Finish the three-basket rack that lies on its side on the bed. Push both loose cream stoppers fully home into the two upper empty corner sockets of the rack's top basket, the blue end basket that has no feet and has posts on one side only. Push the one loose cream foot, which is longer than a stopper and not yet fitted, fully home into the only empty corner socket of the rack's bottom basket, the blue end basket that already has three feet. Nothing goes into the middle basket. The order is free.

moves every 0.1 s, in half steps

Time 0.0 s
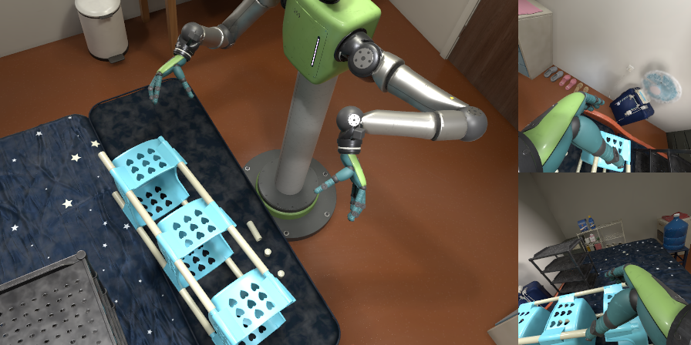C558 R455816510521557421405494470096t515488623i521606624m504606625r487607622l472604602e495847615 L572786402442550436419466548096t515512623i521394624m504394625r487393622l472396602e662759451

Lr500501500
L497516497509498505500t500494501i500506501m500506500r500506500l500504502
L494540492522494512500t500489501i500511501m500512500r500512500l500509504
L491554489532492516500t500488501i500512501m500512500r500512500
L490556490533492517500t500487500i500512500m500512500r500512500
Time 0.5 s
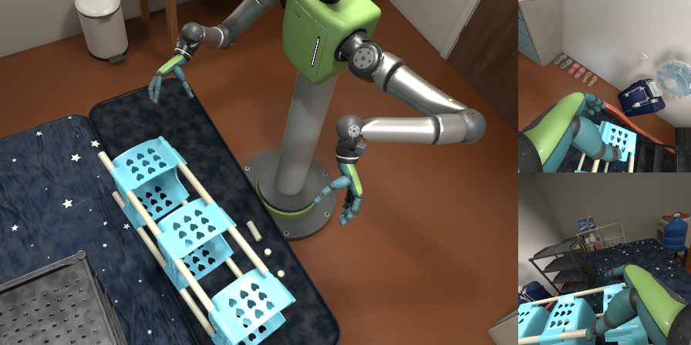C558 R455816510521557421405494470096t515488623i521606624m504606625r487607622l472604602e495847615 L571795400440555442421451537079t515500624i521407626m504406625r487406622l472404606e661760451

L490554493533490517500t500488500i500511500m500512500r500512500l501506503
L489554495532488516500t500488500i500511500m500512500r500512500l501510503
L489552498532488516500t500493500i500502500m500502500r500506500l501510502
L489552500532488519500t501479497i500509499m500505499r500504500l500508501
L489550503530488517500t500498500i500502500m500503500
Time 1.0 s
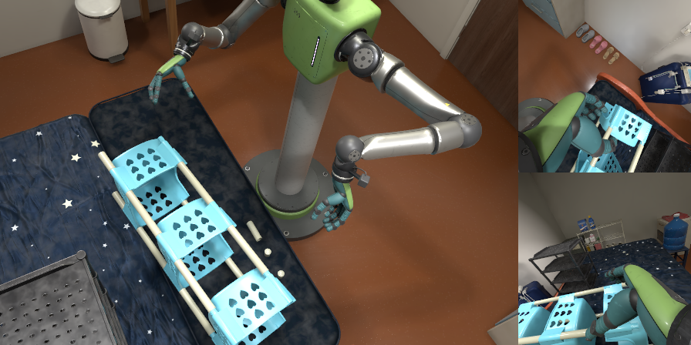C558 R455816510521557421405494470096t515488623i521606624m504606625r487607622l472604602e495847615 L567810400436560453428431510045t516479623i521420625m504418625r488418622l473416609e659763449

L487550505530486517500t500490499i500508500m500507500
L486550506530486517500t499509501i500498500m500501500
L486550509530486517500m500499500
L485550510530484517500
L483550512529484516500i500499500
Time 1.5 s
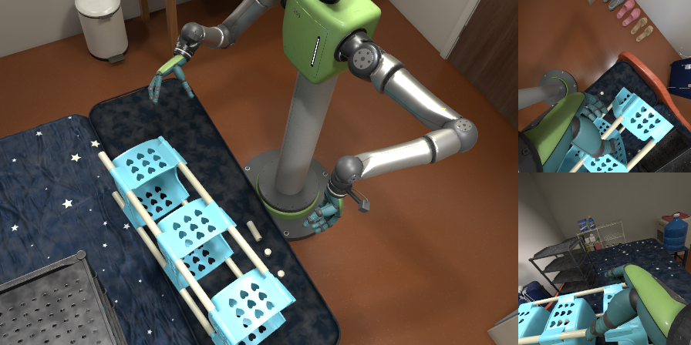C558 R455816510521557421405494470096t515488623i521606624m504606625r487607622l472604602e495848615 L564822402432561460440422482051t515486624i521420625m504420625r488419622l473417609e657766447

L483550512529484516500
L483550515529484516500
L482550519529482516500
L482550519529482516500
L481552520530482515500
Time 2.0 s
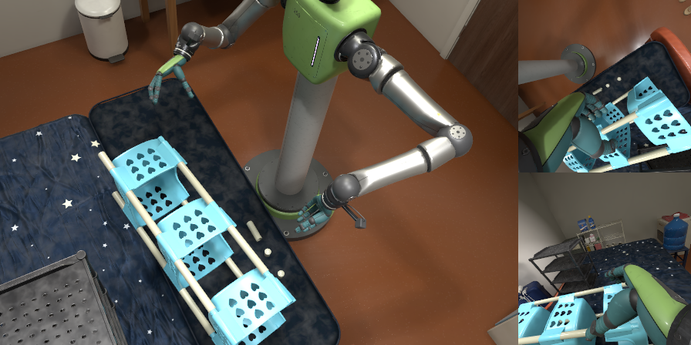C558 R455816510521557421405494470096t515488623i521606624m504606625r487607622l472604602e495848615 L558838407429561466460424449052t515487624i521420625m504420625r488419622l473417609e655769445

L481550520530482515500
L482552522530480515500
L484550523527480515500
L482552525527480515500
L482550525529478513500
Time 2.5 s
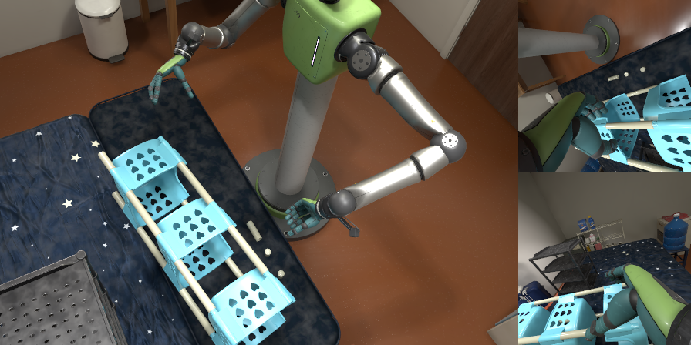C558 R455816510521557421405494470096t515488623i521606624m504606625r487607622l472604602e495848615 L553852414426560468482438424052t515487624i521420625m504420625r488419622l473417609e652774443

L485552525527478512500
L484550523527478512500
L485550525527476512500
L484550526526474510500
L487550526526474508500
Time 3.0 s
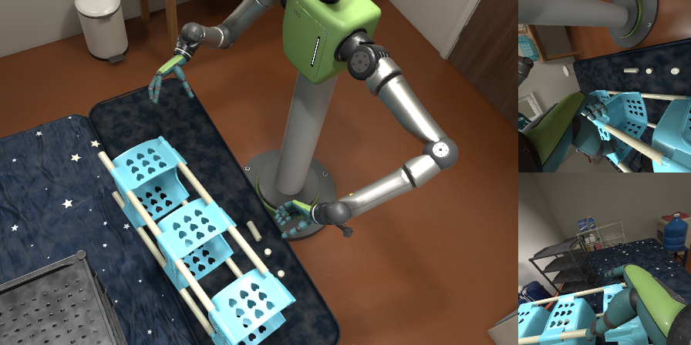C558 R455816510521557421405494470096t515488623i521606624m504606625r487607622l472604602e495848615 L548866421428561467508459409052t515487624i521420625m504420625r488419622l473417609e649781442

L488550524526474508500
L488550524526474508500
L490552526526474508500
L491550524524472506500
L491550524523472505500
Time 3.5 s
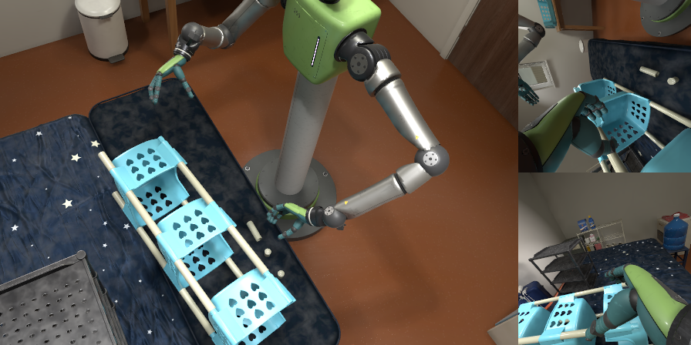C558 R455816510521557421405494470096t515488623i521606624m504606625r487607622l472604602e495848615 L545880427433565464534483407052t515487624i521420625m504420625r488419622l473417609e646790442

L491550522523472505500
L492548520524470503500
L494548521523470502500e495536509
L495548523523470502500
L495548520523470502500
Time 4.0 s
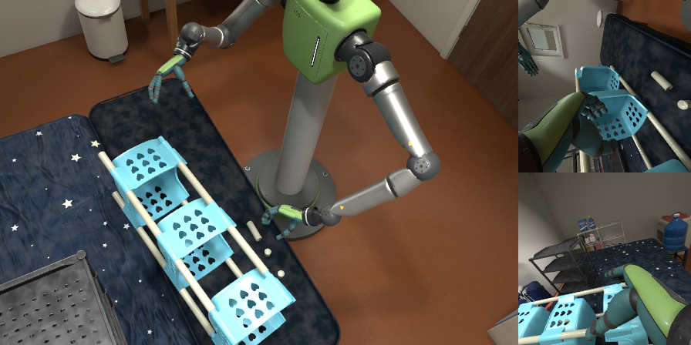C558 R455816510521557421405494470096t515488623i521606624m504606625r487607622l472604602e495848615 L543893433442572461559504419052t515487624i521420625m504420625r488419622l473417609e645801444

L496546521521470501500
L496546519521468498500
L496546519521468498500
L496544519521470498500
L496542519521470498500
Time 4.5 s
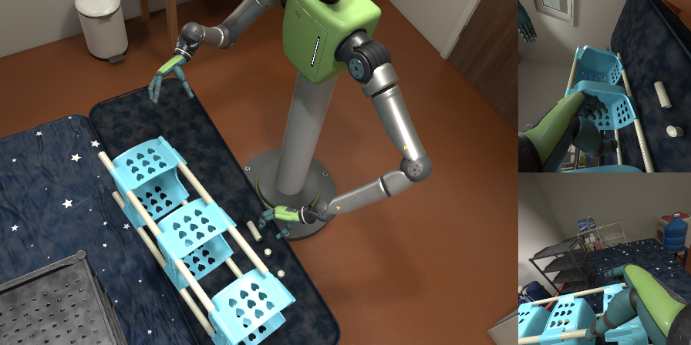C558 R455816510521557421405494470096t515488623i521606624m504606625r487607622l472604602e495848615 L542906438455580462580518442052t515487624i521420625m504420625r488419622l473417609e645814451

L496540516521468498500
L496542516523468496500
L496540516523470496500
L495538514523470496500
L495534514521470495500
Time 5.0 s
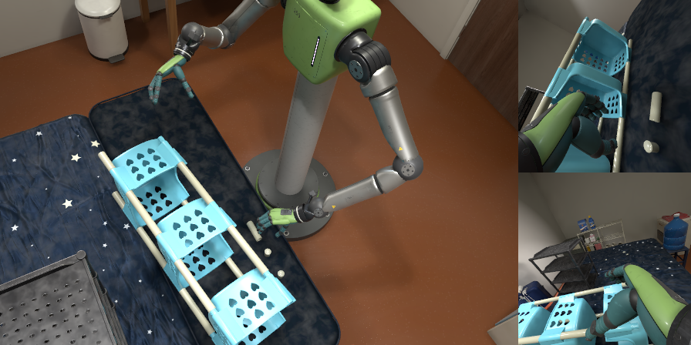C558 R455816510521557421405494470096t515488623i521606624m504606625r487607622l472604602e495848615 L541917443468589469593524473052t515487624i521420625m504420625r488419622l473417609e644826459

L493532513521470495500
L495534514524470495500
L493532513524470495500
L491528513523472496500
L491526516524472495500
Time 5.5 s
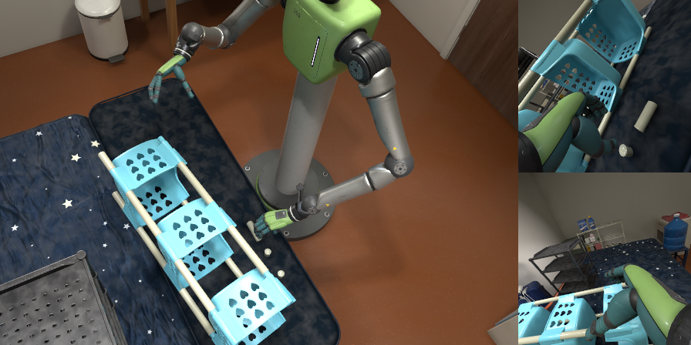C558 R455816510521557421405494470096t515488623i521606624m504606625r487607622l472604602e495848615 L540925446478596481597523502052t515487624i521420625m504420625r488419622l473417609e641835467

L491526516524472495500
L489524514525472496500
L488524519527472498500
L485520519527474498500
L484522520527476495500
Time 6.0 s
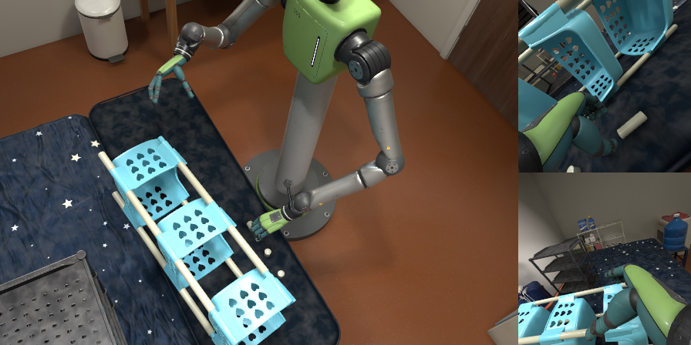C558 R455816510521557421405494470096t515488623i521606624m504606625r487607622l472604602e495847615 L537932452484599500594515532052t515487624i521420625m504420625r488419622l473417609e637842473

L485522522528476496500
L485534525524480498500
L487552520516486498500
L491546513
L496520504
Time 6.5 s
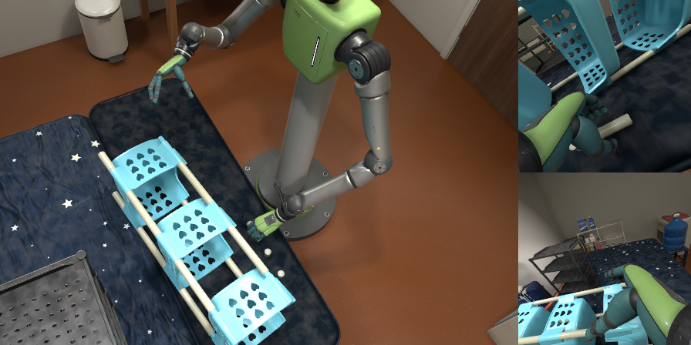C558 R455816510521557421405494470096t515488623i521606624m504606625r487607622l472604602e495848615 L533943457486598516588505548052t515487624i521420625m504420625r488419622l473417609e629847476

hold
hold
L499504501t500499500
L490518505t500494500i500506500m500506500r500506500l500505500
L480532506500502500500t500488500i500512500m500512500r500512500l500511500
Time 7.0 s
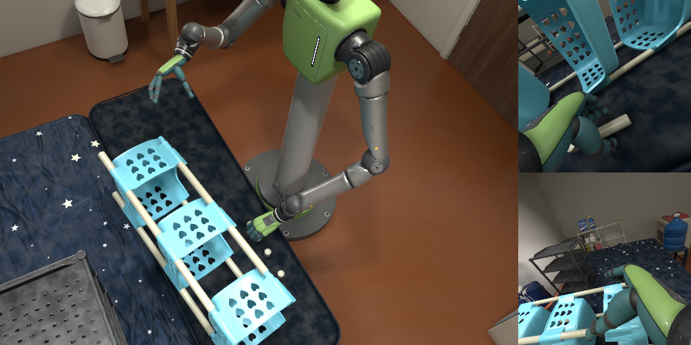C558 R455816510521557421405494470096t515488623i521606624m504606625r487607622l472604602e495848615 L531945458486598516588505547046t515484624i521423625m504423625r488423622l473420609e627848477

L482536508t500488500i500512500m500512500r500512500l500511500
L492532506t500489500i500511500m500511500r500511500l500511500
L497524506t500497500i500505500m500505500r500505500l500505500
L497516503t500497500i500504500m500504500r500504500l500505500
L499510501t501496499m500501500r500504500l500505500
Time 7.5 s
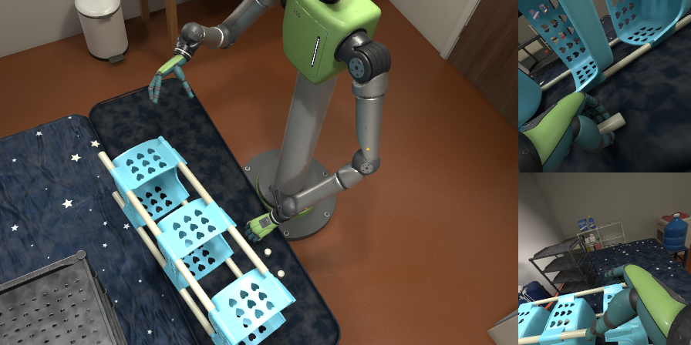C558 R455816510521557421405494470096t515488623i521606624m504606625r487607622l472604602e495848615 L529952459486598516588506547023t515474625i521435626m504435625r488436622l472433609e619850477

Lt502484496i500508498m500503499r500505500l500506500
Lt503475491i499513495m500506497
Lt502477492i499512496r500504498
Lt501479493i499513496m500506498r500505498l500502500
Lt501481494
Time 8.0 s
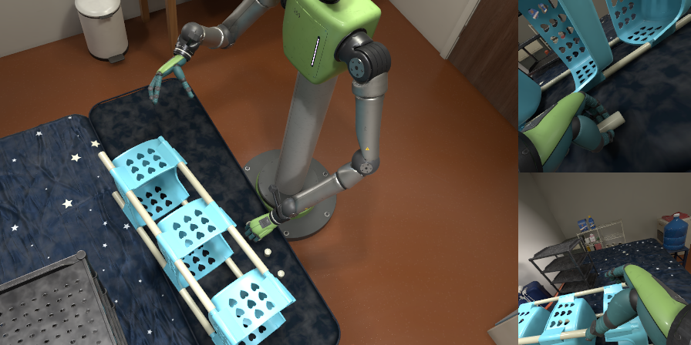C558 R455816510521557421405494470096t515488623i521606624m504606625r487607622l472604602e495848615 L529952459486598516588506547020t516471624i520435625m504436625r487438622l472439609e619850477

Lt500481494r501503499
L500500500t500483495i500512497
L500496500t499485496i500510498m501505499r501502499
L500490500t499486496m501504499
L500476500t499487497i500508498
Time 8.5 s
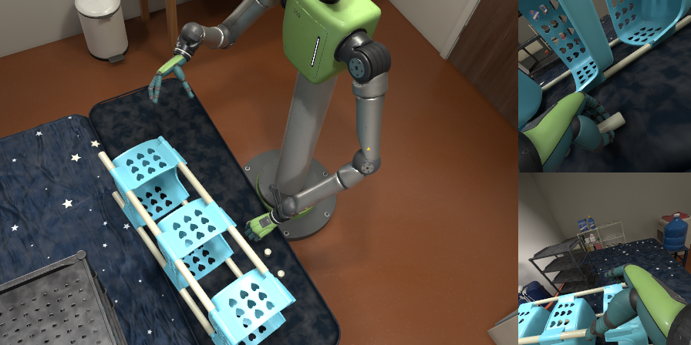C558 R455816510521557421405494470096t515488623i521606624m504606625r487607622l472604602e495848615 L529951459486598516588505547021t515472624i521435626m504436625r488438621l472439609e620850477

L500464500t499489497i500507498m500503499r500501500
L500472497t499491498i500506498m500502499
Lt499492498i500505498
Lt499493498
Li500504499
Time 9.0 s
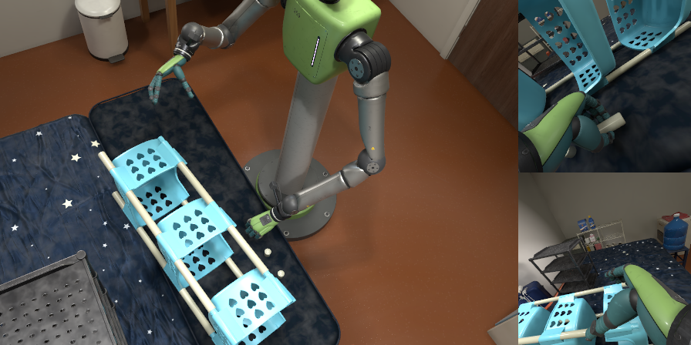C558 R455816510521557421405494470096t515488623i521606624m504606625r487607622l472604602e495848615 L529946459486598516588505547022t515473624i521436625m504436625r488437622l472439609e624849478

R503506503501498501500t500502501i500498501m500497500r500497500l500498501 L499498507t499489497i500505499
R522536515507494504500t500508501i500492501m500492500r500492500l500494503 L493488537t500486496i500506498
R543568527513488509500t500511501i500489501m500488500r500488500l500492504 L487480570t500485496i500508498m500503499r500502499
R552584535516484512500t500512500i500487500m500488500r500488500 L486486585t500486496
R552586535517482514500t500512500i500489500m500488500r500488500l501495502 L486498585t500485496
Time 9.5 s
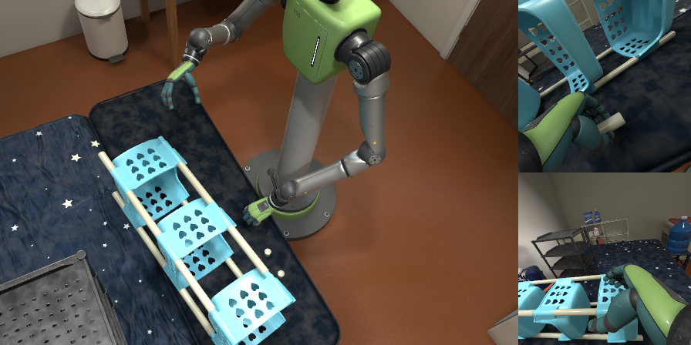C558 R463829516523565428408491462080t515499624i521593626m504595625r488595622l472597606e501849625 L527943472485598516588506547021t515472624i521436625m504436625r488437622l472439610e627853489

R552586535517484514500t500512500i500489500m500488500r500488500l501493503 L487512578t500486496
R553584534519484512500t500512500i500495500m500496500r500494500l500491503 L489522567
R553586534517484511500t500502500i500499500m500499500r500499500l500492502 L494534541500500497500
R551586534516484512500t500502500i500499500m500499500r500498500l500494500 L498538517
R549588530516484512500t501516498i500490499m500494499r500498500l500498500 L499530504
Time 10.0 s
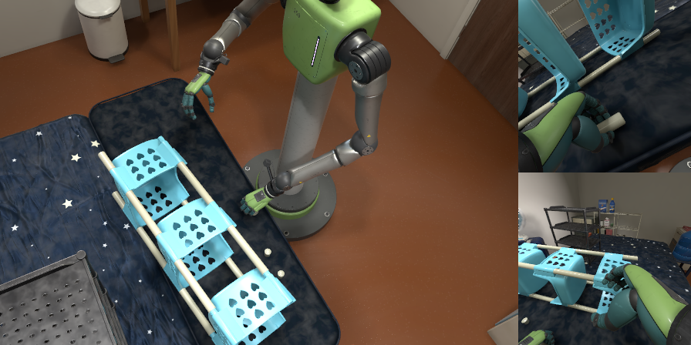C558 R479855527524580445417488445058t515511624i521584625m504585625r488584622l473585609e511848643 L524951486486598515588505547021t515472624i521436625m504436625r488437621l472439610e623858503

R545592528516486509500t500501500i500498500m500498500 L499520501t500487497
R540594524514488508500t500497500m500499500 L500510500
R536590520512490508500
R522556512506494505500i500501500
R504518504
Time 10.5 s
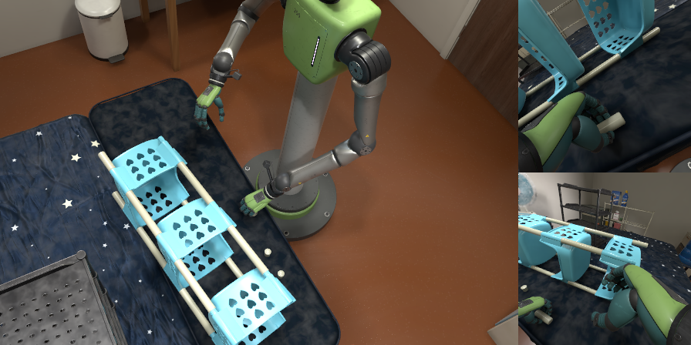C558 R487876532523587455423488437056t515512624i521582625m504583625r488583622l472585609e519847651 L524952486486598515588505547021t515472624i521436625m504436625r488437621l472439610e621858503

hold
R500500500
Lt500491498i499505499m500502500r500501500
Lt500497500i500502500m500501500
Lt500501500i500499500m500499500r500499500l500499500
Lt500501500r500499500l500498500
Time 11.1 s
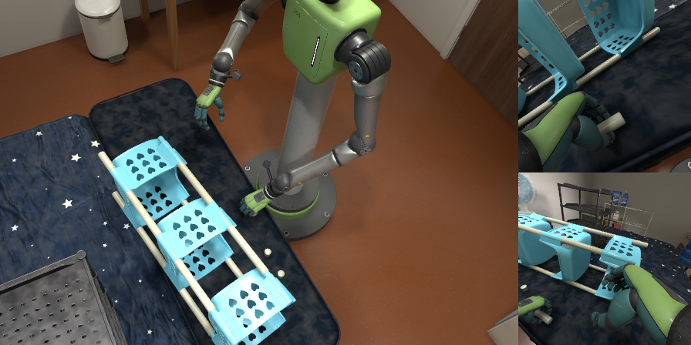C558 R487876532523587455423488437056t515512624i521582625m504583625r488583622l472585609e519847651 L524952486486598515588505547024t515474625i521435626m504436625r487437622l472439610e621858503

Lt500502500i500498500m500498500r500497500l500497500
Lt500502500i500497500m500497500r500497500l500497500
Lt500505500i500494500m500492500r500493500l500493500
Lt500510500i500491500m500487501r500491500l500489500
Lt500511500i500493500m500488501r500489500l500489500
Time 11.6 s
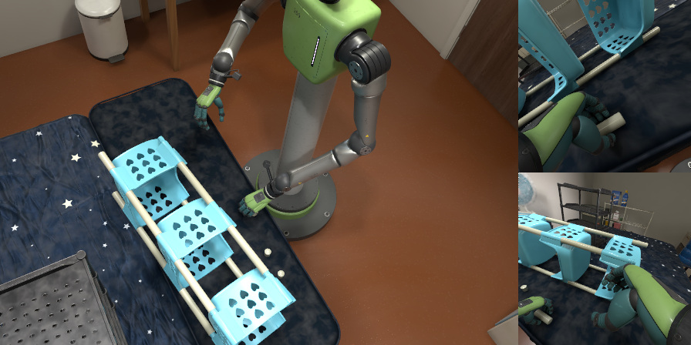C558 R487876532523587455423488437056t515512624i521582625m504583625r488583622l472585609e519847651 L524952486486598515588505547034t515477624i521428626m504429625r487430621l472431610e621858503

Lt500509500m500491501r500491500l500491500
Lt500506500m500494500r500497500
hold
L503498500t500502500
L503482497t500499500i500501500m500498500r500501500
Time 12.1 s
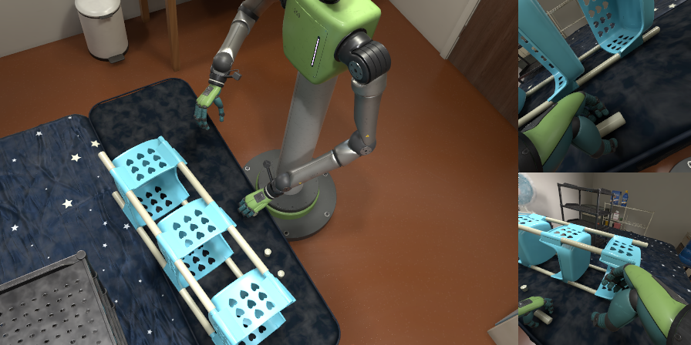C558 R487876532523587455423488437056t515512624i521582625m504583625r488583622l472585609e519847651 L524952486486598515588505547049t515486624i521425626m504420625r487423621l472422610e621858503

L504462493t500490499i500504499m500502500
L508438488t501481497i499508498m500505499
L511426486t500498500i500499500m500504500
L508450491m500503501
hold
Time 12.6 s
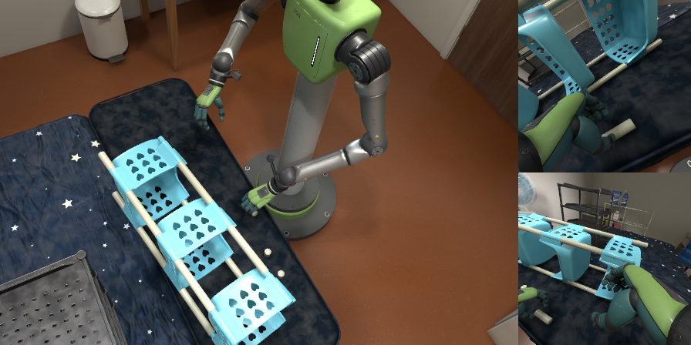C558 R487876532523587455423488437056t515512624i521582625m504583625r488583622l472585609e519847651 L526938484486598515588505547040t515480624i521426625m504424625r488424621l472422610e631855501

Lm500501500
hold
R503504497500498500500 L500494494499500501500t500503500i500497500m500498500r500498500l500498500
R516530480504496504500 L506470470492498509500t500508500i500493500m500493500r500493500l500493500
R533558462509494508500 L512444443485494516500
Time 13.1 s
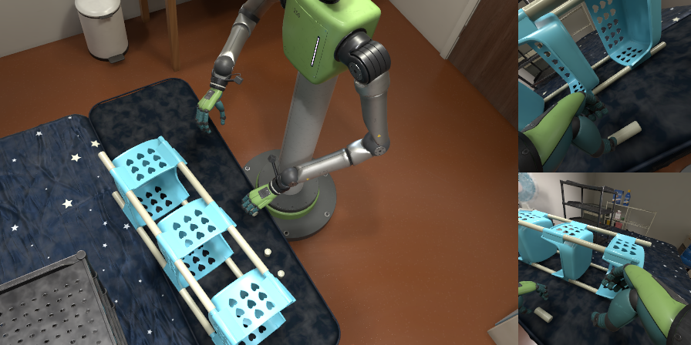C558 R489881529522588458425488435056t515512624i521582625m504583625r488583622l472585609e520848649 L527933479482598511587511548050t515486624i521421625m504420625r487420622l472417610e633855501

R541568453509492508500 L516432430482492519500
R540568455509492508500 L515432432481494520500
R542570455510492510500 L516430430479494519500
R542568455510492510500 L516432430481492518500
R540568455509492508500 L515432432481492520500
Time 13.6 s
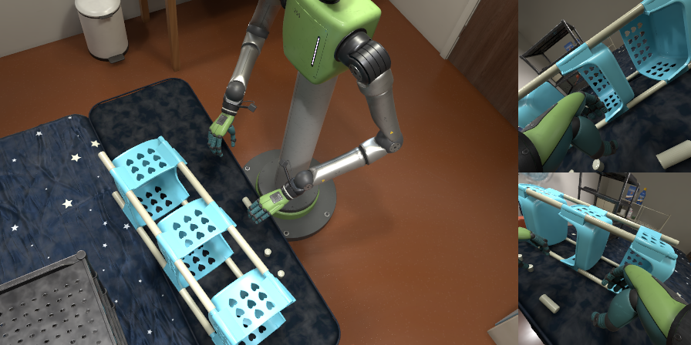C558 R501900517518593468431488428056t515512624i521582625m504583625r488583622l472585609e528856635 L530913460464593492580535549056t515489624i521418625m504417625r487417621l472415610e643851501

R541568453507494507500e525518447 L515432432481492520500
R544568453507496507500 L513434430479492519500
R542568455506496505500 L512436429479492519500
R544566453504496504500 L508436428482492519500
R544566453503496506500 L505438425482494519500
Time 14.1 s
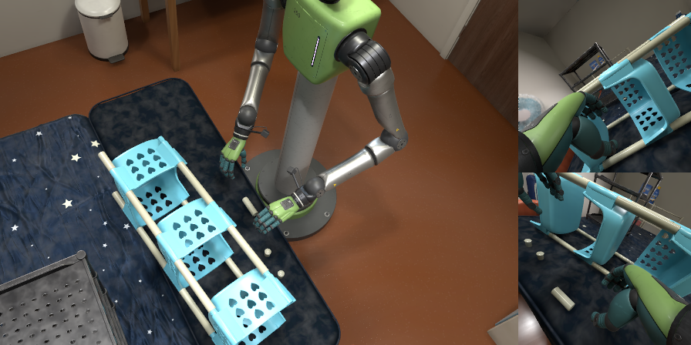C558 R512919504514595474435489425056t515512624i521582625m504583625r488583622l472585609e537860619 L533895440449582474567557546056t515489624i521418625m504417625r487417621l472415610e647849502

R542562455502498504500 L503442423481494520500
R541562456503498503500 L500442421481492520500
R537560458503498503500e522500438 L497444421481492518500
R533558462e502498445 L496446422481492518500
R526556472501500501500e490496452 L497446421481492520500
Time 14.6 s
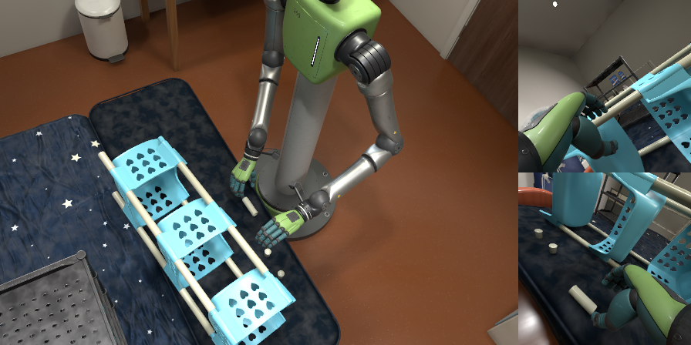C558 R522936493513596476436489424056t515512624i521582625m504583625r488583622l472585609e544860603 L532878417437565456552576538056t515489624i521418625m504417625r487417621l472415610e643850498

R515550481e486496459 L496450428482492519500
R507532490 L496468455
L498490484497498503500
hold
hold
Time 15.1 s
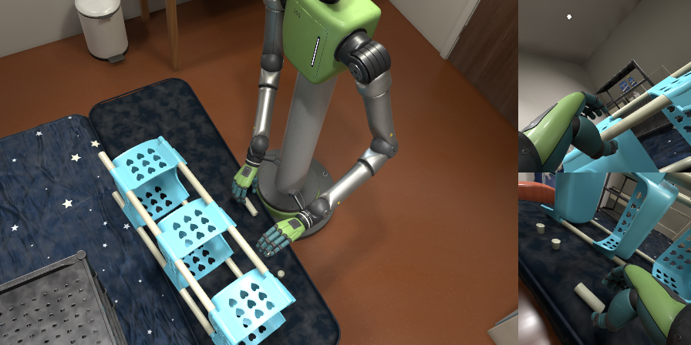C558 R524942491512596477436489424056t515512624i521582625m504583625r488583622l472585609e542860597 L532872409435557451546582535056t515489624i521418625m504417625r487417621l472415610e638851495

R500500500500498500500
Re475500504
Re456500506
R500502503e449498504
Re448496500
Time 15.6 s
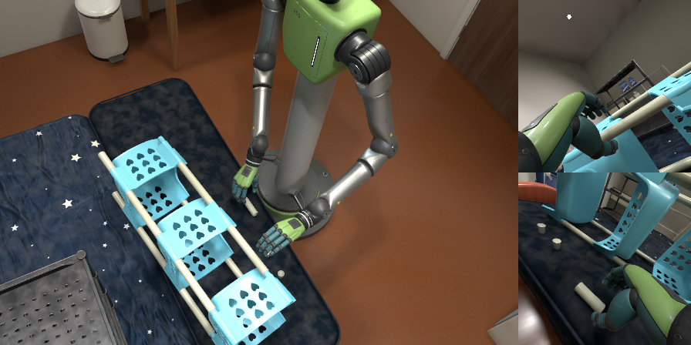C558 R524942491512596477437489423056t515512624i521582625m504583625r488583622l472585609e535860598 L532872409435557451546582535056t515489624i521418625m504417625r487417621l472415610e638851495

Re446494496
Re446492493
R499500501e447490489
Re447486486
Re448484482
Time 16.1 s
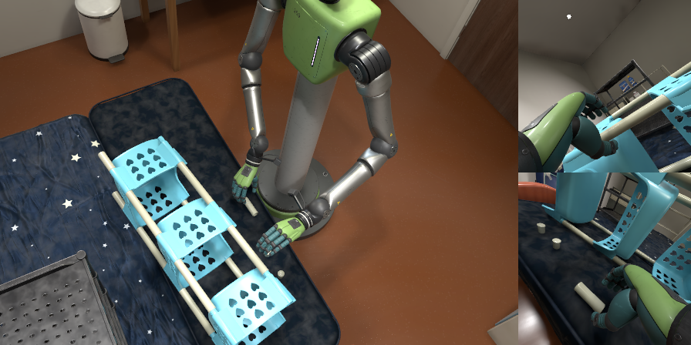C558 R524942491512596476437489423056t515512624i521582625m504583625r488583622l472585609e520857595 L532872409435558451546582535056t515489624i521418625m504417625r487417621l472415610e638851495

R499502501t500501500i500499500m500499500r500499500e451482479 Lt500497500i500501500m500501500r500501500
R497518497500500497500t500507500i500493500m500493500r500493500l500494500e477488475 L491508495499502501500t500492500i500507500m500507500r500507500l500505500
R495538490497502494500t500512500i500488500m500488500r500488500l500489500e512498470 L478518488t500487500i500512500m500512500r500512500l500510500
R500544486497502494500t500512500i500488500m500488500r500488500l500490500 L473522482499502501500t500488500i500512500m500512500r500512500l500510499
R504540490t500510500i500488500m500488500r500488500l500490500 L474522484499502501500t500490500i500512500m500512500r500512500l500510499
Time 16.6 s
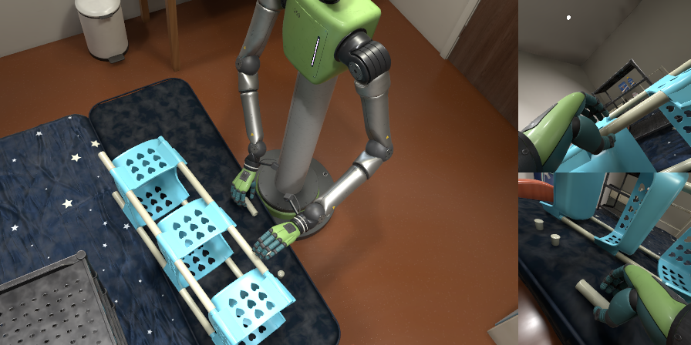C558 R523950489515596475436490424032t515523624i521570626m504570625r488571622l472574610e518855588 L527876406433556451546583533031t515476624i521431625m504430625r487429622l472425609e633852492

R505530494t500509500i500494500m500495500r500495500l500490500e522496468 L476520488t500492500i500505500m500505500r500505500l500511500
R504520496t500502500i500494500m500495500r500494500l500496500 L477518489t500498500i500505500m500505500r500505500l500505500
R501510496i500497500m500499500r500495500l500494500 L484512491t500497500m500503500r500503500l500504500
R503506500t501516495i500488497m500496499r500494500l500495500 Lt500497499i500503499m500501499r500506500l500505500
Rt503531488i499481493m500493497r500497500 Lt501491498i499505499m500501499
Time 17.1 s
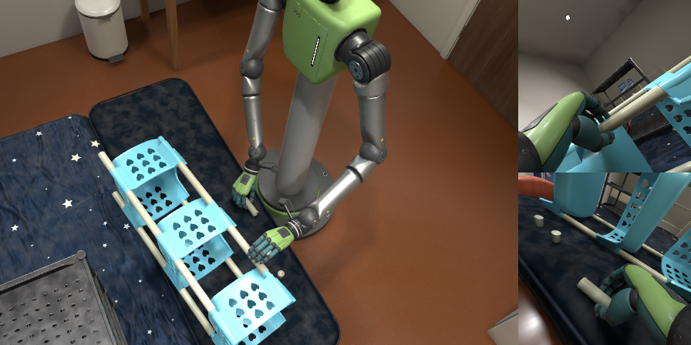C558 R524953488514596474436489424022t515528624i521566626m504564625r488562622l472563610e521854583 L523879404433556451545583532023t515473624i521435625m504435625r487436622l472436609e628853490

Rt503533486i499480492m500492496 Lt501488497i499506498m500503499r500501500l500505500
Rt504529488i499479492m500491496r500498500 Lt501488497i499507498r500502499
Rt504526490i499479493m501491497r500495498l500498500 Lt501487497m500504499r500503499
Rt504524491i499481494 Lt501486496i500508498
Rt504521493i499483495m501492498r500496499 Lt502485496
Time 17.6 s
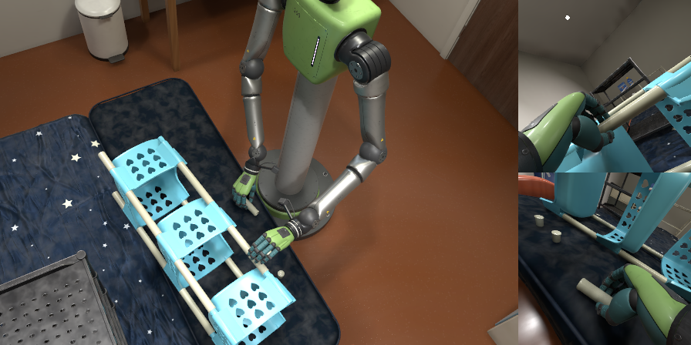C558 R524953488514596474436489424020t515530623i521566626m504564625r487561621l472561610e522854583 L523879404433556451545583532021t515472624i521436625m504435625r487436622l472439609e628853490

Rt503519494i499485495m500493497r501498499 Lt502484496i500509498m500504499
Rt503516495i499486496m500494498 Lt502483495i500510497
R501502501t502514496i499487496m500495498r500498500 Lt502482495m500505499
R501498501r500499500 Lm500505498r501504499
R501484501t502514496 Lt502483495
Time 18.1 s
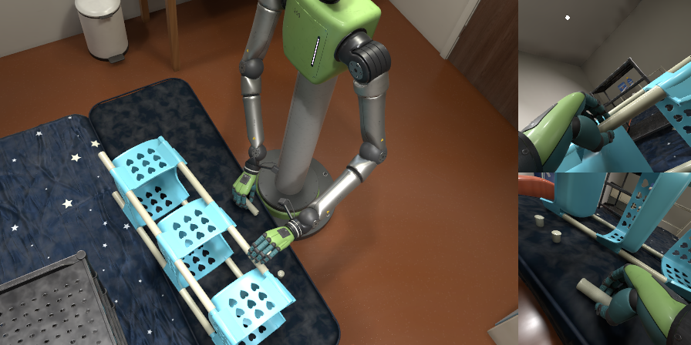C558 R524953488514596474436489424021t515529624i521566626m504564625r488561621l472561610e521854583 L523879404433556451545583532021t515471624i521436625m504435625r487436622l472439609e628853490

R500464500r500499500 Lt501484495
R500468500t502515496 Lt501485496i499509498m500504499r500503499
R500486500t503516495i500486496
hold
Lt501486496i500508498
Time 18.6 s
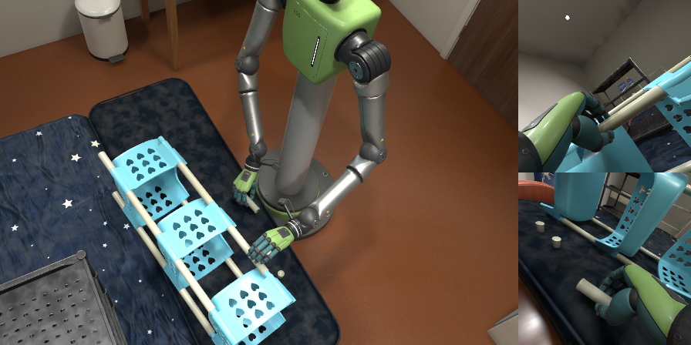C558 R524947488515596475436490424021t515528624i522565626m504563625r487561622l472561610e517855587 L523879404433556451545583532021t515471624i521436626m504435625r487436622l472439609e628853490

R500500500
R488480519497500503500 Lt503474491i499515495m500507498r501504499
R469452545496502507500 Lt503471489i499516494m501508497r501505498
R454438561496504510500e438492587 Lt503470488i499518494m501509497l500501500
R451436561495504509500e440486584 Lt503469488
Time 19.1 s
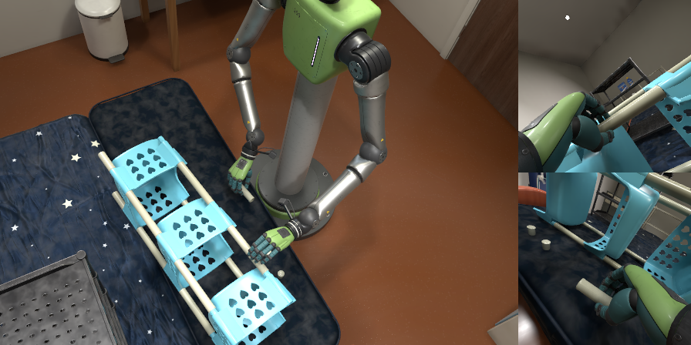C558 R517936498509596472435484426021t515528624i522565626m504563625r487561622l472561610e509854600 L523879404433556451545583532020t515471624i521436626m504435625r488436621l472440609e628853490

R445438558495504509500e446482581 Lt503468487i499519494m500510497
R441440557495504511500e453478577 Lt504467486i499519493
R438440554495504511500e456474571
R437440553495504511500 Lt504465485i499520492m500511496
R434442550495504511500
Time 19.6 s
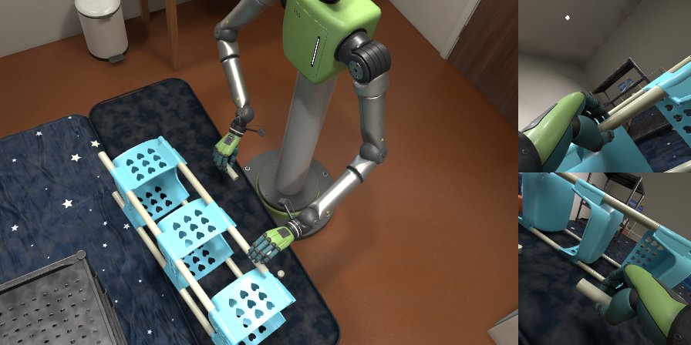C558 R500919513497594467434473429021t515528624i522565626m504563625r487561622l472561610e496848620 L523879404433556451545583532020t515471624i521436626m504436626r488436621l472440609e628853490

R434442550495504511500 Lt504464484i499521492
R434442550496504513500e465460561 Lt505463482i499522491m501511495
R432442552495504514500e467456559 Lt505462482m501512495
R435444552495504511500e472456559 Lt505461481i499523491
R434442550495504511500e478454559
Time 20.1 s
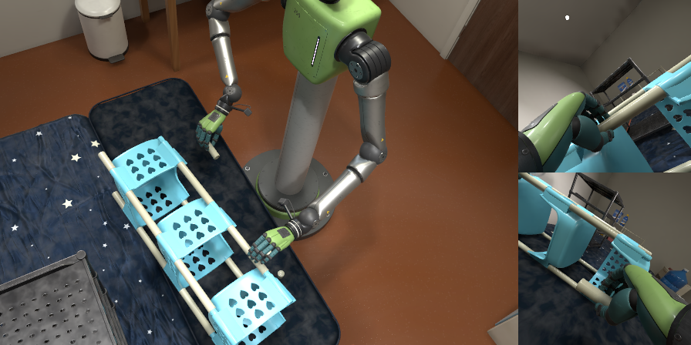C558 R481903527485592463436462433021t515528624i522565626m504563625r487561622l472561610e488837637 L523879404433556451546583532019t515470624i521436626m504436625r488436621l472440609e628853490

R435442549495504511500r500498499e481454556 Lt505459480i499524490r500506498
R435444549495504511500e482452554
R432444549493504513500e485450551
R431444547493504513500
R426444541495504511500
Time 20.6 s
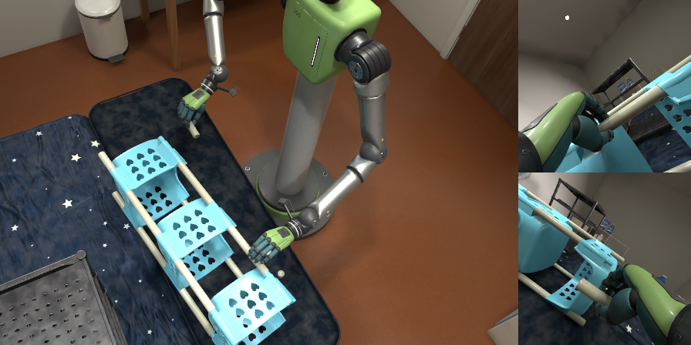C558 R462887540473587459438451438021t515528624i522565626m504563625r487560621l472561610e483824652 L523879404433556451546583532019t514470624i519436626m504436625r487436621l472440609e628853490

R420448529495504511500
R415456511495504514500
R413466490496504513500e481486491
R417476474496504510500e479496475
R425486468496504507500
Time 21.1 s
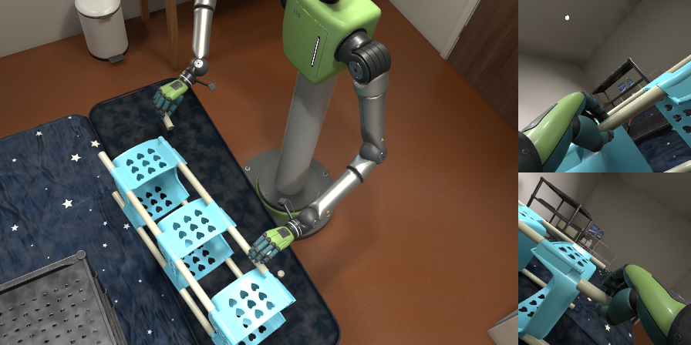C558 R439877539462582456442442442021t515528624i522565626m504563625r487560621l472561610e479817653 L523879404433556451546583532019t514470624i519436626m504436625r487436621l472440609e628853490

R440498468497502506500
R452508472
R470508480
hold
hold
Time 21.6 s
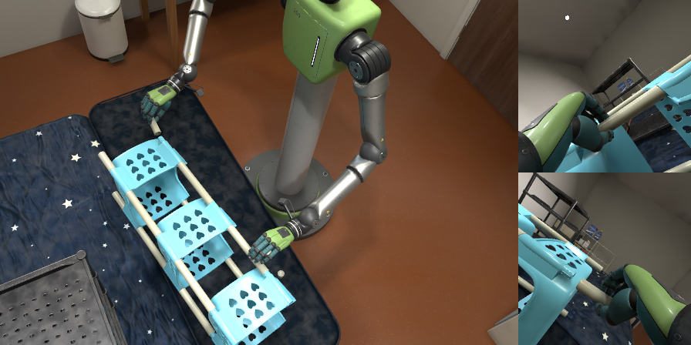C558 R430878533461581456443441443021t515528624i522565626m504563625r487560621l472561610e477820646 L523879404433556451546583532019t514470624i519436626m504436625r487436621l472440609e628853490

R507500487497502500500
R513498474
R512498476499502499500
R507500487
R503502491
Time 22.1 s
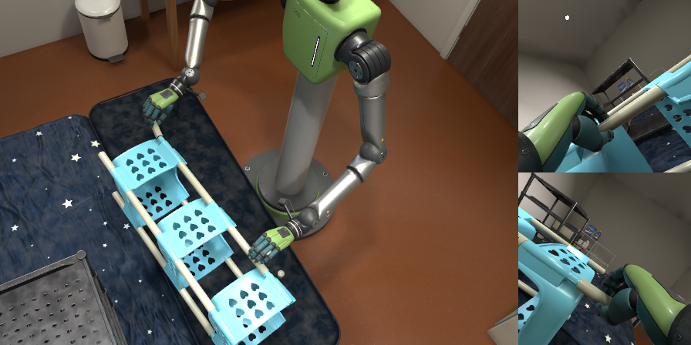C558 R432878529461580455442440445021t515528624i522565626m504563625r487560621l472561610e477823643 L523879404433556451546583532019t514470624i519436626m504436625r487436621l472440609e628853490

R498502493
R494504492499494499500e494496495
R493506493494488497500
R491506495491484495500
R493506496491480492500
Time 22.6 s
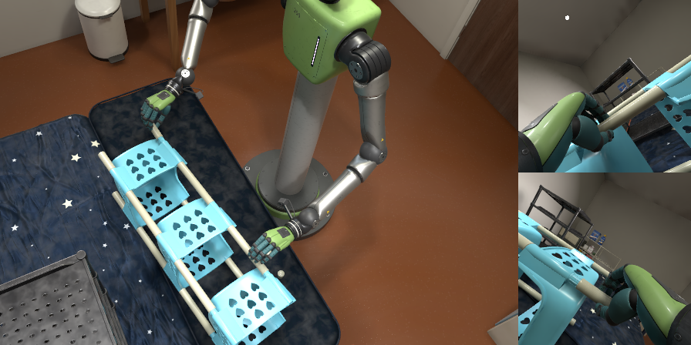C558 R431879527468579448445439442021t515528624i522565626m504563625r487560621l472561610e477823643 L523879404433556451546583532019t514470624i519436626m504436625r487436621l472440609e628853490

R497504494494484495500
R503504494t504517496i498487496r501499500
R505502494
hold
hold
Rt504516496i500488497m500497499
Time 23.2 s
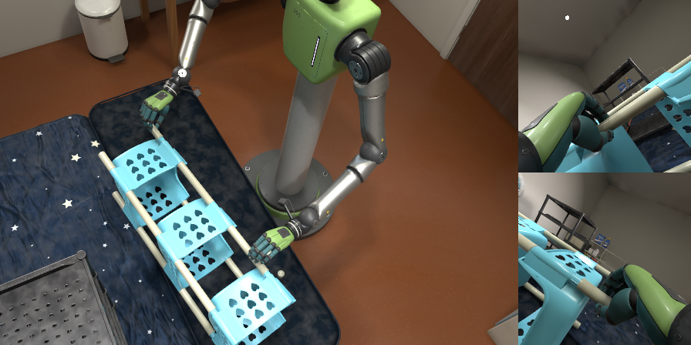C558 R431879526472578445447439441021t515528624i521565626m504563625r488560621l472561610e478825643 L523879404433556451546583532019t514470624i519436626m504436625r487436621l472440609e628853490

Rt505520494i500486496m500496499
Rt506532487i499479492m500492497r500498499
R504500496t507540481i499475489m500490495r500496499
R507500490i499474489
R514500483t507541480i500473489m501488495l500498500
R518498478
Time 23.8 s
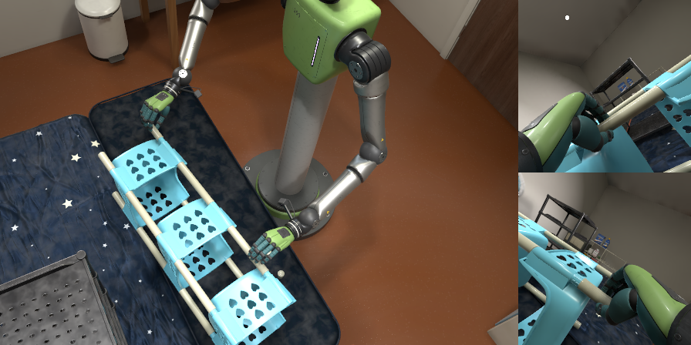C558 R432879525472578445447439441019t514529624i517564625m503562624r488559622l472560610e478825642 L523879404433556451546583532019t514470624i519436626m504436625r487436621l472440609e628853489

R519498474499498499500r500496499
R520500472 L497504503
R522500474
R523500475
R522502477e492500485
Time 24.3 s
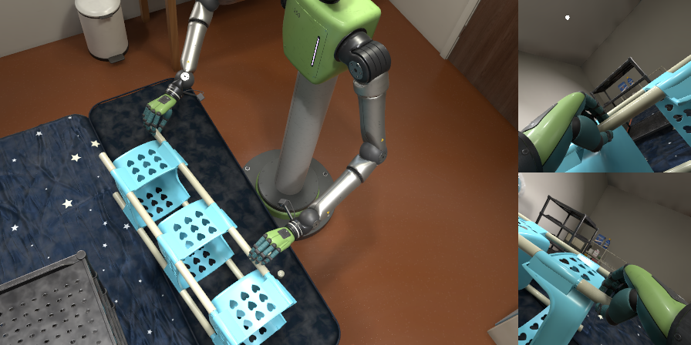C558 R434879522472578445447439441019t515528624i521563626m504562625r487559622l472559610e477826640 L524879403433556451546583532019t513470624i518436626m504436626r487436621l472440609e628853489

R521502478e492500485
R518500478e498504487 Lt507460480i502525489m501513494r500505498
R518500481
Rt506542479i499475490r501494498 Li499524490
Li493519493m500512495r501504499
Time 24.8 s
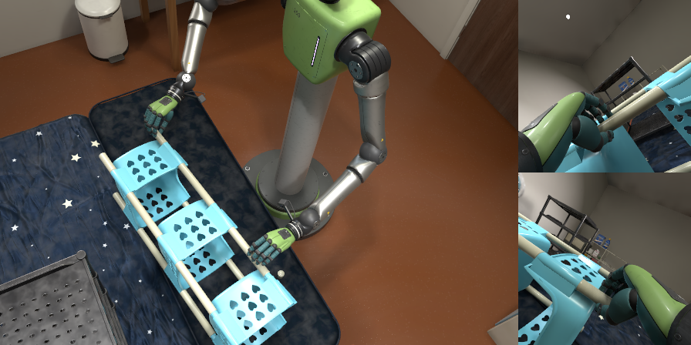C558 R435879520471578445447439441019t514528624i521563626m504562625r487559622l472559610e477825639 L524879403434556450545583533019t514471624i529437625m504436625r487437621l472440609e628853489

hold
Lt509460480i496523491
R514506488i490478491m501491496
R503506503
R492506517 Li498525490r500505498
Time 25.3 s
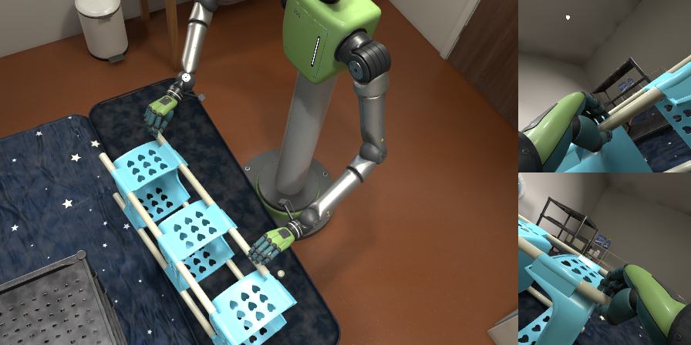C558 R435879520473578444447439441020t514528624i525564626m504562625r488559622l472559610e477825639 L524879403433556451545583532019t512470624i521436626m503435626r487436621l472440609e628853490

R488504519t508542479i494475489m500489495
R488502516
Le505496491
Rt505540480 L501502499t510460480i502526489m502513494r501504499e511490483
Le513488480
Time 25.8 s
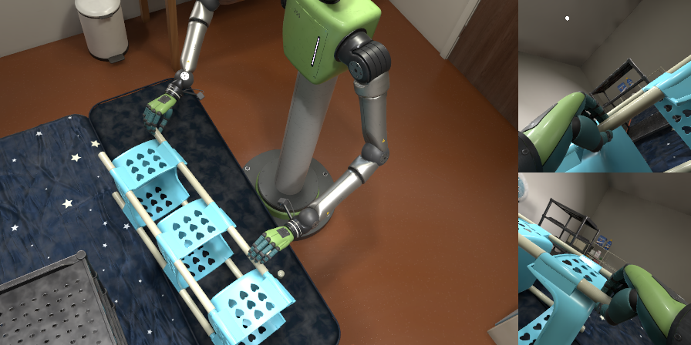C558 R435879522473578444448439440019t516529624i516564625m503562625r488559622l472559610e478826641 L523879404433556451546583532019t513470624i517436625m503435625r487436621l472440609e629852488

Rt504540480 Le513488477
Le513486477
L500502497e512486476
Rt503540480i504474489m501488494 Le512484473
Le513482471
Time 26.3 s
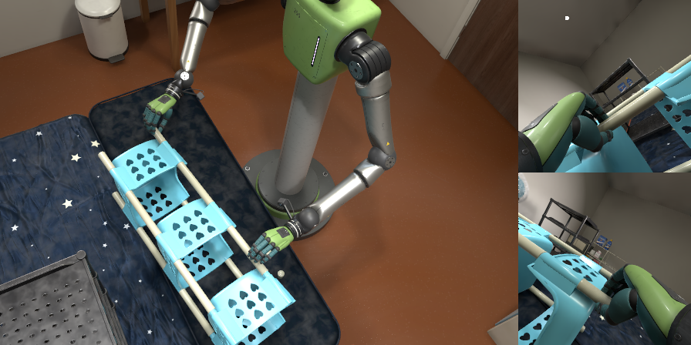C558 R435879522473578444448439440019t515529624i515563625m503562625r488559622l472559610e478825641 L523879404433556451546583532019t513470624i517436625m504436625r487436621l472440609e633848481

L500500497500500500500e512480470
Rt502540481i505473489 Le510476466
R493500507 Le510474463
L500500497e509470459
R490500510 L497500500e506472462
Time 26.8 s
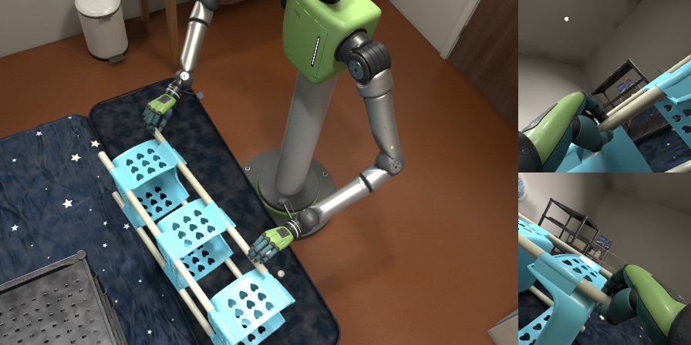C558 R434879522473578444448439440019t515529624i516563625m503562625r488559622l472559610e478825641 L523879404433556451546583532019t513470624i517436625m504436625r487437621l472440609e636841472

R482502519 L489500514e500496494
R470502532501502501500t501540481i504473489r500495498 L480500530501498501500
R459500547501500501500 L470500549501496501500
R454502552e514498526 L466502556
R458502548501500499500t500540480i501475490 L469502551
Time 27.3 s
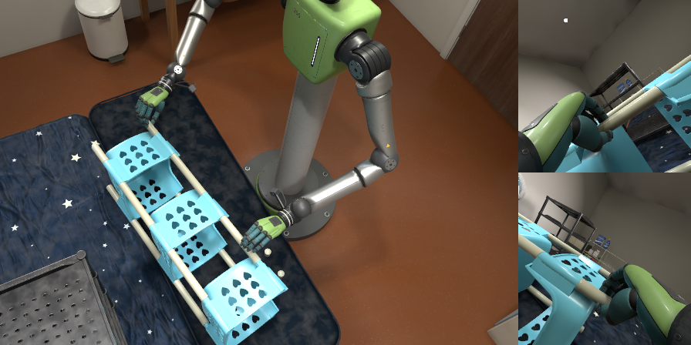C558 R426879531473578444449439440019t515529624i521563626m504562625r487559622l472559610e480825645 L516879415434556450545583532019t513470624i517436625m504436625r487437621l472440609e634846478

R466502536501498499500 L474502539501498499500
R473502529i497479492 L477502536501496499500
R473506532t496542480i491486496m500490496e562562495 L476502540
R460506545501496501500i492485495e573574484 L466504553501498501500
R447506563501496501500i496479492m501489495e555554480 L457504569501498501500
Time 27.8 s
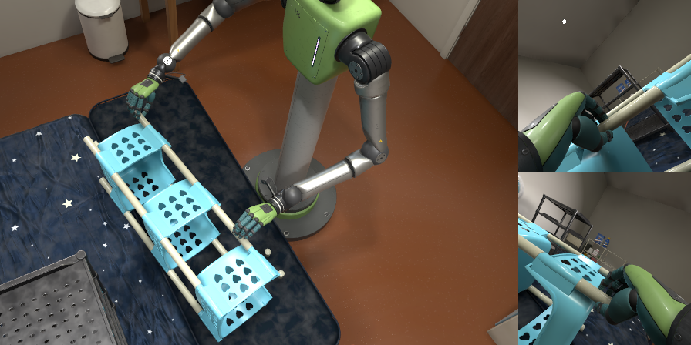C558 R416879542475578443449439439019t516530624i525565627m502563625r487560622l472559610e493837646 L509879427435556449545583533019t513470624i516436625m504436625r487437621l472440609e629853490

R439504568501496501500t497538481i496475490m502487494e524526484 L452506581501496501500
R440504567e501508487 L453506579e458526573
R441502563501498501500i495477491r501493497 L454506575501498499500e466516553
R447504557503498503500 L455506568501498499500e473510529
R455504548503498503500 L462506558i503526489m500513495r499503499e479506511
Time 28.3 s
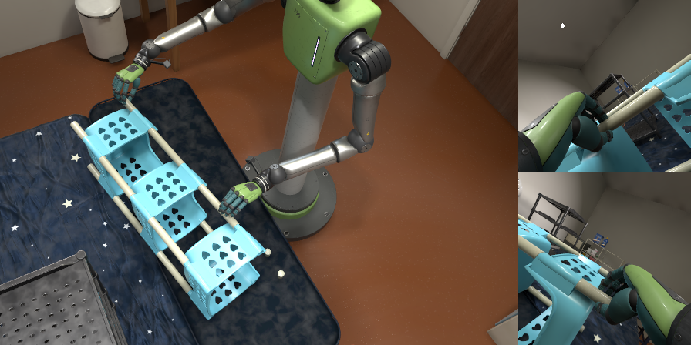C558 R401879559476578442451439438019t516530624i524565626m503563625r487560622l472559610e495840642 L497878446436555446543583534019t513470624i517436625m504436625r487436621l472440609e620859506

R463502539503498500500 L469506548503498500500e483502503
R478502523503498500500 L480506530i500524491e489502500
R490504507 L489508517i492517494r500502500
hold
Li495521492m501512495
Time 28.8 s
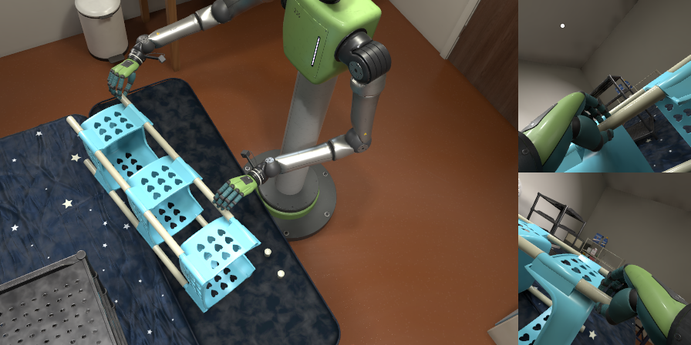C558 R397879563477578442451439438019t515530624i524565626m503563625r487560622l472559610e492839641 L495878451437556446543583535019t515469624i523435626m502435625r485436622l472440609e618859506

Rt499533486i497480493m501488495r501494498 Lt507466485i497520493m501511496
Rt497515496i498491498m500495498r500498499 Lt503485496i499509498m501505499r500502500
Rt500499500i500501500m500501500r500501500 Lt501500500i501500500m501500500r500499500
R499502499l500501500 Lt500501500i501499500m500499500l500499500
Rt500499499i500502500m500502500r500502500l500503500 Lt501501500i501498500m500499500r500498500l500497500
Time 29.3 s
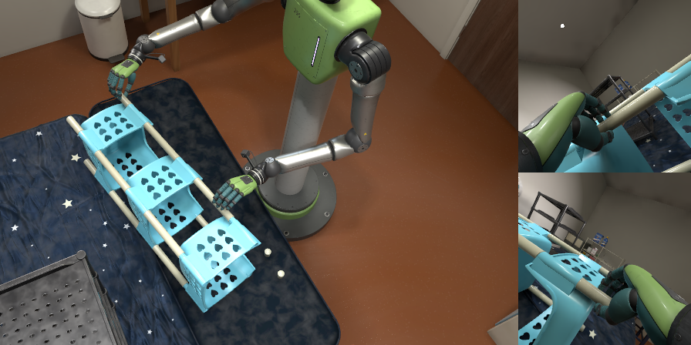C558 R397879563477578442451439437023t516527624i524567626m503564626r487561622l472559610e492839641 L494879451437556446543583535023t514471624i524433626m502433626r485434622l472440609e618859506

Rt499499500i500502500m500502500r500503500l500504500 Lt501502500i500498500m500498500r500498500l500496500
Rt499496500i500503500m500505500r500505500l500506500 Lt501505499i500497499m500497499r500496500l500494500
Rt499491500i499508499m501509500r501510500l499514500 Lt500510500i499492499m501491499r500490499l500489500
Rt499490500i498509499m501511500r501513500l500515500 Lt500511500i499489499m501488499r502488499l500487500
Rt500494500i497506499m501507500 Li497493500m501492500r502493500l500488500
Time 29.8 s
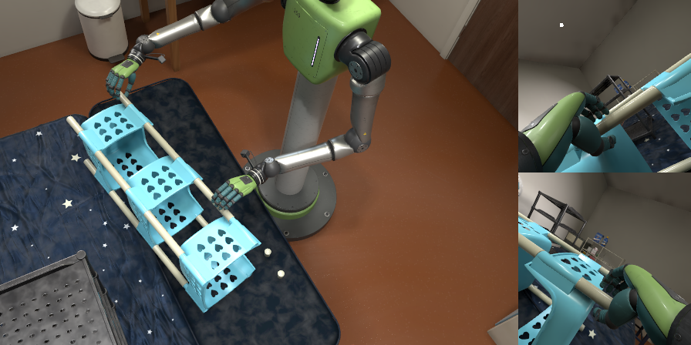C558 R397879563476579443452439437043t515518624i523576626m504575626r487574622l471575610e492839641 L494879451437556447543583536044t515481624i523422625m503422625r486422621l472426609e617859506

Rl501506499 Lt500503500i498499500m501499500r502499500
Ri499500500 Lm501503500
L500498500
R503488508 L509490508e514498497
R508472521 L522480518e530494495
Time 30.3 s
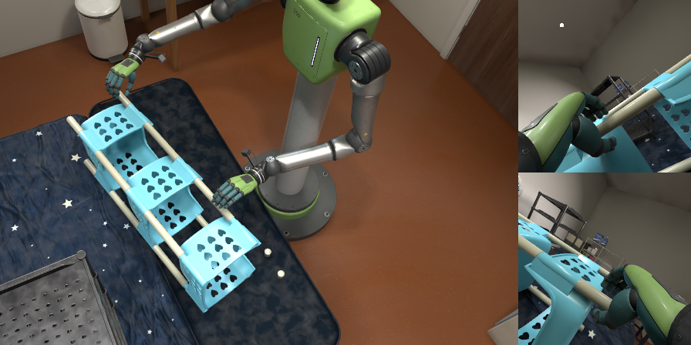C558 R398877564476578443452439437045t515517624i521577625m504576626r488577622l472579609e492838642 L495878452437556447543583536045t515483624i521423625m504423625r487423621l472421609e619859506

R512460531 L535470527e541494509
R515454533 L538466533e543494524
R511466527 L528476523
R505488510 L510492510
hold
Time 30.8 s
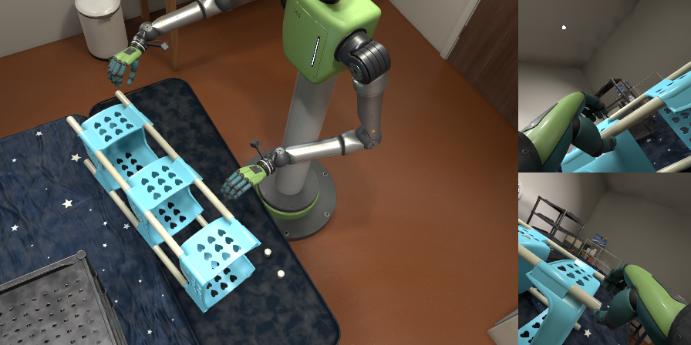C558 R400869570476578443452439437045t515517624i521577625m504576626r488577622l472579609e494834652 L502872458437556447543583536045t515483624i521423625m504423625r487423621l472421609e627858510

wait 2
R500500500 Lt500502501i499498501m500503499
Lt500510502i498489502m500516491r500511496l501504500
Lt500520501i496479500m501528474r501529481l504523494
Lt501524498i495476497m502528457r502534462l506537476
Lt501519497i496483496m502516463r503522456l506534457
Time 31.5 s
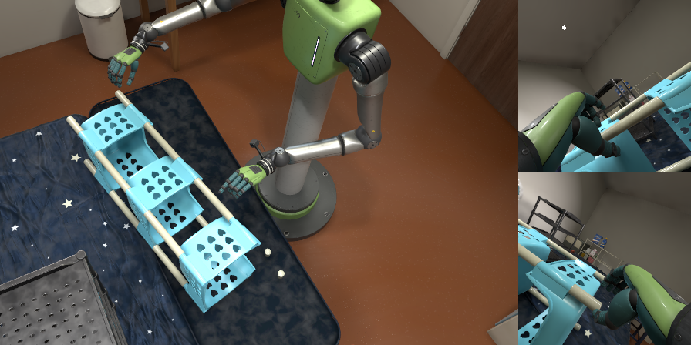C558 R400869570476578443452439437045t515517624i521577625m504576626r488577622l472579609e494834652 L502872458437556447543583536059t515501625i518403626m505452598r488452601l476445602e627858510

Lm501505480r502509468l502515461
Lt500505499m500502493r501502486l500503477
Lm500500496r500500496l500499491
Lr500499496
Lm500499498
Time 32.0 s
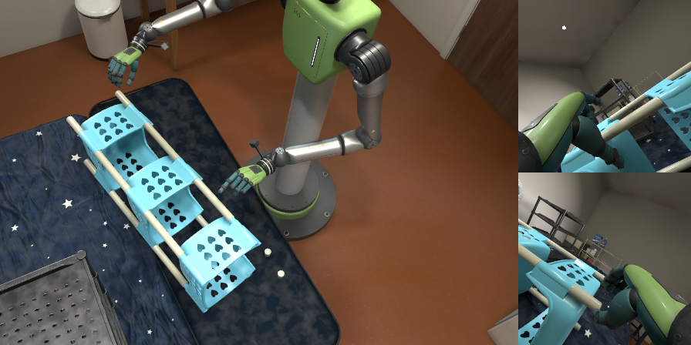C558 R400869570476578443452439437045t515517624i521577625m504576626r488577622l472579609e494834652 L502872458437556447543583536072t515512623i515395623m506457575r490460569l478461561e627858510

Lr500500498
Lr500500499
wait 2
Re495492506
Re486476517
Re480464525
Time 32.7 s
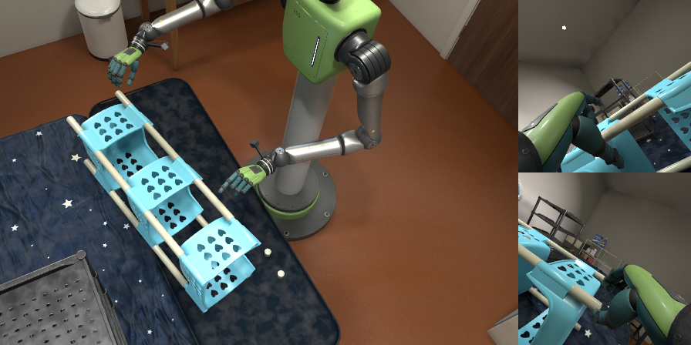C558 R400869570476578443452439437045t515517624i521577625m504576626r488577622l472579609e493832654 L502872458437556447543583536072t515512623i515395623m506456574r490459566l479461560e627858510

Re475460523
R499500501e478462521
R500500503e479464516
Re481466512
Re480468509
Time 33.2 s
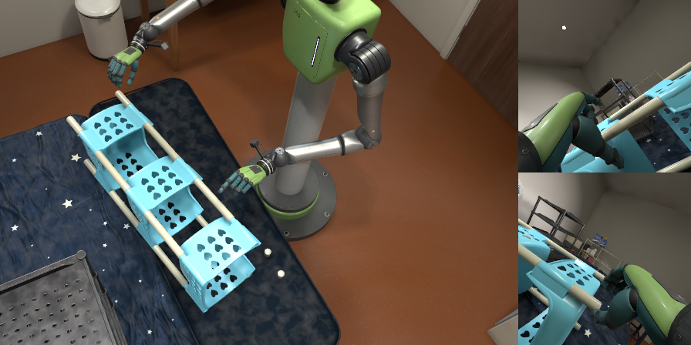C558 R400869570476579443452439437045t515517624i521577625m504576626r488577622l472579609e487821659 L502872458437556447543583536072t515512623i515395623m506456574r490459566l479461560e627858510

Re482470508
Re482470505
R499498501e482472505
R501490496499502501500t500497500i500503500m500503500r500503500l500503500e485470508 L506504500498500496500t500497501i500510502
R515462478501506501500t500494500i500505500m500506500r500506500l500506500 L528524496495504485500t500491501i500516502
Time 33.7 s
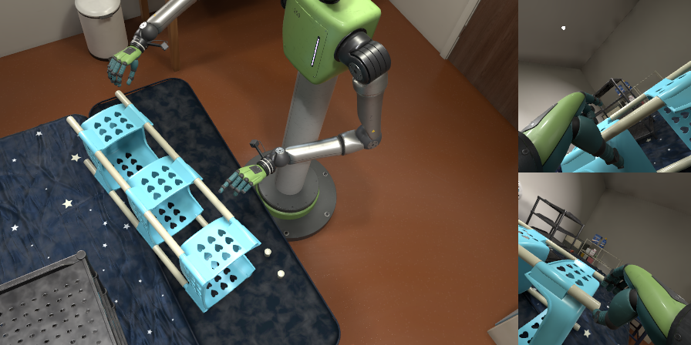C558 R400868570476578443452439437046t515517624i521577625m504577626r488577622l472580609e482813661 L502873458437557446544582535070t515512623i515397624m506456574r490459566l479461560e627858510

R528438455504510501500 L549544491491506472500t500489501i500517501
R530444430504512504500 L559550490489506468500t500489500i500513500
R523466412504510504500 L556552493490506466500t500488500i500506500
R518488402503508503500 L555554491490508466500t500487500i500505500
R515498399503508503500 L555554491489508465500t500493500i500508500m500500499l500500499
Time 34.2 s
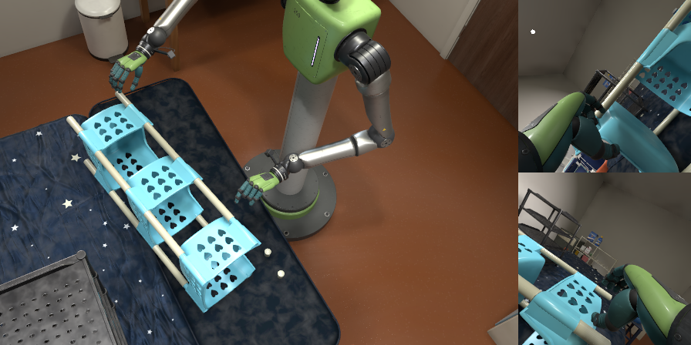C558 R407858551469580448447440439056t515511624i521582625m504582626r488582622l472585609e479812658 L517887456452568444568569525042t515493624i515416625m506456574r490459566l479461560e639854508

R515504396503510503500 L555554488489506465500t500481499i501522497m500500497r500500497l500500498
R514502398503510503500 L551556487490506466500t500497500i499500500m501500500r500501500l501500500
R514504398503508503500 L545558482490506466500m500500501r500500501
R512504399503508503500e483534416 L540560477490506466500l500500501
R514506401504508501500e487532411 L535560475490506466500i500496500
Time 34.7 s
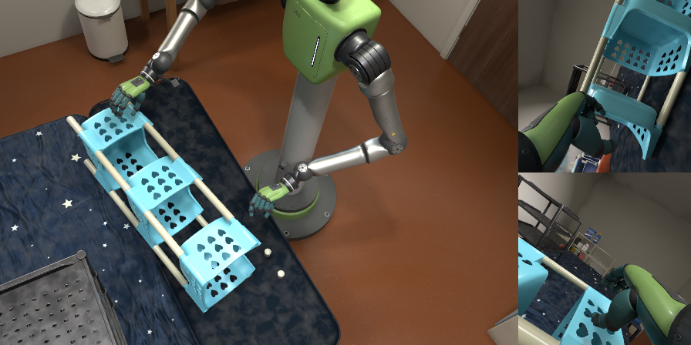C558 R410859523464581454443441442056t515511624i521582625m504582626r488582622l472585609e474823637 L531903451473574439588545515034t515487624i515420625m506456574r490460566l479461560e646848497

R515504399503508503500e496534405 L532562475492508465500
R515506399503510503500 L530564471492508465500
R512504399503510503500 L527564468490506466500
R512504402503508503500 L527568468489506465500
R511508406503508503500 L524570468490506466500e470504477
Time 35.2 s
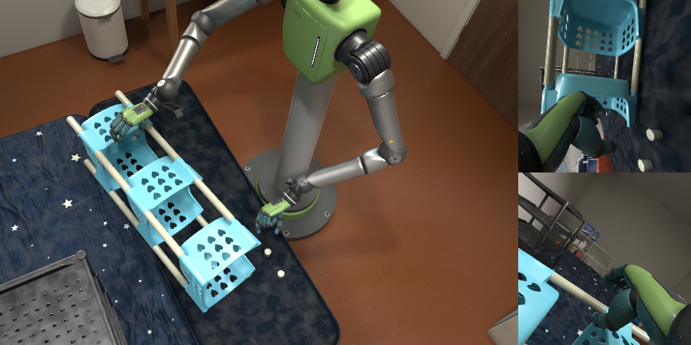C558 R414861495459582460439442445056t515511624i521582625m504582626r488582622l472585609e475831610 L540921442493573432599515506035t515487624i515419625m506456574r490460566l479461560e642846485

R506516415503506503500 L515572470494506475500
R498524426501506501500 L502566477497504483500
R486534448501504501500e515498432 L498538487498502490500
R481538468
R487526488
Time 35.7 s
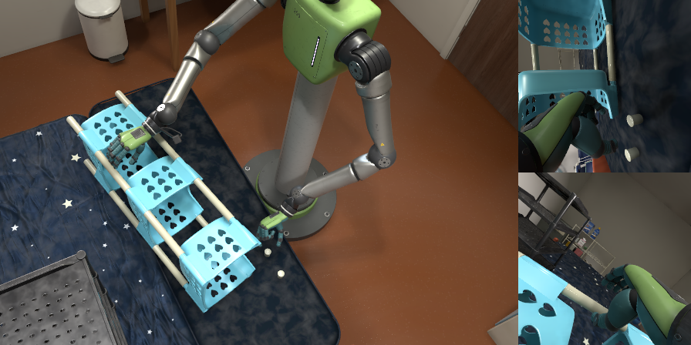C558 R412868478456582463438443447056t515511624i521582625m504582626r488582622l472585609e479832588 L542934437502571429600500502035t515487624i515419625m506456574r490460566l479461560e634849484

hold
R499500501
hold
R497504500t500505500i500497500m500496500r500497500l500495500 L501504499t500496500i500504500
R491518492499500499500t500507500i500495500m500495500r500495500l500494500 L500522497t500494500i500505500
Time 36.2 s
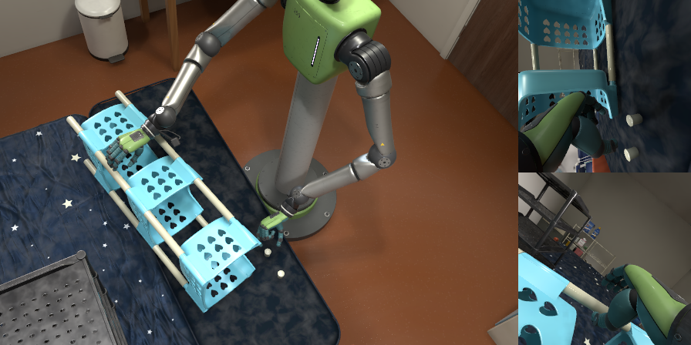C558 R411870478456582463438443447052t515513624i521580625m504580626r488581622l472582609e480832587 L542935437502571429600500502032t515486624i515421625m506456574r490460566l479461560e634849484

R485532483m500495500r500495500l500494500 L498542496i500505500
R484534482t500504500i500495500m500494500r500495500l500494500 L498548496500498500500t500496500i500505500
R487532485t500503500i500495500m500494500r500494500l500494500 L499546499t500496500i500504500
R487530488t500503500i500495500m500494500r500494500l500494500 L501540501t500495500i501505500r500500499
R490526488t500504500i500495500m500494500r500494500l500494500 L500532503t501483497i502516497m500500497r500500497l500500498
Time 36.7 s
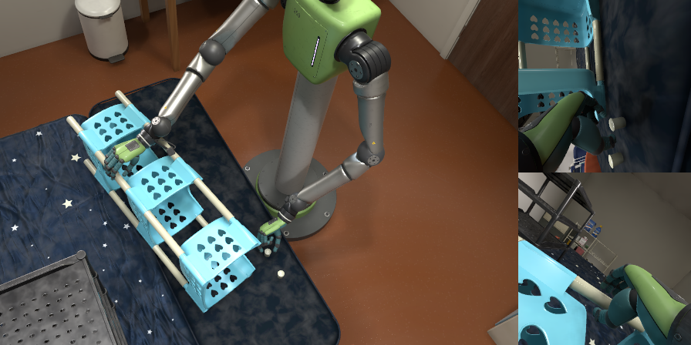C558 R407879473457582462437443447037t515520624i521572625m504571626r488572622l472573609e484831576 L542947436502571429600500503021t516478624i516428625m506456574r490460566l479461560e626854489

R496514493t500504500i500495500m500494500r500494500l500494500 L500524503t500498500i500503500m500501500r500500499l501500500
Rt500504500i500495500m500494500r500494500l501495500 L501516501t499504501i499497501m500500501r500500501
Rt500504500i500495500m500494500r500494500l501495500 L500508500t500508501i499492501l500500501
Rt500504500i500495500m500499500r500494500l500495500 Li499496500
Rt500504500i500494500r500499499l500496500 L500500500t500501500i500499500
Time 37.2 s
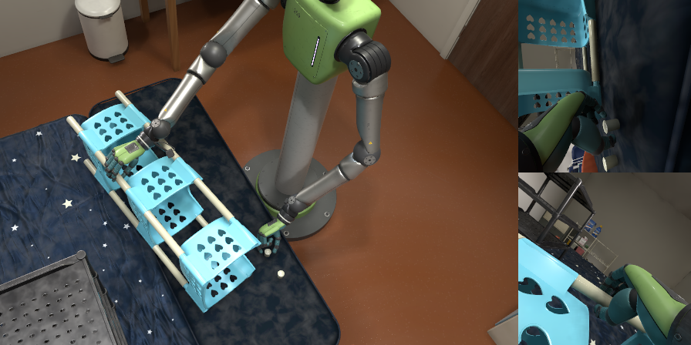C558 R406880472457582462437442447025t515526624i521565626m504566626r487565623l472564609e485831573 L542950436502571429600500503022t515479624i515427625m506456574r490460566l479461560e623855490

Rt500504500i500499500m500500499l500496500
Rt500505500r500500499l500496500 Lt500495500i500502500
Rt500509498i499492498m500495499r500498500 L501498501t500490500i500508500
Rt502524492i499483495m500491497r500496499 L501496501t500488500i500512500
Rt504537483i499475491m500487495r501494498 Lt500495500i501511500
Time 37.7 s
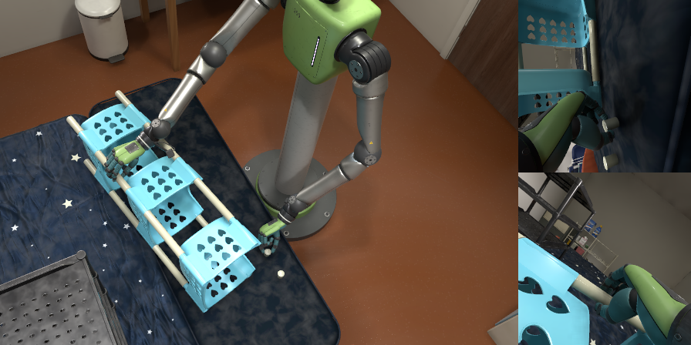C558 R407880473457582462437443447020t515529624i521564626m504565626r487565622l472560609e485831573 L542949436502571429600500503009t515470625i515436626m506456574r490460566l478461560e623854490

Rt505539480i499474489m500487494r501493498 Lt500496500i500506500
R500500500499500499500t505540480i498473489m501485494l500499500 Lt500496499i500504499m500500499r500500499
Lt501491497i501507497m500500497r500500497l501500498
Lt500494498i500504498
Rl501498500 L500498500t500494499i501505499m500500497r500500497l501500497
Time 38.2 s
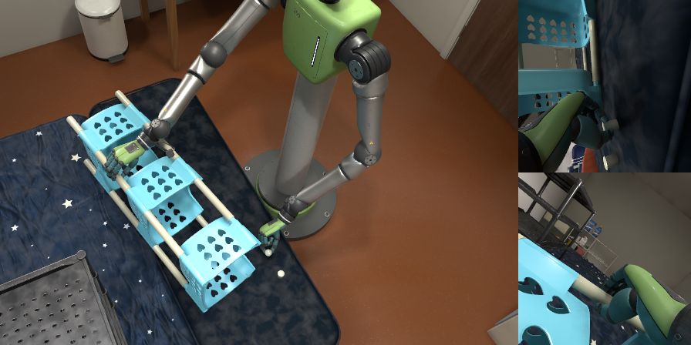C558 R407880472457582462437443447019t515530624i517564626m504564626r488564622l472559609e485831573 L542949436502571429600500503005t515468624i515439625m506456572r490460564l479461558e623854490

L500488500t500494499m500500497r500500497
L500476500i501506499m500500497l500500497
L500456500m500500497r500500497
L500446497m500500497r499499498l500499498
L499466499t501494498m500500497
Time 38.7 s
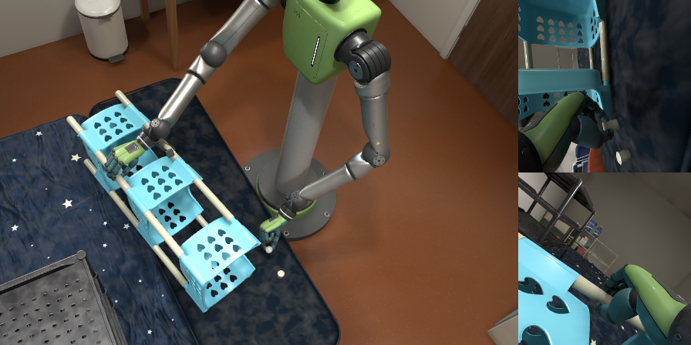C558 R407880472457582462438443447019t515530624i517564626m504564626r488564622l472558609e485831573 L542940436502571429600500503005t515467625i516439626m506456568r490460560l479461555e630852488

L500490500t501493498i501507498r500499499l500499499
Rr500494498l500498499 Lr500499499l500499499
Lm500500499r500499498
L503496497503500503500t501492498i501508498l500499499
L515480481513498509500t500491498m500499498r500499498l500499498
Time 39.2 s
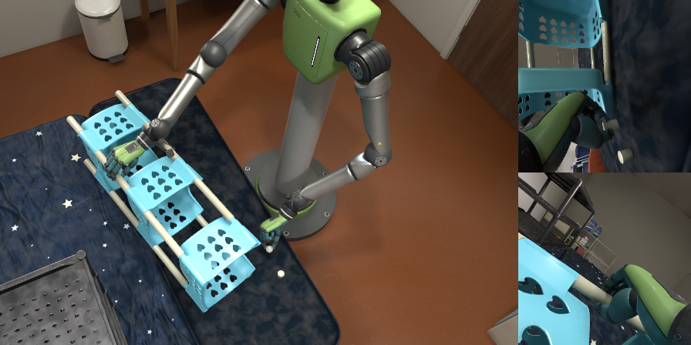C558 R406880472457582462438443447019t515530624i517563626m504564626r487564621l472558609e485831573 L543938436501572431600502503004t515467624i516439626m506456565r490458558l478459553e631851487

L530466465525496518500i501509497
L535460459530494520500e551458457
L535460456532494522500t501492498i501508498m500500499
L533460457532496522500t501492498i501506498
Rt505540480i503473489m500487495l499499500 L531458458530496520500t501493498m500500501
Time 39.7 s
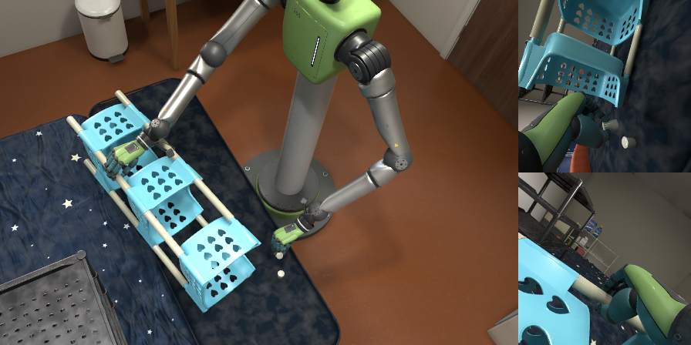C558 R406880472457582462438443447019t515530624i517563626m504564626r487564621l472558609e485830573 L552928425488588454598518511005t515467625i516439626m507455563r490457557l478458551e643840475

L526454458529494522500r500500501l501501501
L517456458529494522500t501494498i501506498m500501502
L507452452530494520500t501492498i501508498e507464463
L494446448530494520500t501490497i501509497m500500499e499470463
L476442447530494520500t501489497i501511497r499500499l500499499e486478465
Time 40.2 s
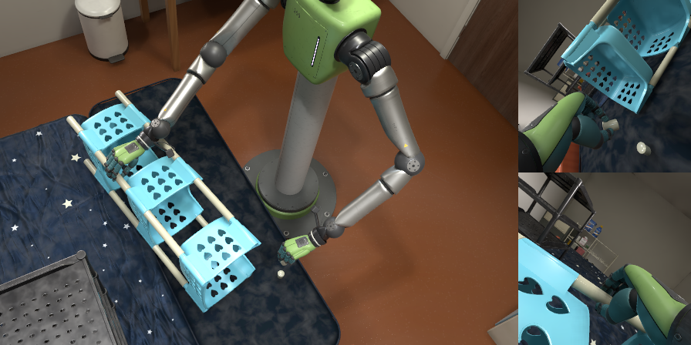C558 R406880472457582462437443447019t515530624i519563626m503564626r487564621l471558609e485831573 L553915414472594480592532523004t515467624i515439625m507456564r490458558l479459552e648829465

L459438448532496522500m500499498e472484463
L447434445530496520500t501488497r500499498e463488463
L440434447529494519500t501489497r500499499
L437434444529494519500t501490497i502510497
R504498504499502501500 L437432444529496519500t501492498i501508498
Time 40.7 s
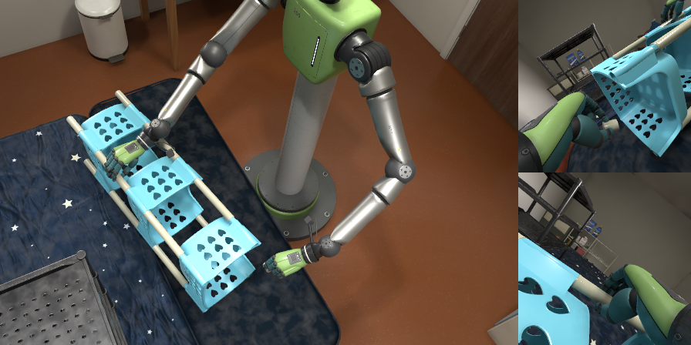C558 R407880473457582462437443447019t515530624i519563626m503564626r487564621l471558609e485831573 L538897399456590505584540538004t515466625i516439626m507455563r490457556l478458551e637826455

R520488516493502507500 L437432447529496519500t501494498i501506498m500500501
R538476530488500510500 L439434445529494519500t501495498i501505498m500501502r500501501l500501501
R552466541483500515500e521554588 L439434445528494520500t501496499m500501503r500501503l501501502
R559464545482500519500 L440436450528494520500t500495499m500501503r500501503l501501503
R557468542484500518500i500474489r501495499l500499500 L441440455527494518500t501490497i501509497l501500501
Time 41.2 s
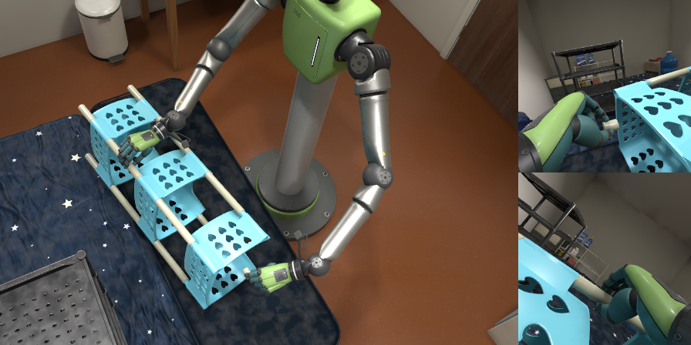C558 R418873483446570454446429455019t515530624i520564626m503564626r487564621l471558609e490842591 L520878385440576525574542553005t515467625i516439625m507456566r490458559l479460554e618825447

R545478534485500513500 L444448464527496518500t501488497i501511497m500499499r500500499l500499499
R526488516t503540480i497476490r500495499 L446456479525496518500t501488496m500499498r500499498
R511498502497498503500i490482493 L450466495522496515500m500500497r500499497l500499498
Ri491480492l501499500 L470482500513496509500i502512496m500500498
R500498500t505540480i496476490r501494498l503498499 Lt501490497i502511496
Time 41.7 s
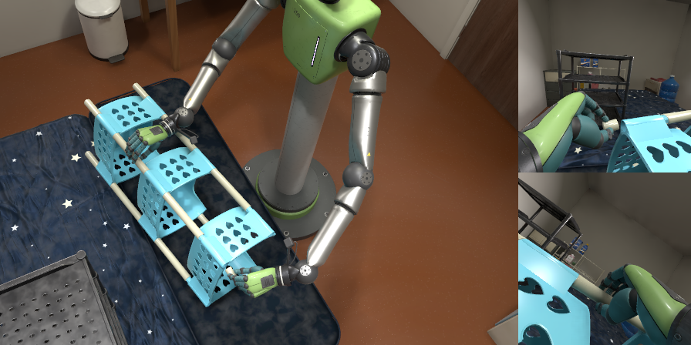C558 R422870486443565451449424458019t514530624i524564626m503564626r486564622l470559609e495847598 L509868382430562536567540563003t516466624i516440625m507456564r490457556l478458551e601823445

hold
hold
L499504507497502497500
L496508513496504496500
L495506511t500495498
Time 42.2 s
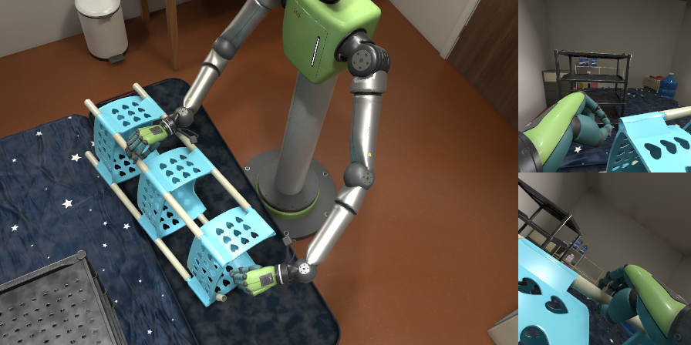C558 R422870486443566451449424459019t516529624i528563626m504563626r487564622l472558609e495847598 L508869384432564536569540561000t516459622i517447623m507455563r490457556l478458551e602823445

L493502507m500499499
L493504504t499506502i499493503m499501511r500503510l501503508
L493506504t499502501i499497501m499501510r500502509l501503507
Ri492476489l502499500 L496502504497500497500t500496499i500503499m500501505r500501504l500501503
L497498503493496493500t499504501i499497501m500500502r500500502l500500502
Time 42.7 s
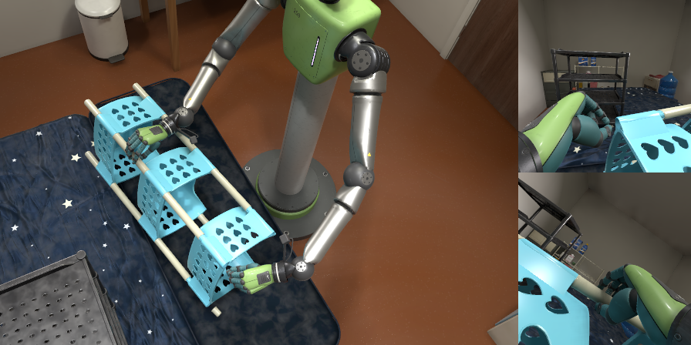C558 R422870486443566451449424458019t515529624i525563626m503564626r487564622l473558609e495847598 L506870385433565534569540560000t516459623i517446623m506457571r490459564l479461557e602824446

L499492504486492489500i499496502m500500502r500500502
Ri495474489 L500488508480488484500r500500502
L499488510478486482500r500500501l500500501
L499488510481490485500
L497494506
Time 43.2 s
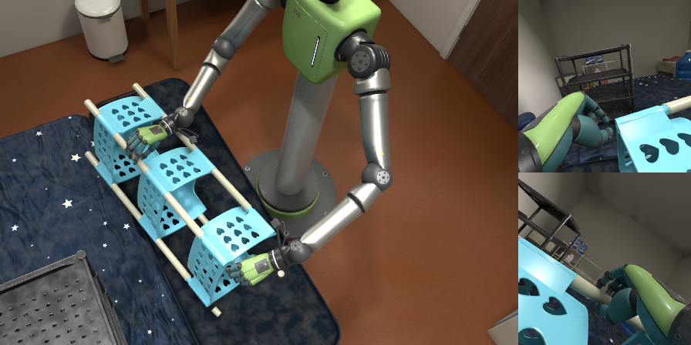C558 R421870486443565451449424459019t517528624i532561626m504562626r487563621l474557609e495847598 L506868387439578517569541560002t514466624i516441626m506457574r490460566l479461559e615820444

Rt503542479i488475488r500496499 L499498501499498499500
hold
hold
hold
R480508487505500494500 L523508472510506507500i500499500
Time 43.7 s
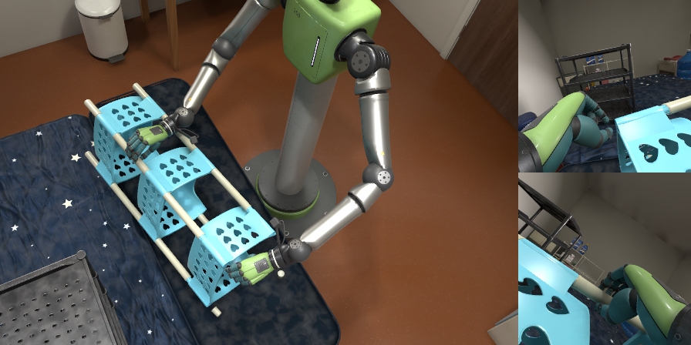C558 R422871485443566451449425458019t515529624i524563626m503563626r487564622l474558609e495847598 L507868386439578517569540560002t514466624i516441626m506457574r490460566l479461559e616819443

R461516472511500488500t507541480r501494498 L546516448517512514500t500506500i499494499
R448526462512500484500 L556538467506514505500t500512500i499488499
R439530460515502481500 L555552500487512491500t501516500i500484500
R444530464515502481500 L550558520477506481500t501517500i500483500
R452526469511500486500 L540556527472502477500
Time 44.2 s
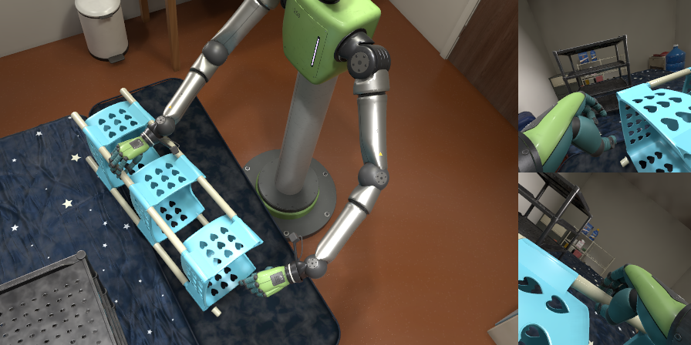C558 R408879475455580460438440449019t515529624i524563626m503563626r487563622l474557609e487836580 L521880383445582517576540552030t515484624i515422625m506456574r490460566l479461559e614824446

R470512483507500493500 L534554534471502475500e557494507
R489500495503502497500 L531550534471502475500i500498500
Ri496472487r501495499l499499500 L531550534472502477500
L531552534472502477500
L528552534472502477500
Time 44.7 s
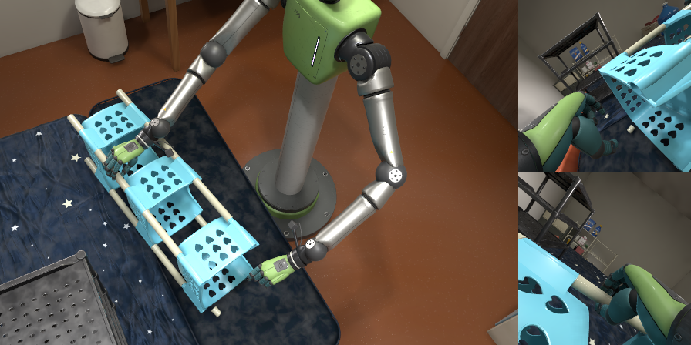C558 R406880473457582463437443447019t515529624i520563626m503563626r487563622l473557609e485831573 L530895391466594494585534540035t515488624i515419625m506456574r490460566l479461559e628822448

Ri500474489 L525548535472502477500
L517536529478502482500
Ri502475490l499499500 L513526521485502486500
Ri505476490m502487494 L513522515488502489500
L517522514488502489500
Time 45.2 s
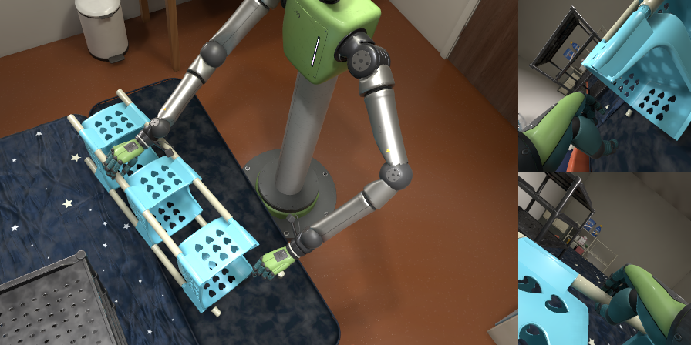C558 R405880474456582463437443447019t517529624i522563626m504563626r487563622l473557609e485831574 L536904397479595478590528534035t515488624i515419625m506456574r490460566l479461559e626809440

Ri502475489l498500500 L519528521487502488500
Rt502541480i495473488m500488495 L523536525481500482500
Ri492473487m499489495l499501500 L529546533474502478500
L534550537471502475500
Ri499474489m500488495r501494498l502499499 L535552541472502474500
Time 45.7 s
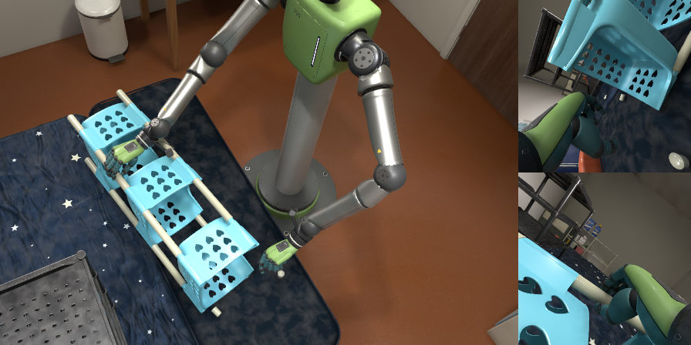C558 R406880473457582463437443448019t515529624i519563626m504563626r487563622l471558609e485831573 L545915404495590457594518528035t515488624i515419625m506456574r490460566l479461559e620807438

L534550540472502474500
Ri501475490l502497499 L534550537472502477500
L534552537472502477500
Ri504476490l501499500 L529556536472500477500
L519564526477500481500
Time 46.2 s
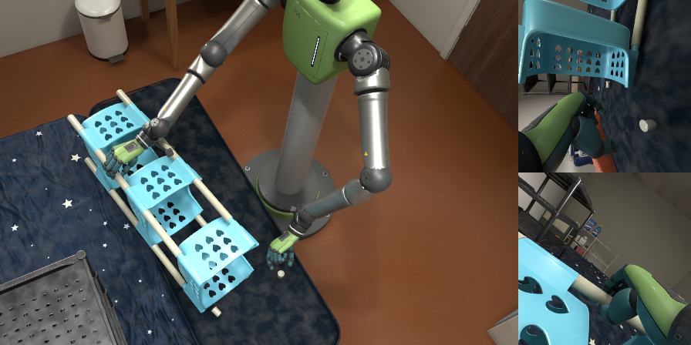C558 R406880474457582463437443447019t515529624i516563626m504563626r487563622l472557609e485831573 L554929413513576436597504524035t515488624i515419625m506456574r490460566l479461559e613817441

L510562515483500486500
L504536507491500492500
Rt505541480l499499500
hold
hold
L503520497t500496500i500503500
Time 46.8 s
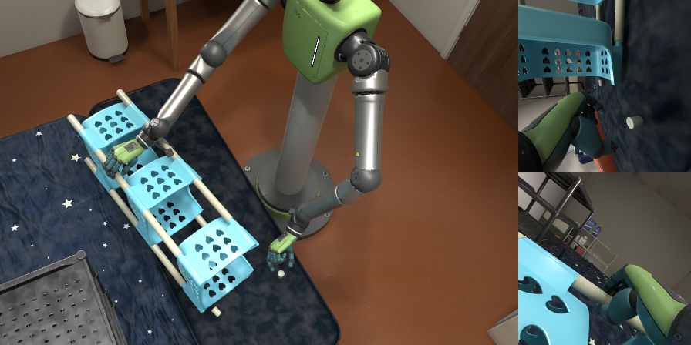C558 R406880474457582463437443447019t515529624i516563626m504563626r487563622l472558609e485831573 L555935414516571431597500523035t515488624i515419625m506456574r490460566l479461559e608824446

L505542494t500494500i500505500
L504548496500498500500i500505500
Rt504541480i504475489l499499500 L503542497t500496500i500505500
L501538499t500497500i500504500
L503532500t500497500i500504500
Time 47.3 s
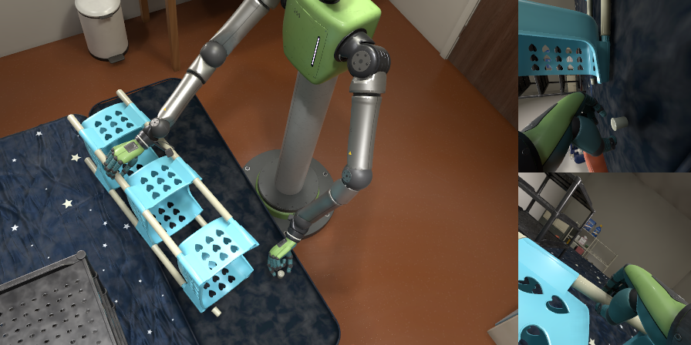C558 R406880473457582463437443447019t514529624i515563625m504563626r487563622l471558609e485831573 L556947413517571431597500524025t516481624i515425625m506456574r490460566l479461559e603833453

L500522500
L500516500t500493499i501507499m500500498r500500498l500500498
Lt499500500i499500500m500500501r499500500l501500500
L499502501t500496500i500504500m500500499r500500499
Lt499502501i499497501m500500501r500500501l500500501
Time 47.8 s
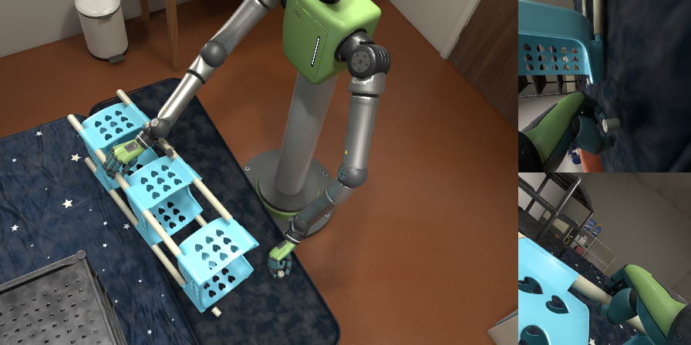C558 R406880473457582463437443447019t515529624i516563625m504563626r487563622l471558609e485831573 L555950413517571431597500524020t515477624i515429625m506457574r490460565l479461559e602836457

Lt500501500m500500501
Lt500499500i500502500
L500498503t500492500i500509500
Rt504541480i504474489r500495499l498500500 L500496506t500493500
L502496504t500495499i500505499m500500499r500500499l501500499
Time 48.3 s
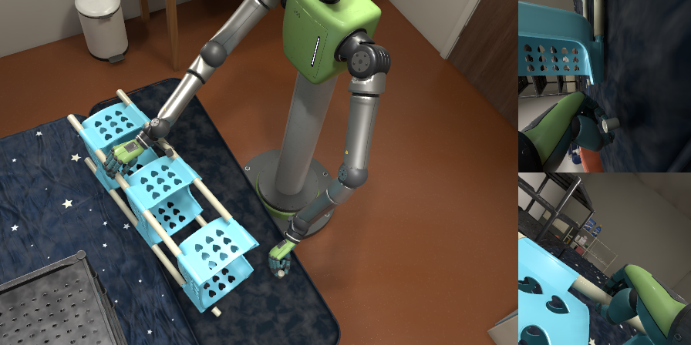C558 R406880473457582463437443447019t514529624i515563625m504563626r487563622l471558609e485831573 L555950414517571432597500524010t515472624i515436626m506457574r490460566l478461559e602836456

Lt500499500i500503500m500499500r500500501l501500500
Lt500497500i501505500
Lr500500501
Lt500499500i500502499
Rt503540480i504473488r501494498 L500498500t500495498i500506498m500501499r500500498l500500499
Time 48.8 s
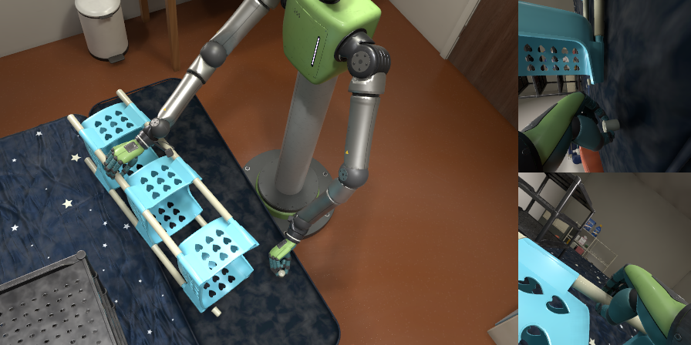C558 R406880473457582463437443447019t514529624i516563625m504563626r487563622l470558609e485831573 L556950414517571431597500524009t515471625i516438626m506456574r490460566l479461559e602836456

L499490501t501490497i501509497m500500497r500500497l500500497
Ri502474488 L499478499t501489497i502509497r500500497
Ri498477490 L499458499i502510497m500500497r500500497l501500497
Rl500499500 L499446499t501493498i501506498m500500497r500500497l501499497
L499462499t500494499i500505499m500500497r500500497
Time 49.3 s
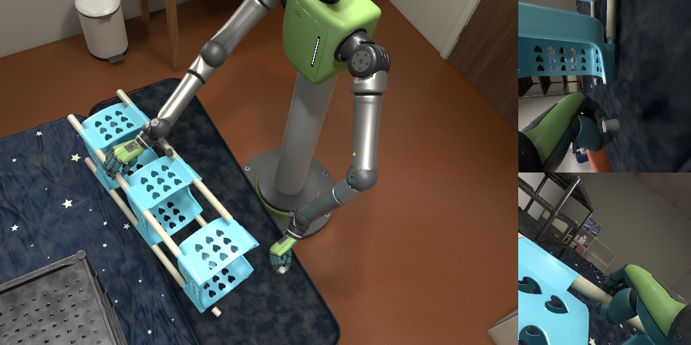C558 R406880474457582463437443448019t515529624i520563626m504563626r487563622l470558609e485831573 L555940414517571431597500524008t515470624i516439625m506456570r490460562l479460555e607829450

Ri500475489l502499499 L500486500t500493499i500506499m500500497r500500497l500499498
Lt500495499i500505499m500500497r500499498
Lt501495499m500500497
Rt501540481l502497499 Lm500500499r500498499
hold
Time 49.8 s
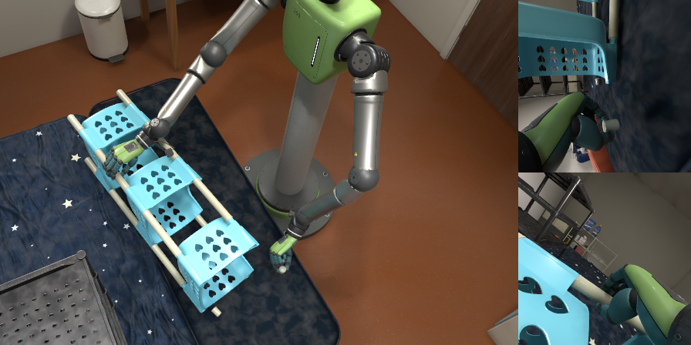C558 R406880474457582463437443448019t515529624i519563626m504563626r487563622l471558609e485831573 L556940414517571432597500524008t515470624i515439626m507456566r490459559l479460553e608828449

L499492499506500505500
L499478499517500514500e519468477
L500466497526498519500
L500464497529498519500
L499464499529500519500
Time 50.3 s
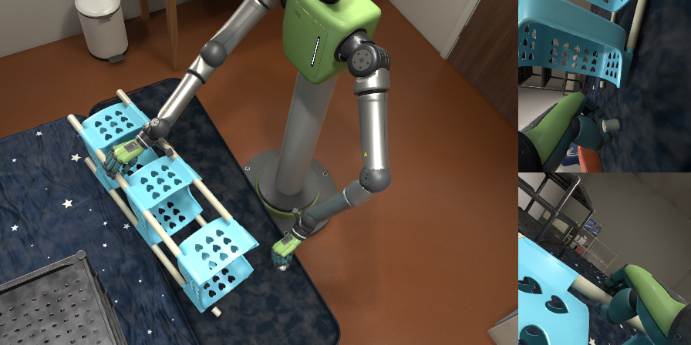C558 R406880474457582463437443448019t515529624i519563626m504563626r487563622l471558608e485831573 L555933414507584447596508526008t516470624i515439626m507456567r491458559l479460553e614820444

L499462499529500522500
L500462497529498522500
L497462494529498522500t500493498i501507498
L493460490529500522500t500494498i501505498m500500499
L491458489530500520500t500493498i501506498r499500499l500499499
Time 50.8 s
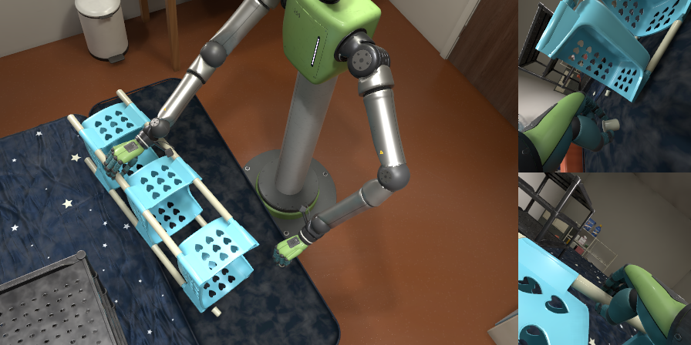C558 R406880474457582463437443448019t515529624i519563626m504563626r487563622l471558608e485831573 L553923414489595472593520531008t515470624i516439625m507456566r490458559l479460553e625811440

L487456485530498520500t501494499i501505499
L482452481528498520500t501495499
L479450475526498519500l500500501e510478493
L472450471525498518500m500500501r500500501e490470485
L466448469526498519500e475466480
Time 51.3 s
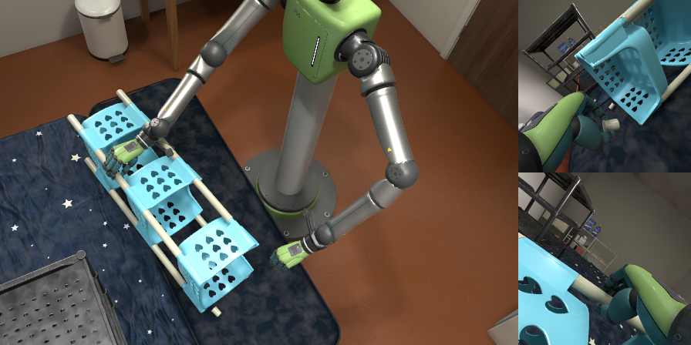C558 R406880474457582463437443448019t515529624i519563626m504563626r487563622l471558608e485831573 L548911409474596494589526537008t516470624i516438626m507456566r490458558l478459553e629804439

L464442466528500520500e467462477
R503498503497500500500 L461438463529500522500
R519488515495500506500 L458436460530498520500
R539474531488500513500e514548573 L456434459530498520500
R558466546482500519500e527562594 L456434459530498520500
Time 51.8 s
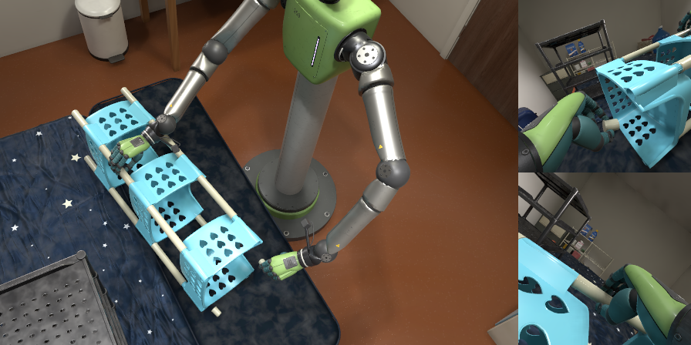C558 R409877477453578459440438450019t515529624i519563626m504563626r487563622l471558608e487836582 L536894399456588518583532546008t516470624i516438626m507456566r490458559l478459554e618796433

R568464553481500520500 L458436460530498520500
R575466557479500522500 L458436460529498522500
R577470558479498522500 L456438462529498522500
R567480552482498519500 L456440465529498522500
R555486541485500516500e533520553 L457446470530498520500
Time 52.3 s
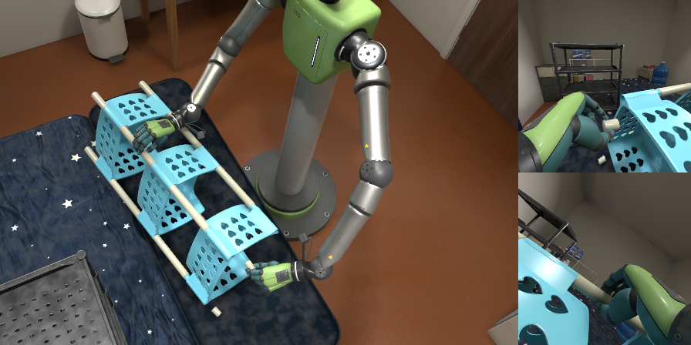C558 R427867492438559448455419462019t515529624i519563626m504563626r487563622l471557608e500850605 L524875389440570540576533556008t516470624i516438626m507456566r490458559l478459554e606796433

R533494523490500507500e515508531 L454456484529498519500
L455464496525498518500
R504502498497498500500 L470480500514498511500
L492494500504500504500
Rt500540481m500489495r500494498
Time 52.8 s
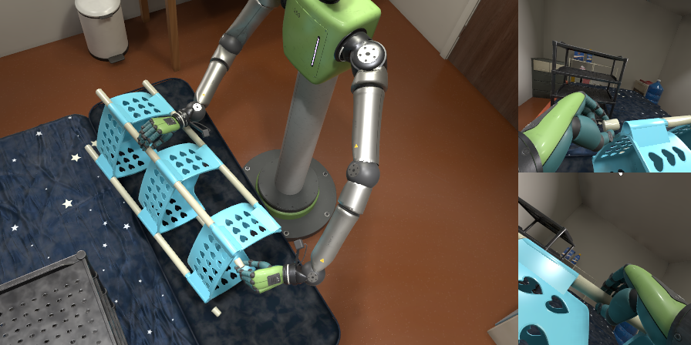C558 R431866495436554446459416465019t515529624i519563626m504563626r487563622l471558608e501851609 L515867388433554550572531562008t516470624i516438626m507456566r490458559l478459554e598800434

hold
L500502503
L502502513501500501500
L504502523
L501502520
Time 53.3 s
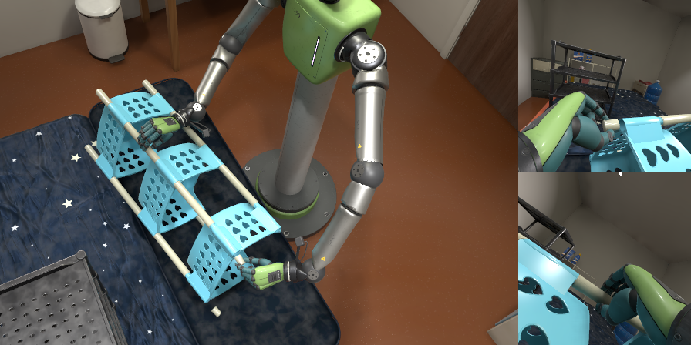C558 R431866495436554446459416465019t514529624i518563626m503563626r486563622l471558608e501851609 L516867391432553551571531563008t516470624i516438626m507456566r490458559l478459554e601799434

L498502511
L495504506
L493504504
L494502503499498499500
L497498503494496495500
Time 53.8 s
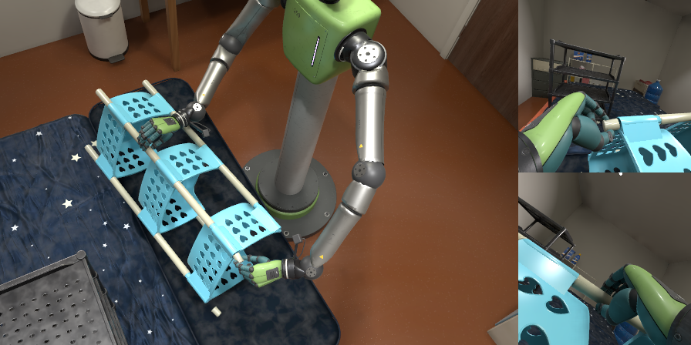C558 R431866495436554446459416465019t514529624i518563626m503563626r486563622l471558608e501851609 L514868393432555549571531563008t516470624i516438626m507456566r490458559l478459554e601798433

L497492506486492489500e528460488
L499488507478490482500
L500488508477490481500
L500488508481490485500
L499494507491496492500
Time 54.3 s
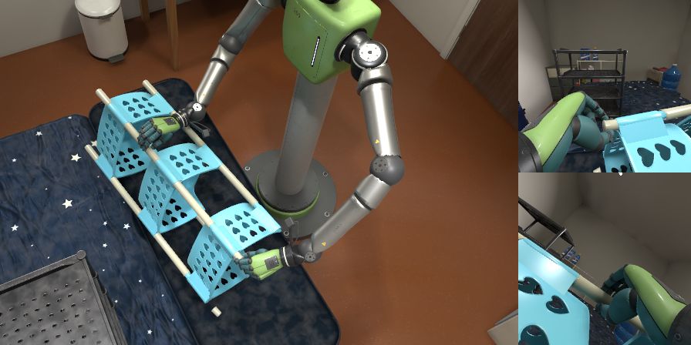C558 R431866495436554446459416465019t514529624i518563626m503563626r486563622l471558608e501851609 L514866394437570533570533564008t515470624i516438626m507456566r490458559l478459554e611788431

L497500503500502500500
L496502502503502503500
Li500506498
Lt502494499i501507498
Lt502492498i501508497m500500499r500500499l501500499
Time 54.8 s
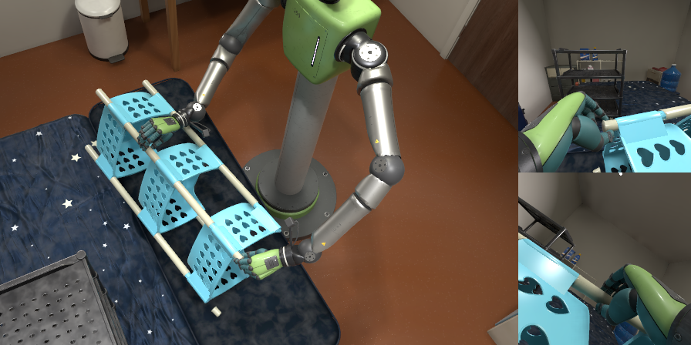C558 R431866495436554446459416465019t514529624i518563626m503563626r486563622l471558608e501851609 L514866394437570534570533563008t515470624i515439626m507456566r490458559l478459554e611788431

Lt502489497i502510496m500500498r500499498
L497502503501502501500t502484496i502515495l500500498
L496502504t503483495i503516495m500499498r500499498
L495502506501500501500m500499498l500499499
L493502510
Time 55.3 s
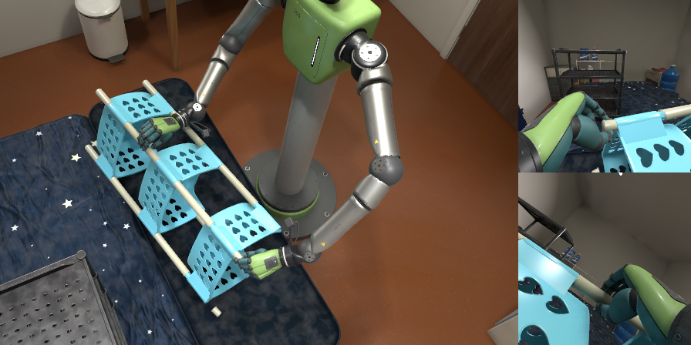C558 R431866495436554446459416465019t514529624i518563626m503563626r486563622l471558608e501851609 L514866395436569534570533564007t514469624i516439625m507455563r490457556l478458551e611788431

L492502512i502516494
L490502510
L492502509
hold
hold
hold
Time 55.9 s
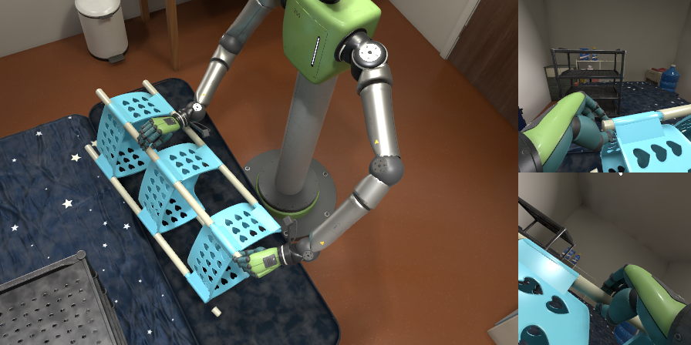C558 R431866495436554446459416465019t514529624i518563626m503563626r486563622l471558608e501851609 L513866396436569534570533564007t514469624i515439625m507455563r490457556l478458551e611789431

L500500500
L504500496
L504500496
Lt503489497i502511497r500500499l500500499
Lt502493498i501507498
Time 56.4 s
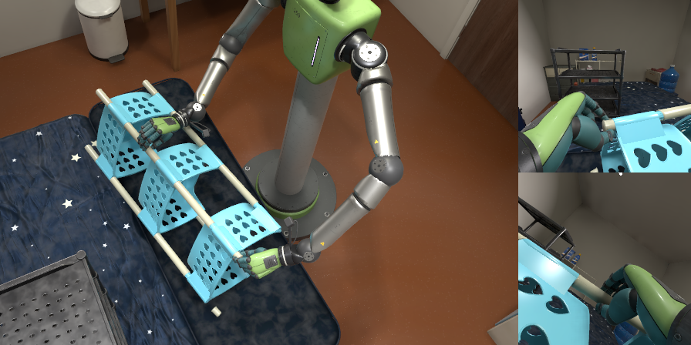C558 R431866495436554446459416465019t514529624i518563626m503563626r486563622l471558608e501851609 L513866395436569535570533563007t516469624i516439625m507455563r490457556l478458551e611789431

R501502499
Ll501500501
Lr500500501
hold
Lt500496499i500503499
Lt499500500i500500501r500500499l500500499
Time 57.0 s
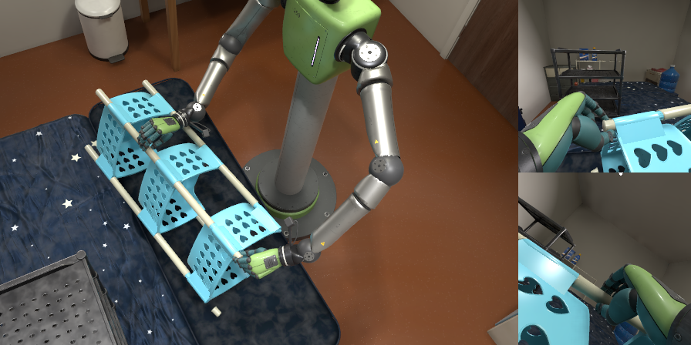C558 R431866494436554446459416465019t514529624i518563626m503563626r486563622l471558608e501851609 L513866395436569535570533563009t516470624i516438626m507455563r490457557l478458551e611789431

Lt500501500i500499500
L500500497t500502500i500499500
Lt501502500i500498499
Lt500503500i500497500
Lt500505500i500493500m500502503r500500503l501502502
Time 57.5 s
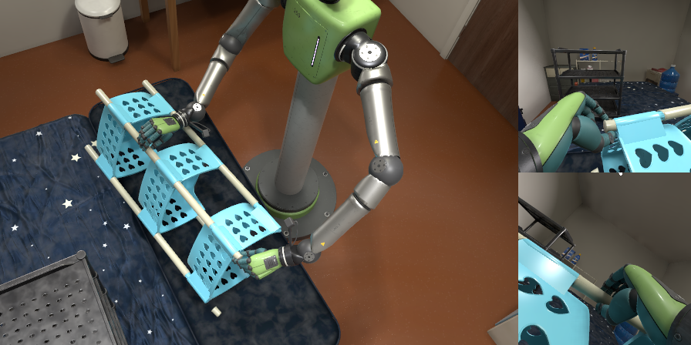C558 R431866494436554446459416465019t514529624i518563626m503563626r486563622l471558608e501851609 L513866395436569535570533563014t516474624i516435626m507455563r490457556l478458551e611789431

Lt499503500m500501503r500501503l501502505
Lt499501500i499497500m500502507r500502507l500501504
Lm500501507r500501504l500501503
L504500496m499500506l500501504
L511500488m500500502r500500502l501501504
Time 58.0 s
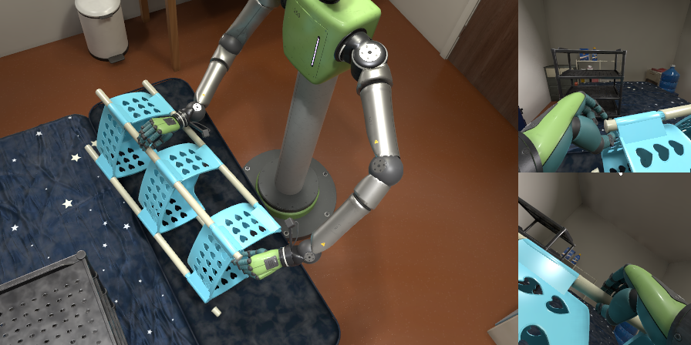C558 R431866494436554446459416465019t514529624i518563626m503563626r486563622l471558608e501851609 L514866394436569535570533563017t515476624i515430626m506457572r490459562l478461557e611789431

L515500481m500500502
L515500481m500500502r500500502
Ri501474489m501489496l503498500 L511500488r500500502l500500501
L507500493m500499501
Ri499476490
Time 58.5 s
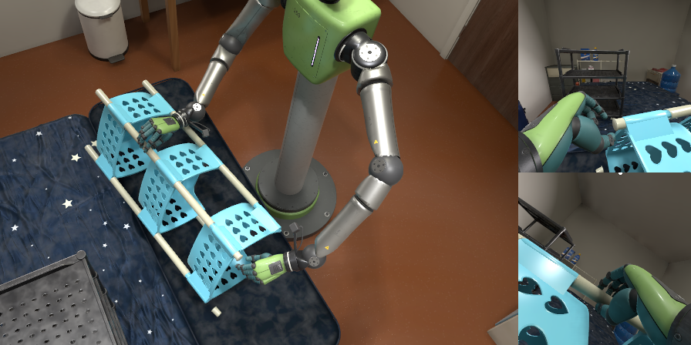C558 R430866495436554446458416466019t515529624i527562626m503563626r486563622l472557609e501851609 L517866391436569535570533563017t515476624i515430626m507457574r490459565l479461559e611789431

Rt501540481i494482493l503497499 Lr500501501
Ri495481492
Ri498477490l502497499
Lt500495500i501507500
hold
Lt500495500i501507500
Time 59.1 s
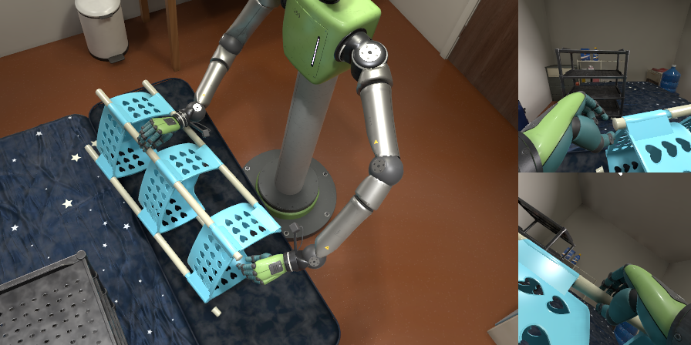C558 R431866494436554445459416465019t513529624i522563626m503563626r486564622l472558609e501851609 L517866391436569535570533563012t515473624i516435626m507457574r490460566l479461560e611789431

Lt500496500i500507500
Lt500496500i500506500
Lt499496500i500505500
Lt499495500
Lt500495500
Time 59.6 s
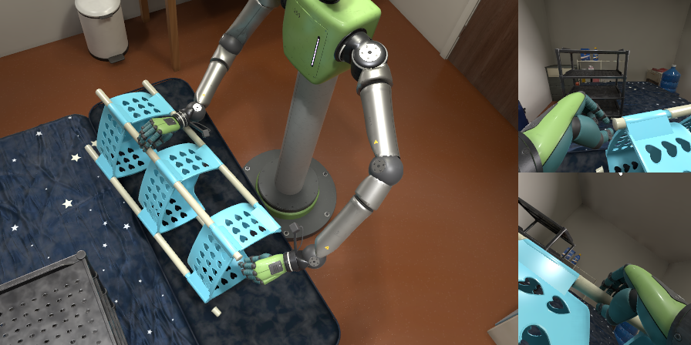C558 R431866494436554445459416465019t513529624i522563626m503563626r486564622l472558609e501851609 L517866391436569535570533563002t515467624i516443626m507456574r490460566l479461560e611789431

Lt500499500i500503499
Rt504539481i498476490l501497499 Lt500497500i500501500
L496502502t500498500
L490504507i500499500
Ri500475489 L488504510
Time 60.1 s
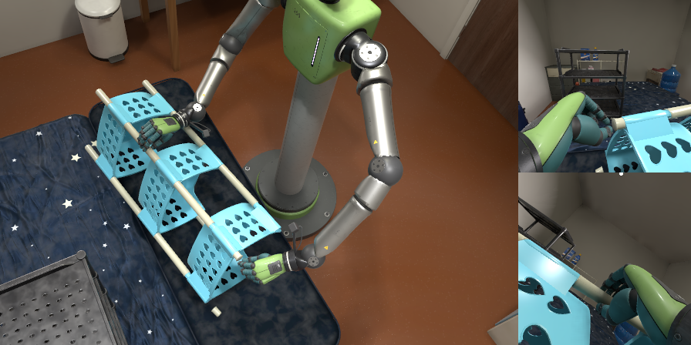C558 R431866494436554445459416465019t513529624i519563626m502563626r486564622l471558609e501851609 L516867391436569535570533563000t515462625i516444626m507456574r490460566l479461560e610789431

L488502513
L484500518
Rt506539482i503473488 L478500526t502500500
L474500531
L474502531t503501500
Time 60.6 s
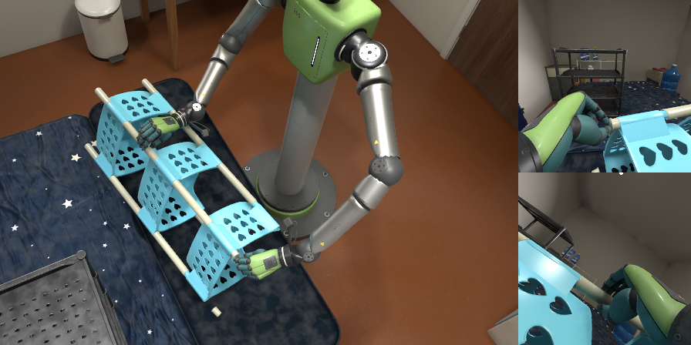C558 R430866495436554446459416465019t511529624i519563626m502563626r486564622l470558609e501851609 L513867395436569534570533564000t513461624i516443626m507456574r490460566l479461560e611789431

Rt507539482i501474489l502497499 L475502529t504501501i500501500
L477502528
Rt507539482i500475490 L480504525t505502501
Rt507540481i498477490 L479504522
Ri496478491 L481502520t505502500i500502499
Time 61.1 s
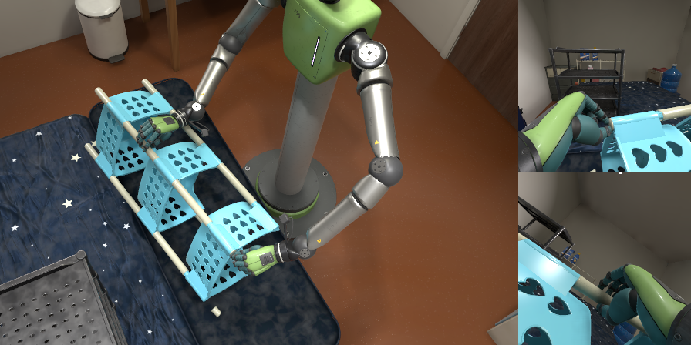C558 R430866496435554446458416466019t512529624i527563626m503563626r486563622l471558609e501851609 L510867397436569533569533564000t513461624i516443626m507456574r490460566l479461560e611790431

Rt508540481i494480492l502497499 L481502523t506502500
Ri496478491
hold
Lt503499500i500504499
Lt502494499i501507498m500500498r500499498l500499498
Lt503489497i502512496m500500497r500500497l501500497
Rt510540481i495477490 L492502512m500500497l501500497
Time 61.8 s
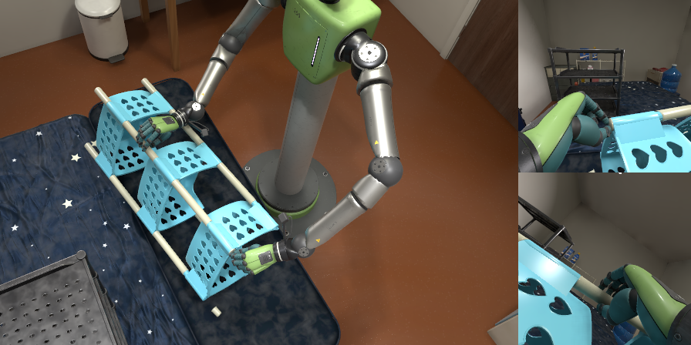C558 R429866496435554446458416466019t512529624i525563626m503563626r486564622l471558609e501851609 L510867398436569533569533564000t513461624i516444626m507456572r490459564l479461558e611790431

L503500500t503491497i502511496m500500497r500500497l501500497e489494498
L515500484t503494498i501508497m500500497r500500497
Rt511540481i498475489 L524498468t503495498i501505498m500500497l500500498
L538496453t502496499i500502499m500500497r500500497l500500498
L546500445t501503501i499496501m500500506r499500505l500500504
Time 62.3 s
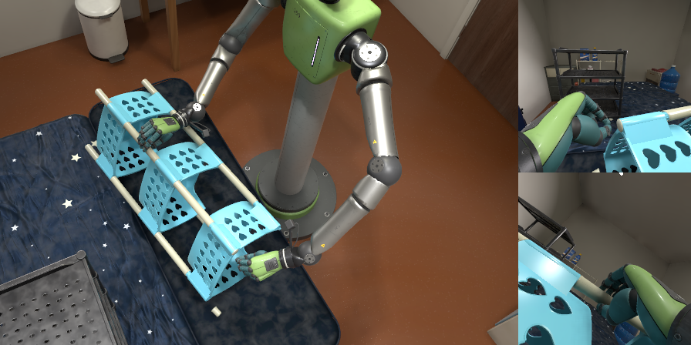C558 R431866495436554446459416465019t512529624i522563626m503563626r486564622l471558609e501851609 L515867392436569535570533563000t514459623i517448624m507456568r491460560l479461554e610789431

L538500453r499499505
L519502477
Li500499501r500500502l500500502
hold
Rt512540481m502488495
Lt500502501i500498501
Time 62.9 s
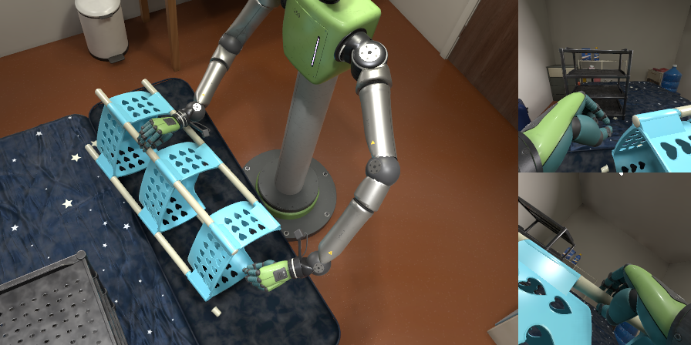C558 R431866495436554446459416465019t512529624i522563626m503563626r486564622l471558609e501851609 L520867386436569535570533563000t515462624i516444626m507456575r490460566l479461559e609790431

Lt500512502i499485502m499499511r500501505l500501501
Lt500529503i501468502m498491532r499499525l502503513
Lt500541500i503462500m497462547r497473550l499491538
Lt500538496i505465496m498441537r497440549l493458547
Li504480496m499448517r499441528l491438529
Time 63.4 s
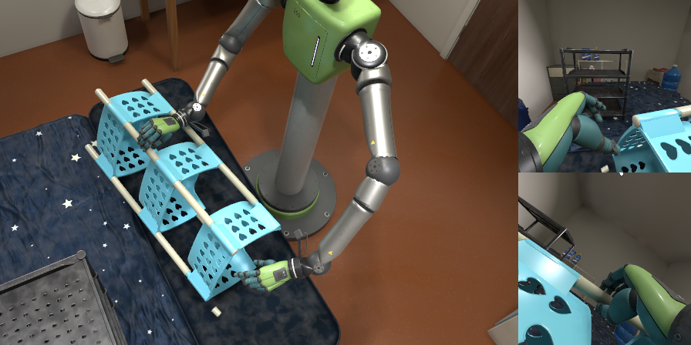C558 R431866495436554446459416465019t513529624i522563626m504563626r486564622l471558609e501851609 L520867386436569535570533563074t515502626i519403627m504423623r488436617l477452599e609790431

Lt500510497r500459505l494446504
Lr500483498l498472493
Rt513540480 Ll501489495
Ll501496498
hold
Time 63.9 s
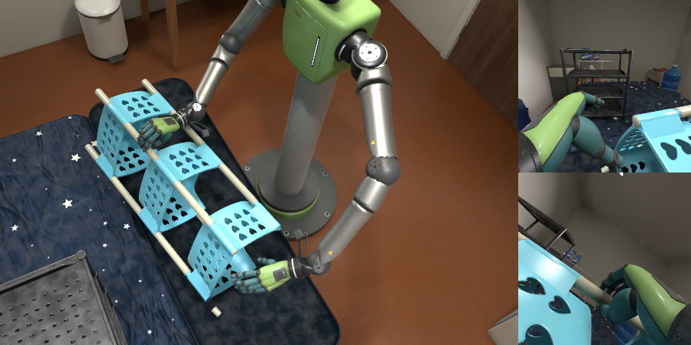C558 R431866495436554446459416465019t513529624i522563626m504563626r486564622l472558609e501851609 L520867386436569535570533563096t515512623i521394624m503394625r487394622l472396602e609790431

hold
L534500531492496500500t500491502i500503501m501504500r500503500l500502501
L564500566483492501500t500486501i500509501m501509500r500509500l500506503
L579498580479490502500t500484501i500511501m500512500r500512500l500508504
L573498580479490502500t500488500i500512500m500512500r500511500
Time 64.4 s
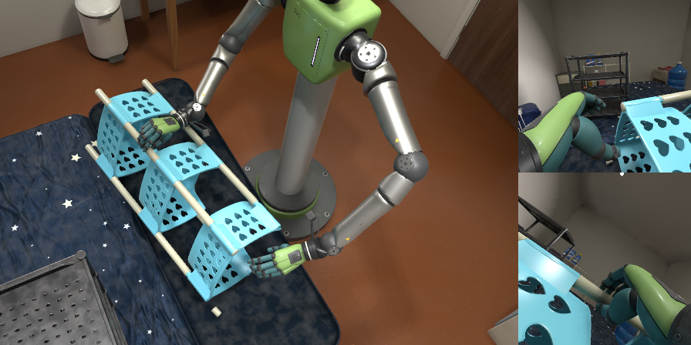C558 R431866494436554445459416464019t514529624i522563626m504563626r486563622l472558609e501851609 L533867399434572522566541563077t515497624i521405626m504405625r487404622l472402606e629787434

L576500580479490502500t500488500i500511500m500512500r500511500l500505502e591478528
L576500580479490502500t500494500i500511500m500512500r500512500l500507503
L573502580479490502500t500494500i500510500m500510500r500511500l500511503
L569504581477492501500t500496500i500504500m500505500r500505500l500510502
Rt514540481i498474489 L558504587477492501500t500501500i501500500m499500500r500503500
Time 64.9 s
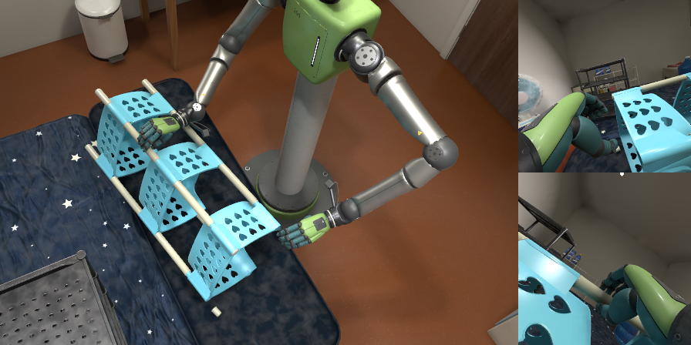C558 R431866495436554445459416464019t514529624i522563626m504563626r486563622l472558609e501851609 L553867420432573500558555560053t515487624i521419626m504419625r487418622l472416610e649781441

L544508596476490502500t500493500i500503500m500502500r500502500l500503500
L519510603476490502500t500499500i500502500m500502500l500501500
L492512605476490502500t500494500i500504500l500501500
L468514601477490501500t500502500i500501500
Rm500488494l500498500 L452514598479490502500e429576480
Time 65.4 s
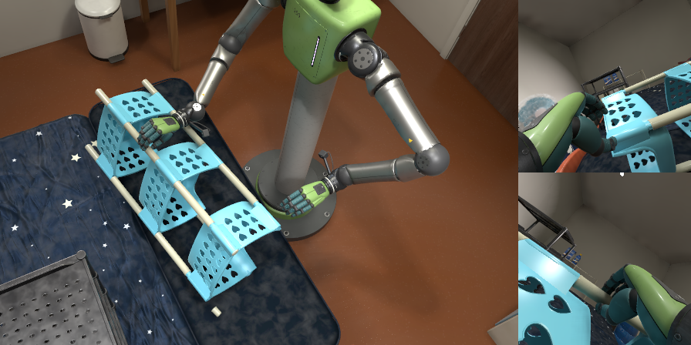C558 R431866495436554446459416464019t514529624i516563626m504563626r486563622l472557608e501851609 L552869447432569476551568552048t515484624i521421626m504421625r487420622l472418609e645788441

L444514595482490502500i500499500e416586484
L439512591482490502500e412594497
L442514591480492501500e413600511
Rt513540481l499499500 L442512588480492501500e413598523
L442514583483492501500e415594532
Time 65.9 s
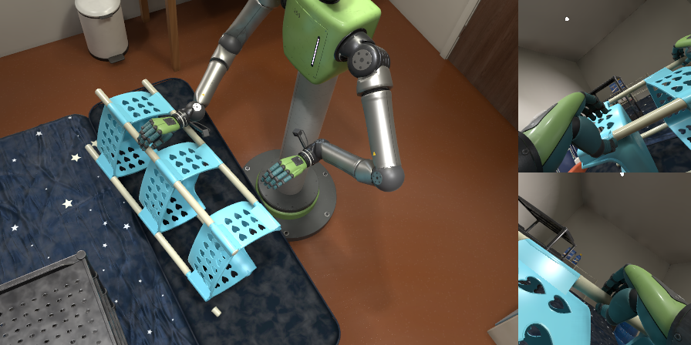C558 R431866495436554446459416464019t514529624i516563626m503563626r486563622l472557609e501851609 L538872469433563460547577544050t515486624i521421626m504421625r487420622l472418609e622814441

L443516573484492502500e421584541
L443518561486492500500e435576546
L439520547489494500500e453568550
Ri503474489l498500500 L441524527490496502500e463550542
L447526510493496502500e463532531
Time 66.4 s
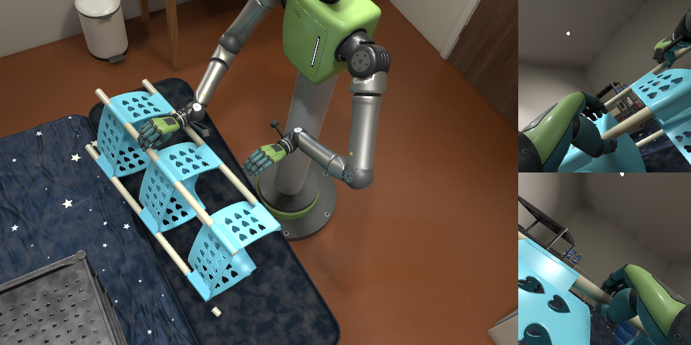C558 R431866495436554446459416464019t517529624i524563626m503563626r486563622l471558609e501851609 L520878483436556448543583536050t515486624i521421626m504421625r487420622l472418609e605833453

L466516504497498500500
Rt506540481i493478491m501489495l501499500
hold
Rt504540481l503499499
Ri496475489
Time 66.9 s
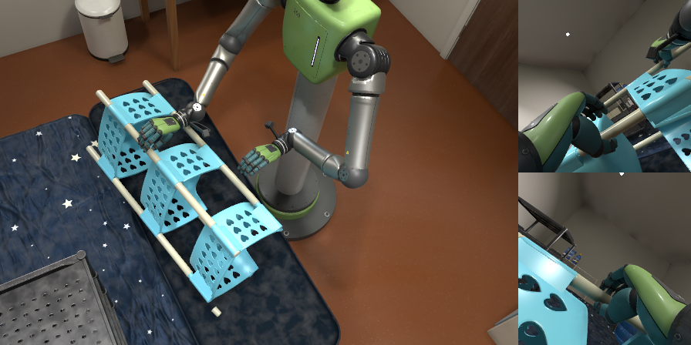C558 R431867494436554445459416464019t518529624i522563626m503563626r486563622l471558609e501851609 L518879483436556447543583536050t515486624i521421626m504421625r487420622l472418609e602835455

L497502497t500497500i500503500m500503500r500503500l500502500
Rt505539481l502497499 L490510488t500495500i500505500m500505500r500505500l500504500
Ri503474489l501498500 L481518479t500495500i500505500m500505500r500505500
L478522477t500495500i500506500m500505500r500506500l500504500
Rt504539481i500475489 L479518478t500496500i500506500m500505500r500506500l500504500
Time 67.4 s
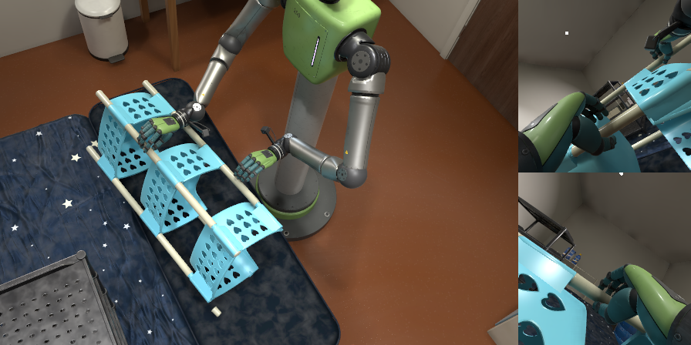C558 R431866495436554445459416465019t520529624i526562626m504563626r486563622l473557609e501851609 L514882480436556447543583536039t515481624i521426626m504427625r487426622l472422609e601835455

Rt501540481i494477490r501494498l500498499 L481516479t500496500i500506500m500505500r500506500l500504500
Ri491479491r501494498l501498499 L484516482t500496500i500506500m500505500r500506500l501504500
L491510489t500496500i500506500m500505500r500506500l501505500
Rt500539481i498475489 Lt500495500i500506500m500505500r500506500l500505500
Lt500495500i500506500m500505500r500506500l500504500
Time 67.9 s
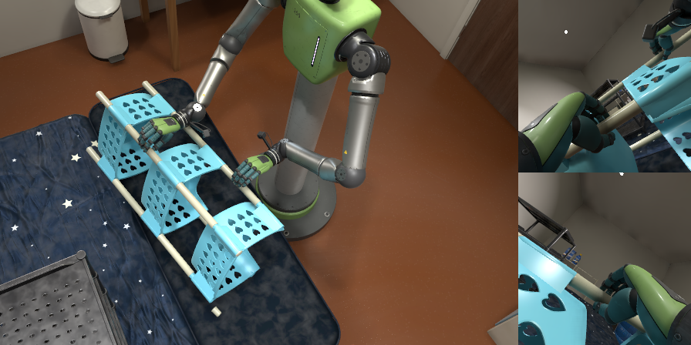C558 R431866494436554445459416465019t519529624i521563626m503563626r486563622l473557608e501851609 L511885476436555447543583536024t515474625i521436626m504435625r487436622l472430609e600835455

Lt500495500i500501500m500505500r500501500l500505500
Rt500539482l501499499 Lt500493498i500506498m500502499r500502499l500507500
Lt502476492i499514495m500505497r501505498l500509500
Lt504463483i499522491m500509495r501507498
R499498501t499539482l501500500 L500498500t505459480i499524490m501511495r501507498
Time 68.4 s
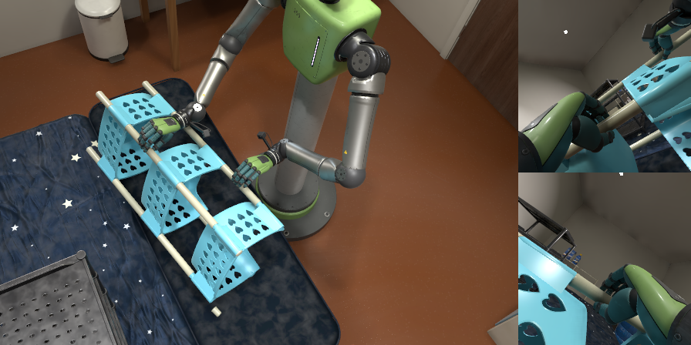C558 R431866494437554445459416465019t519529624i520563626m503563626r486563622l473557608e501851609 L511885476436556447543583535019t515471624i521437626m504437625r488437622l472440610e600835455

R497488503 L500488500t505459480i499525490m501512495
R496476502 L499476499e497488489
R490464499500506500500t499540481m501488495r501493497l499501501 L491464489500504500500
R484460496501510499500 L484460476501508499500
R481466494501512496500 L478462465504510496500
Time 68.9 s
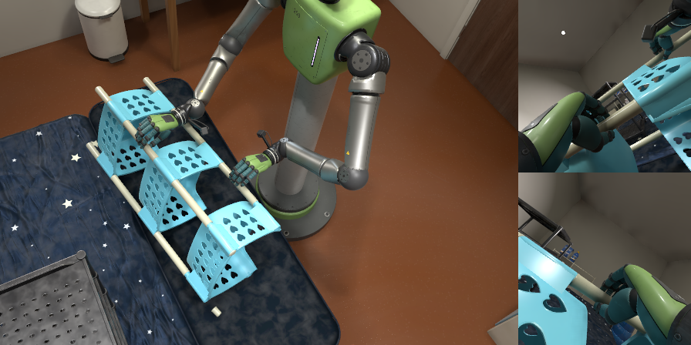C558 R429861494435557449455418465019t518528624i520562626m503563625r486562622l472558609e501851608 L508878473435557450546582534019t516471624i522438626m505437625r488437622l472440610e600830451

R478474491501512496500t498540481r501494498l500499500 L472466460504512496500
R477482489504514496500 L470472450504514496500
R477490487504518496500 L468478443505516494500e507446463
R480498481503518494500 L467484436505516494500
R481502477504518493500 L467490430504518493500
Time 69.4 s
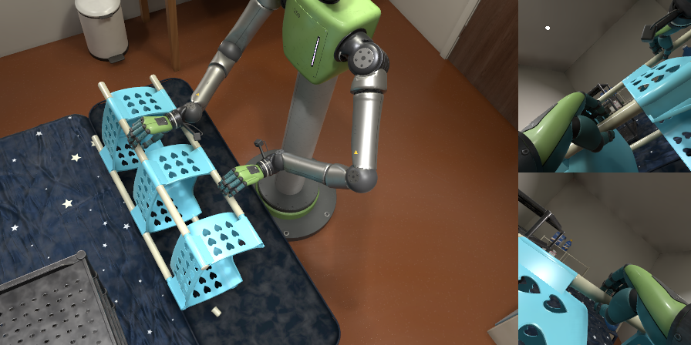C558 R423859490432562461445422470019t517528624i520562626m503563625r486563622l472558609e501850598 L499873458432563462555578530019t516471624i522438626m505437625r488437622l472440610e602817442

R484506474504520493500t497540481l503498499 L468490426505518491500
R486504471504520493500l500499500 L468488420505518491500
R489506468504518493500t497540481l502499500 L469488416504518493500e506454479
R495506465504518493500 L472490416504518493500e501458482
R497508462503518491500 L475492416504518493500e500466486
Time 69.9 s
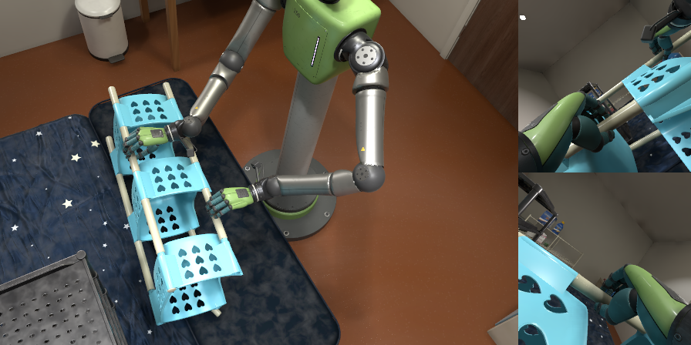C558 R420862482432569475434428477019t517529624i520562626m503563626r486563622l475557609e502846580 L490871438432570476566572522019t516471624i522438626m505437625r488437622l472440610e604806436

R502508460501516493500t496540481l499500500e494468439 L479492417504516493500e498474490
R504510463503514494500e486464445 L482496423504514493500m500511496l501503499e493480493
R505514466503514494500e486462448 L485502431503512494500
R505520469501512496500e490462449 L490510438503510494500
R505524474501508496500e491462454 L493516446503508494500
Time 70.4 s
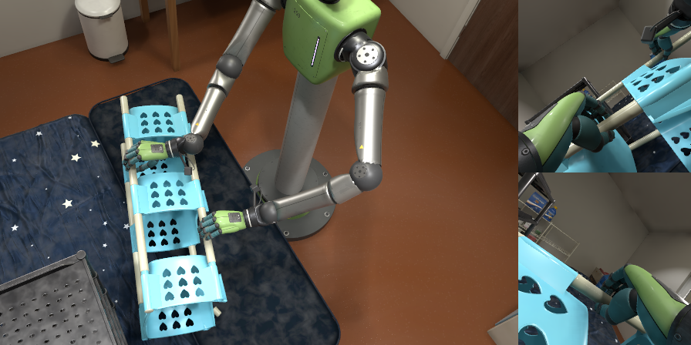C558 R421867472434573485428432485019t516529624i520562626m503563626r486563622l473557609e500837565 L486873420434574487573567514019t516472624i522438626m504437625r488437622l473442609e600802434

R504532487m502488495l499499500e493472469 L496528466
R499536499500502500500e492482482 L500534486
R499524504e496490493 L503524497
Rt496540481l498501500
hold
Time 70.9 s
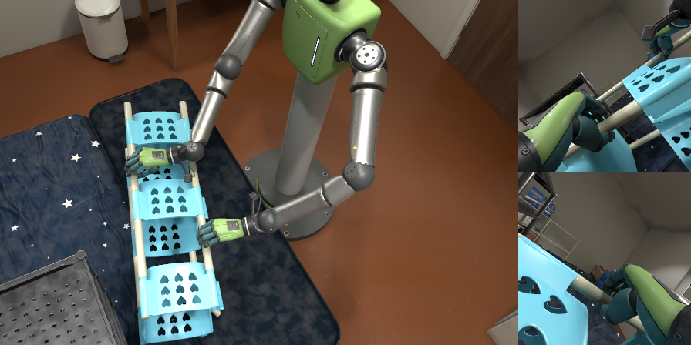C558 R421873471434574486427433487019t516528624i520562626m504563626r486563622l472557609e499832560 L485879417435575488574566513019t516472624i522438626m504437625r488437622l473442609e596804436

hold
R494504495504496498500 L504504496504496498500
R488510489506494497500 L504508496506494497500
R491512492504494496500t495540481l501500500e490484490 L508508500504492496500
R497514497503492497500e486494503 L514504505501490496500
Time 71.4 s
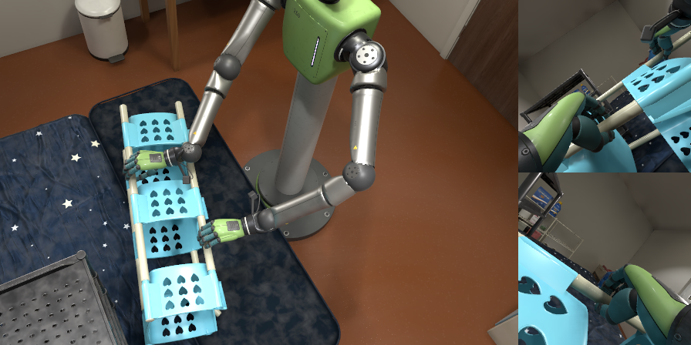C558 R420875469437576485426435483019t516528624i520562626m504563626r486563622l472558609e498829557 L486881418437577487575564517019t516472624i522438626m504437625r488437622l473442609e596805436

R497510500501492496500e486498509 L516502509501490496500
R496508499501492496500e489498509 L514498508501492496500
R497506494503490497500m501489495l501499500e488498507 L519498509503490497500
R497502492501488499500e488496507 L522498512501488499500
R498500490500488500500e488496507 L523500511500488500500
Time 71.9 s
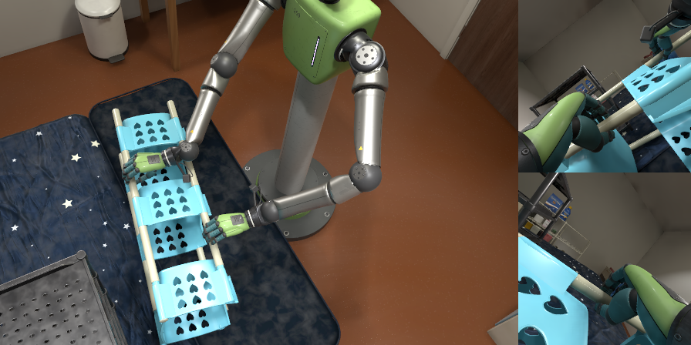C558 R420877466440578480426437476019t516528624i520562626m504563626r486563622l473557609e495828558 L490881422441578482575562524019t516472624i522438626m504437625r488437622l473442609e601805436

R500500492501488501500e488496507 L522500509501488501500
R501502490501488501500e488496507 L523498511503488500500
R501500490500488500500e489496506 L524500512501488499500
R504500490500488500500e489496506 L524500509500488500500
R504500490501488501500e490496505 L524500509500488500500
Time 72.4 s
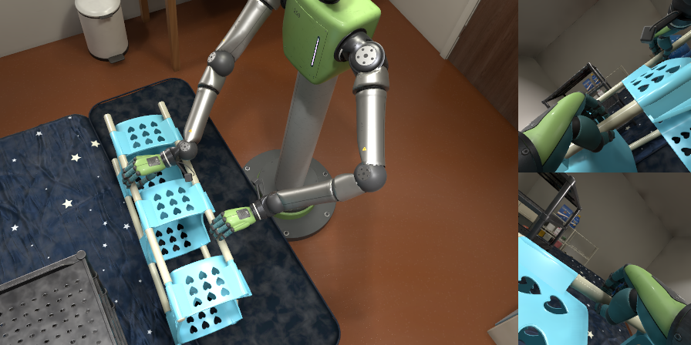C558 R421877462442578474429437468019t516528624i520562626m504563626r486563622l473557609e493827559 L495881425442578476572562532019t516472624i522438626m504437625r488437622l473442609e605805435

R505500491501490501500e492496503 L523500508501488499500
R504500493500492500500e492496503 L521500506501490499500
R503500494500492500500e492496503 L520500505500492500500
R503500497501494501500e492496503 L516500504501494501500
R501500499501496501500e492496503 L513500501501494501500
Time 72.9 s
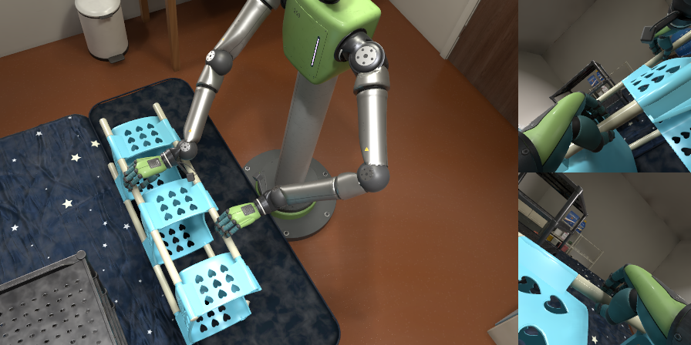C558 R423877459444578471431437464019t516528624i520562626m504563626r486563622l473557609e491825559 L499881427444578473569562536019t516472624i522438626m504437625r488437622l473442609e607805435

R500500500500496500500e493494502 L510500501
R499502501 L508500500
hold
hold
Rl499499500 Li498525489l500501500
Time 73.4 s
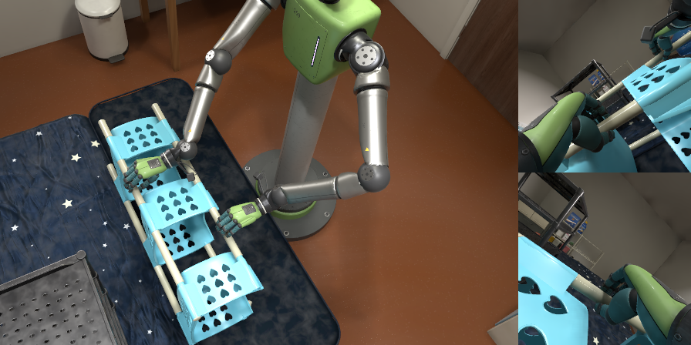C558 R423877459445578470432437463019t516528624i520562626m504563626r486563622l473557609e490824559 L500881427444578472569562537019t516472624i522438626m504437625r488437622l473442609e607805435

R500500503 L507500496
R514500494501502501500 L518500478500500500500
R531498485501506501500t495540481l499501500e513490477 L533498459500502500500
R545498482500508503500e518488473 L544498448501506501500i503524490m501511495r500507497l501500500
R550498484500510503500e522494477 L547498450501508501500
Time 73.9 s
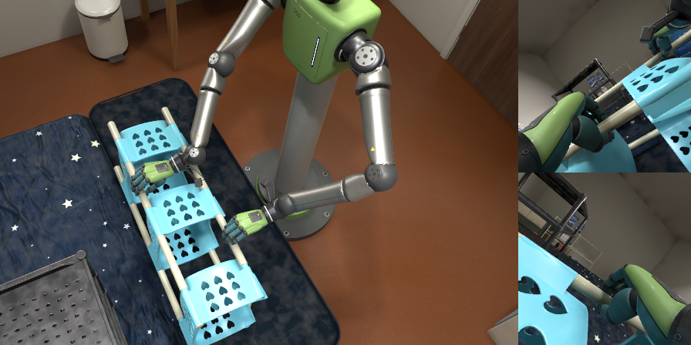C558 R431876455443577472431436466019t516528624i520562626m505563626r486563622l472558609e493823555 L506881420443578475571562533019t515472624i515438625m504437625r487437622l473442609e612803435

R545502487 L545498458
R534502488l501500500 L540498472
R518504492503496500500 L531498491500496500500t505459480r501506498l499500500
R505504494501492499500 L524498503500490500500
R497502494500490500500 L519498512501488501500
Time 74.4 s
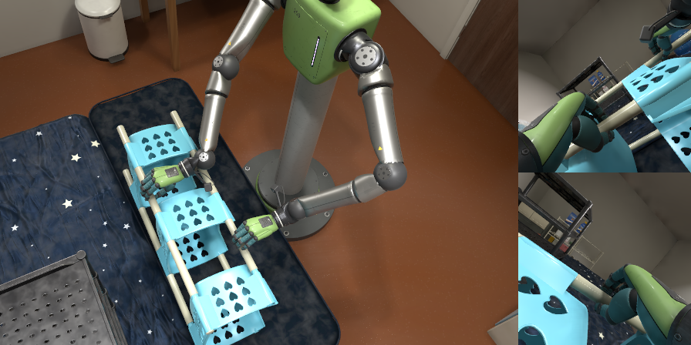C558 R438877451444578472431437465019t516528624i520562626m505563626r486563622l472558609e497823552 L513881418443578473570563535019t515472624i516438625m504437625r487437621l472442609e618801435

R494500495501488501500m500489496l500499500 L516498515501486501500
R497502494501488501500 L516498515500486500500
R497502494501488501500 L518498516501486499500t504459479i503525489
R497502494501490501500 L517498514501488499500
R498500496501490501500 L517498514500488500500
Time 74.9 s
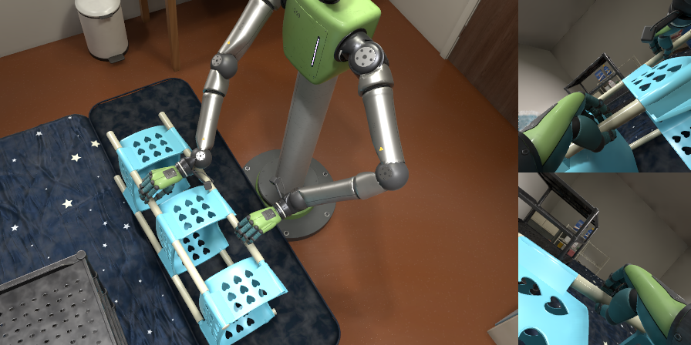C558 R437877448446577467435437458019t515528624i519562626m504563626r486563622l472557609e495822552 L516880422447578468566562542019t520473625i529439626m505438625r487438621l472442609e620801435

R501500496500490500500 L515500514500490500500t499458480i492521491r500505498l499500500
R500500497500492500500 L512500511500494500500t497458479m499509496r500504499l501501500
R499502499 L507500507500496500500
R499502501501496501500 L507498504t499459480i497524490r501506498l502501499
hold
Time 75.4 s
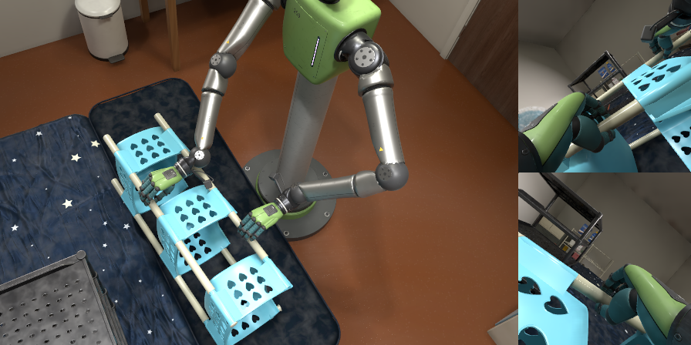C558 R438877447448577464437437455019t515528624i519562626m504563626r486563622l472557609e495822553 L518881424448578466564562545019t517471624i522438626m503437625r487437622l472441609e620802436

hold
hold
R492498509500504500500 L493498490500504500500
R485498516500510500500 L481496482500510500500
R484498520501514501500 L475496474500514500500
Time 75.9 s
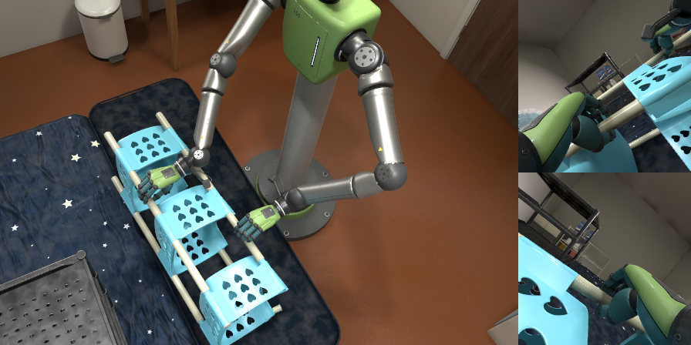C558 R436876449447577466435437458019t515528624i519562626m504563626r486563622l472557609e494822553 L515881422447578468566562542019t518472624i526438626m503437625r487437621l473442609e619802436

R487500523501518501500 L475496471499518501500t498459480i494524489m501511495l501500500
R492502523500518500500 L478496471500518500500
R496502521500516500500 L484498474500516500500
R498502514 L491498483
R499502507 L500498492
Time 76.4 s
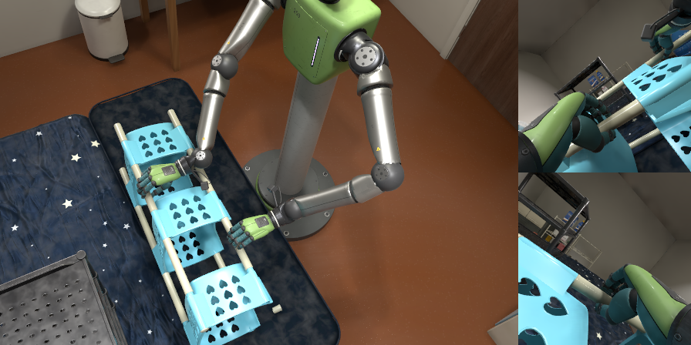C558 R435876453443577473430437467019t515528624i519562626m504563626r486563622l472557609e496823553 L510881417443578475570562534019t518472624i526438626m504437625r487437621l474441609e617802435

hold
R499502504
Lt497459480i494525489r501506498
R501502501 L507496496
R515502492503496500500t495541480l499500500 L525496494501498499500
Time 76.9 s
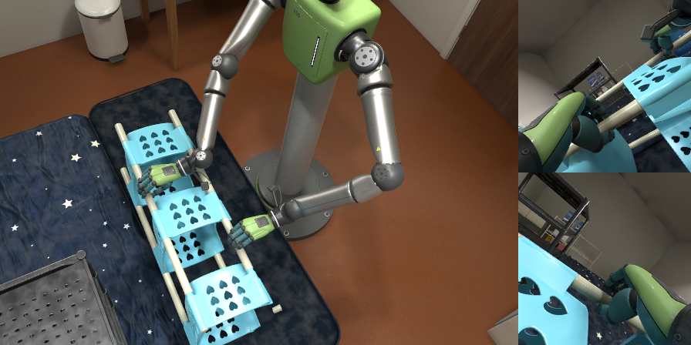C558 R435876453443577473430437467019t515528624i519562626m504563626r486563622l472557609e496823552 L510881417443578475570562534019t516471624i520438626m503437625r487437621l474441609e617802435

R532502483503494500500 L548496490501494499500
R539502476501490499500 L559496492501490499500
R536502473501488499500 L561498499500486500500
R528502479501486501500 L550498505500486500500
R517502485501488501500 L537498507500488500500
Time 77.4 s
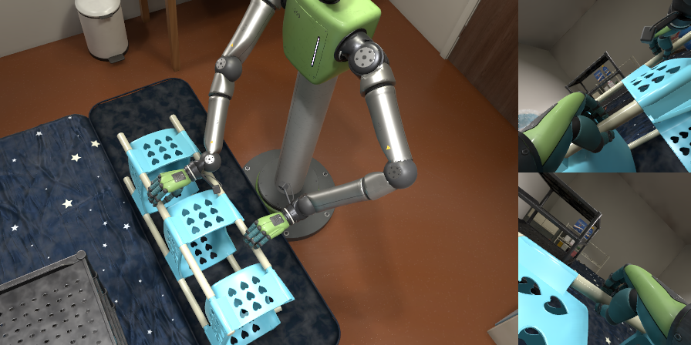C558 R445876446446578468433438460019t515528624i519562626m504563626r486563622l471557609e499823550 L522880417446579471567562540019t515471624i519438626m503437625r487436621l473441609e625799436

R505502491501488501500l501501500 L526498510500488500500e508492500
R498500493501488501500 L517500514500488500500
R497502494501488501500 L515498517500488500500t499460480i501525489l499500500
R497502494501488501500l500499500 L518500519501488499500
R498500496501488501500 L518500519500488497500
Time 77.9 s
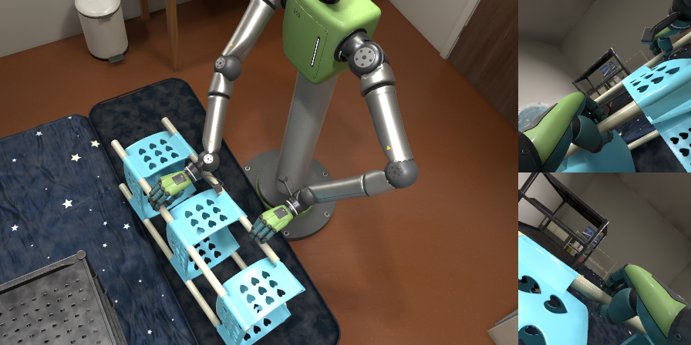C558 R447877442450578463438438453019t515528624i519562626m504562626r486562622l472558609e499823550 L527880422449579465563562548019t513471624i515438625m503437625r487436621l472441609e626799436

R497500497501490501500 L516500518499488499500
R498500496500490500500 L518498516500488500500
R500500494500488500500 L520500516500488500500
R500500494501488501500 L519500518500488500500
R501502496501490501500 L519500518500488500500
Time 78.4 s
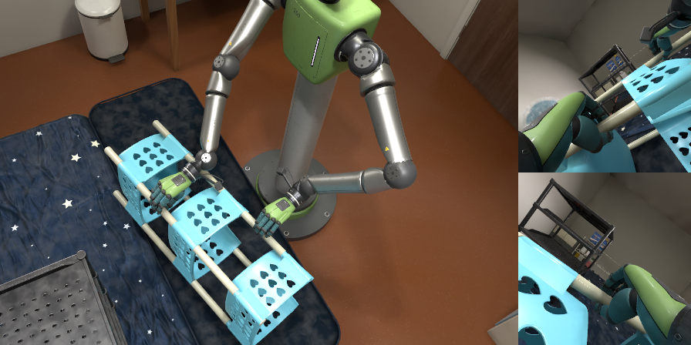C558 R448876439454578458443438447019t515528624i519562626m504562626r486563622l472557609e497822551 L530880428453579460558562553019t513471624i516438625m503437625r487436621l472441609e626801437

R503502497501490501500e490494502 L520498516500488500500t502460481r501506498l500501500
R503502500501490501500 L520500516501490499500
R503500508 L520500516
R506500517 L522498515
R506502520 L520500511l499502500
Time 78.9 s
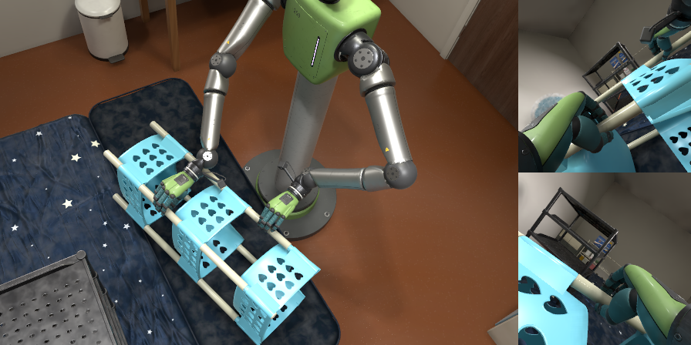C558 R451876440456578456445438444019t515528624i519562626m504562626r486563622l472557609e494822553 L534880432455579458555561557019t513471624i516438625m503437625r488436621l472441609e627802437

R502502516 L514500508
R493500510 L506498500
R482498508501502501500 L496496493500502500500
R465498514501506501500 L477494492500504500500t503460481r500505499l499500500
R448498523503506500500 L460492498501504499500
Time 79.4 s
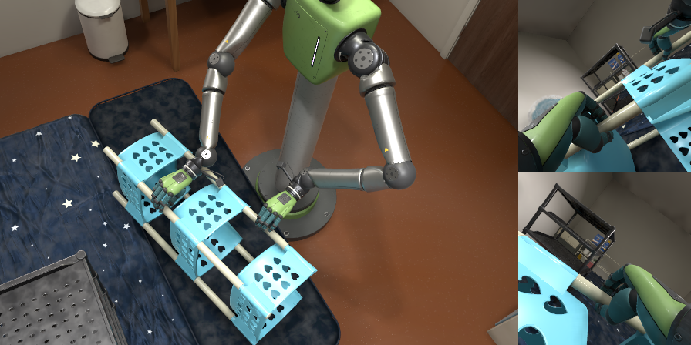C558 R449876441455578457444438445019t515528624i519562626m504562626r486562622l472557609e493823555 L531880432454579459556561555019t513471624i516438625m503437625r488436621l471441609e626803437

R432502538504506498500 L442492512503506497500
R424504549503506497500 L434494523503506497500e452512496
R423506559503506497500 L433498536503504497500e443518499
R423508562504504498500 L434498545504502496500e442524503
R433510557504502498500 L445500544e449522504
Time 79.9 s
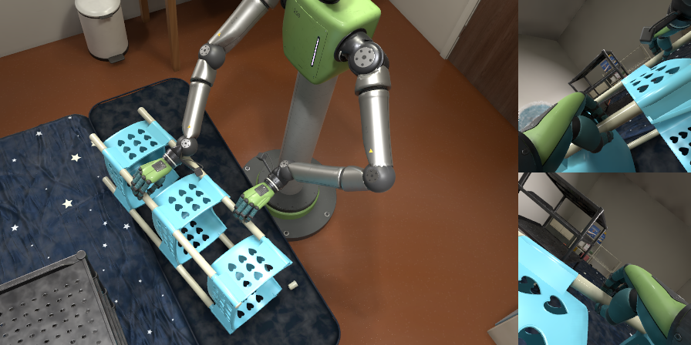C558 R429878455456581461439441447019t515528624i519562626m504562626r486562622l472557609e485822563 L511879441455581463561558554019t513471624i516438625m503437625r487436622l471441609e612808437

R446510546504500498500 L459502535503500497500
R461512530504500498500 L472504521504500496500i503526489r501506498l499501500
R472514518504500498500 L483504509
R483510509 L494502500
Rm500489495r501495499l501500500 Li496522490
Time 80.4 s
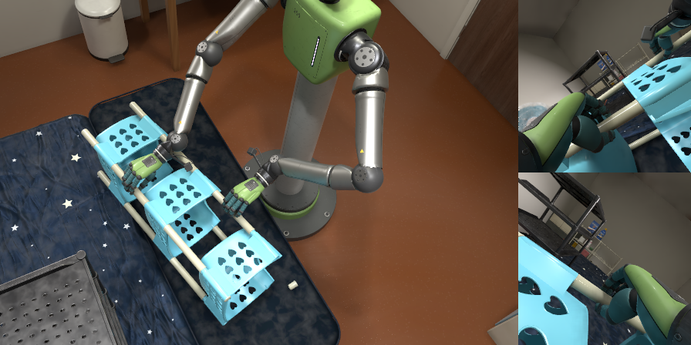C558 R423880459457583463438444445019t515528624i519562626m504562626r486563622l472557609e482822566 L505880445457583465562556555019t517472624i526438626m504437625r488437622l471441609e604811438

R495504506 L503500500501500499500
hold
Li497523490m501511496l501500500
hold
R495506506t499531488i501481493m501492497r501495499l500499500 Lt499469488i498518493m500508497r500504499l501501500
Rt497511497i501494498m500497499r500498500 Lt499489497i498506498m499503499r500501500l500501500
Rt500499500i499500500m500501500r500501500l500501500 Lt500501500i499499500m499500500r500499500l499500500
Rt499499500i499502500r500502500l500502500 Lt500501500i500499500m500499500r500499500l499498500
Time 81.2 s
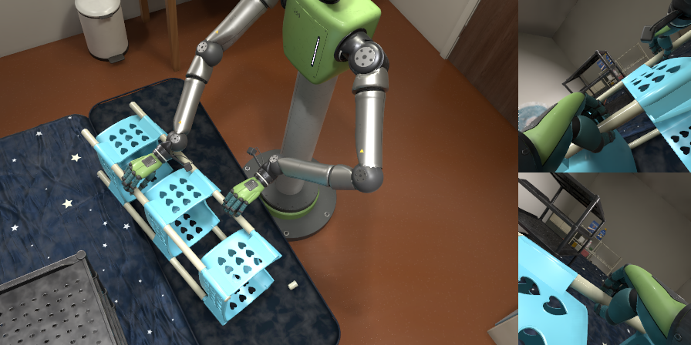C558 R423880459457582463438443445022t516526625i520562626m503563626r487563622l473557609e482822566 L505880445457583465563555555022t517473625i522437626m504437625r488436622l471441609e604811438

Rt499499500i499502500m500502500r500503500l500503500 Lt500501500i500498500m500498500r500498500
Rt499500499i500503500m500503500r500503500l500503500 Lt499501499i500498499m500497499r500497500l500496500
Rt499497499i500506500m500506500r500506500l500508500 Lt499504499i500494499m500494499r500494500l500493500
Rt499492500i500510500m501510500r500510499l500513500 Lt499509500i499490500m500489500r500490500l501485500
Rt500492500i501510500m501510500r501510499l500512500 Lt499508500i499490500r500491500l500486500
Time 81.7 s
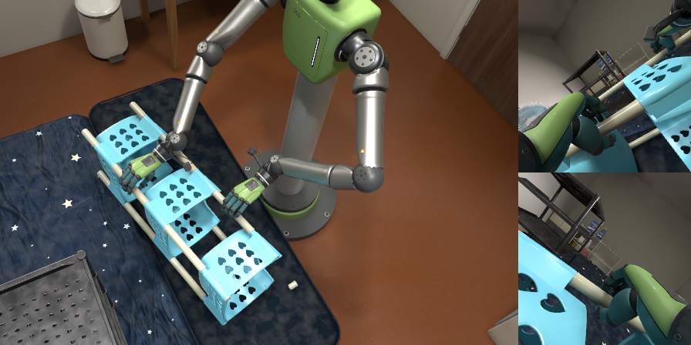C558 R422881460457582464438443445033t515522624i520569626m503570626r487570622l473567609e482822566 L505880445457583465563555555034t516478624i522430625m504429625r488429622l471432610e605811438

Rl500512500 Ll501489500
Rt500498500l499508500 Lt500501500l501495500
hold
R501498501 L501498501
R507484507t500501500e481492520 L507484507l501500500
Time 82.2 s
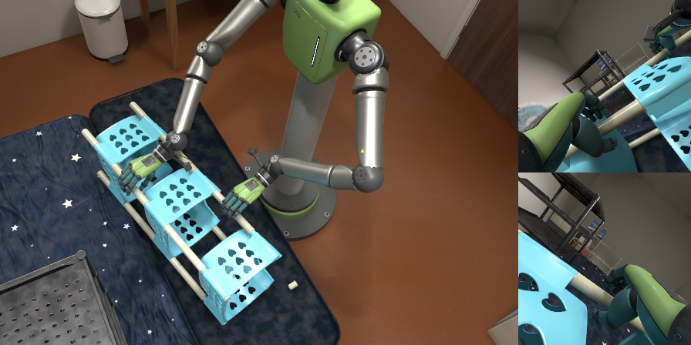C558 R422881460457583464438444445045t515516624i520576626m504576626r488577621l472579609e482822566 L505880445457584465563555555044t515483624i522424625m504424625r488424622l472421610e605811438

R515468514 L516468512
R522456521 L523454519
R526452522 L526450519
R517468514 L517468514
R506490505 L506490505
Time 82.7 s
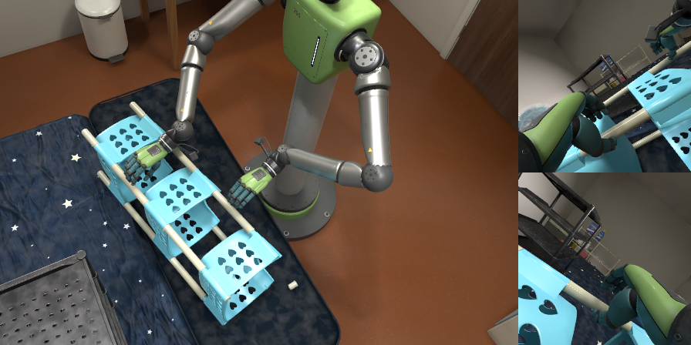C558 R427871465457582463438443445044t515517624i520576626m504576626r488577621l472579609e474820577 L510870449457583465563555555044t515483624i522424625m504424625r488423622l473421610e610806436

hold
hold
Li499500500
Lt500503501i499495501m500504498r500501499
Lt499512502i497486502m501520487r500514494l501507499
Lt500522500i496479500m501528471r501531477l503524491
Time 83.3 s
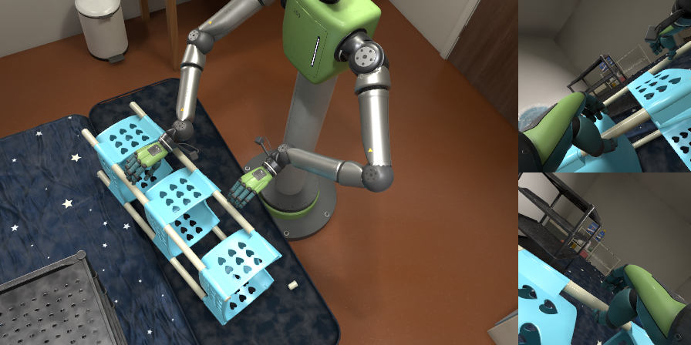C558 R428871465457583464438444445044t515517624i520576626m504576626r488577621l472579609e474820577 L511870450457584465563555555048t515487625i520418627m504431621r488427620l473423609e610806436

Lt500524498i495478498m502526458r502533458l506539471
Lt500518497i496484497m501512465r504521456l505530457
Li498492498m501504480r501506469l504513462
Lt500503499m501501492l500500481
Lr500499496l500499493
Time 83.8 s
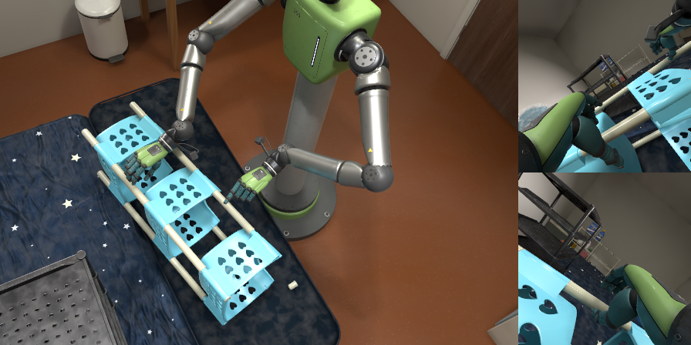C558 R428871465457583464438444445044t515517624i520576626m504576626r488577621l472579609e474820577 L511870450457584465563555555071t515512623i515395624m506456576r490460568l478461562e610806436

R503500503t500498500i501502499m500502499r500502500l500502500 L506502500501498501500t500493502i500503501m500500499r500500498l501500497
R523496519497500503500t500496500i501504499m500504499r500504500l500504500 L541518500506490505500t500488501i500508501r500500499
R545494540495500506500i500504500e489516553 L579534500510482510500t500484501i500511501
R558494549492500506500e491518560 L595540501513478512500i500512500
R558494549493500507500e495518558 L596542500514476511500t500489500i500513500
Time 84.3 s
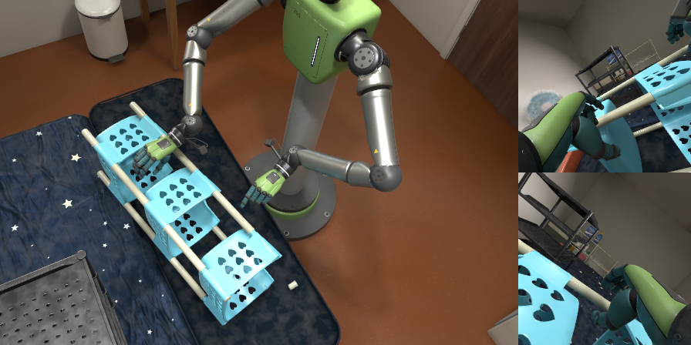C558 R436869472454580461440439447051t515514624i521580625m504580625r488581621l472583609e472823587 L525876450456583466552554566050t515496624i515407625m506457574r490460566l479461560e619808438

R557496548495500506500e499520554 L595544498514476511500t500494500i500513500
R557494548495500506500e502520551 L593546497514474511500t500493500i500506500
R555494549493500507500e504518548 L584550486514474511500i500505500
R555496549493500507500e506516547 L577554473516472512500t500496500
R557496548493500507500e508516544 L564558461517470514500t500498500i500504500
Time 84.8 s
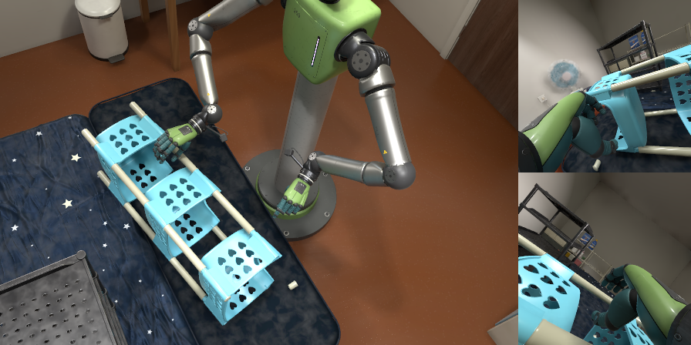C558 R451867485449574456445433451052t515514624i521580625m504580625r488581621l472583609e473828601 L549889447455583468528548583034t515488624i515420625m506457574r490460566l479461560e630810441

R557494548495500506500e510516542 L549560450517470514500t501488499i501513499m500500498r500499498l500500498
R557494548495500506500e511516541 L539562444516470512500t500499500i500502500m500500499r500499500l500499500
R555494549493500507500e513514539 L533564441516472512500i500497500m500500501l500500501
R554496548493500507500e512514536 L532564440517472514500m500500501r500500501l500500501
R552500544493498507500e514514532 L532562437517470514500
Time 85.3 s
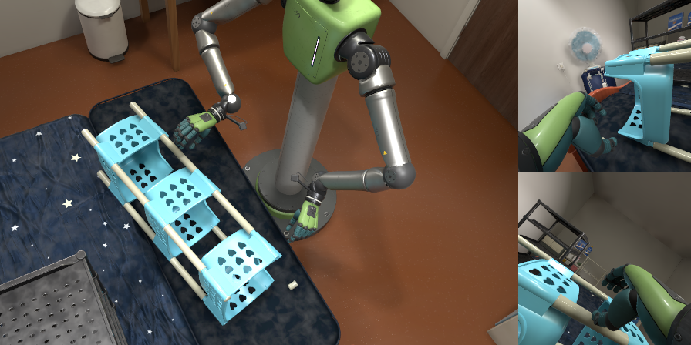C558 R466865499444567452449426456052t515514624i521580625m504580625r488581621l472583609e476832612 L560906431452582468498535594031t515485624i515422625m506457574r490459566l479461560e630814444

R532516527495498506500 L532564440519470512500
R510532510497500503500 L532562440519470512500
R493540493 L533562438516470512500e485520508
R485536486 L532564440516472512500e480522509
R488524489500500500500 L528564441517472514500e481526512
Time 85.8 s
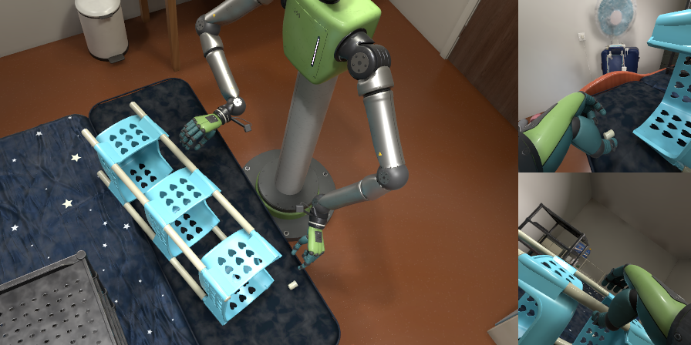C558 R468873501442565450452424457052t515514624i521580625m504580625r488581621l472583609e479835613 L568924414450581468468517593032t515486624i515421625m506456574r490460566l478461560e627820446

L525566447519470512500e476532516
L513568457517472511500
L503566470513476509500e474550533
L500542486509484505500e487538529
hold
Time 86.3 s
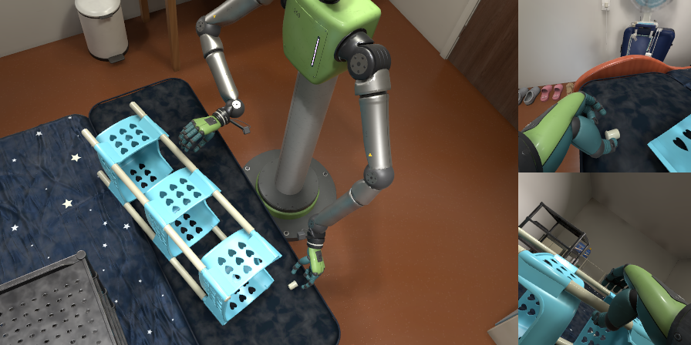C558 R468874500442564450452424457052t515514624i521580625m504580625r488581621l472583609e479836612 L571940404449580468447500585032t515486624i515421625m506456574r490460566l478461560e621830453

L500500500
hold
R499502499t500504500i500497500m500498500r500497500l500498500 L500504500t500496500i500502500
R488512492t500506500i500495500m500495500r500495500l500496500 L494522500t500494500i500505500
R480520484497502500500i500495500 L492542500500502500500e478540535
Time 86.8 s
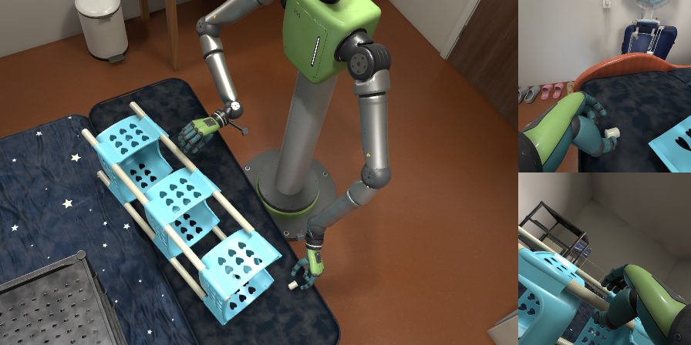C558 R466875499442564450451423458044t515518624i521577625m504577625r488577621l473580609e479836611 L570944404449580468447500585026t515482624i515424625m506456574r490460566l478461560e619832454

R477522481t500504500i500495500m500496500r500495500l500496500 L493548502t500496500i500504500e480548544
R480522484t500504500i500495500m500496500r500495500l500496500 L501540501t500496500i500503500e480540542
R480520484i500495500m500496500r500495500l500496500 L503530503t501487497i501512498m500500498r500500498l500500498e484530532
R483518486t500503500i500495500m500496500r500496500l500496500 L503520503t500498500i500502500m500499500r500501500l501500500e488520522
R490510490t500504500i500495500m500496500r500496500l500496500 L503510500t499503500i499498500m500500501r500500501
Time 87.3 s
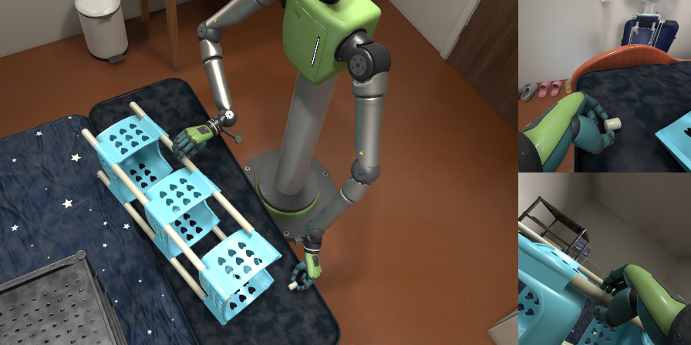C558 R461881495442564449451423459033t515523624i521569625m504571625r488570621l473574609e481837606 L570952404448580469448500585015t516473624i516431625m506456573r490460565l479461559e615842464

Rt500504500i500495500m500496500r500496500l500496500 Lt499507501i499495501m500500501r500500501l500500501
R500500500t500504500i500495500m500496500r500496500l500495500
Rt500504500i500495500m500496500r500496500l500495500
Rt500504500i500497500m500496500r500496500l500495500
Rt500504500i500500499m500496501r500496500l500495500
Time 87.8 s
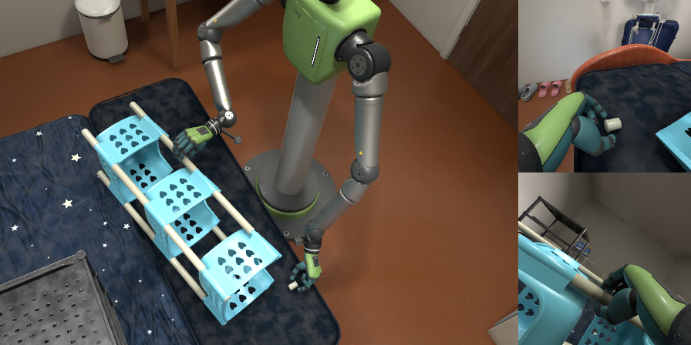C558 R461881494442564449451423459023t515527625i521565626m504566625r488565622l473567609e481837606 L570953404449580469448500585022t515479624i515428625m506456574r490460566l478461560e614842464

Rt500501500i500498499m500501500r499500500l500494500 L499500499t501495500i500504500
Rt501515496i500490498m501497499r500498499l500495500 L496500499t500489500i500510500
Rt503530488i499481494m501493496r501495499 L496500499t500488500i500511500e500506506
Rt505541480i499475490m501488495r501494498 Lt500498500i500502500e503506508
Rr501494498l500497499 Lt501495498i501506498m500500498r500500498l501500499
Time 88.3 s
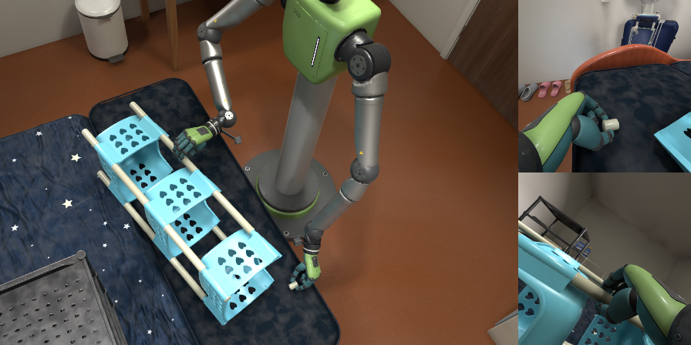C558 R461881494442564450451423459019t516530624i520563626m504564625r488565622l473562610e481837606 L569952403449580468448500585009t515470625i515436626m506456574r490460566l478461560e614843465

Ri500475490m500488496r500493498l500496499 Lt501491497i501510497m500500497r500500497l501500497e504504507
Rr500494498 L500500500t501489497i501510497m500500497r500500497
Lm500500497r500500497l501500497
Rt503540480m500490496 Lt500494499i501505499m500500497r500500497l501499497e504504507
Lt500497499i500502499m500500497r500500497
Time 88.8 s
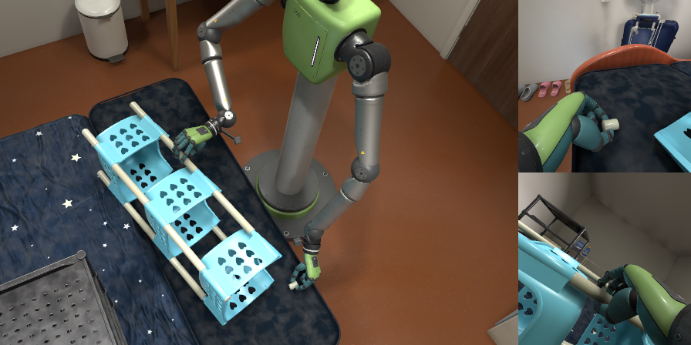C558 R460881495441564450451423459017t518530624i531561625m504563625r488564621l474560609e481837606 L569952403448580468448500585007t515469624i515438625m506456570r490460562l479461556e615844466

Rt502541479i489476489l500498500 L500496500m500500497l500499498
L500486500m500500497r500499498
L500472500
Rt505539480i503476490m501489495r501494498l502497499 L499450499
L499448499
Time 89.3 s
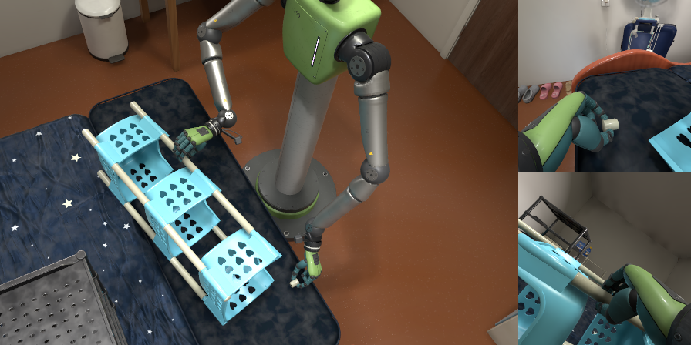C558 R461881495442564450452423458017t516531624i524562626m504564625r487565621l473561609e481837606 L569944403449580468448500585008t515469624i515437625m506456566r490459559l479460554e622840463

L501470499i501504499m500500501r499499500
Ri492475488l500498500 L500494500t500495499i501506499
Lt500497500i501504500
hold
L499494499499506501500
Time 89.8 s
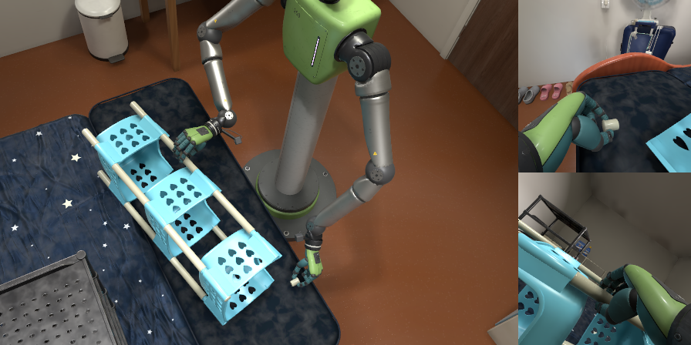C558 R461881495442564450451423458017t516531624i525562626m504563625r487564621l473561609e481837606 L569942404448580469448500586008t515470624i516437625m506456567r490459559l479460554e625837461

L500482497497520506500t500495499i500505499
Rl501497499 L503474497497530509500
L501470499497532509500t500494499
L499468499497534509500t501494499
L498468496496534510500t501493498i501507498m500500499
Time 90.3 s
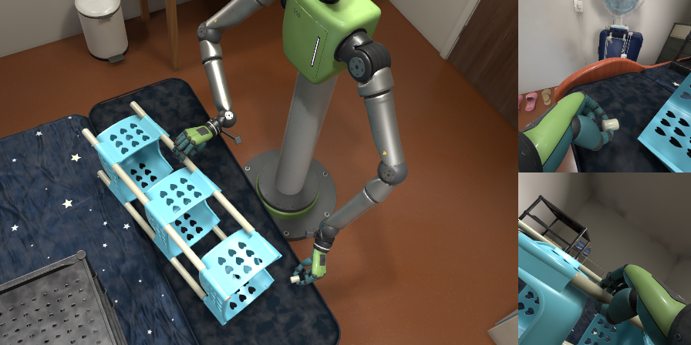C558 R461881494442564450451423458017t516531624i525562626m504563625r487564621l473561609e481837606 L568935403436575483474500597007t515469624i515437626m507456567r490459559l479460554e633831457

L498466496496534510500t501495499i501506498e522470482
L497462494497534509500t501494499i501507498r500499499
Rt505539481i495473488r501494498l502498499 L494456489499534510500t501493498i501508498m500499499l500499499
L494454489499534510500t501491498i501508498m500499498r500499498l500499498
L491450486496534510500t501490497i501510497r500499498
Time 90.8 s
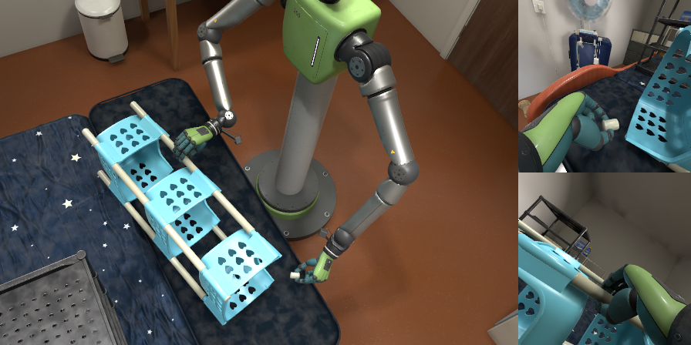C558 R461881494442564450451423458017t515531624i520562626m504563625r488564621l473561609e481837606 L567923402428569503506501600007t515469624i515438625m507455565r490458558l478459552e638822452

Ri500476489l502500500 L487444482496534510500t501489497i502511497m500500498r500499498
L485438478497534509500l500500499
Ri501477490 L484432476496534510500t501490497i502510497
L482432478496534510500t501489497i501511497
Ri503478491l500499500 L482432478497534509500t501491497i501509497r500500499
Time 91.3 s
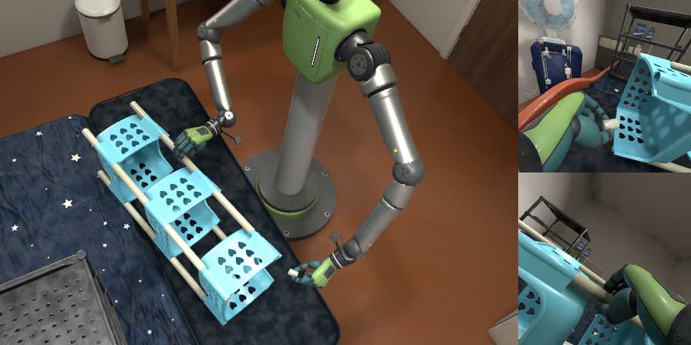C558 R461881494442564450451423458017t515531624i516562625m504563625r488564621l474562609e481837606 L563906397427563524536507593007t515468624i516438625m507455563r490457556l478459551e637811445

L481432477499534510500t501490497i501510497
L481430477499534510500t501491497i501509497
Ri501476490l499499500 L478432479497534509500t501492498i501508498
L475434480496534510500t500496499i500504499r500500501
Ri497475489l498498500 L470442485497532509500m500500502l501500501
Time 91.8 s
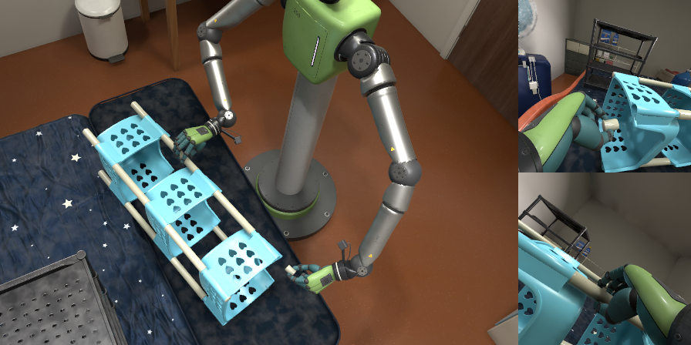C558 R461881495442564450451423459016t519530624i530560625m505562624r488563621l474562609e481837606 L558887392433558545563513577008t515469624i515437625m507455563r490457556l478459551e631804440

Ri490474487l499498500 L460452496499528507500i501505499r500501502l501501502
L463464501499522507500m500500503r500501502
Ri500477490l502496499 L480482501499512504500r500501502
L496496502
hold
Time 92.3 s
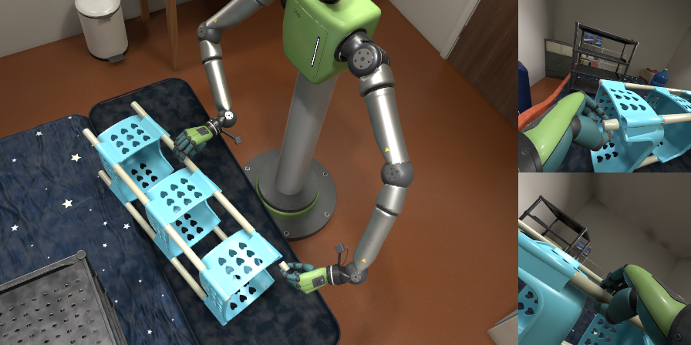C558 R461881494442564450451423458016t518531624i523561626m504563624r488564621l473561609e481837606 L552881392437557553572516568008t515469624i516437626m507456566r490458559l479460553e625804438

Rt503539481i496475489l502498499
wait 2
R500496500
Rt502539481i496475488l501499500
hold
R501496501 L500500500
Ri499476489
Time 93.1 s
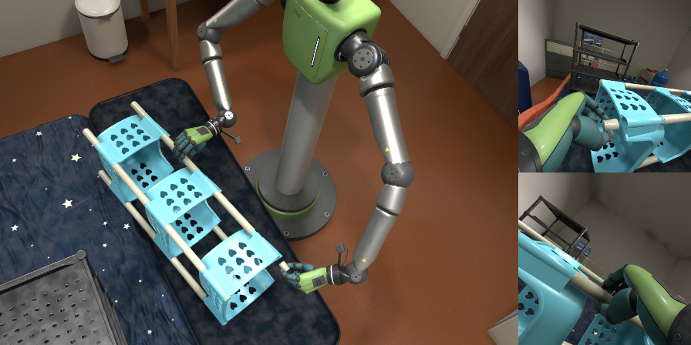C558 R461881494442564450451423458016t517531624i520561626m504563624r488564621l473562609e481837606 L552881392437557553572516568008t515469624i516437626m507455566r490458559l479460553e625804438

hold
Ri501478490
Ri504480492
L496500504
L488496513503504503500
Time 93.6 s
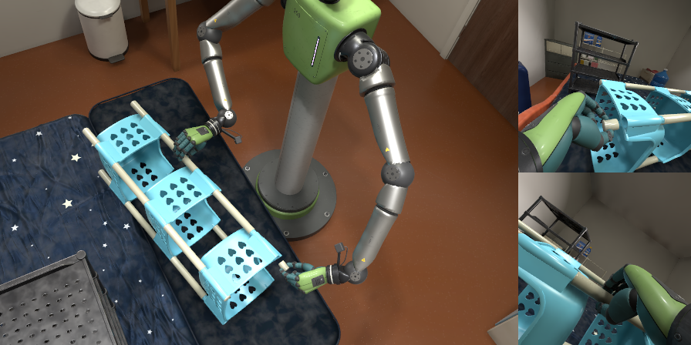C558 R461881495442564450451423458016t515531624i517561625m504563625r488564621l474562609e480837606 L551881393437556554572516568008t515469624i516437626m507455566r490458559l479460553e625804438

Ri503478490l500498500 L482496516504506504500
L486498515
L492500509
Ri498476489l499497499 L496504504
L496506504499500499500
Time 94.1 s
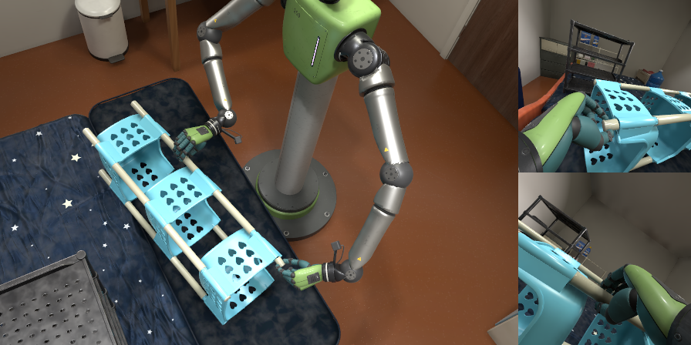C558 R461881495442564450451423458016t516531624i523561626m505562624r488564621l474562609e481837606 L548881396438554556573516566008t515469624i516437626m507455566r490458559l479460553e625805438

L496502504496498496500
L496496504491498492500
L497490506483496486500
L497488506477494481500
L497484506477494481500
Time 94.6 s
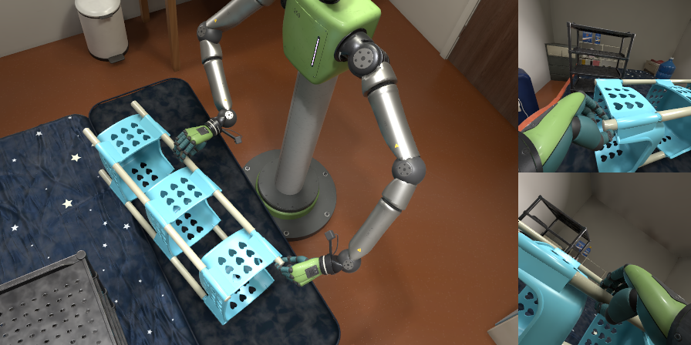C558 R461881495442564450451423458016t517531624i524561626m505562624r488564621l474561609e481837606 L548880397443569545573517567008t515469624i516437626m507455566r490458559l479460553e631797437

L497488506484496485500t501496499l500500501
Ri496475488 L497496506494498495500
L497502503503500503500
Ri498476489r501495499 Le491500497
Ri502478491
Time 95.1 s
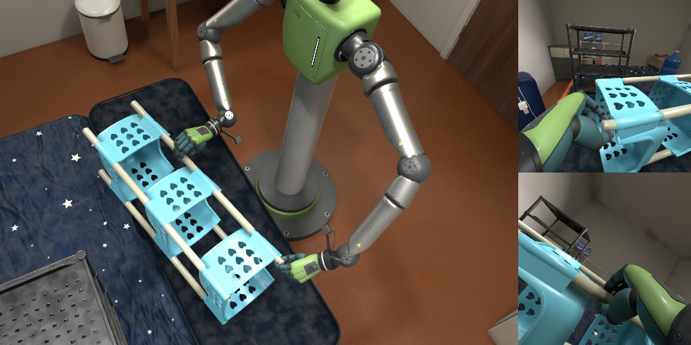C558 R461881494442564450451423458016t514531624i515561625m504562624r488564621l472561609e481837606 L547879398445572542572517567008t515469624i516437626m507455566r490458559l478460554e634794437

Lt501494499i500506498
Lt501495499i501505498
hold
Ri500477489 Lt501493498i501507498
L499500501m500500499r500499499l500499499
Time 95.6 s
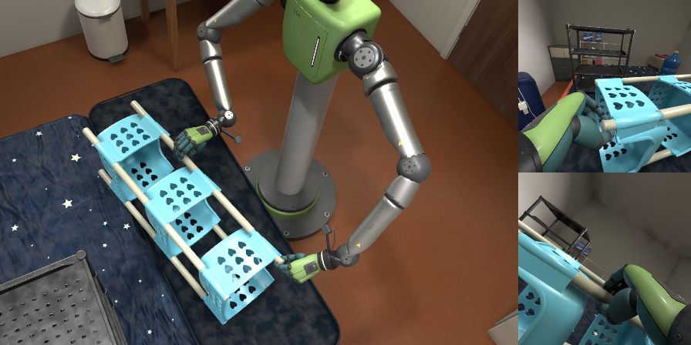C558 R461881494442564450451423458016t514531624i515561625m504562624r489563621l472562609e480837606 L547879398445572542572517567007t516469624i516437625m507455566r490458559l478460554e634794437

Rt506538481i502478490 L497500503501500501500r500499498
L495500506m500500498l500499498
L493500507
L495500509
L497502506
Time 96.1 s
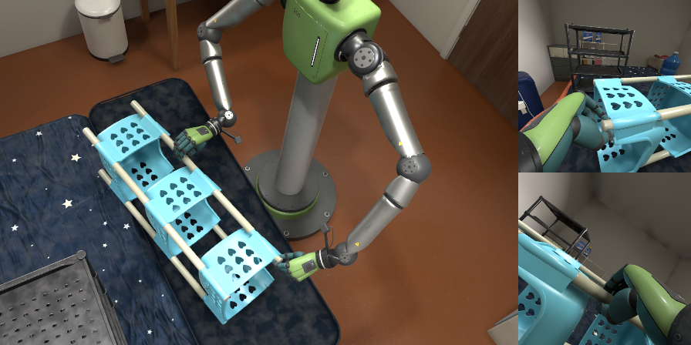C558 R461881494442564450451423458016t514531624i515561625m504562624r489563621l472561609e481837606 L546880399444572542572516567007t515469624i515438625m507455564r490458557l478458552e634794437

L497500503
hold
Lt501491498i501509498m500500499r500500499
Lt502490497i502511497
Lt502488497i502512496
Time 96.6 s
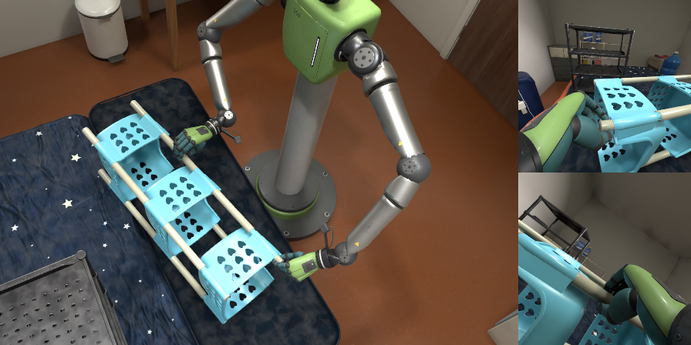C558 R461881495442564450451423458016t514531624i515561625m504562624r489563621l472561609e480837606 L546879399444572542572516567007t514469624i515438625m507455563r490458557l478458552e634794437

L499502501501502501500t502485496i502515495r499499499l500500499
L499502501504502504500t503484495i503516494
L499504501507502507500
L499504501507502507500
L497504503506502505500
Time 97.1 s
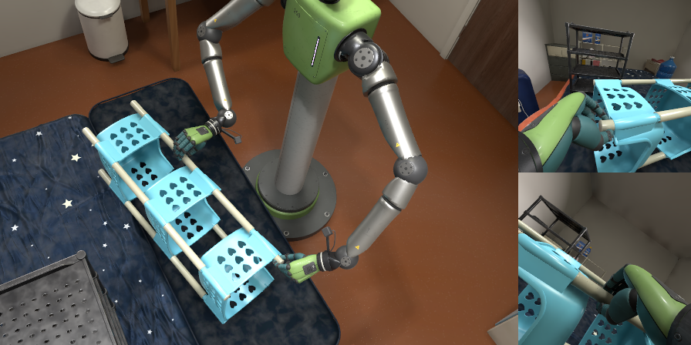C558 R461881495442564450451423458016t513531624i516561625m504562624r489563621l472561609e480837606 L546880399442567546572517567006t515468624i516439625m507455563r489457556l478458551e632796437

Rt508538481i504477490r499495498l500498500
hold
hold
L500500500499500499500
L503500497497500497500
L504498496497500497500
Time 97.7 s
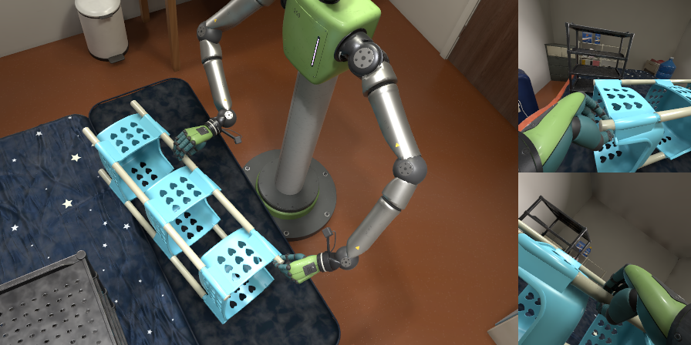C558 R461881495442564450452423458016t513531624i516561625m504562624r488563621l472562609e480837606 L546880398442568546573517567006t515468624i516438625m507455563r489457556l478458551e632796437

L507498496497500497500t503489497i501510497m500499499
L510498493t502493498i500506498
L510500490
L511500486501500501500t500493498m500500501
Rt509539481m500491496l500497500 L511500486r500500501l501500501
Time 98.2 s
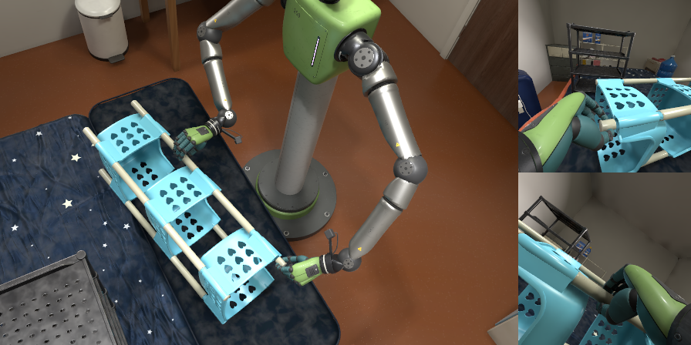C558 R461881495442564450452423458016t514531624i516561625m504562624r488563621l472562609e481837606 L549880396443569545573517567008t516469624i515438625m507455563r489457556l478458551e632796437

L508500491501500501500
hold
Ri504476490l500496499
hold
hold
L493504504504504504500
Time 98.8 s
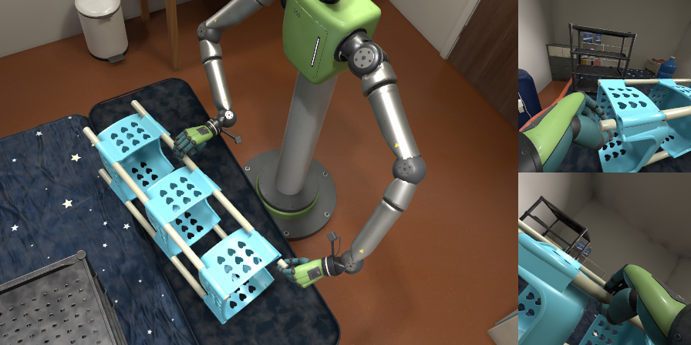C558 R461881495442564450452423458016t514531624i515561625m503562624r488563621l471561609e480837606 L550880395443568546573517567008t516469624i515437625m507455563r490457557l478458552e631796437

L488506507509508508500
L489504509507506504500
R500498500 L492500509
hold
hold
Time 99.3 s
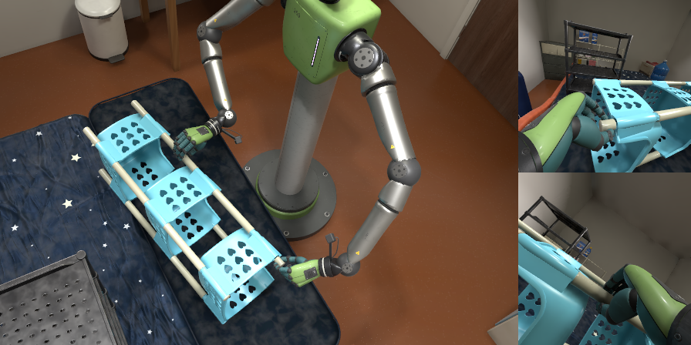C558 R461881495442564450452423458016t514531624i516561625m504562624r488563621l471561609e480837606 L547880397443564551575516564008t516469624i515437625m507455563r490457557l478458552e628799437

hold
hold
L497500503t499493498
L495500506
L496500507
L496500507
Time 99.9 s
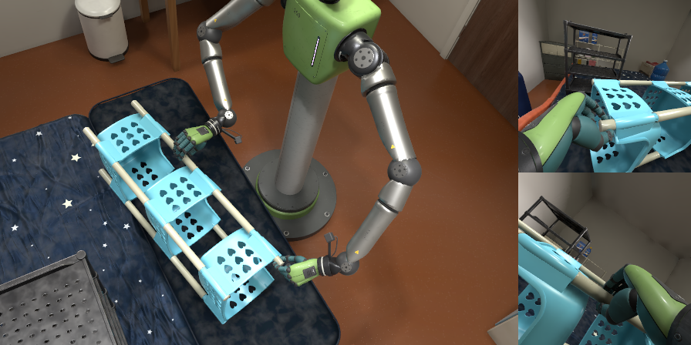C558 R461881495442564450452423458016t514531624i516561625m504562624r488563621l471561609e480837606 L546880398442564551575516565008t515469624i515437625m507455563r490457557l478458552e629799437

L495500506
L495500506
hold
L497502503t501492498i501508498
Lt501493499r500500499
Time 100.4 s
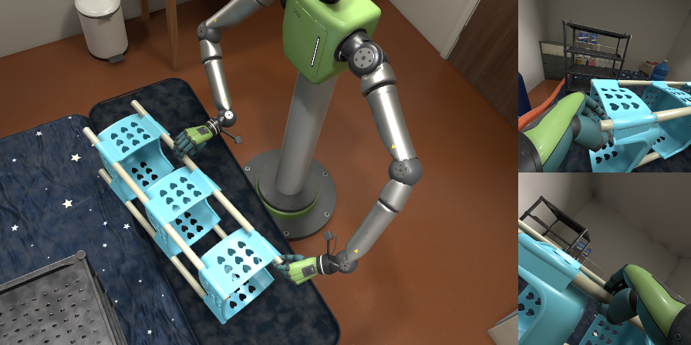C558 R461881495442564450452423458016t514531624i516561625m504562624r488563621l471561609e480837606 L546880399442564551575516565008t515469624i515438625m507455563r490457557l478458552e629798437

Lt501491498i501509498
Lt501487497i502512497
Lt502479493i503520493
Lt503473489i505526489
Lt504471487i506528487
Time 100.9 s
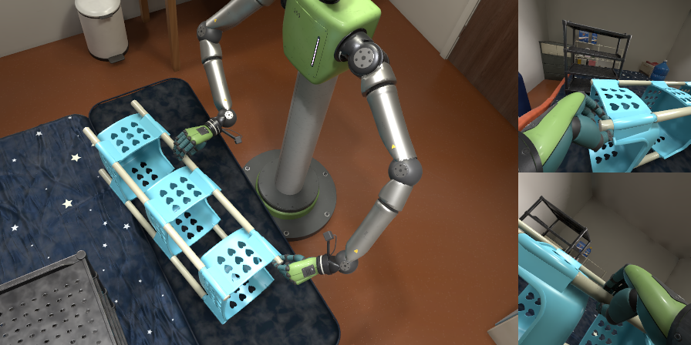C558 R461881495442564450452423458016t514531624i516561625m504562624r488563621l471561609e480837606 L546880399442564551575516565006t515468624i515438625m507455563r490457556l478458552e629798437

L497502503l500500499
L496502504m500500499
L495500506
Rm500492497r499496499l499497500 L493500507
L492502509
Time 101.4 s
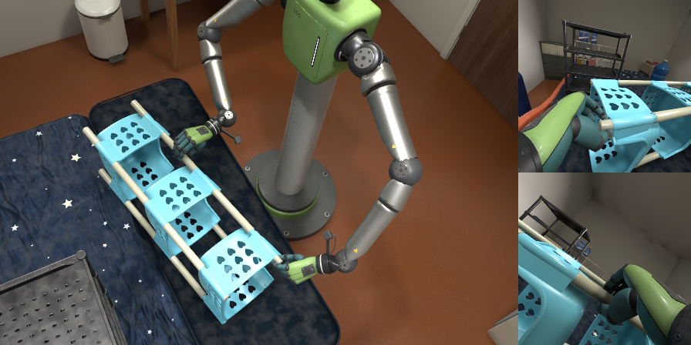C558 R461881495442564450452423458016t514531624i516561625m504562624r488563621l471561609e480837606 L545880399442564551575516565006t515467624i515438625m507455563r490457556l478458551e629798437

hold
hold
L495500506501502501500
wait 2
L497502503t503475490i505525489
L500502500t502481494i503519493
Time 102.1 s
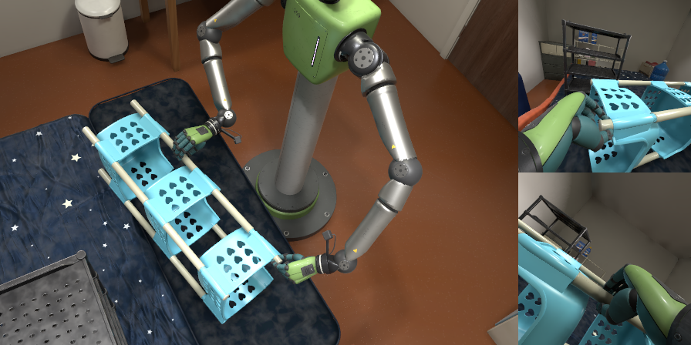C558 R460881495442564450452423458016t513531624i516561625m503562624r486563621l470561610e480837606 L545880399442564551575516565006t515467624i515438625m507455562r490457556l478458551e629798437

L501502499t502486496i503515495
Ri504476489m501493497l501498499 L503500497t501489497i502512496
L504500496t501491497i501509497
L504500496t501495499i501505499
Ri502477490l500495499 Lt501497499i501503499m500501502r500500501l501500501
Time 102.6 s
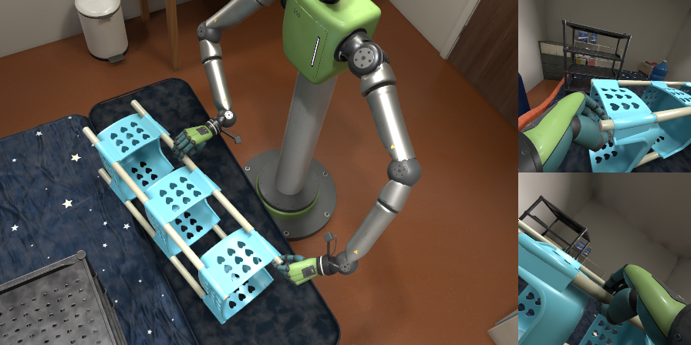C558 R461881495442564450452423458016t514531624i517561625m503562624r486563621l471561609e480837606 L546880399442564551575516564008t515469624i515437625m507455562r490457556l478458551e628799437

Lm500501503r500501502l501501502
Li500504499m499501504r500501503l501501503
Ri504476489l500497499 Lr500501503
hold
Ri502477490 L501500499
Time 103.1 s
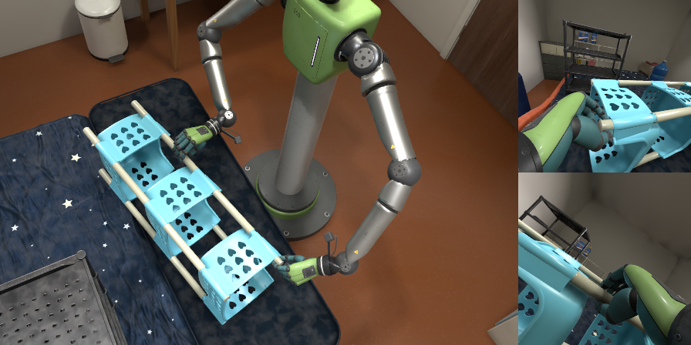C558 R461881495442564450452423458016t517530624i524560625m503562624r486563621l473561609e480837606 L546880398442564551575516564007t515469624i515437625m506456566r490458560l479460554e628799437

Ri498482493l499496500 Lt501495499i501506498m500500501
Rt505539481i496484494m500493497 L503500497t501494499i501508498r500500499
L505500494t501493499i501508498m500499499r500500498l500500499
Ri497482492l499497499 L510500490t501494499i501507499m500499498r500499498l500499498
L518504487500498500500t501496499i501505499r500500499l500500499
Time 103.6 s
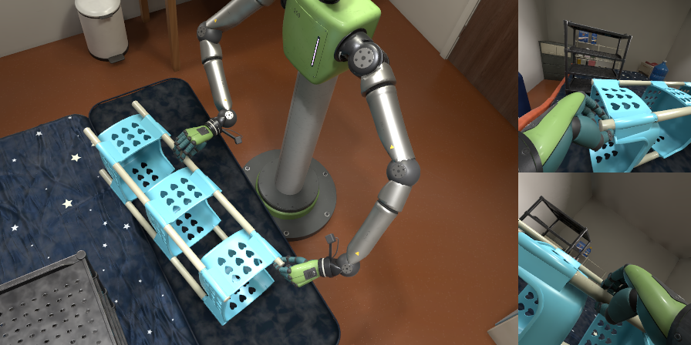C558 R461881494442564450452423458016t517531624i522561626m502562625r486563621l473561609e481837606 L547880397442564551575516564007t515468624i515437625m506456565r490458558l478459552e628799437

Ri498480492 L546522486500486497500t500496499m500500501
L568542489501472496500r500500501l501500501
L564556497503466494500r500500501
L545562504504464493500t500495499i500506499
Rt504538482r501495499l499496499 L534564510504464493500
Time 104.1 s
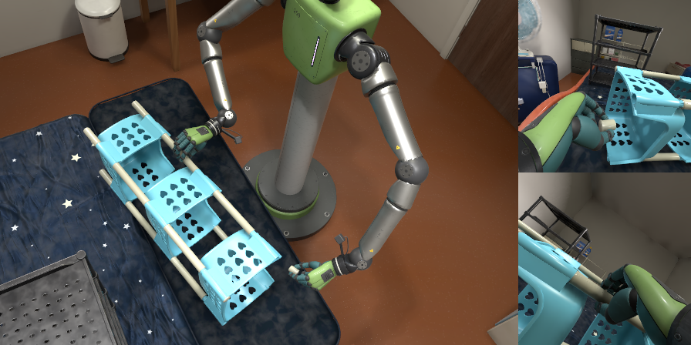C558 R461881494442564450452423458016t517531624i522561626m502562625r486563621l473561609e480837606 L561893395433566536555511583008t515469624i515437626m506456566r490458559l479459553e635802440

L530566515504464493500t500494498i501507498
L525566518504464493500t500495499i501506498e515526517
L523564516504464493500t500494498i501507498r500500499e510530518
Rt503538482r501494498 L519564515504462493500i501505499e511536521
L516562515503462491500t501494499
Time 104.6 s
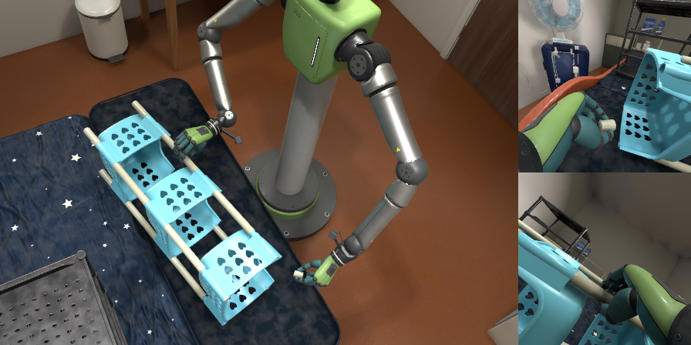C558 R461881494442564450452423458016t517531624i522561626m502562625r486563622l473561609e481837606 L567910398429568517528505596007t515469624i515437625m506456566r490458559l479459553e639810445

L513558512503462491500t501494499i501506498
L510554512504464493500t501493498i501508497m500500499l500500499
L506552511503464494500t501491498i501509497m500500498r500499498
L502550510501462493500t501490497i501510497m500500497l500499498
L499550510503462491500t501489497i501510497
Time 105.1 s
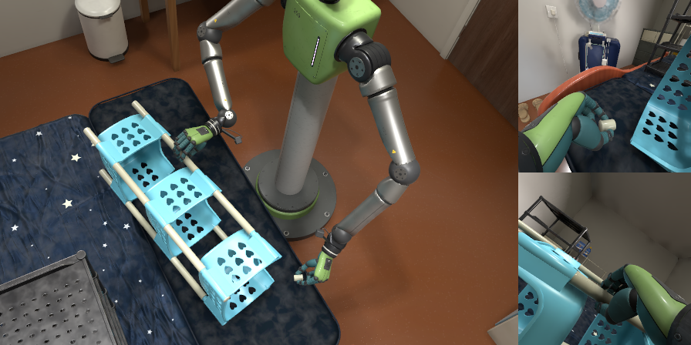C558 R461881494442564450452423458016t517531624i522561626m502562625r486563621l473561609e481837606 L568926400432573492490502599007t515469624i516438625m506456564r490457557l478458552e639822452

L499548510504464493500m500499498
L496548510504462493500e462538514
L496548507503462491500r500500499
L495552509503464491500
L496558510504466493500
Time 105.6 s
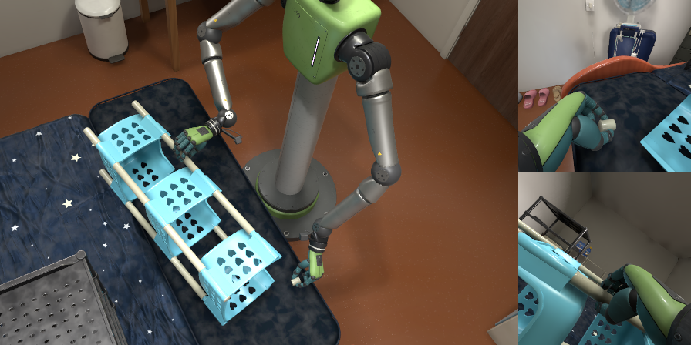C558 R461881494442564450452423458016t517531624i522561626m502562625r486563621l473561609e481837606 L568940402443578473457500590007t515469624i515438625m506455563r490457556l478458551e629833458

L497560509503472494500
Rt502538482i498480491m502492496r501493498 L499558504501484496500
L500544503500492497500
L500524500
L501512501t501491498i502509498
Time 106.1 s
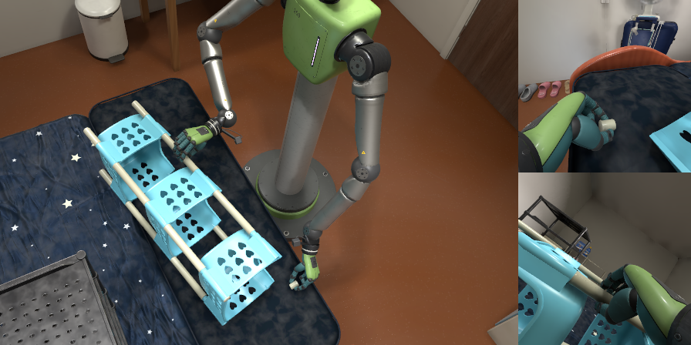C558 R461881495442564450452423458016t516530624i523560625m504562624r487562622l473560609e481837606 L568951402448579468448500585007t515469624i515438625m506455563r490457556l478458551e616844466

L500510503t501494499i501505499
Lt500496499i500504499m500501502r500500501l500501501
Lm500501503r500501502l500501502
Lm500501503
Li501505499m500500502r500501502
Lt500496499i500504499
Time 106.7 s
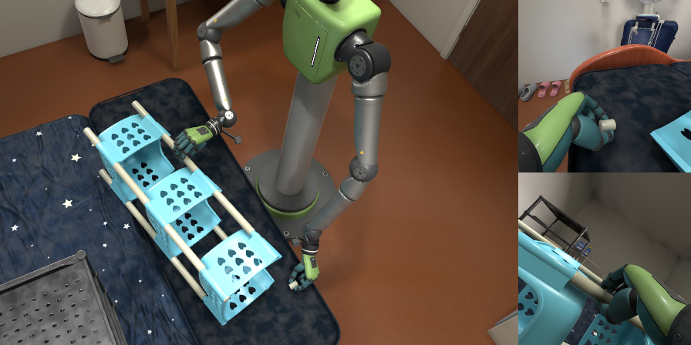C558 R461881495442564450451423458016t516530624i523560625m504562624r487562622l473561609e481837606 L567952403449580468448500585008t515469624i515437625m506456565r490458558l478459553e614845467

L501502499t500499500i500501500m500500499r500500499
Rt501538482r502493497 Lt500501500i500499500
Lt500502500i500499500l500500499
Lt500502500i500498500e503504506
Lt500503500i500498500
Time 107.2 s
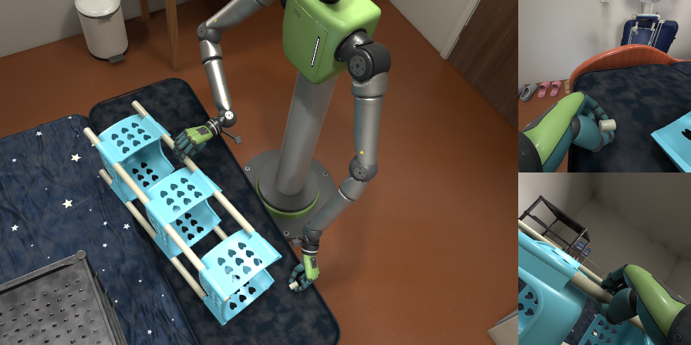C558 R461881494442564450451423458016t516530624i523560625m504562624r488562621l473561609e481837606 L567953402449580468448500585010t515471624i515435625m506456565r490458557l478459552e614845468

L501500501t500506500i500494500m500500502r500500501l500500501
L504500504t500507500i500495500m500499504r500500502l501502503
L510498507t500506500m500500504r500501506l501502505
Lt500503500m500500506
L503500500t500500499m500501505l500500503
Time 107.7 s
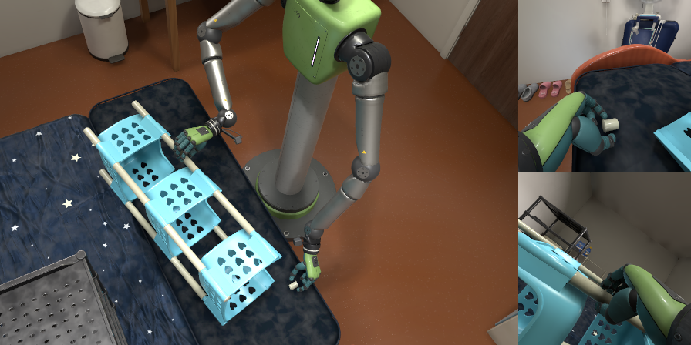C558 R461881495442564450451423458016t516530624i523560625m504562624r488562621l473561609e481837606 L569952403449580468448500585020t515478624i515430626m506456568r491459561l479461556e616845468

Lt500499500m500501504r500500502
Lm500500502r500500502l500500502
Rl500496499 Lt500498501i500503500m500500502r500500503
L501500501t500493500i500509500
L503498503t500491500i500509500
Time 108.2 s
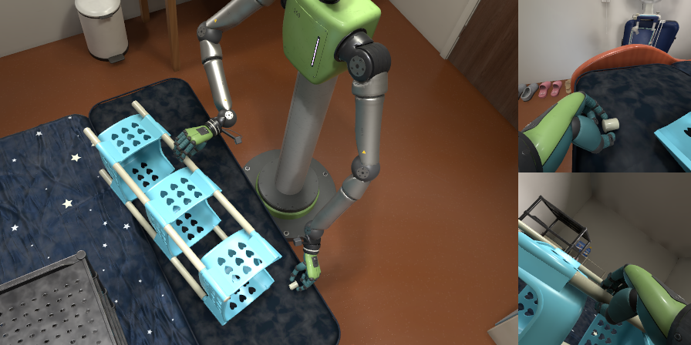C558 R461881495442564450451423458016t516530624i523560625m504562624r488562621l473561609e481837606 L569953404449580468448500585013t515474625i515435626m507457574r491459566l478461559e616845468

L504498501t500494499i500505499m500500499r500500499
L503500500t500499500i500503500m500499500r499500500
Lt500498499i500505499
Lt500495498i501508498m500500498r500500498l501499498
Lt500495499i501506498m500500497r500500497
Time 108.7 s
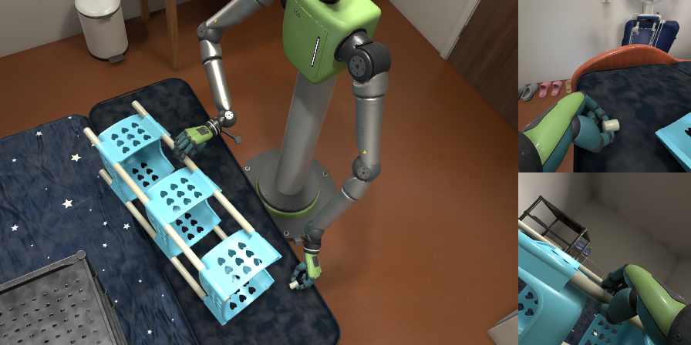C558 R461881495442564450451423458016t516530624i523560625m504562624r488562621l473561609e481837606 L570952404449580468448500585008t515471624i515439625m507456573r490459565l479461558e617845468

Lt501494499m500500497l501500497
Lm500500497r500500497l500500498
L500498500t501493499m500500497r500500497l500500498
L500490500i501505499m500500497l500499498
L501478499i501506499m500500497r500499498l500499498
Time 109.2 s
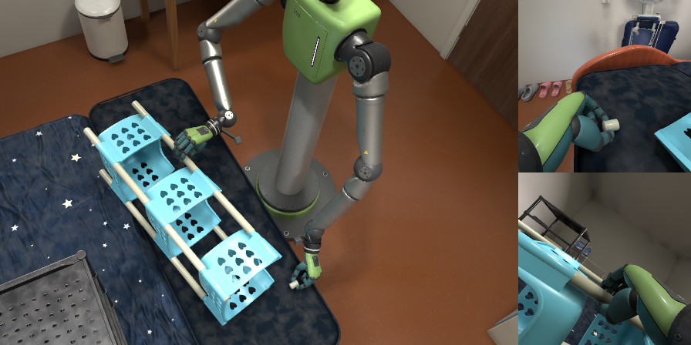C558 R461881495442564450451423458016t516530624i523560625m504562624r488562621l473561609e481837606 L570952404449580468448500585008t515470624i516439625m507456569r490460561l479460555e618844467

Rt500538482i497479491l500497500 L499458499m500500497r500499498
L499444499i501507498
L500462500t501493498i501508498r500499498l500500499
Lt501492497i501509497m500500498l500499498
Lt501491497r500499498
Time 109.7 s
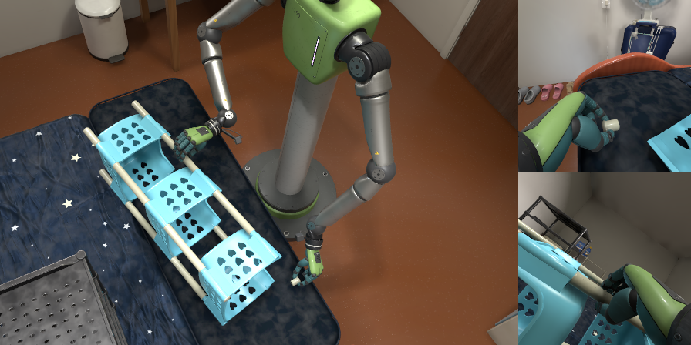C558 R461881494442564450451423458016t516530624i521561625m504562624r488562621l473561609e481837606 L570942404449580468448500585008t515470624i516439625m507456565r490458558l478459552e627838462

Lm500499498r500499498
L499494499500504500500t501490498l500500499
L501474493499516501500m500499499
L507452487497530503500
L508442486496536504500
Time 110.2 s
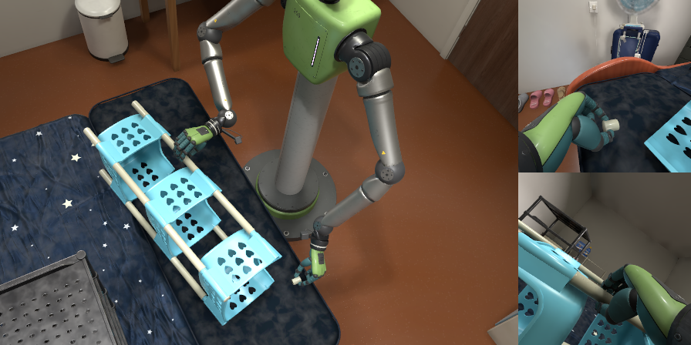C558 R461881494442564450451423458016t516530624i521561625m504562624r488562621l473561609e481837606 L570935402444579475461501592008t515470624i515439625m507454563r490457556l478459551e632833459

L505440486496538504500t501489497i502510497
L505440486496538504500i502511497m500500499
L502440486496536504500
L498440484495538506500e526446475
L497442483495538506500
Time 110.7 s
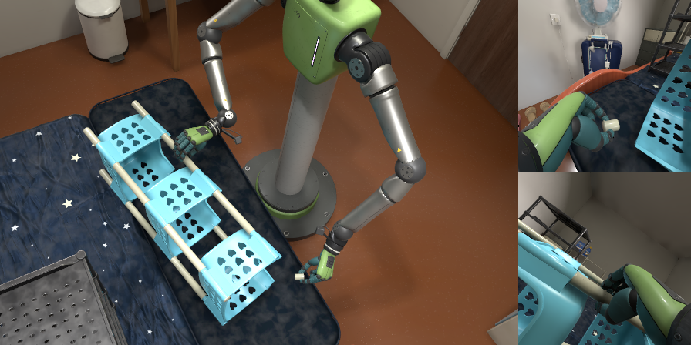C558 R461881494442564450451423458016t516530624i521561625m504562624r488562621l473561609e481837606 L571919399435576493496505600008t515470624i516439626m507454563r490457556l478459551e642818452

L492440482496536504500
L488440483496536502500
L481438482494538503500
L477440484496538504500
L473440482496538504500
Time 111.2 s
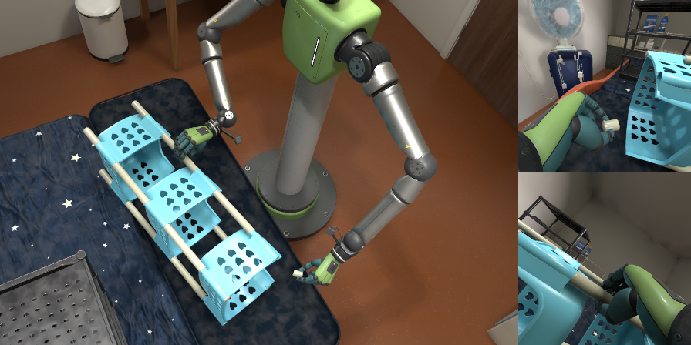C558 R461881494442564450451423458016t516530624i521561625m504562624r488562621l473561609e481837606 L566903395434574513530509595008t515470624i516439626m507454562r490457556l478459551e645806446

L471440481496536504500
L468440481496536504500
L466438484496538504500
L463438487496538504500
L460444490496536504500
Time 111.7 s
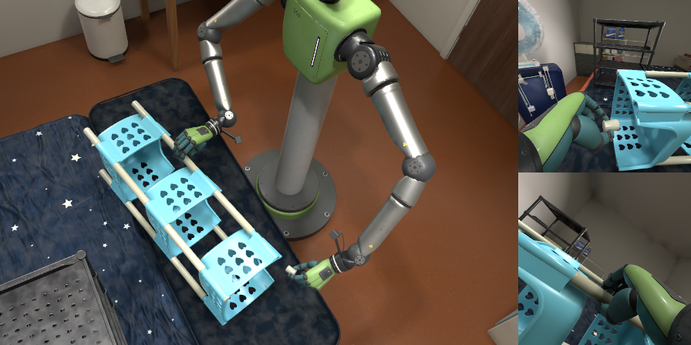C558 R461881494442564450451423458016t516530624i521561625m504562624r488562621l473561609e481837606 L557886392440573532560515579008t515470624i516439626m507454562r490457556l478459551e639797440

L452452499496532502500
L449462504497528500500
L468480505499516501500
L489494500
hold
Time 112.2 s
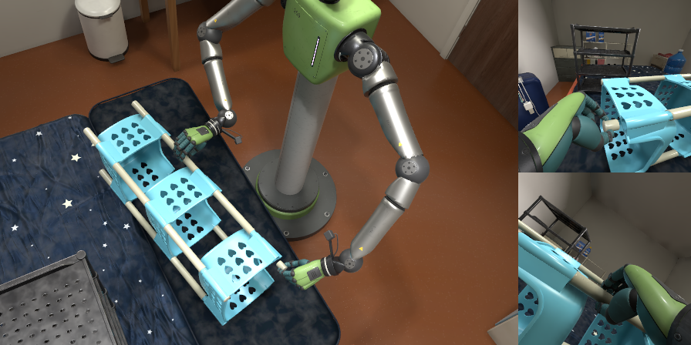C558 R461881494442564450451423458016t516530624i521561625m504562624r488562621l473561609e481837606 L550880392445573540572517568008t515470624i516439626m507454562r490457556l478459551e634796437

hold
L497500509503502503500
L495500514506502505500
L493502513504502504500
L495502509
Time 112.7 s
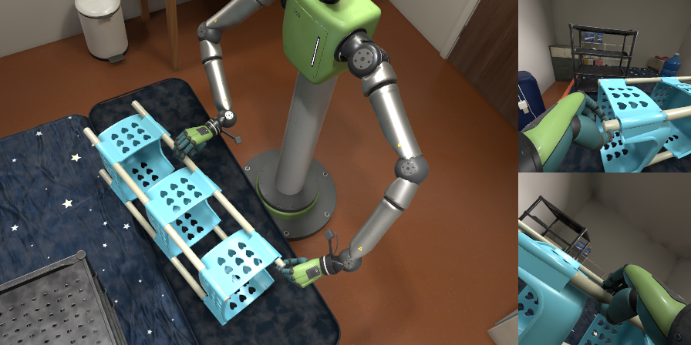C558 R461881494442564450451423458016t516530624i521561625m504562624r488562621l473561609e481837606 L548880395444571543572517567008t515470624i516439626m507454562r490457556l478459551e633797438

L496500504
hold
hold
hold
L499500501t502483495i502516494
L496500504t503481494i503519493
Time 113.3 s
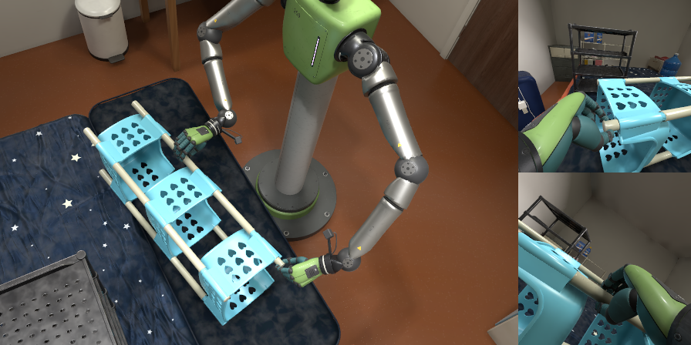C558 R461881494442564450451423458016t516530624i521561625m504562624r488562621l473561609e481837606 L548880395444571543572517567008t515470624i516440625m507454562r490457556l478459551e633797438

L495500506t503480493i503520492
L495502506501500501500t503480493
L495502506
L493502507
L493502507
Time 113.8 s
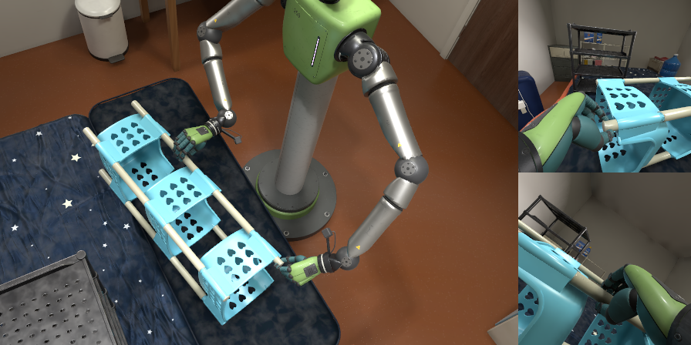C558 R461881495442564450451423458016t515530624i521561625m504562624r488562621l473561609e481837606 L547880396443570543572517567007t515469624i516440625m507455562r490457556l478459551e633797438

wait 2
Lt504476492i504522491
L495502506t505470488i506528487
Rm500493497r501492497l500495499 L492502509i506529486
L490502510t505470487
L490502510
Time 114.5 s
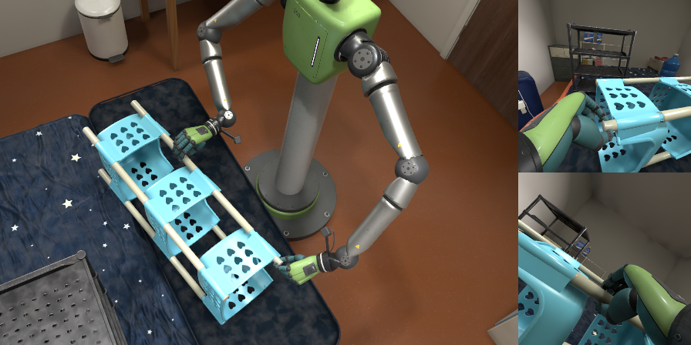C558 R460881495442564450451423458016t515530624i521560625m503562624r488562621l472561609e481837606 L546880397443570543572517567006t515469624i516440625m507455562r490457556l478459551e633797438

L492502509
L492502509
hold
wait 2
L493502507t506467485i507533483
L490502510t506466484
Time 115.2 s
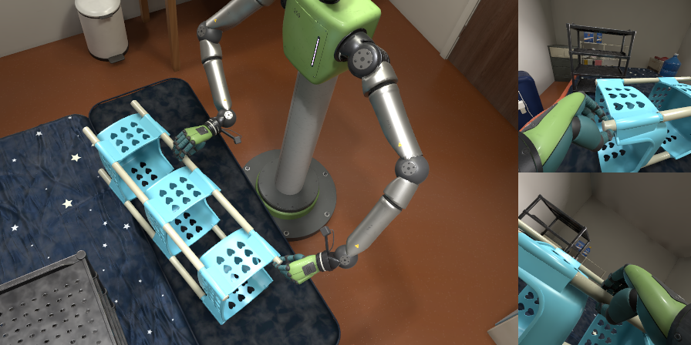C558 R460881495441564450451423458016t515530624i521560625m503562624r488562621l472561609e481837606 L546880397443570543572517567006t515469624i516440625m507455562r490457556l478459551e634797438

L490502510i507534482
L489504512
L489504512
L489504512
Rt503538483l502496499
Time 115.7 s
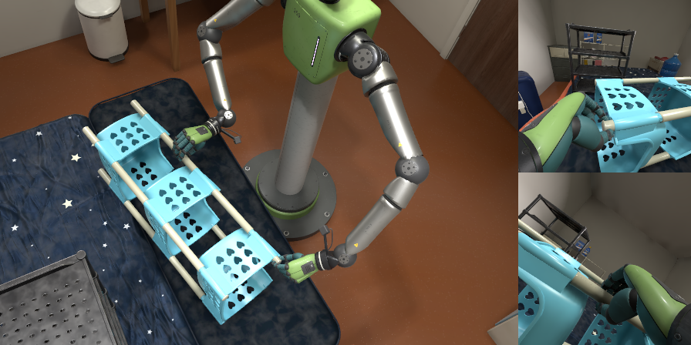C558 R460881495441564450451423458016t514530624i521560625m503562624r488562621l472561609e480837606 L545880398443570543572517568006t515468624i516440625m507455562r490457556l478459551e634797438

hold
hold
L496502504
L501502499
L505502494
L508500491
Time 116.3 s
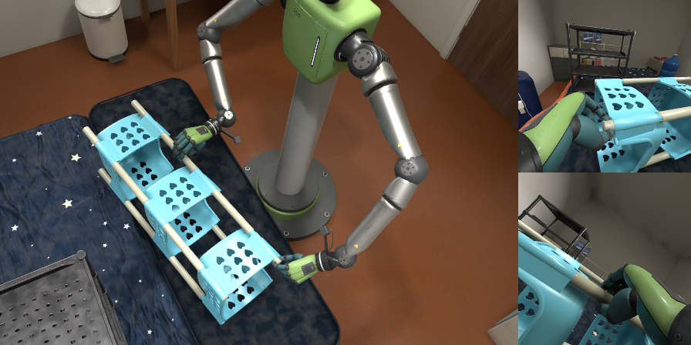C558 R460881495442564450451423458016t515530624i521560625m503562624r488562621l472561609e481837606 L545880398443570543572517567006t515468624i516440625m507455562r490457556l478459551e633797438

hold
hold
hold
Lt503482494i503518493
Lt499500500i500501500
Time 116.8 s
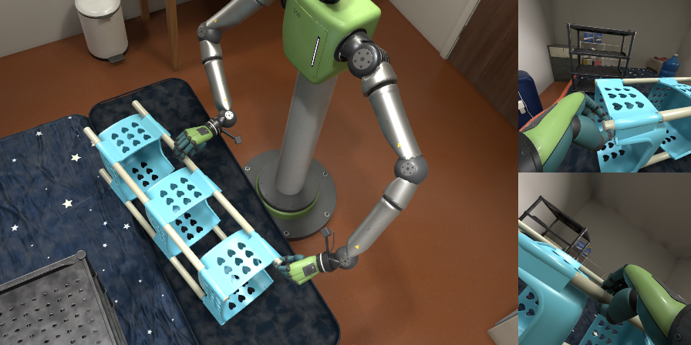C558 R461881494442564450451423458016t515530624i521560625m503562624r488562621l473561609e481837606 L546880397443570543572517567007t516469624i516440625m507455562r490457556l478459551e633797438

L500500500t500501500i500499500
Lt500501500i500498500
Lt500501499
L501500499t500502500i500498500
L507500493t499506500i499493500m500501504r500501502l500501501
L512500487t499506500i499492499m500500505r500503504l501502505
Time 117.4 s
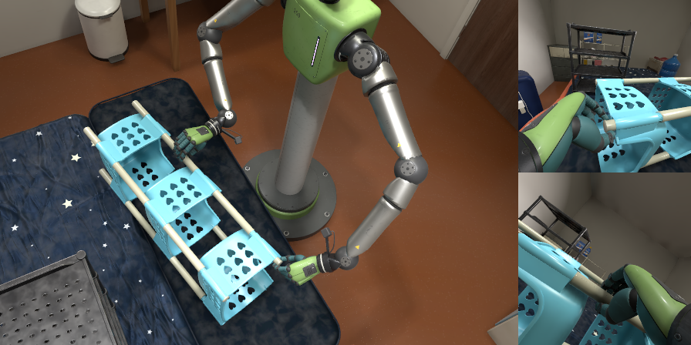C558 R461881494442564450451423458016t515530624i521560625m503562624r488562621l473561609e481837606 L546880396443570543572517567014t516474624i516435626m507455563r490458557l478459551e633797438

L516500482i499493499m499500506r500502506l500501504
L515500481t499500500i500498500m499500506l501501503
L511500486i500501500m499501505l500500502
Lt500498500m500500502r500500502
Li500502500m500500502r500500502l500500502
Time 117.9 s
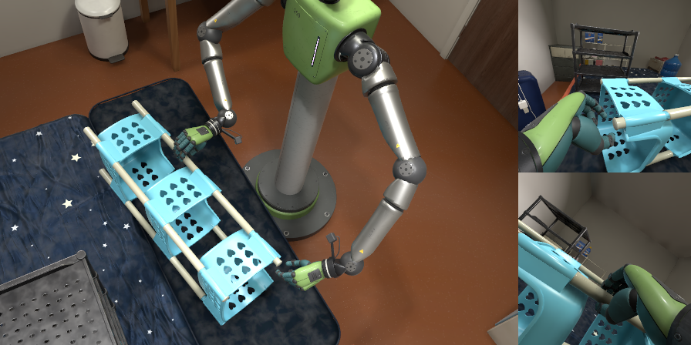C558 R461881495442564450451423458016t515530624i521560625m503562624r488562621l473561609e481837606 L550880392443570543572517567018t515476624i515430625m506456571r490460563l478460557e632798438

Lm500500502r500500502
Lt500499500m500501503r500500502l501501503
Lt500496500i500504500
hold
Li500505500
Lt500497500i500505500
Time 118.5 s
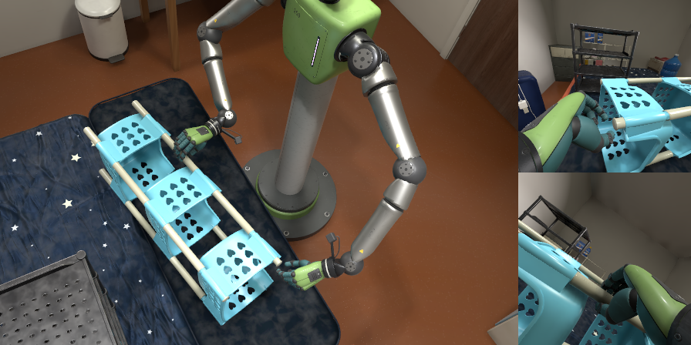C558 R461881495442564450451423458016t515530624i521560625m503562624r488562621l473561609e481837606 L550880393443570543572517567011t515472624i515434625m506457574r490460566l479461560e632798438

Lt500497500i500505500
Li500505500
Lt500497500i500505500
Lt500497500i501505500
Rt503538482r500493497l502495499 Lt500497500i501504500
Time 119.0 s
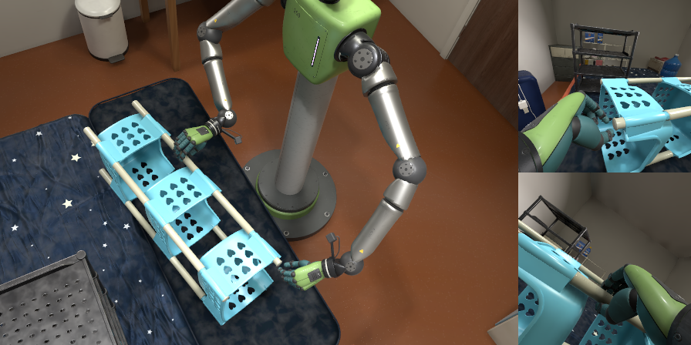C558 R461881495442564450451423458016t515530624i521560625m503562624r488562621l473561609e481837606 L550880393443570543572517567003t515468624i516442626m506457574r490460566l479461560e632798438

Lt500497500
Lt500497500
Lt500497500
Lt500499500i500502499
Lt500493498i501510497m500500498r500500499l500499498
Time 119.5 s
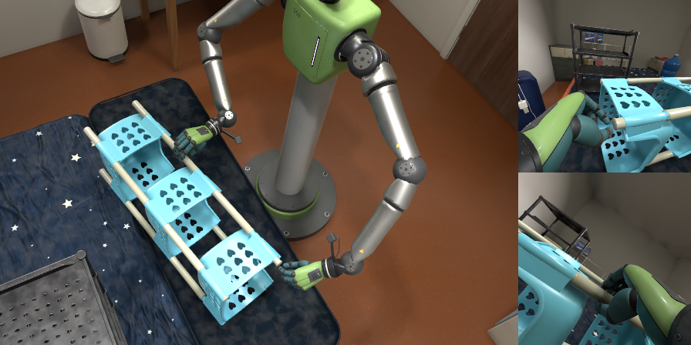C558 R461881495442564450451423458016t515530624i521560625m503562624r487562621l473560609e481837606 L550880393443570543572517567000t515464624i516444625m506457574r490460566l479461560e632798438

Lt499500500i500501500m500499500r500500501l500499500
Lt501494498i501505498m500500499r500500499l500500499
Lt500501501i499496501m500500501r500500501l500500501
L499500501t500499500i500501500
L496500504t500499500i500501500m500500497r500500497l500499498
Rl500496499 L493500510t501493498i501507498r500500497
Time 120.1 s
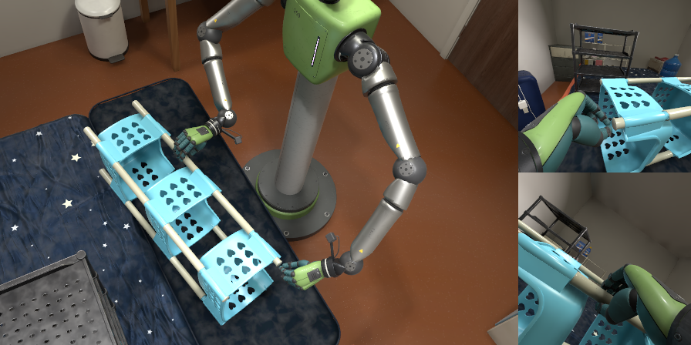C558 R461881494442564450451423458016t515530624i521560625m503562624r487562621l473560609e481837606 L549880393443570543572517567000t515461624i517448625m506456573r490460565l478461559e632798438

L491502513t500501501i500496501m500500501r500500501l500500501
L488502513i499496501m500500502r500500502l500500501
L485502516i499495501m500500502
L482504519m500500501r500500501l501501501
L481504523i499496501
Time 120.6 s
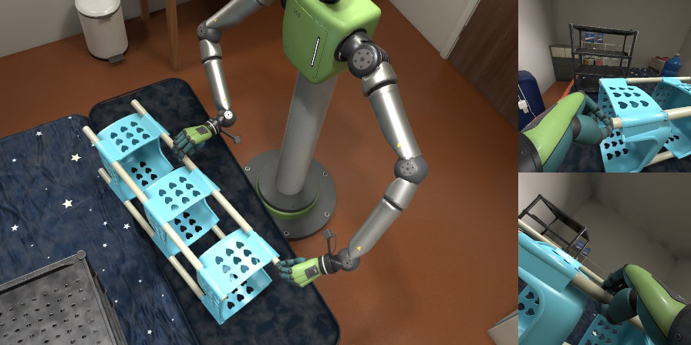C558 R460881495441564451451423458016t514530624i521560625m503562624r487562621l472560609e480837606 L547880395443570542571517568000t515462624i516446625m506456574r490460566l478460559e633798438

L480504525
L478504526
L477506528i499496501
L477506528t501502500
Rt505538482l503495498 L477506528
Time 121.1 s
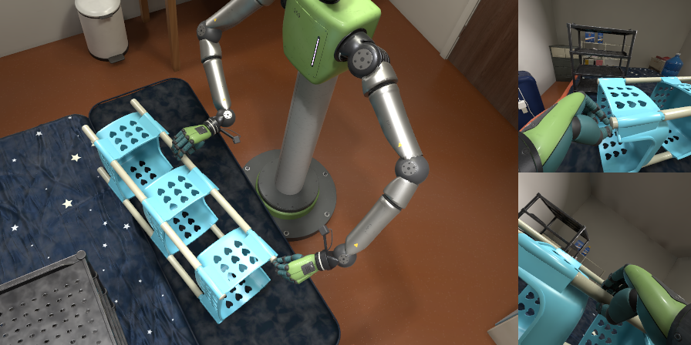C558 R459881496441564451451423459016t514530624i520560625m503562624r487562621l471560609e480837607 L545880398443571542571517568000t515461624i516445625m506456574r490460566l479461560e634797438

L478506526i499496502
L480506525t501500500i500498501
L480506525t501495499i501503499m500500499r500500499l500499499
L481506523t501490497i502510496m500500497r500500497l500500497
L482506522t500492498i501508497
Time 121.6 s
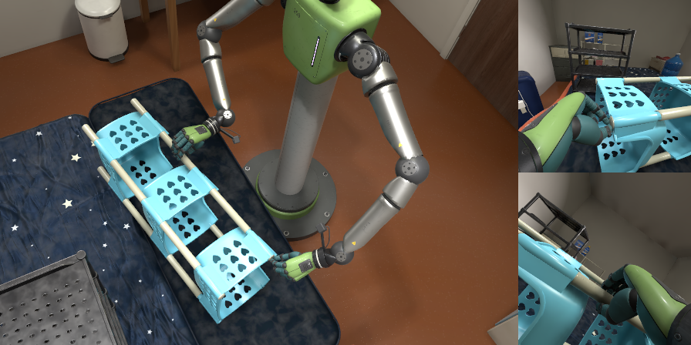C558 R459881496441564451451423459016t514530624i520560625m503562624r487562621l471560609e480837607 L543881400443571541571517569000t515459623i516444625m506456573r490460565l479461559e634797438

Lm500500497r500500497l501500497
Lm500500497r500500497l501499497
Rt506538482l503496499 Lt501495498i501506498m500500497
L486504517t501496499i501505499r500500498
L497504506t500501499i500501499m500501500r499500500
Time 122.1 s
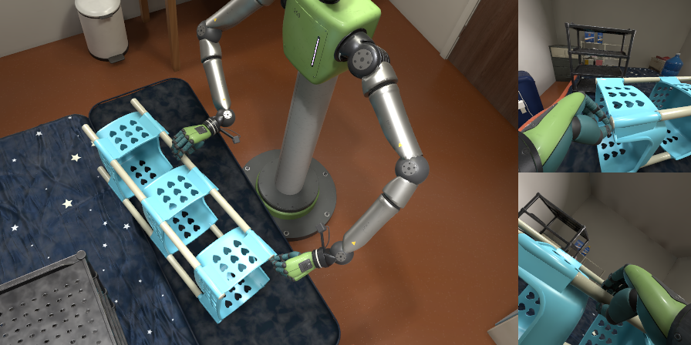C558 R459881496441564451451423459016t514530624i520560625m503562624r487562621l472560609e480837607 L543881400443571542571517568000t515459624i516445625m506456569r491460561l479460555e634798438

L508502494t500510500i499492500m500500502r500500502l500501502
L515500484t500516501i499487500m500499504r500500504l500501504
L522498477t500515501i499486500r500499503
L530498468i499491501m500500502r500500502l500500503
L533498465i500497500m500500502r500500502
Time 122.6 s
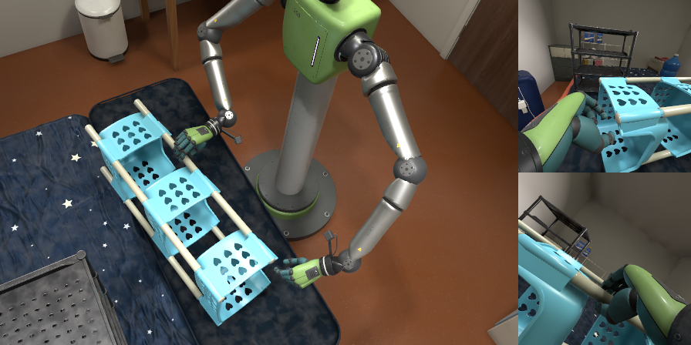C558 R461881495442564450451423458016t515530624i521561625m503561624r487562621l473560609e481837606 L549880393443570543572517567017t515475624i515430625m506456573r490460565l479461559e633798438

L521498478
L507498493i500501500m500501501
hold
hold
L509478517487496502500t500503500i500497500
L515454536473490502500t500509500i500491500
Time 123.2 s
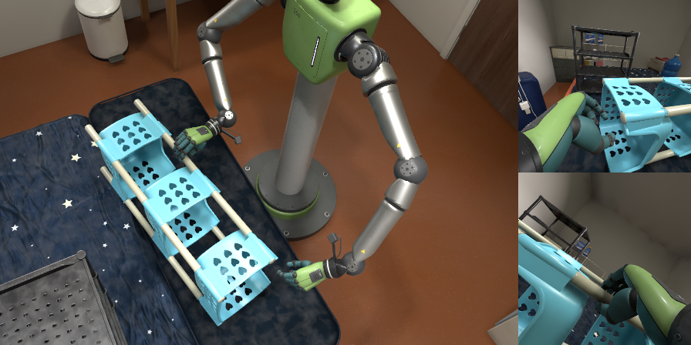C558 R461881494442564450451423458016t515530624i521561625m503561624r487562621l473560609e481837606 L551878393442571540571520567018t515476624i515430625m506457574r490460566l479461560e635796438

L516446545469488501500t500509500i500491500
L507454545469490501500
L499466545469492501500
L492478547472492501500
L480490547475492501500
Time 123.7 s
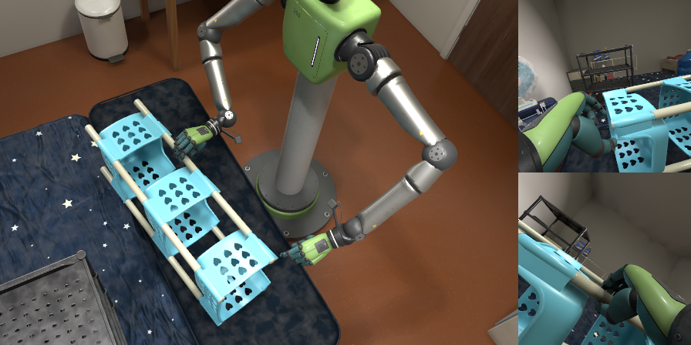C558 R461881495442564450451423458016t515530624i521561625m503561624r487562621l473560609e481837606 L552868404439578513564540566031t515485624i515421625m506457574r490460566l479461560e650783442

L469498551473492502500
L462502549473492502500
L458506554472490501500e484528496
L455510559467488500500
L452510560466488501500
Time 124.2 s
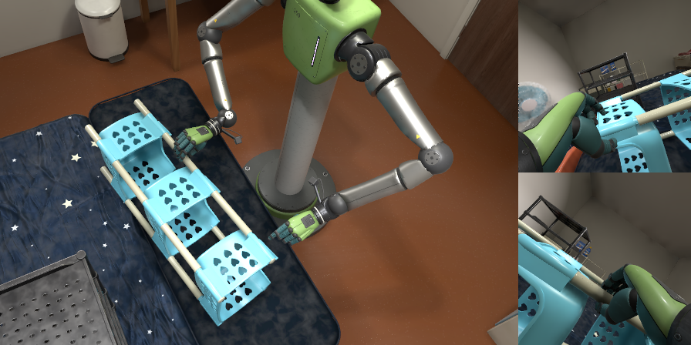C558 R461881495442564450451423458016t515530624i521561625m503561624r487562621l473560609e481837606 L541868418438577486558558558031t515485624i515421625m506457574r490460566l479461560e648789442

L454512561467490500500
L452510560467490500500
L450512560469490501500
L447516554470490502500
L444522549476492502500
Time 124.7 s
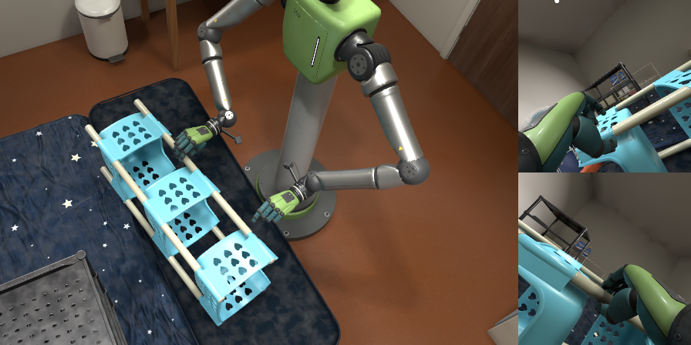C558 R461881495442564450451423458016t515530624i521561625m503561624r487562621l473560609e481837606 L528871433440568458552573544031t515485624i515421625m506457574r490460566l479461560e638810445

L446526529486494500500
L454526511
L476514502
L494504500
hold
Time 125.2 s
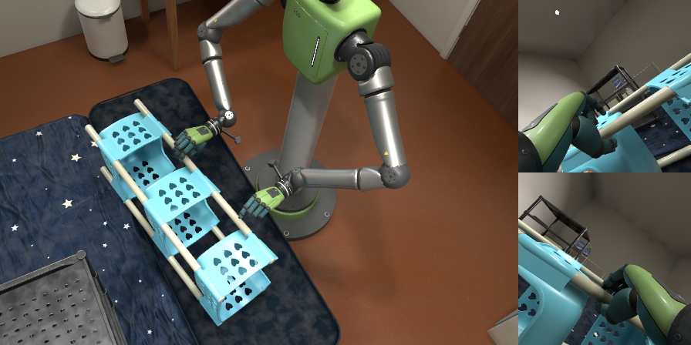C558 R461881495442564450451423458016t515530624i521561625m503561624r487562621l473560609e481837606 L518875437441565452550576541031t515485624i515421625m506457574r490460566l479461560e630821448

hold
L490510493500502500500t500495500i500504500
Ri499478490r501495498l501497499 L478518485t500490500i500510500
L477520484499502501500t500488500i500512500
L481516488t500489500i500512500
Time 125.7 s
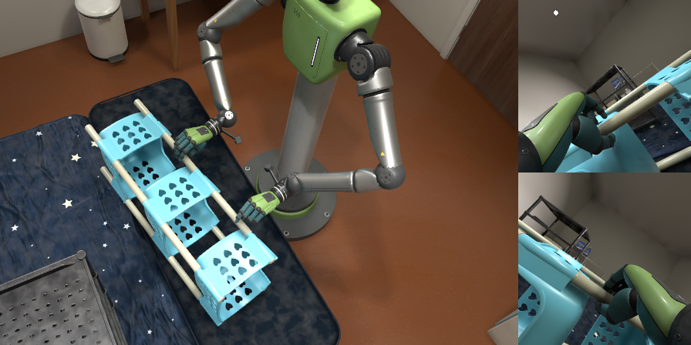C558 R461881494442564450451423458016t515530624i517561625m503561624r488562621l472560608e481837606 L514879434440564453551577539016t515475624i515431626m506457574r490460566l479461560e627823448

L490510493t500490500i500511500
Lt500492500i500506500
Lt501498499i501505498
Lt501491497i502513496m500500498r500500497l500500498
Rt504538482i503479491l501498500 Lt502484494i504520493m500500497
R503498497 L501500496t501482494i503519493m500500497l501500497
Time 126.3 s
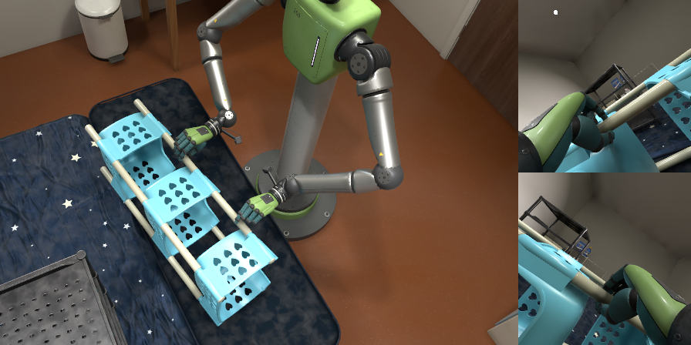C558 R461881494442564450452423458016t515530624i518561625m503561624r488562621l472560609e481837606 L513880433440564453551577539010t515472624i516436626m507457572r491460564l479461558e626824449

R512498476 L509500476t501480494i503521493m500500497r500500497l501499497e504484490
R524498451 L521500451500502500500m500500497
R537498428499502499500e525512430 L530500427i503520493m500500497r500500497l500500498
R544498418e533512415 L537500414500502500500t502480494m500500497r499500497l500500498
R543496414499502501500e541510415 L538498410
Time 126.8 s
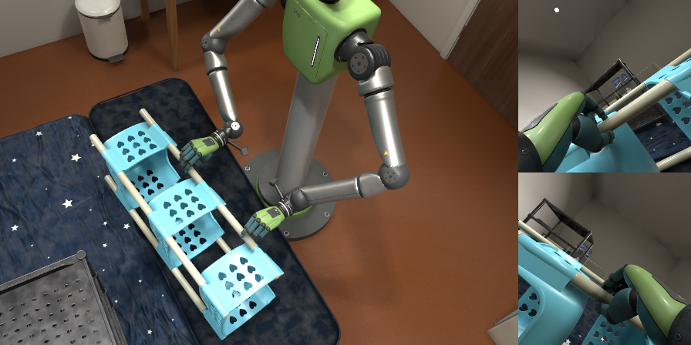C558 R468881480441564451451423459016t515530624i520561625m503561624r488562621l472560609e486839592 L519880418439564453551577539010t515472624i515437625m507457568r490460560l479460555e629817445

R543496417e545508416 L537498414500502500500m500500497r500499497l500499498
R539496427497502500500e543502425 L533498424500502500500
R531496441499502499500 L526500440501502499500m500500497r500499498l500499498
R517498467 L515500467
Rr500495498l501496499 L507498490500500500500
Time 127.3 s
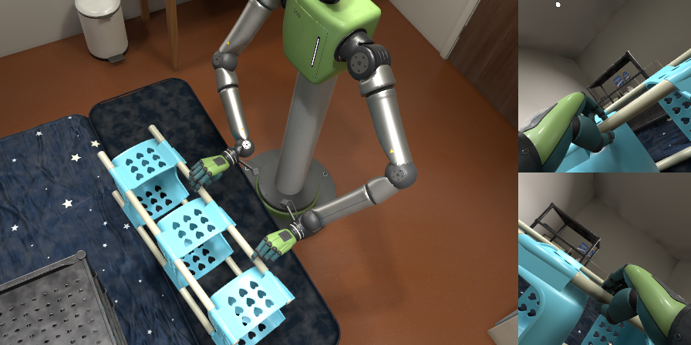C558 R476881464440564452450423460016t515530624i520561625m503561624r488562621l472560609e496840575 L527880401438564455552576538010t515472624i515437625m507456564r490459557l479459552e631812443

Lm500499499r500499499l500499499
L499500501
Rt503530488i500483493m501495498r500496499l501497499 Lt501485496i502515495
R501496501t501510497i500494498m500498499r500499500l500499500 Lt501495499i501505499
Rt500499500i500501500m500501500r500501500l500501500 L501498501t500501500i500499500m500501501r500501501l500501501
Rt500499500i500501500r500501500l500502500 Lt500501500i500499500
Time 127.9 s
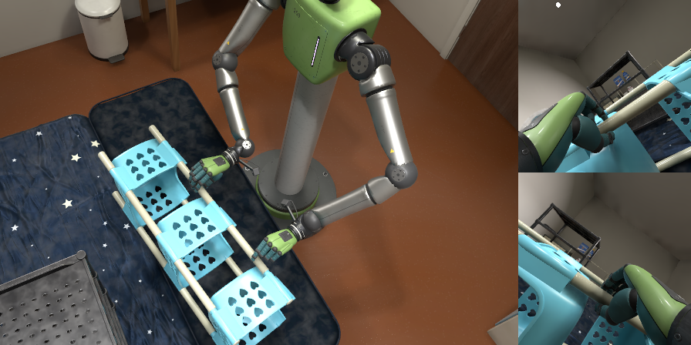C558 R476881463441564452450423460020t515527624i520562626m503562624r487563621l472561609e496840575 L527879401438564455552577538013t515474624i515436626m507456563r490459556l478459551e632812443

R504496501t500499500i500502500m500502500r500502500l500503500 L501498501t500501500i500498500
R503496503t500500499i500503500m500503500r500503500l500503500 L503496503t500502500i500498500
R504494504t500498499i500507500m500506500r500506500l500507500 L506494503t500505500i500493500m500500501r500500501l501500501
R513484512t501494499i500511500m500512501r500512501l500512501 L513484509t501510500i500489500m500500505r500501502l500500503
R525474520t501489500i501515500m500516501r500513501l499516501 L525474518t500515500i500485500m500500506r500500505l500501503
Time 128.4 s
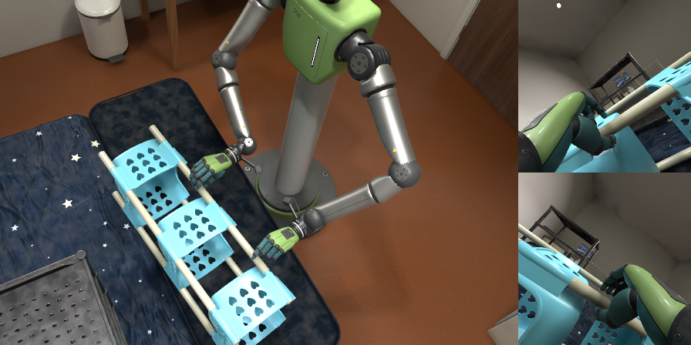C558 R478879464441564451450423460033t514521624i520569626m503569625r487570621l472569609e495841576 L528878402438564455552577538022t515480625i515429626m507457565r491460558l478459553e633810443

R535458530t501484500i501516500m501516501r500514501l500515500 L536456526i500487500m499500506r500500504
R544442535t500490500m501509500r500510500l501510500e484502529 L543440533t500506500m499500505r500500503l501502503
R547434538t500496500l501506500e484500526 L548434537m500500504r500500502l501501503
R547436538t500501500i500501500m500501500l501504500e489502523 L546434535r500500502l501501503
R547436538e494502519 L548434534r500500502
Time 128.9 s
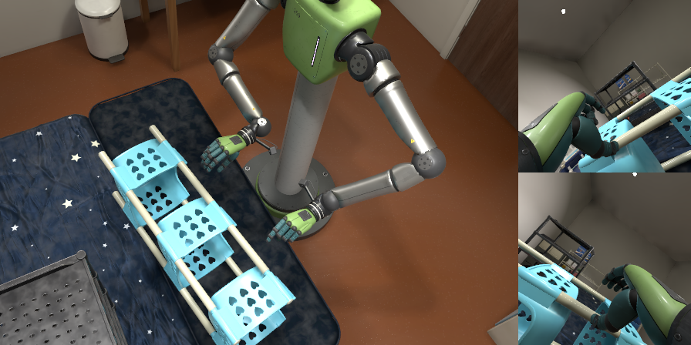C558 R491861475441564451450423460061t515509624i521584626m504584625r487585622l473587610e492841584 L542860412439565454552576538040t515491625i515416626m507457574r491460564l479461558e646794442

R544440535e496502513 L545438534499502501500r500500502l500500502
R526464522 L528464520r500500502
L509488505
R501500499 L500500500
hold
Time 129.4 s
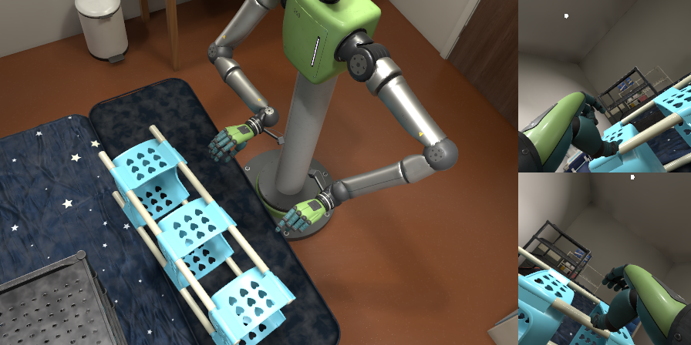C558 R496855479441564451450423460060t515509624i521584626m504584625r487585622l473587610e491842586 L547854415438564454552577538040t515491625i515416626m507457574r491460566l479461560e651784443

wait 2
R500502500
R499502499
hold
R500500500
hold
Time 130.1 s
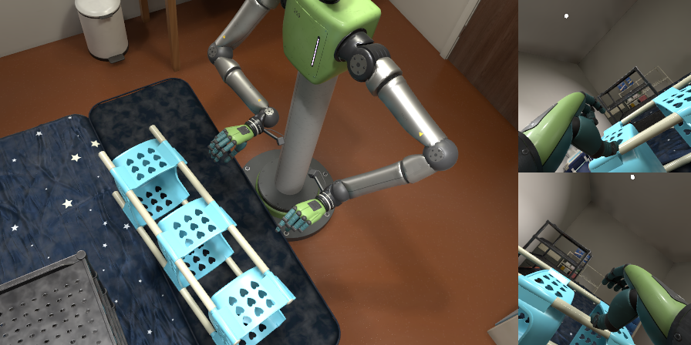C558 R496855479441564451450423460060t515509624i521584626m504584625r487585622l473587610e491842586 L547854415438564454552577538040t515491625i515416626m507457574r491460566l479461560e650784443

hold
hold
hold
hold
hold
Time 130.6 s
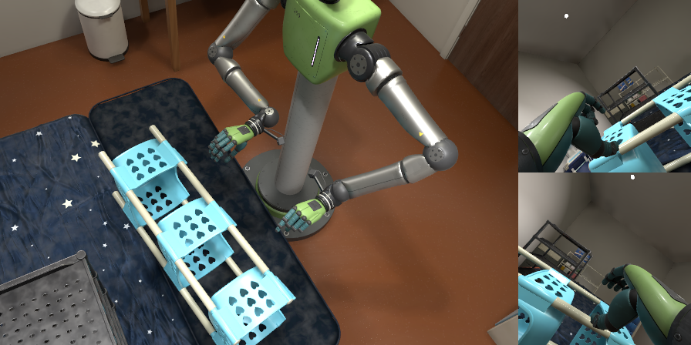C558 R496855479441564451450423460060t515509624i521584626m504584625r487585622l473587610e491842586 L547854415438564454552577538040t515491625i515416626m507457574r491460566l479461560e650784443

done
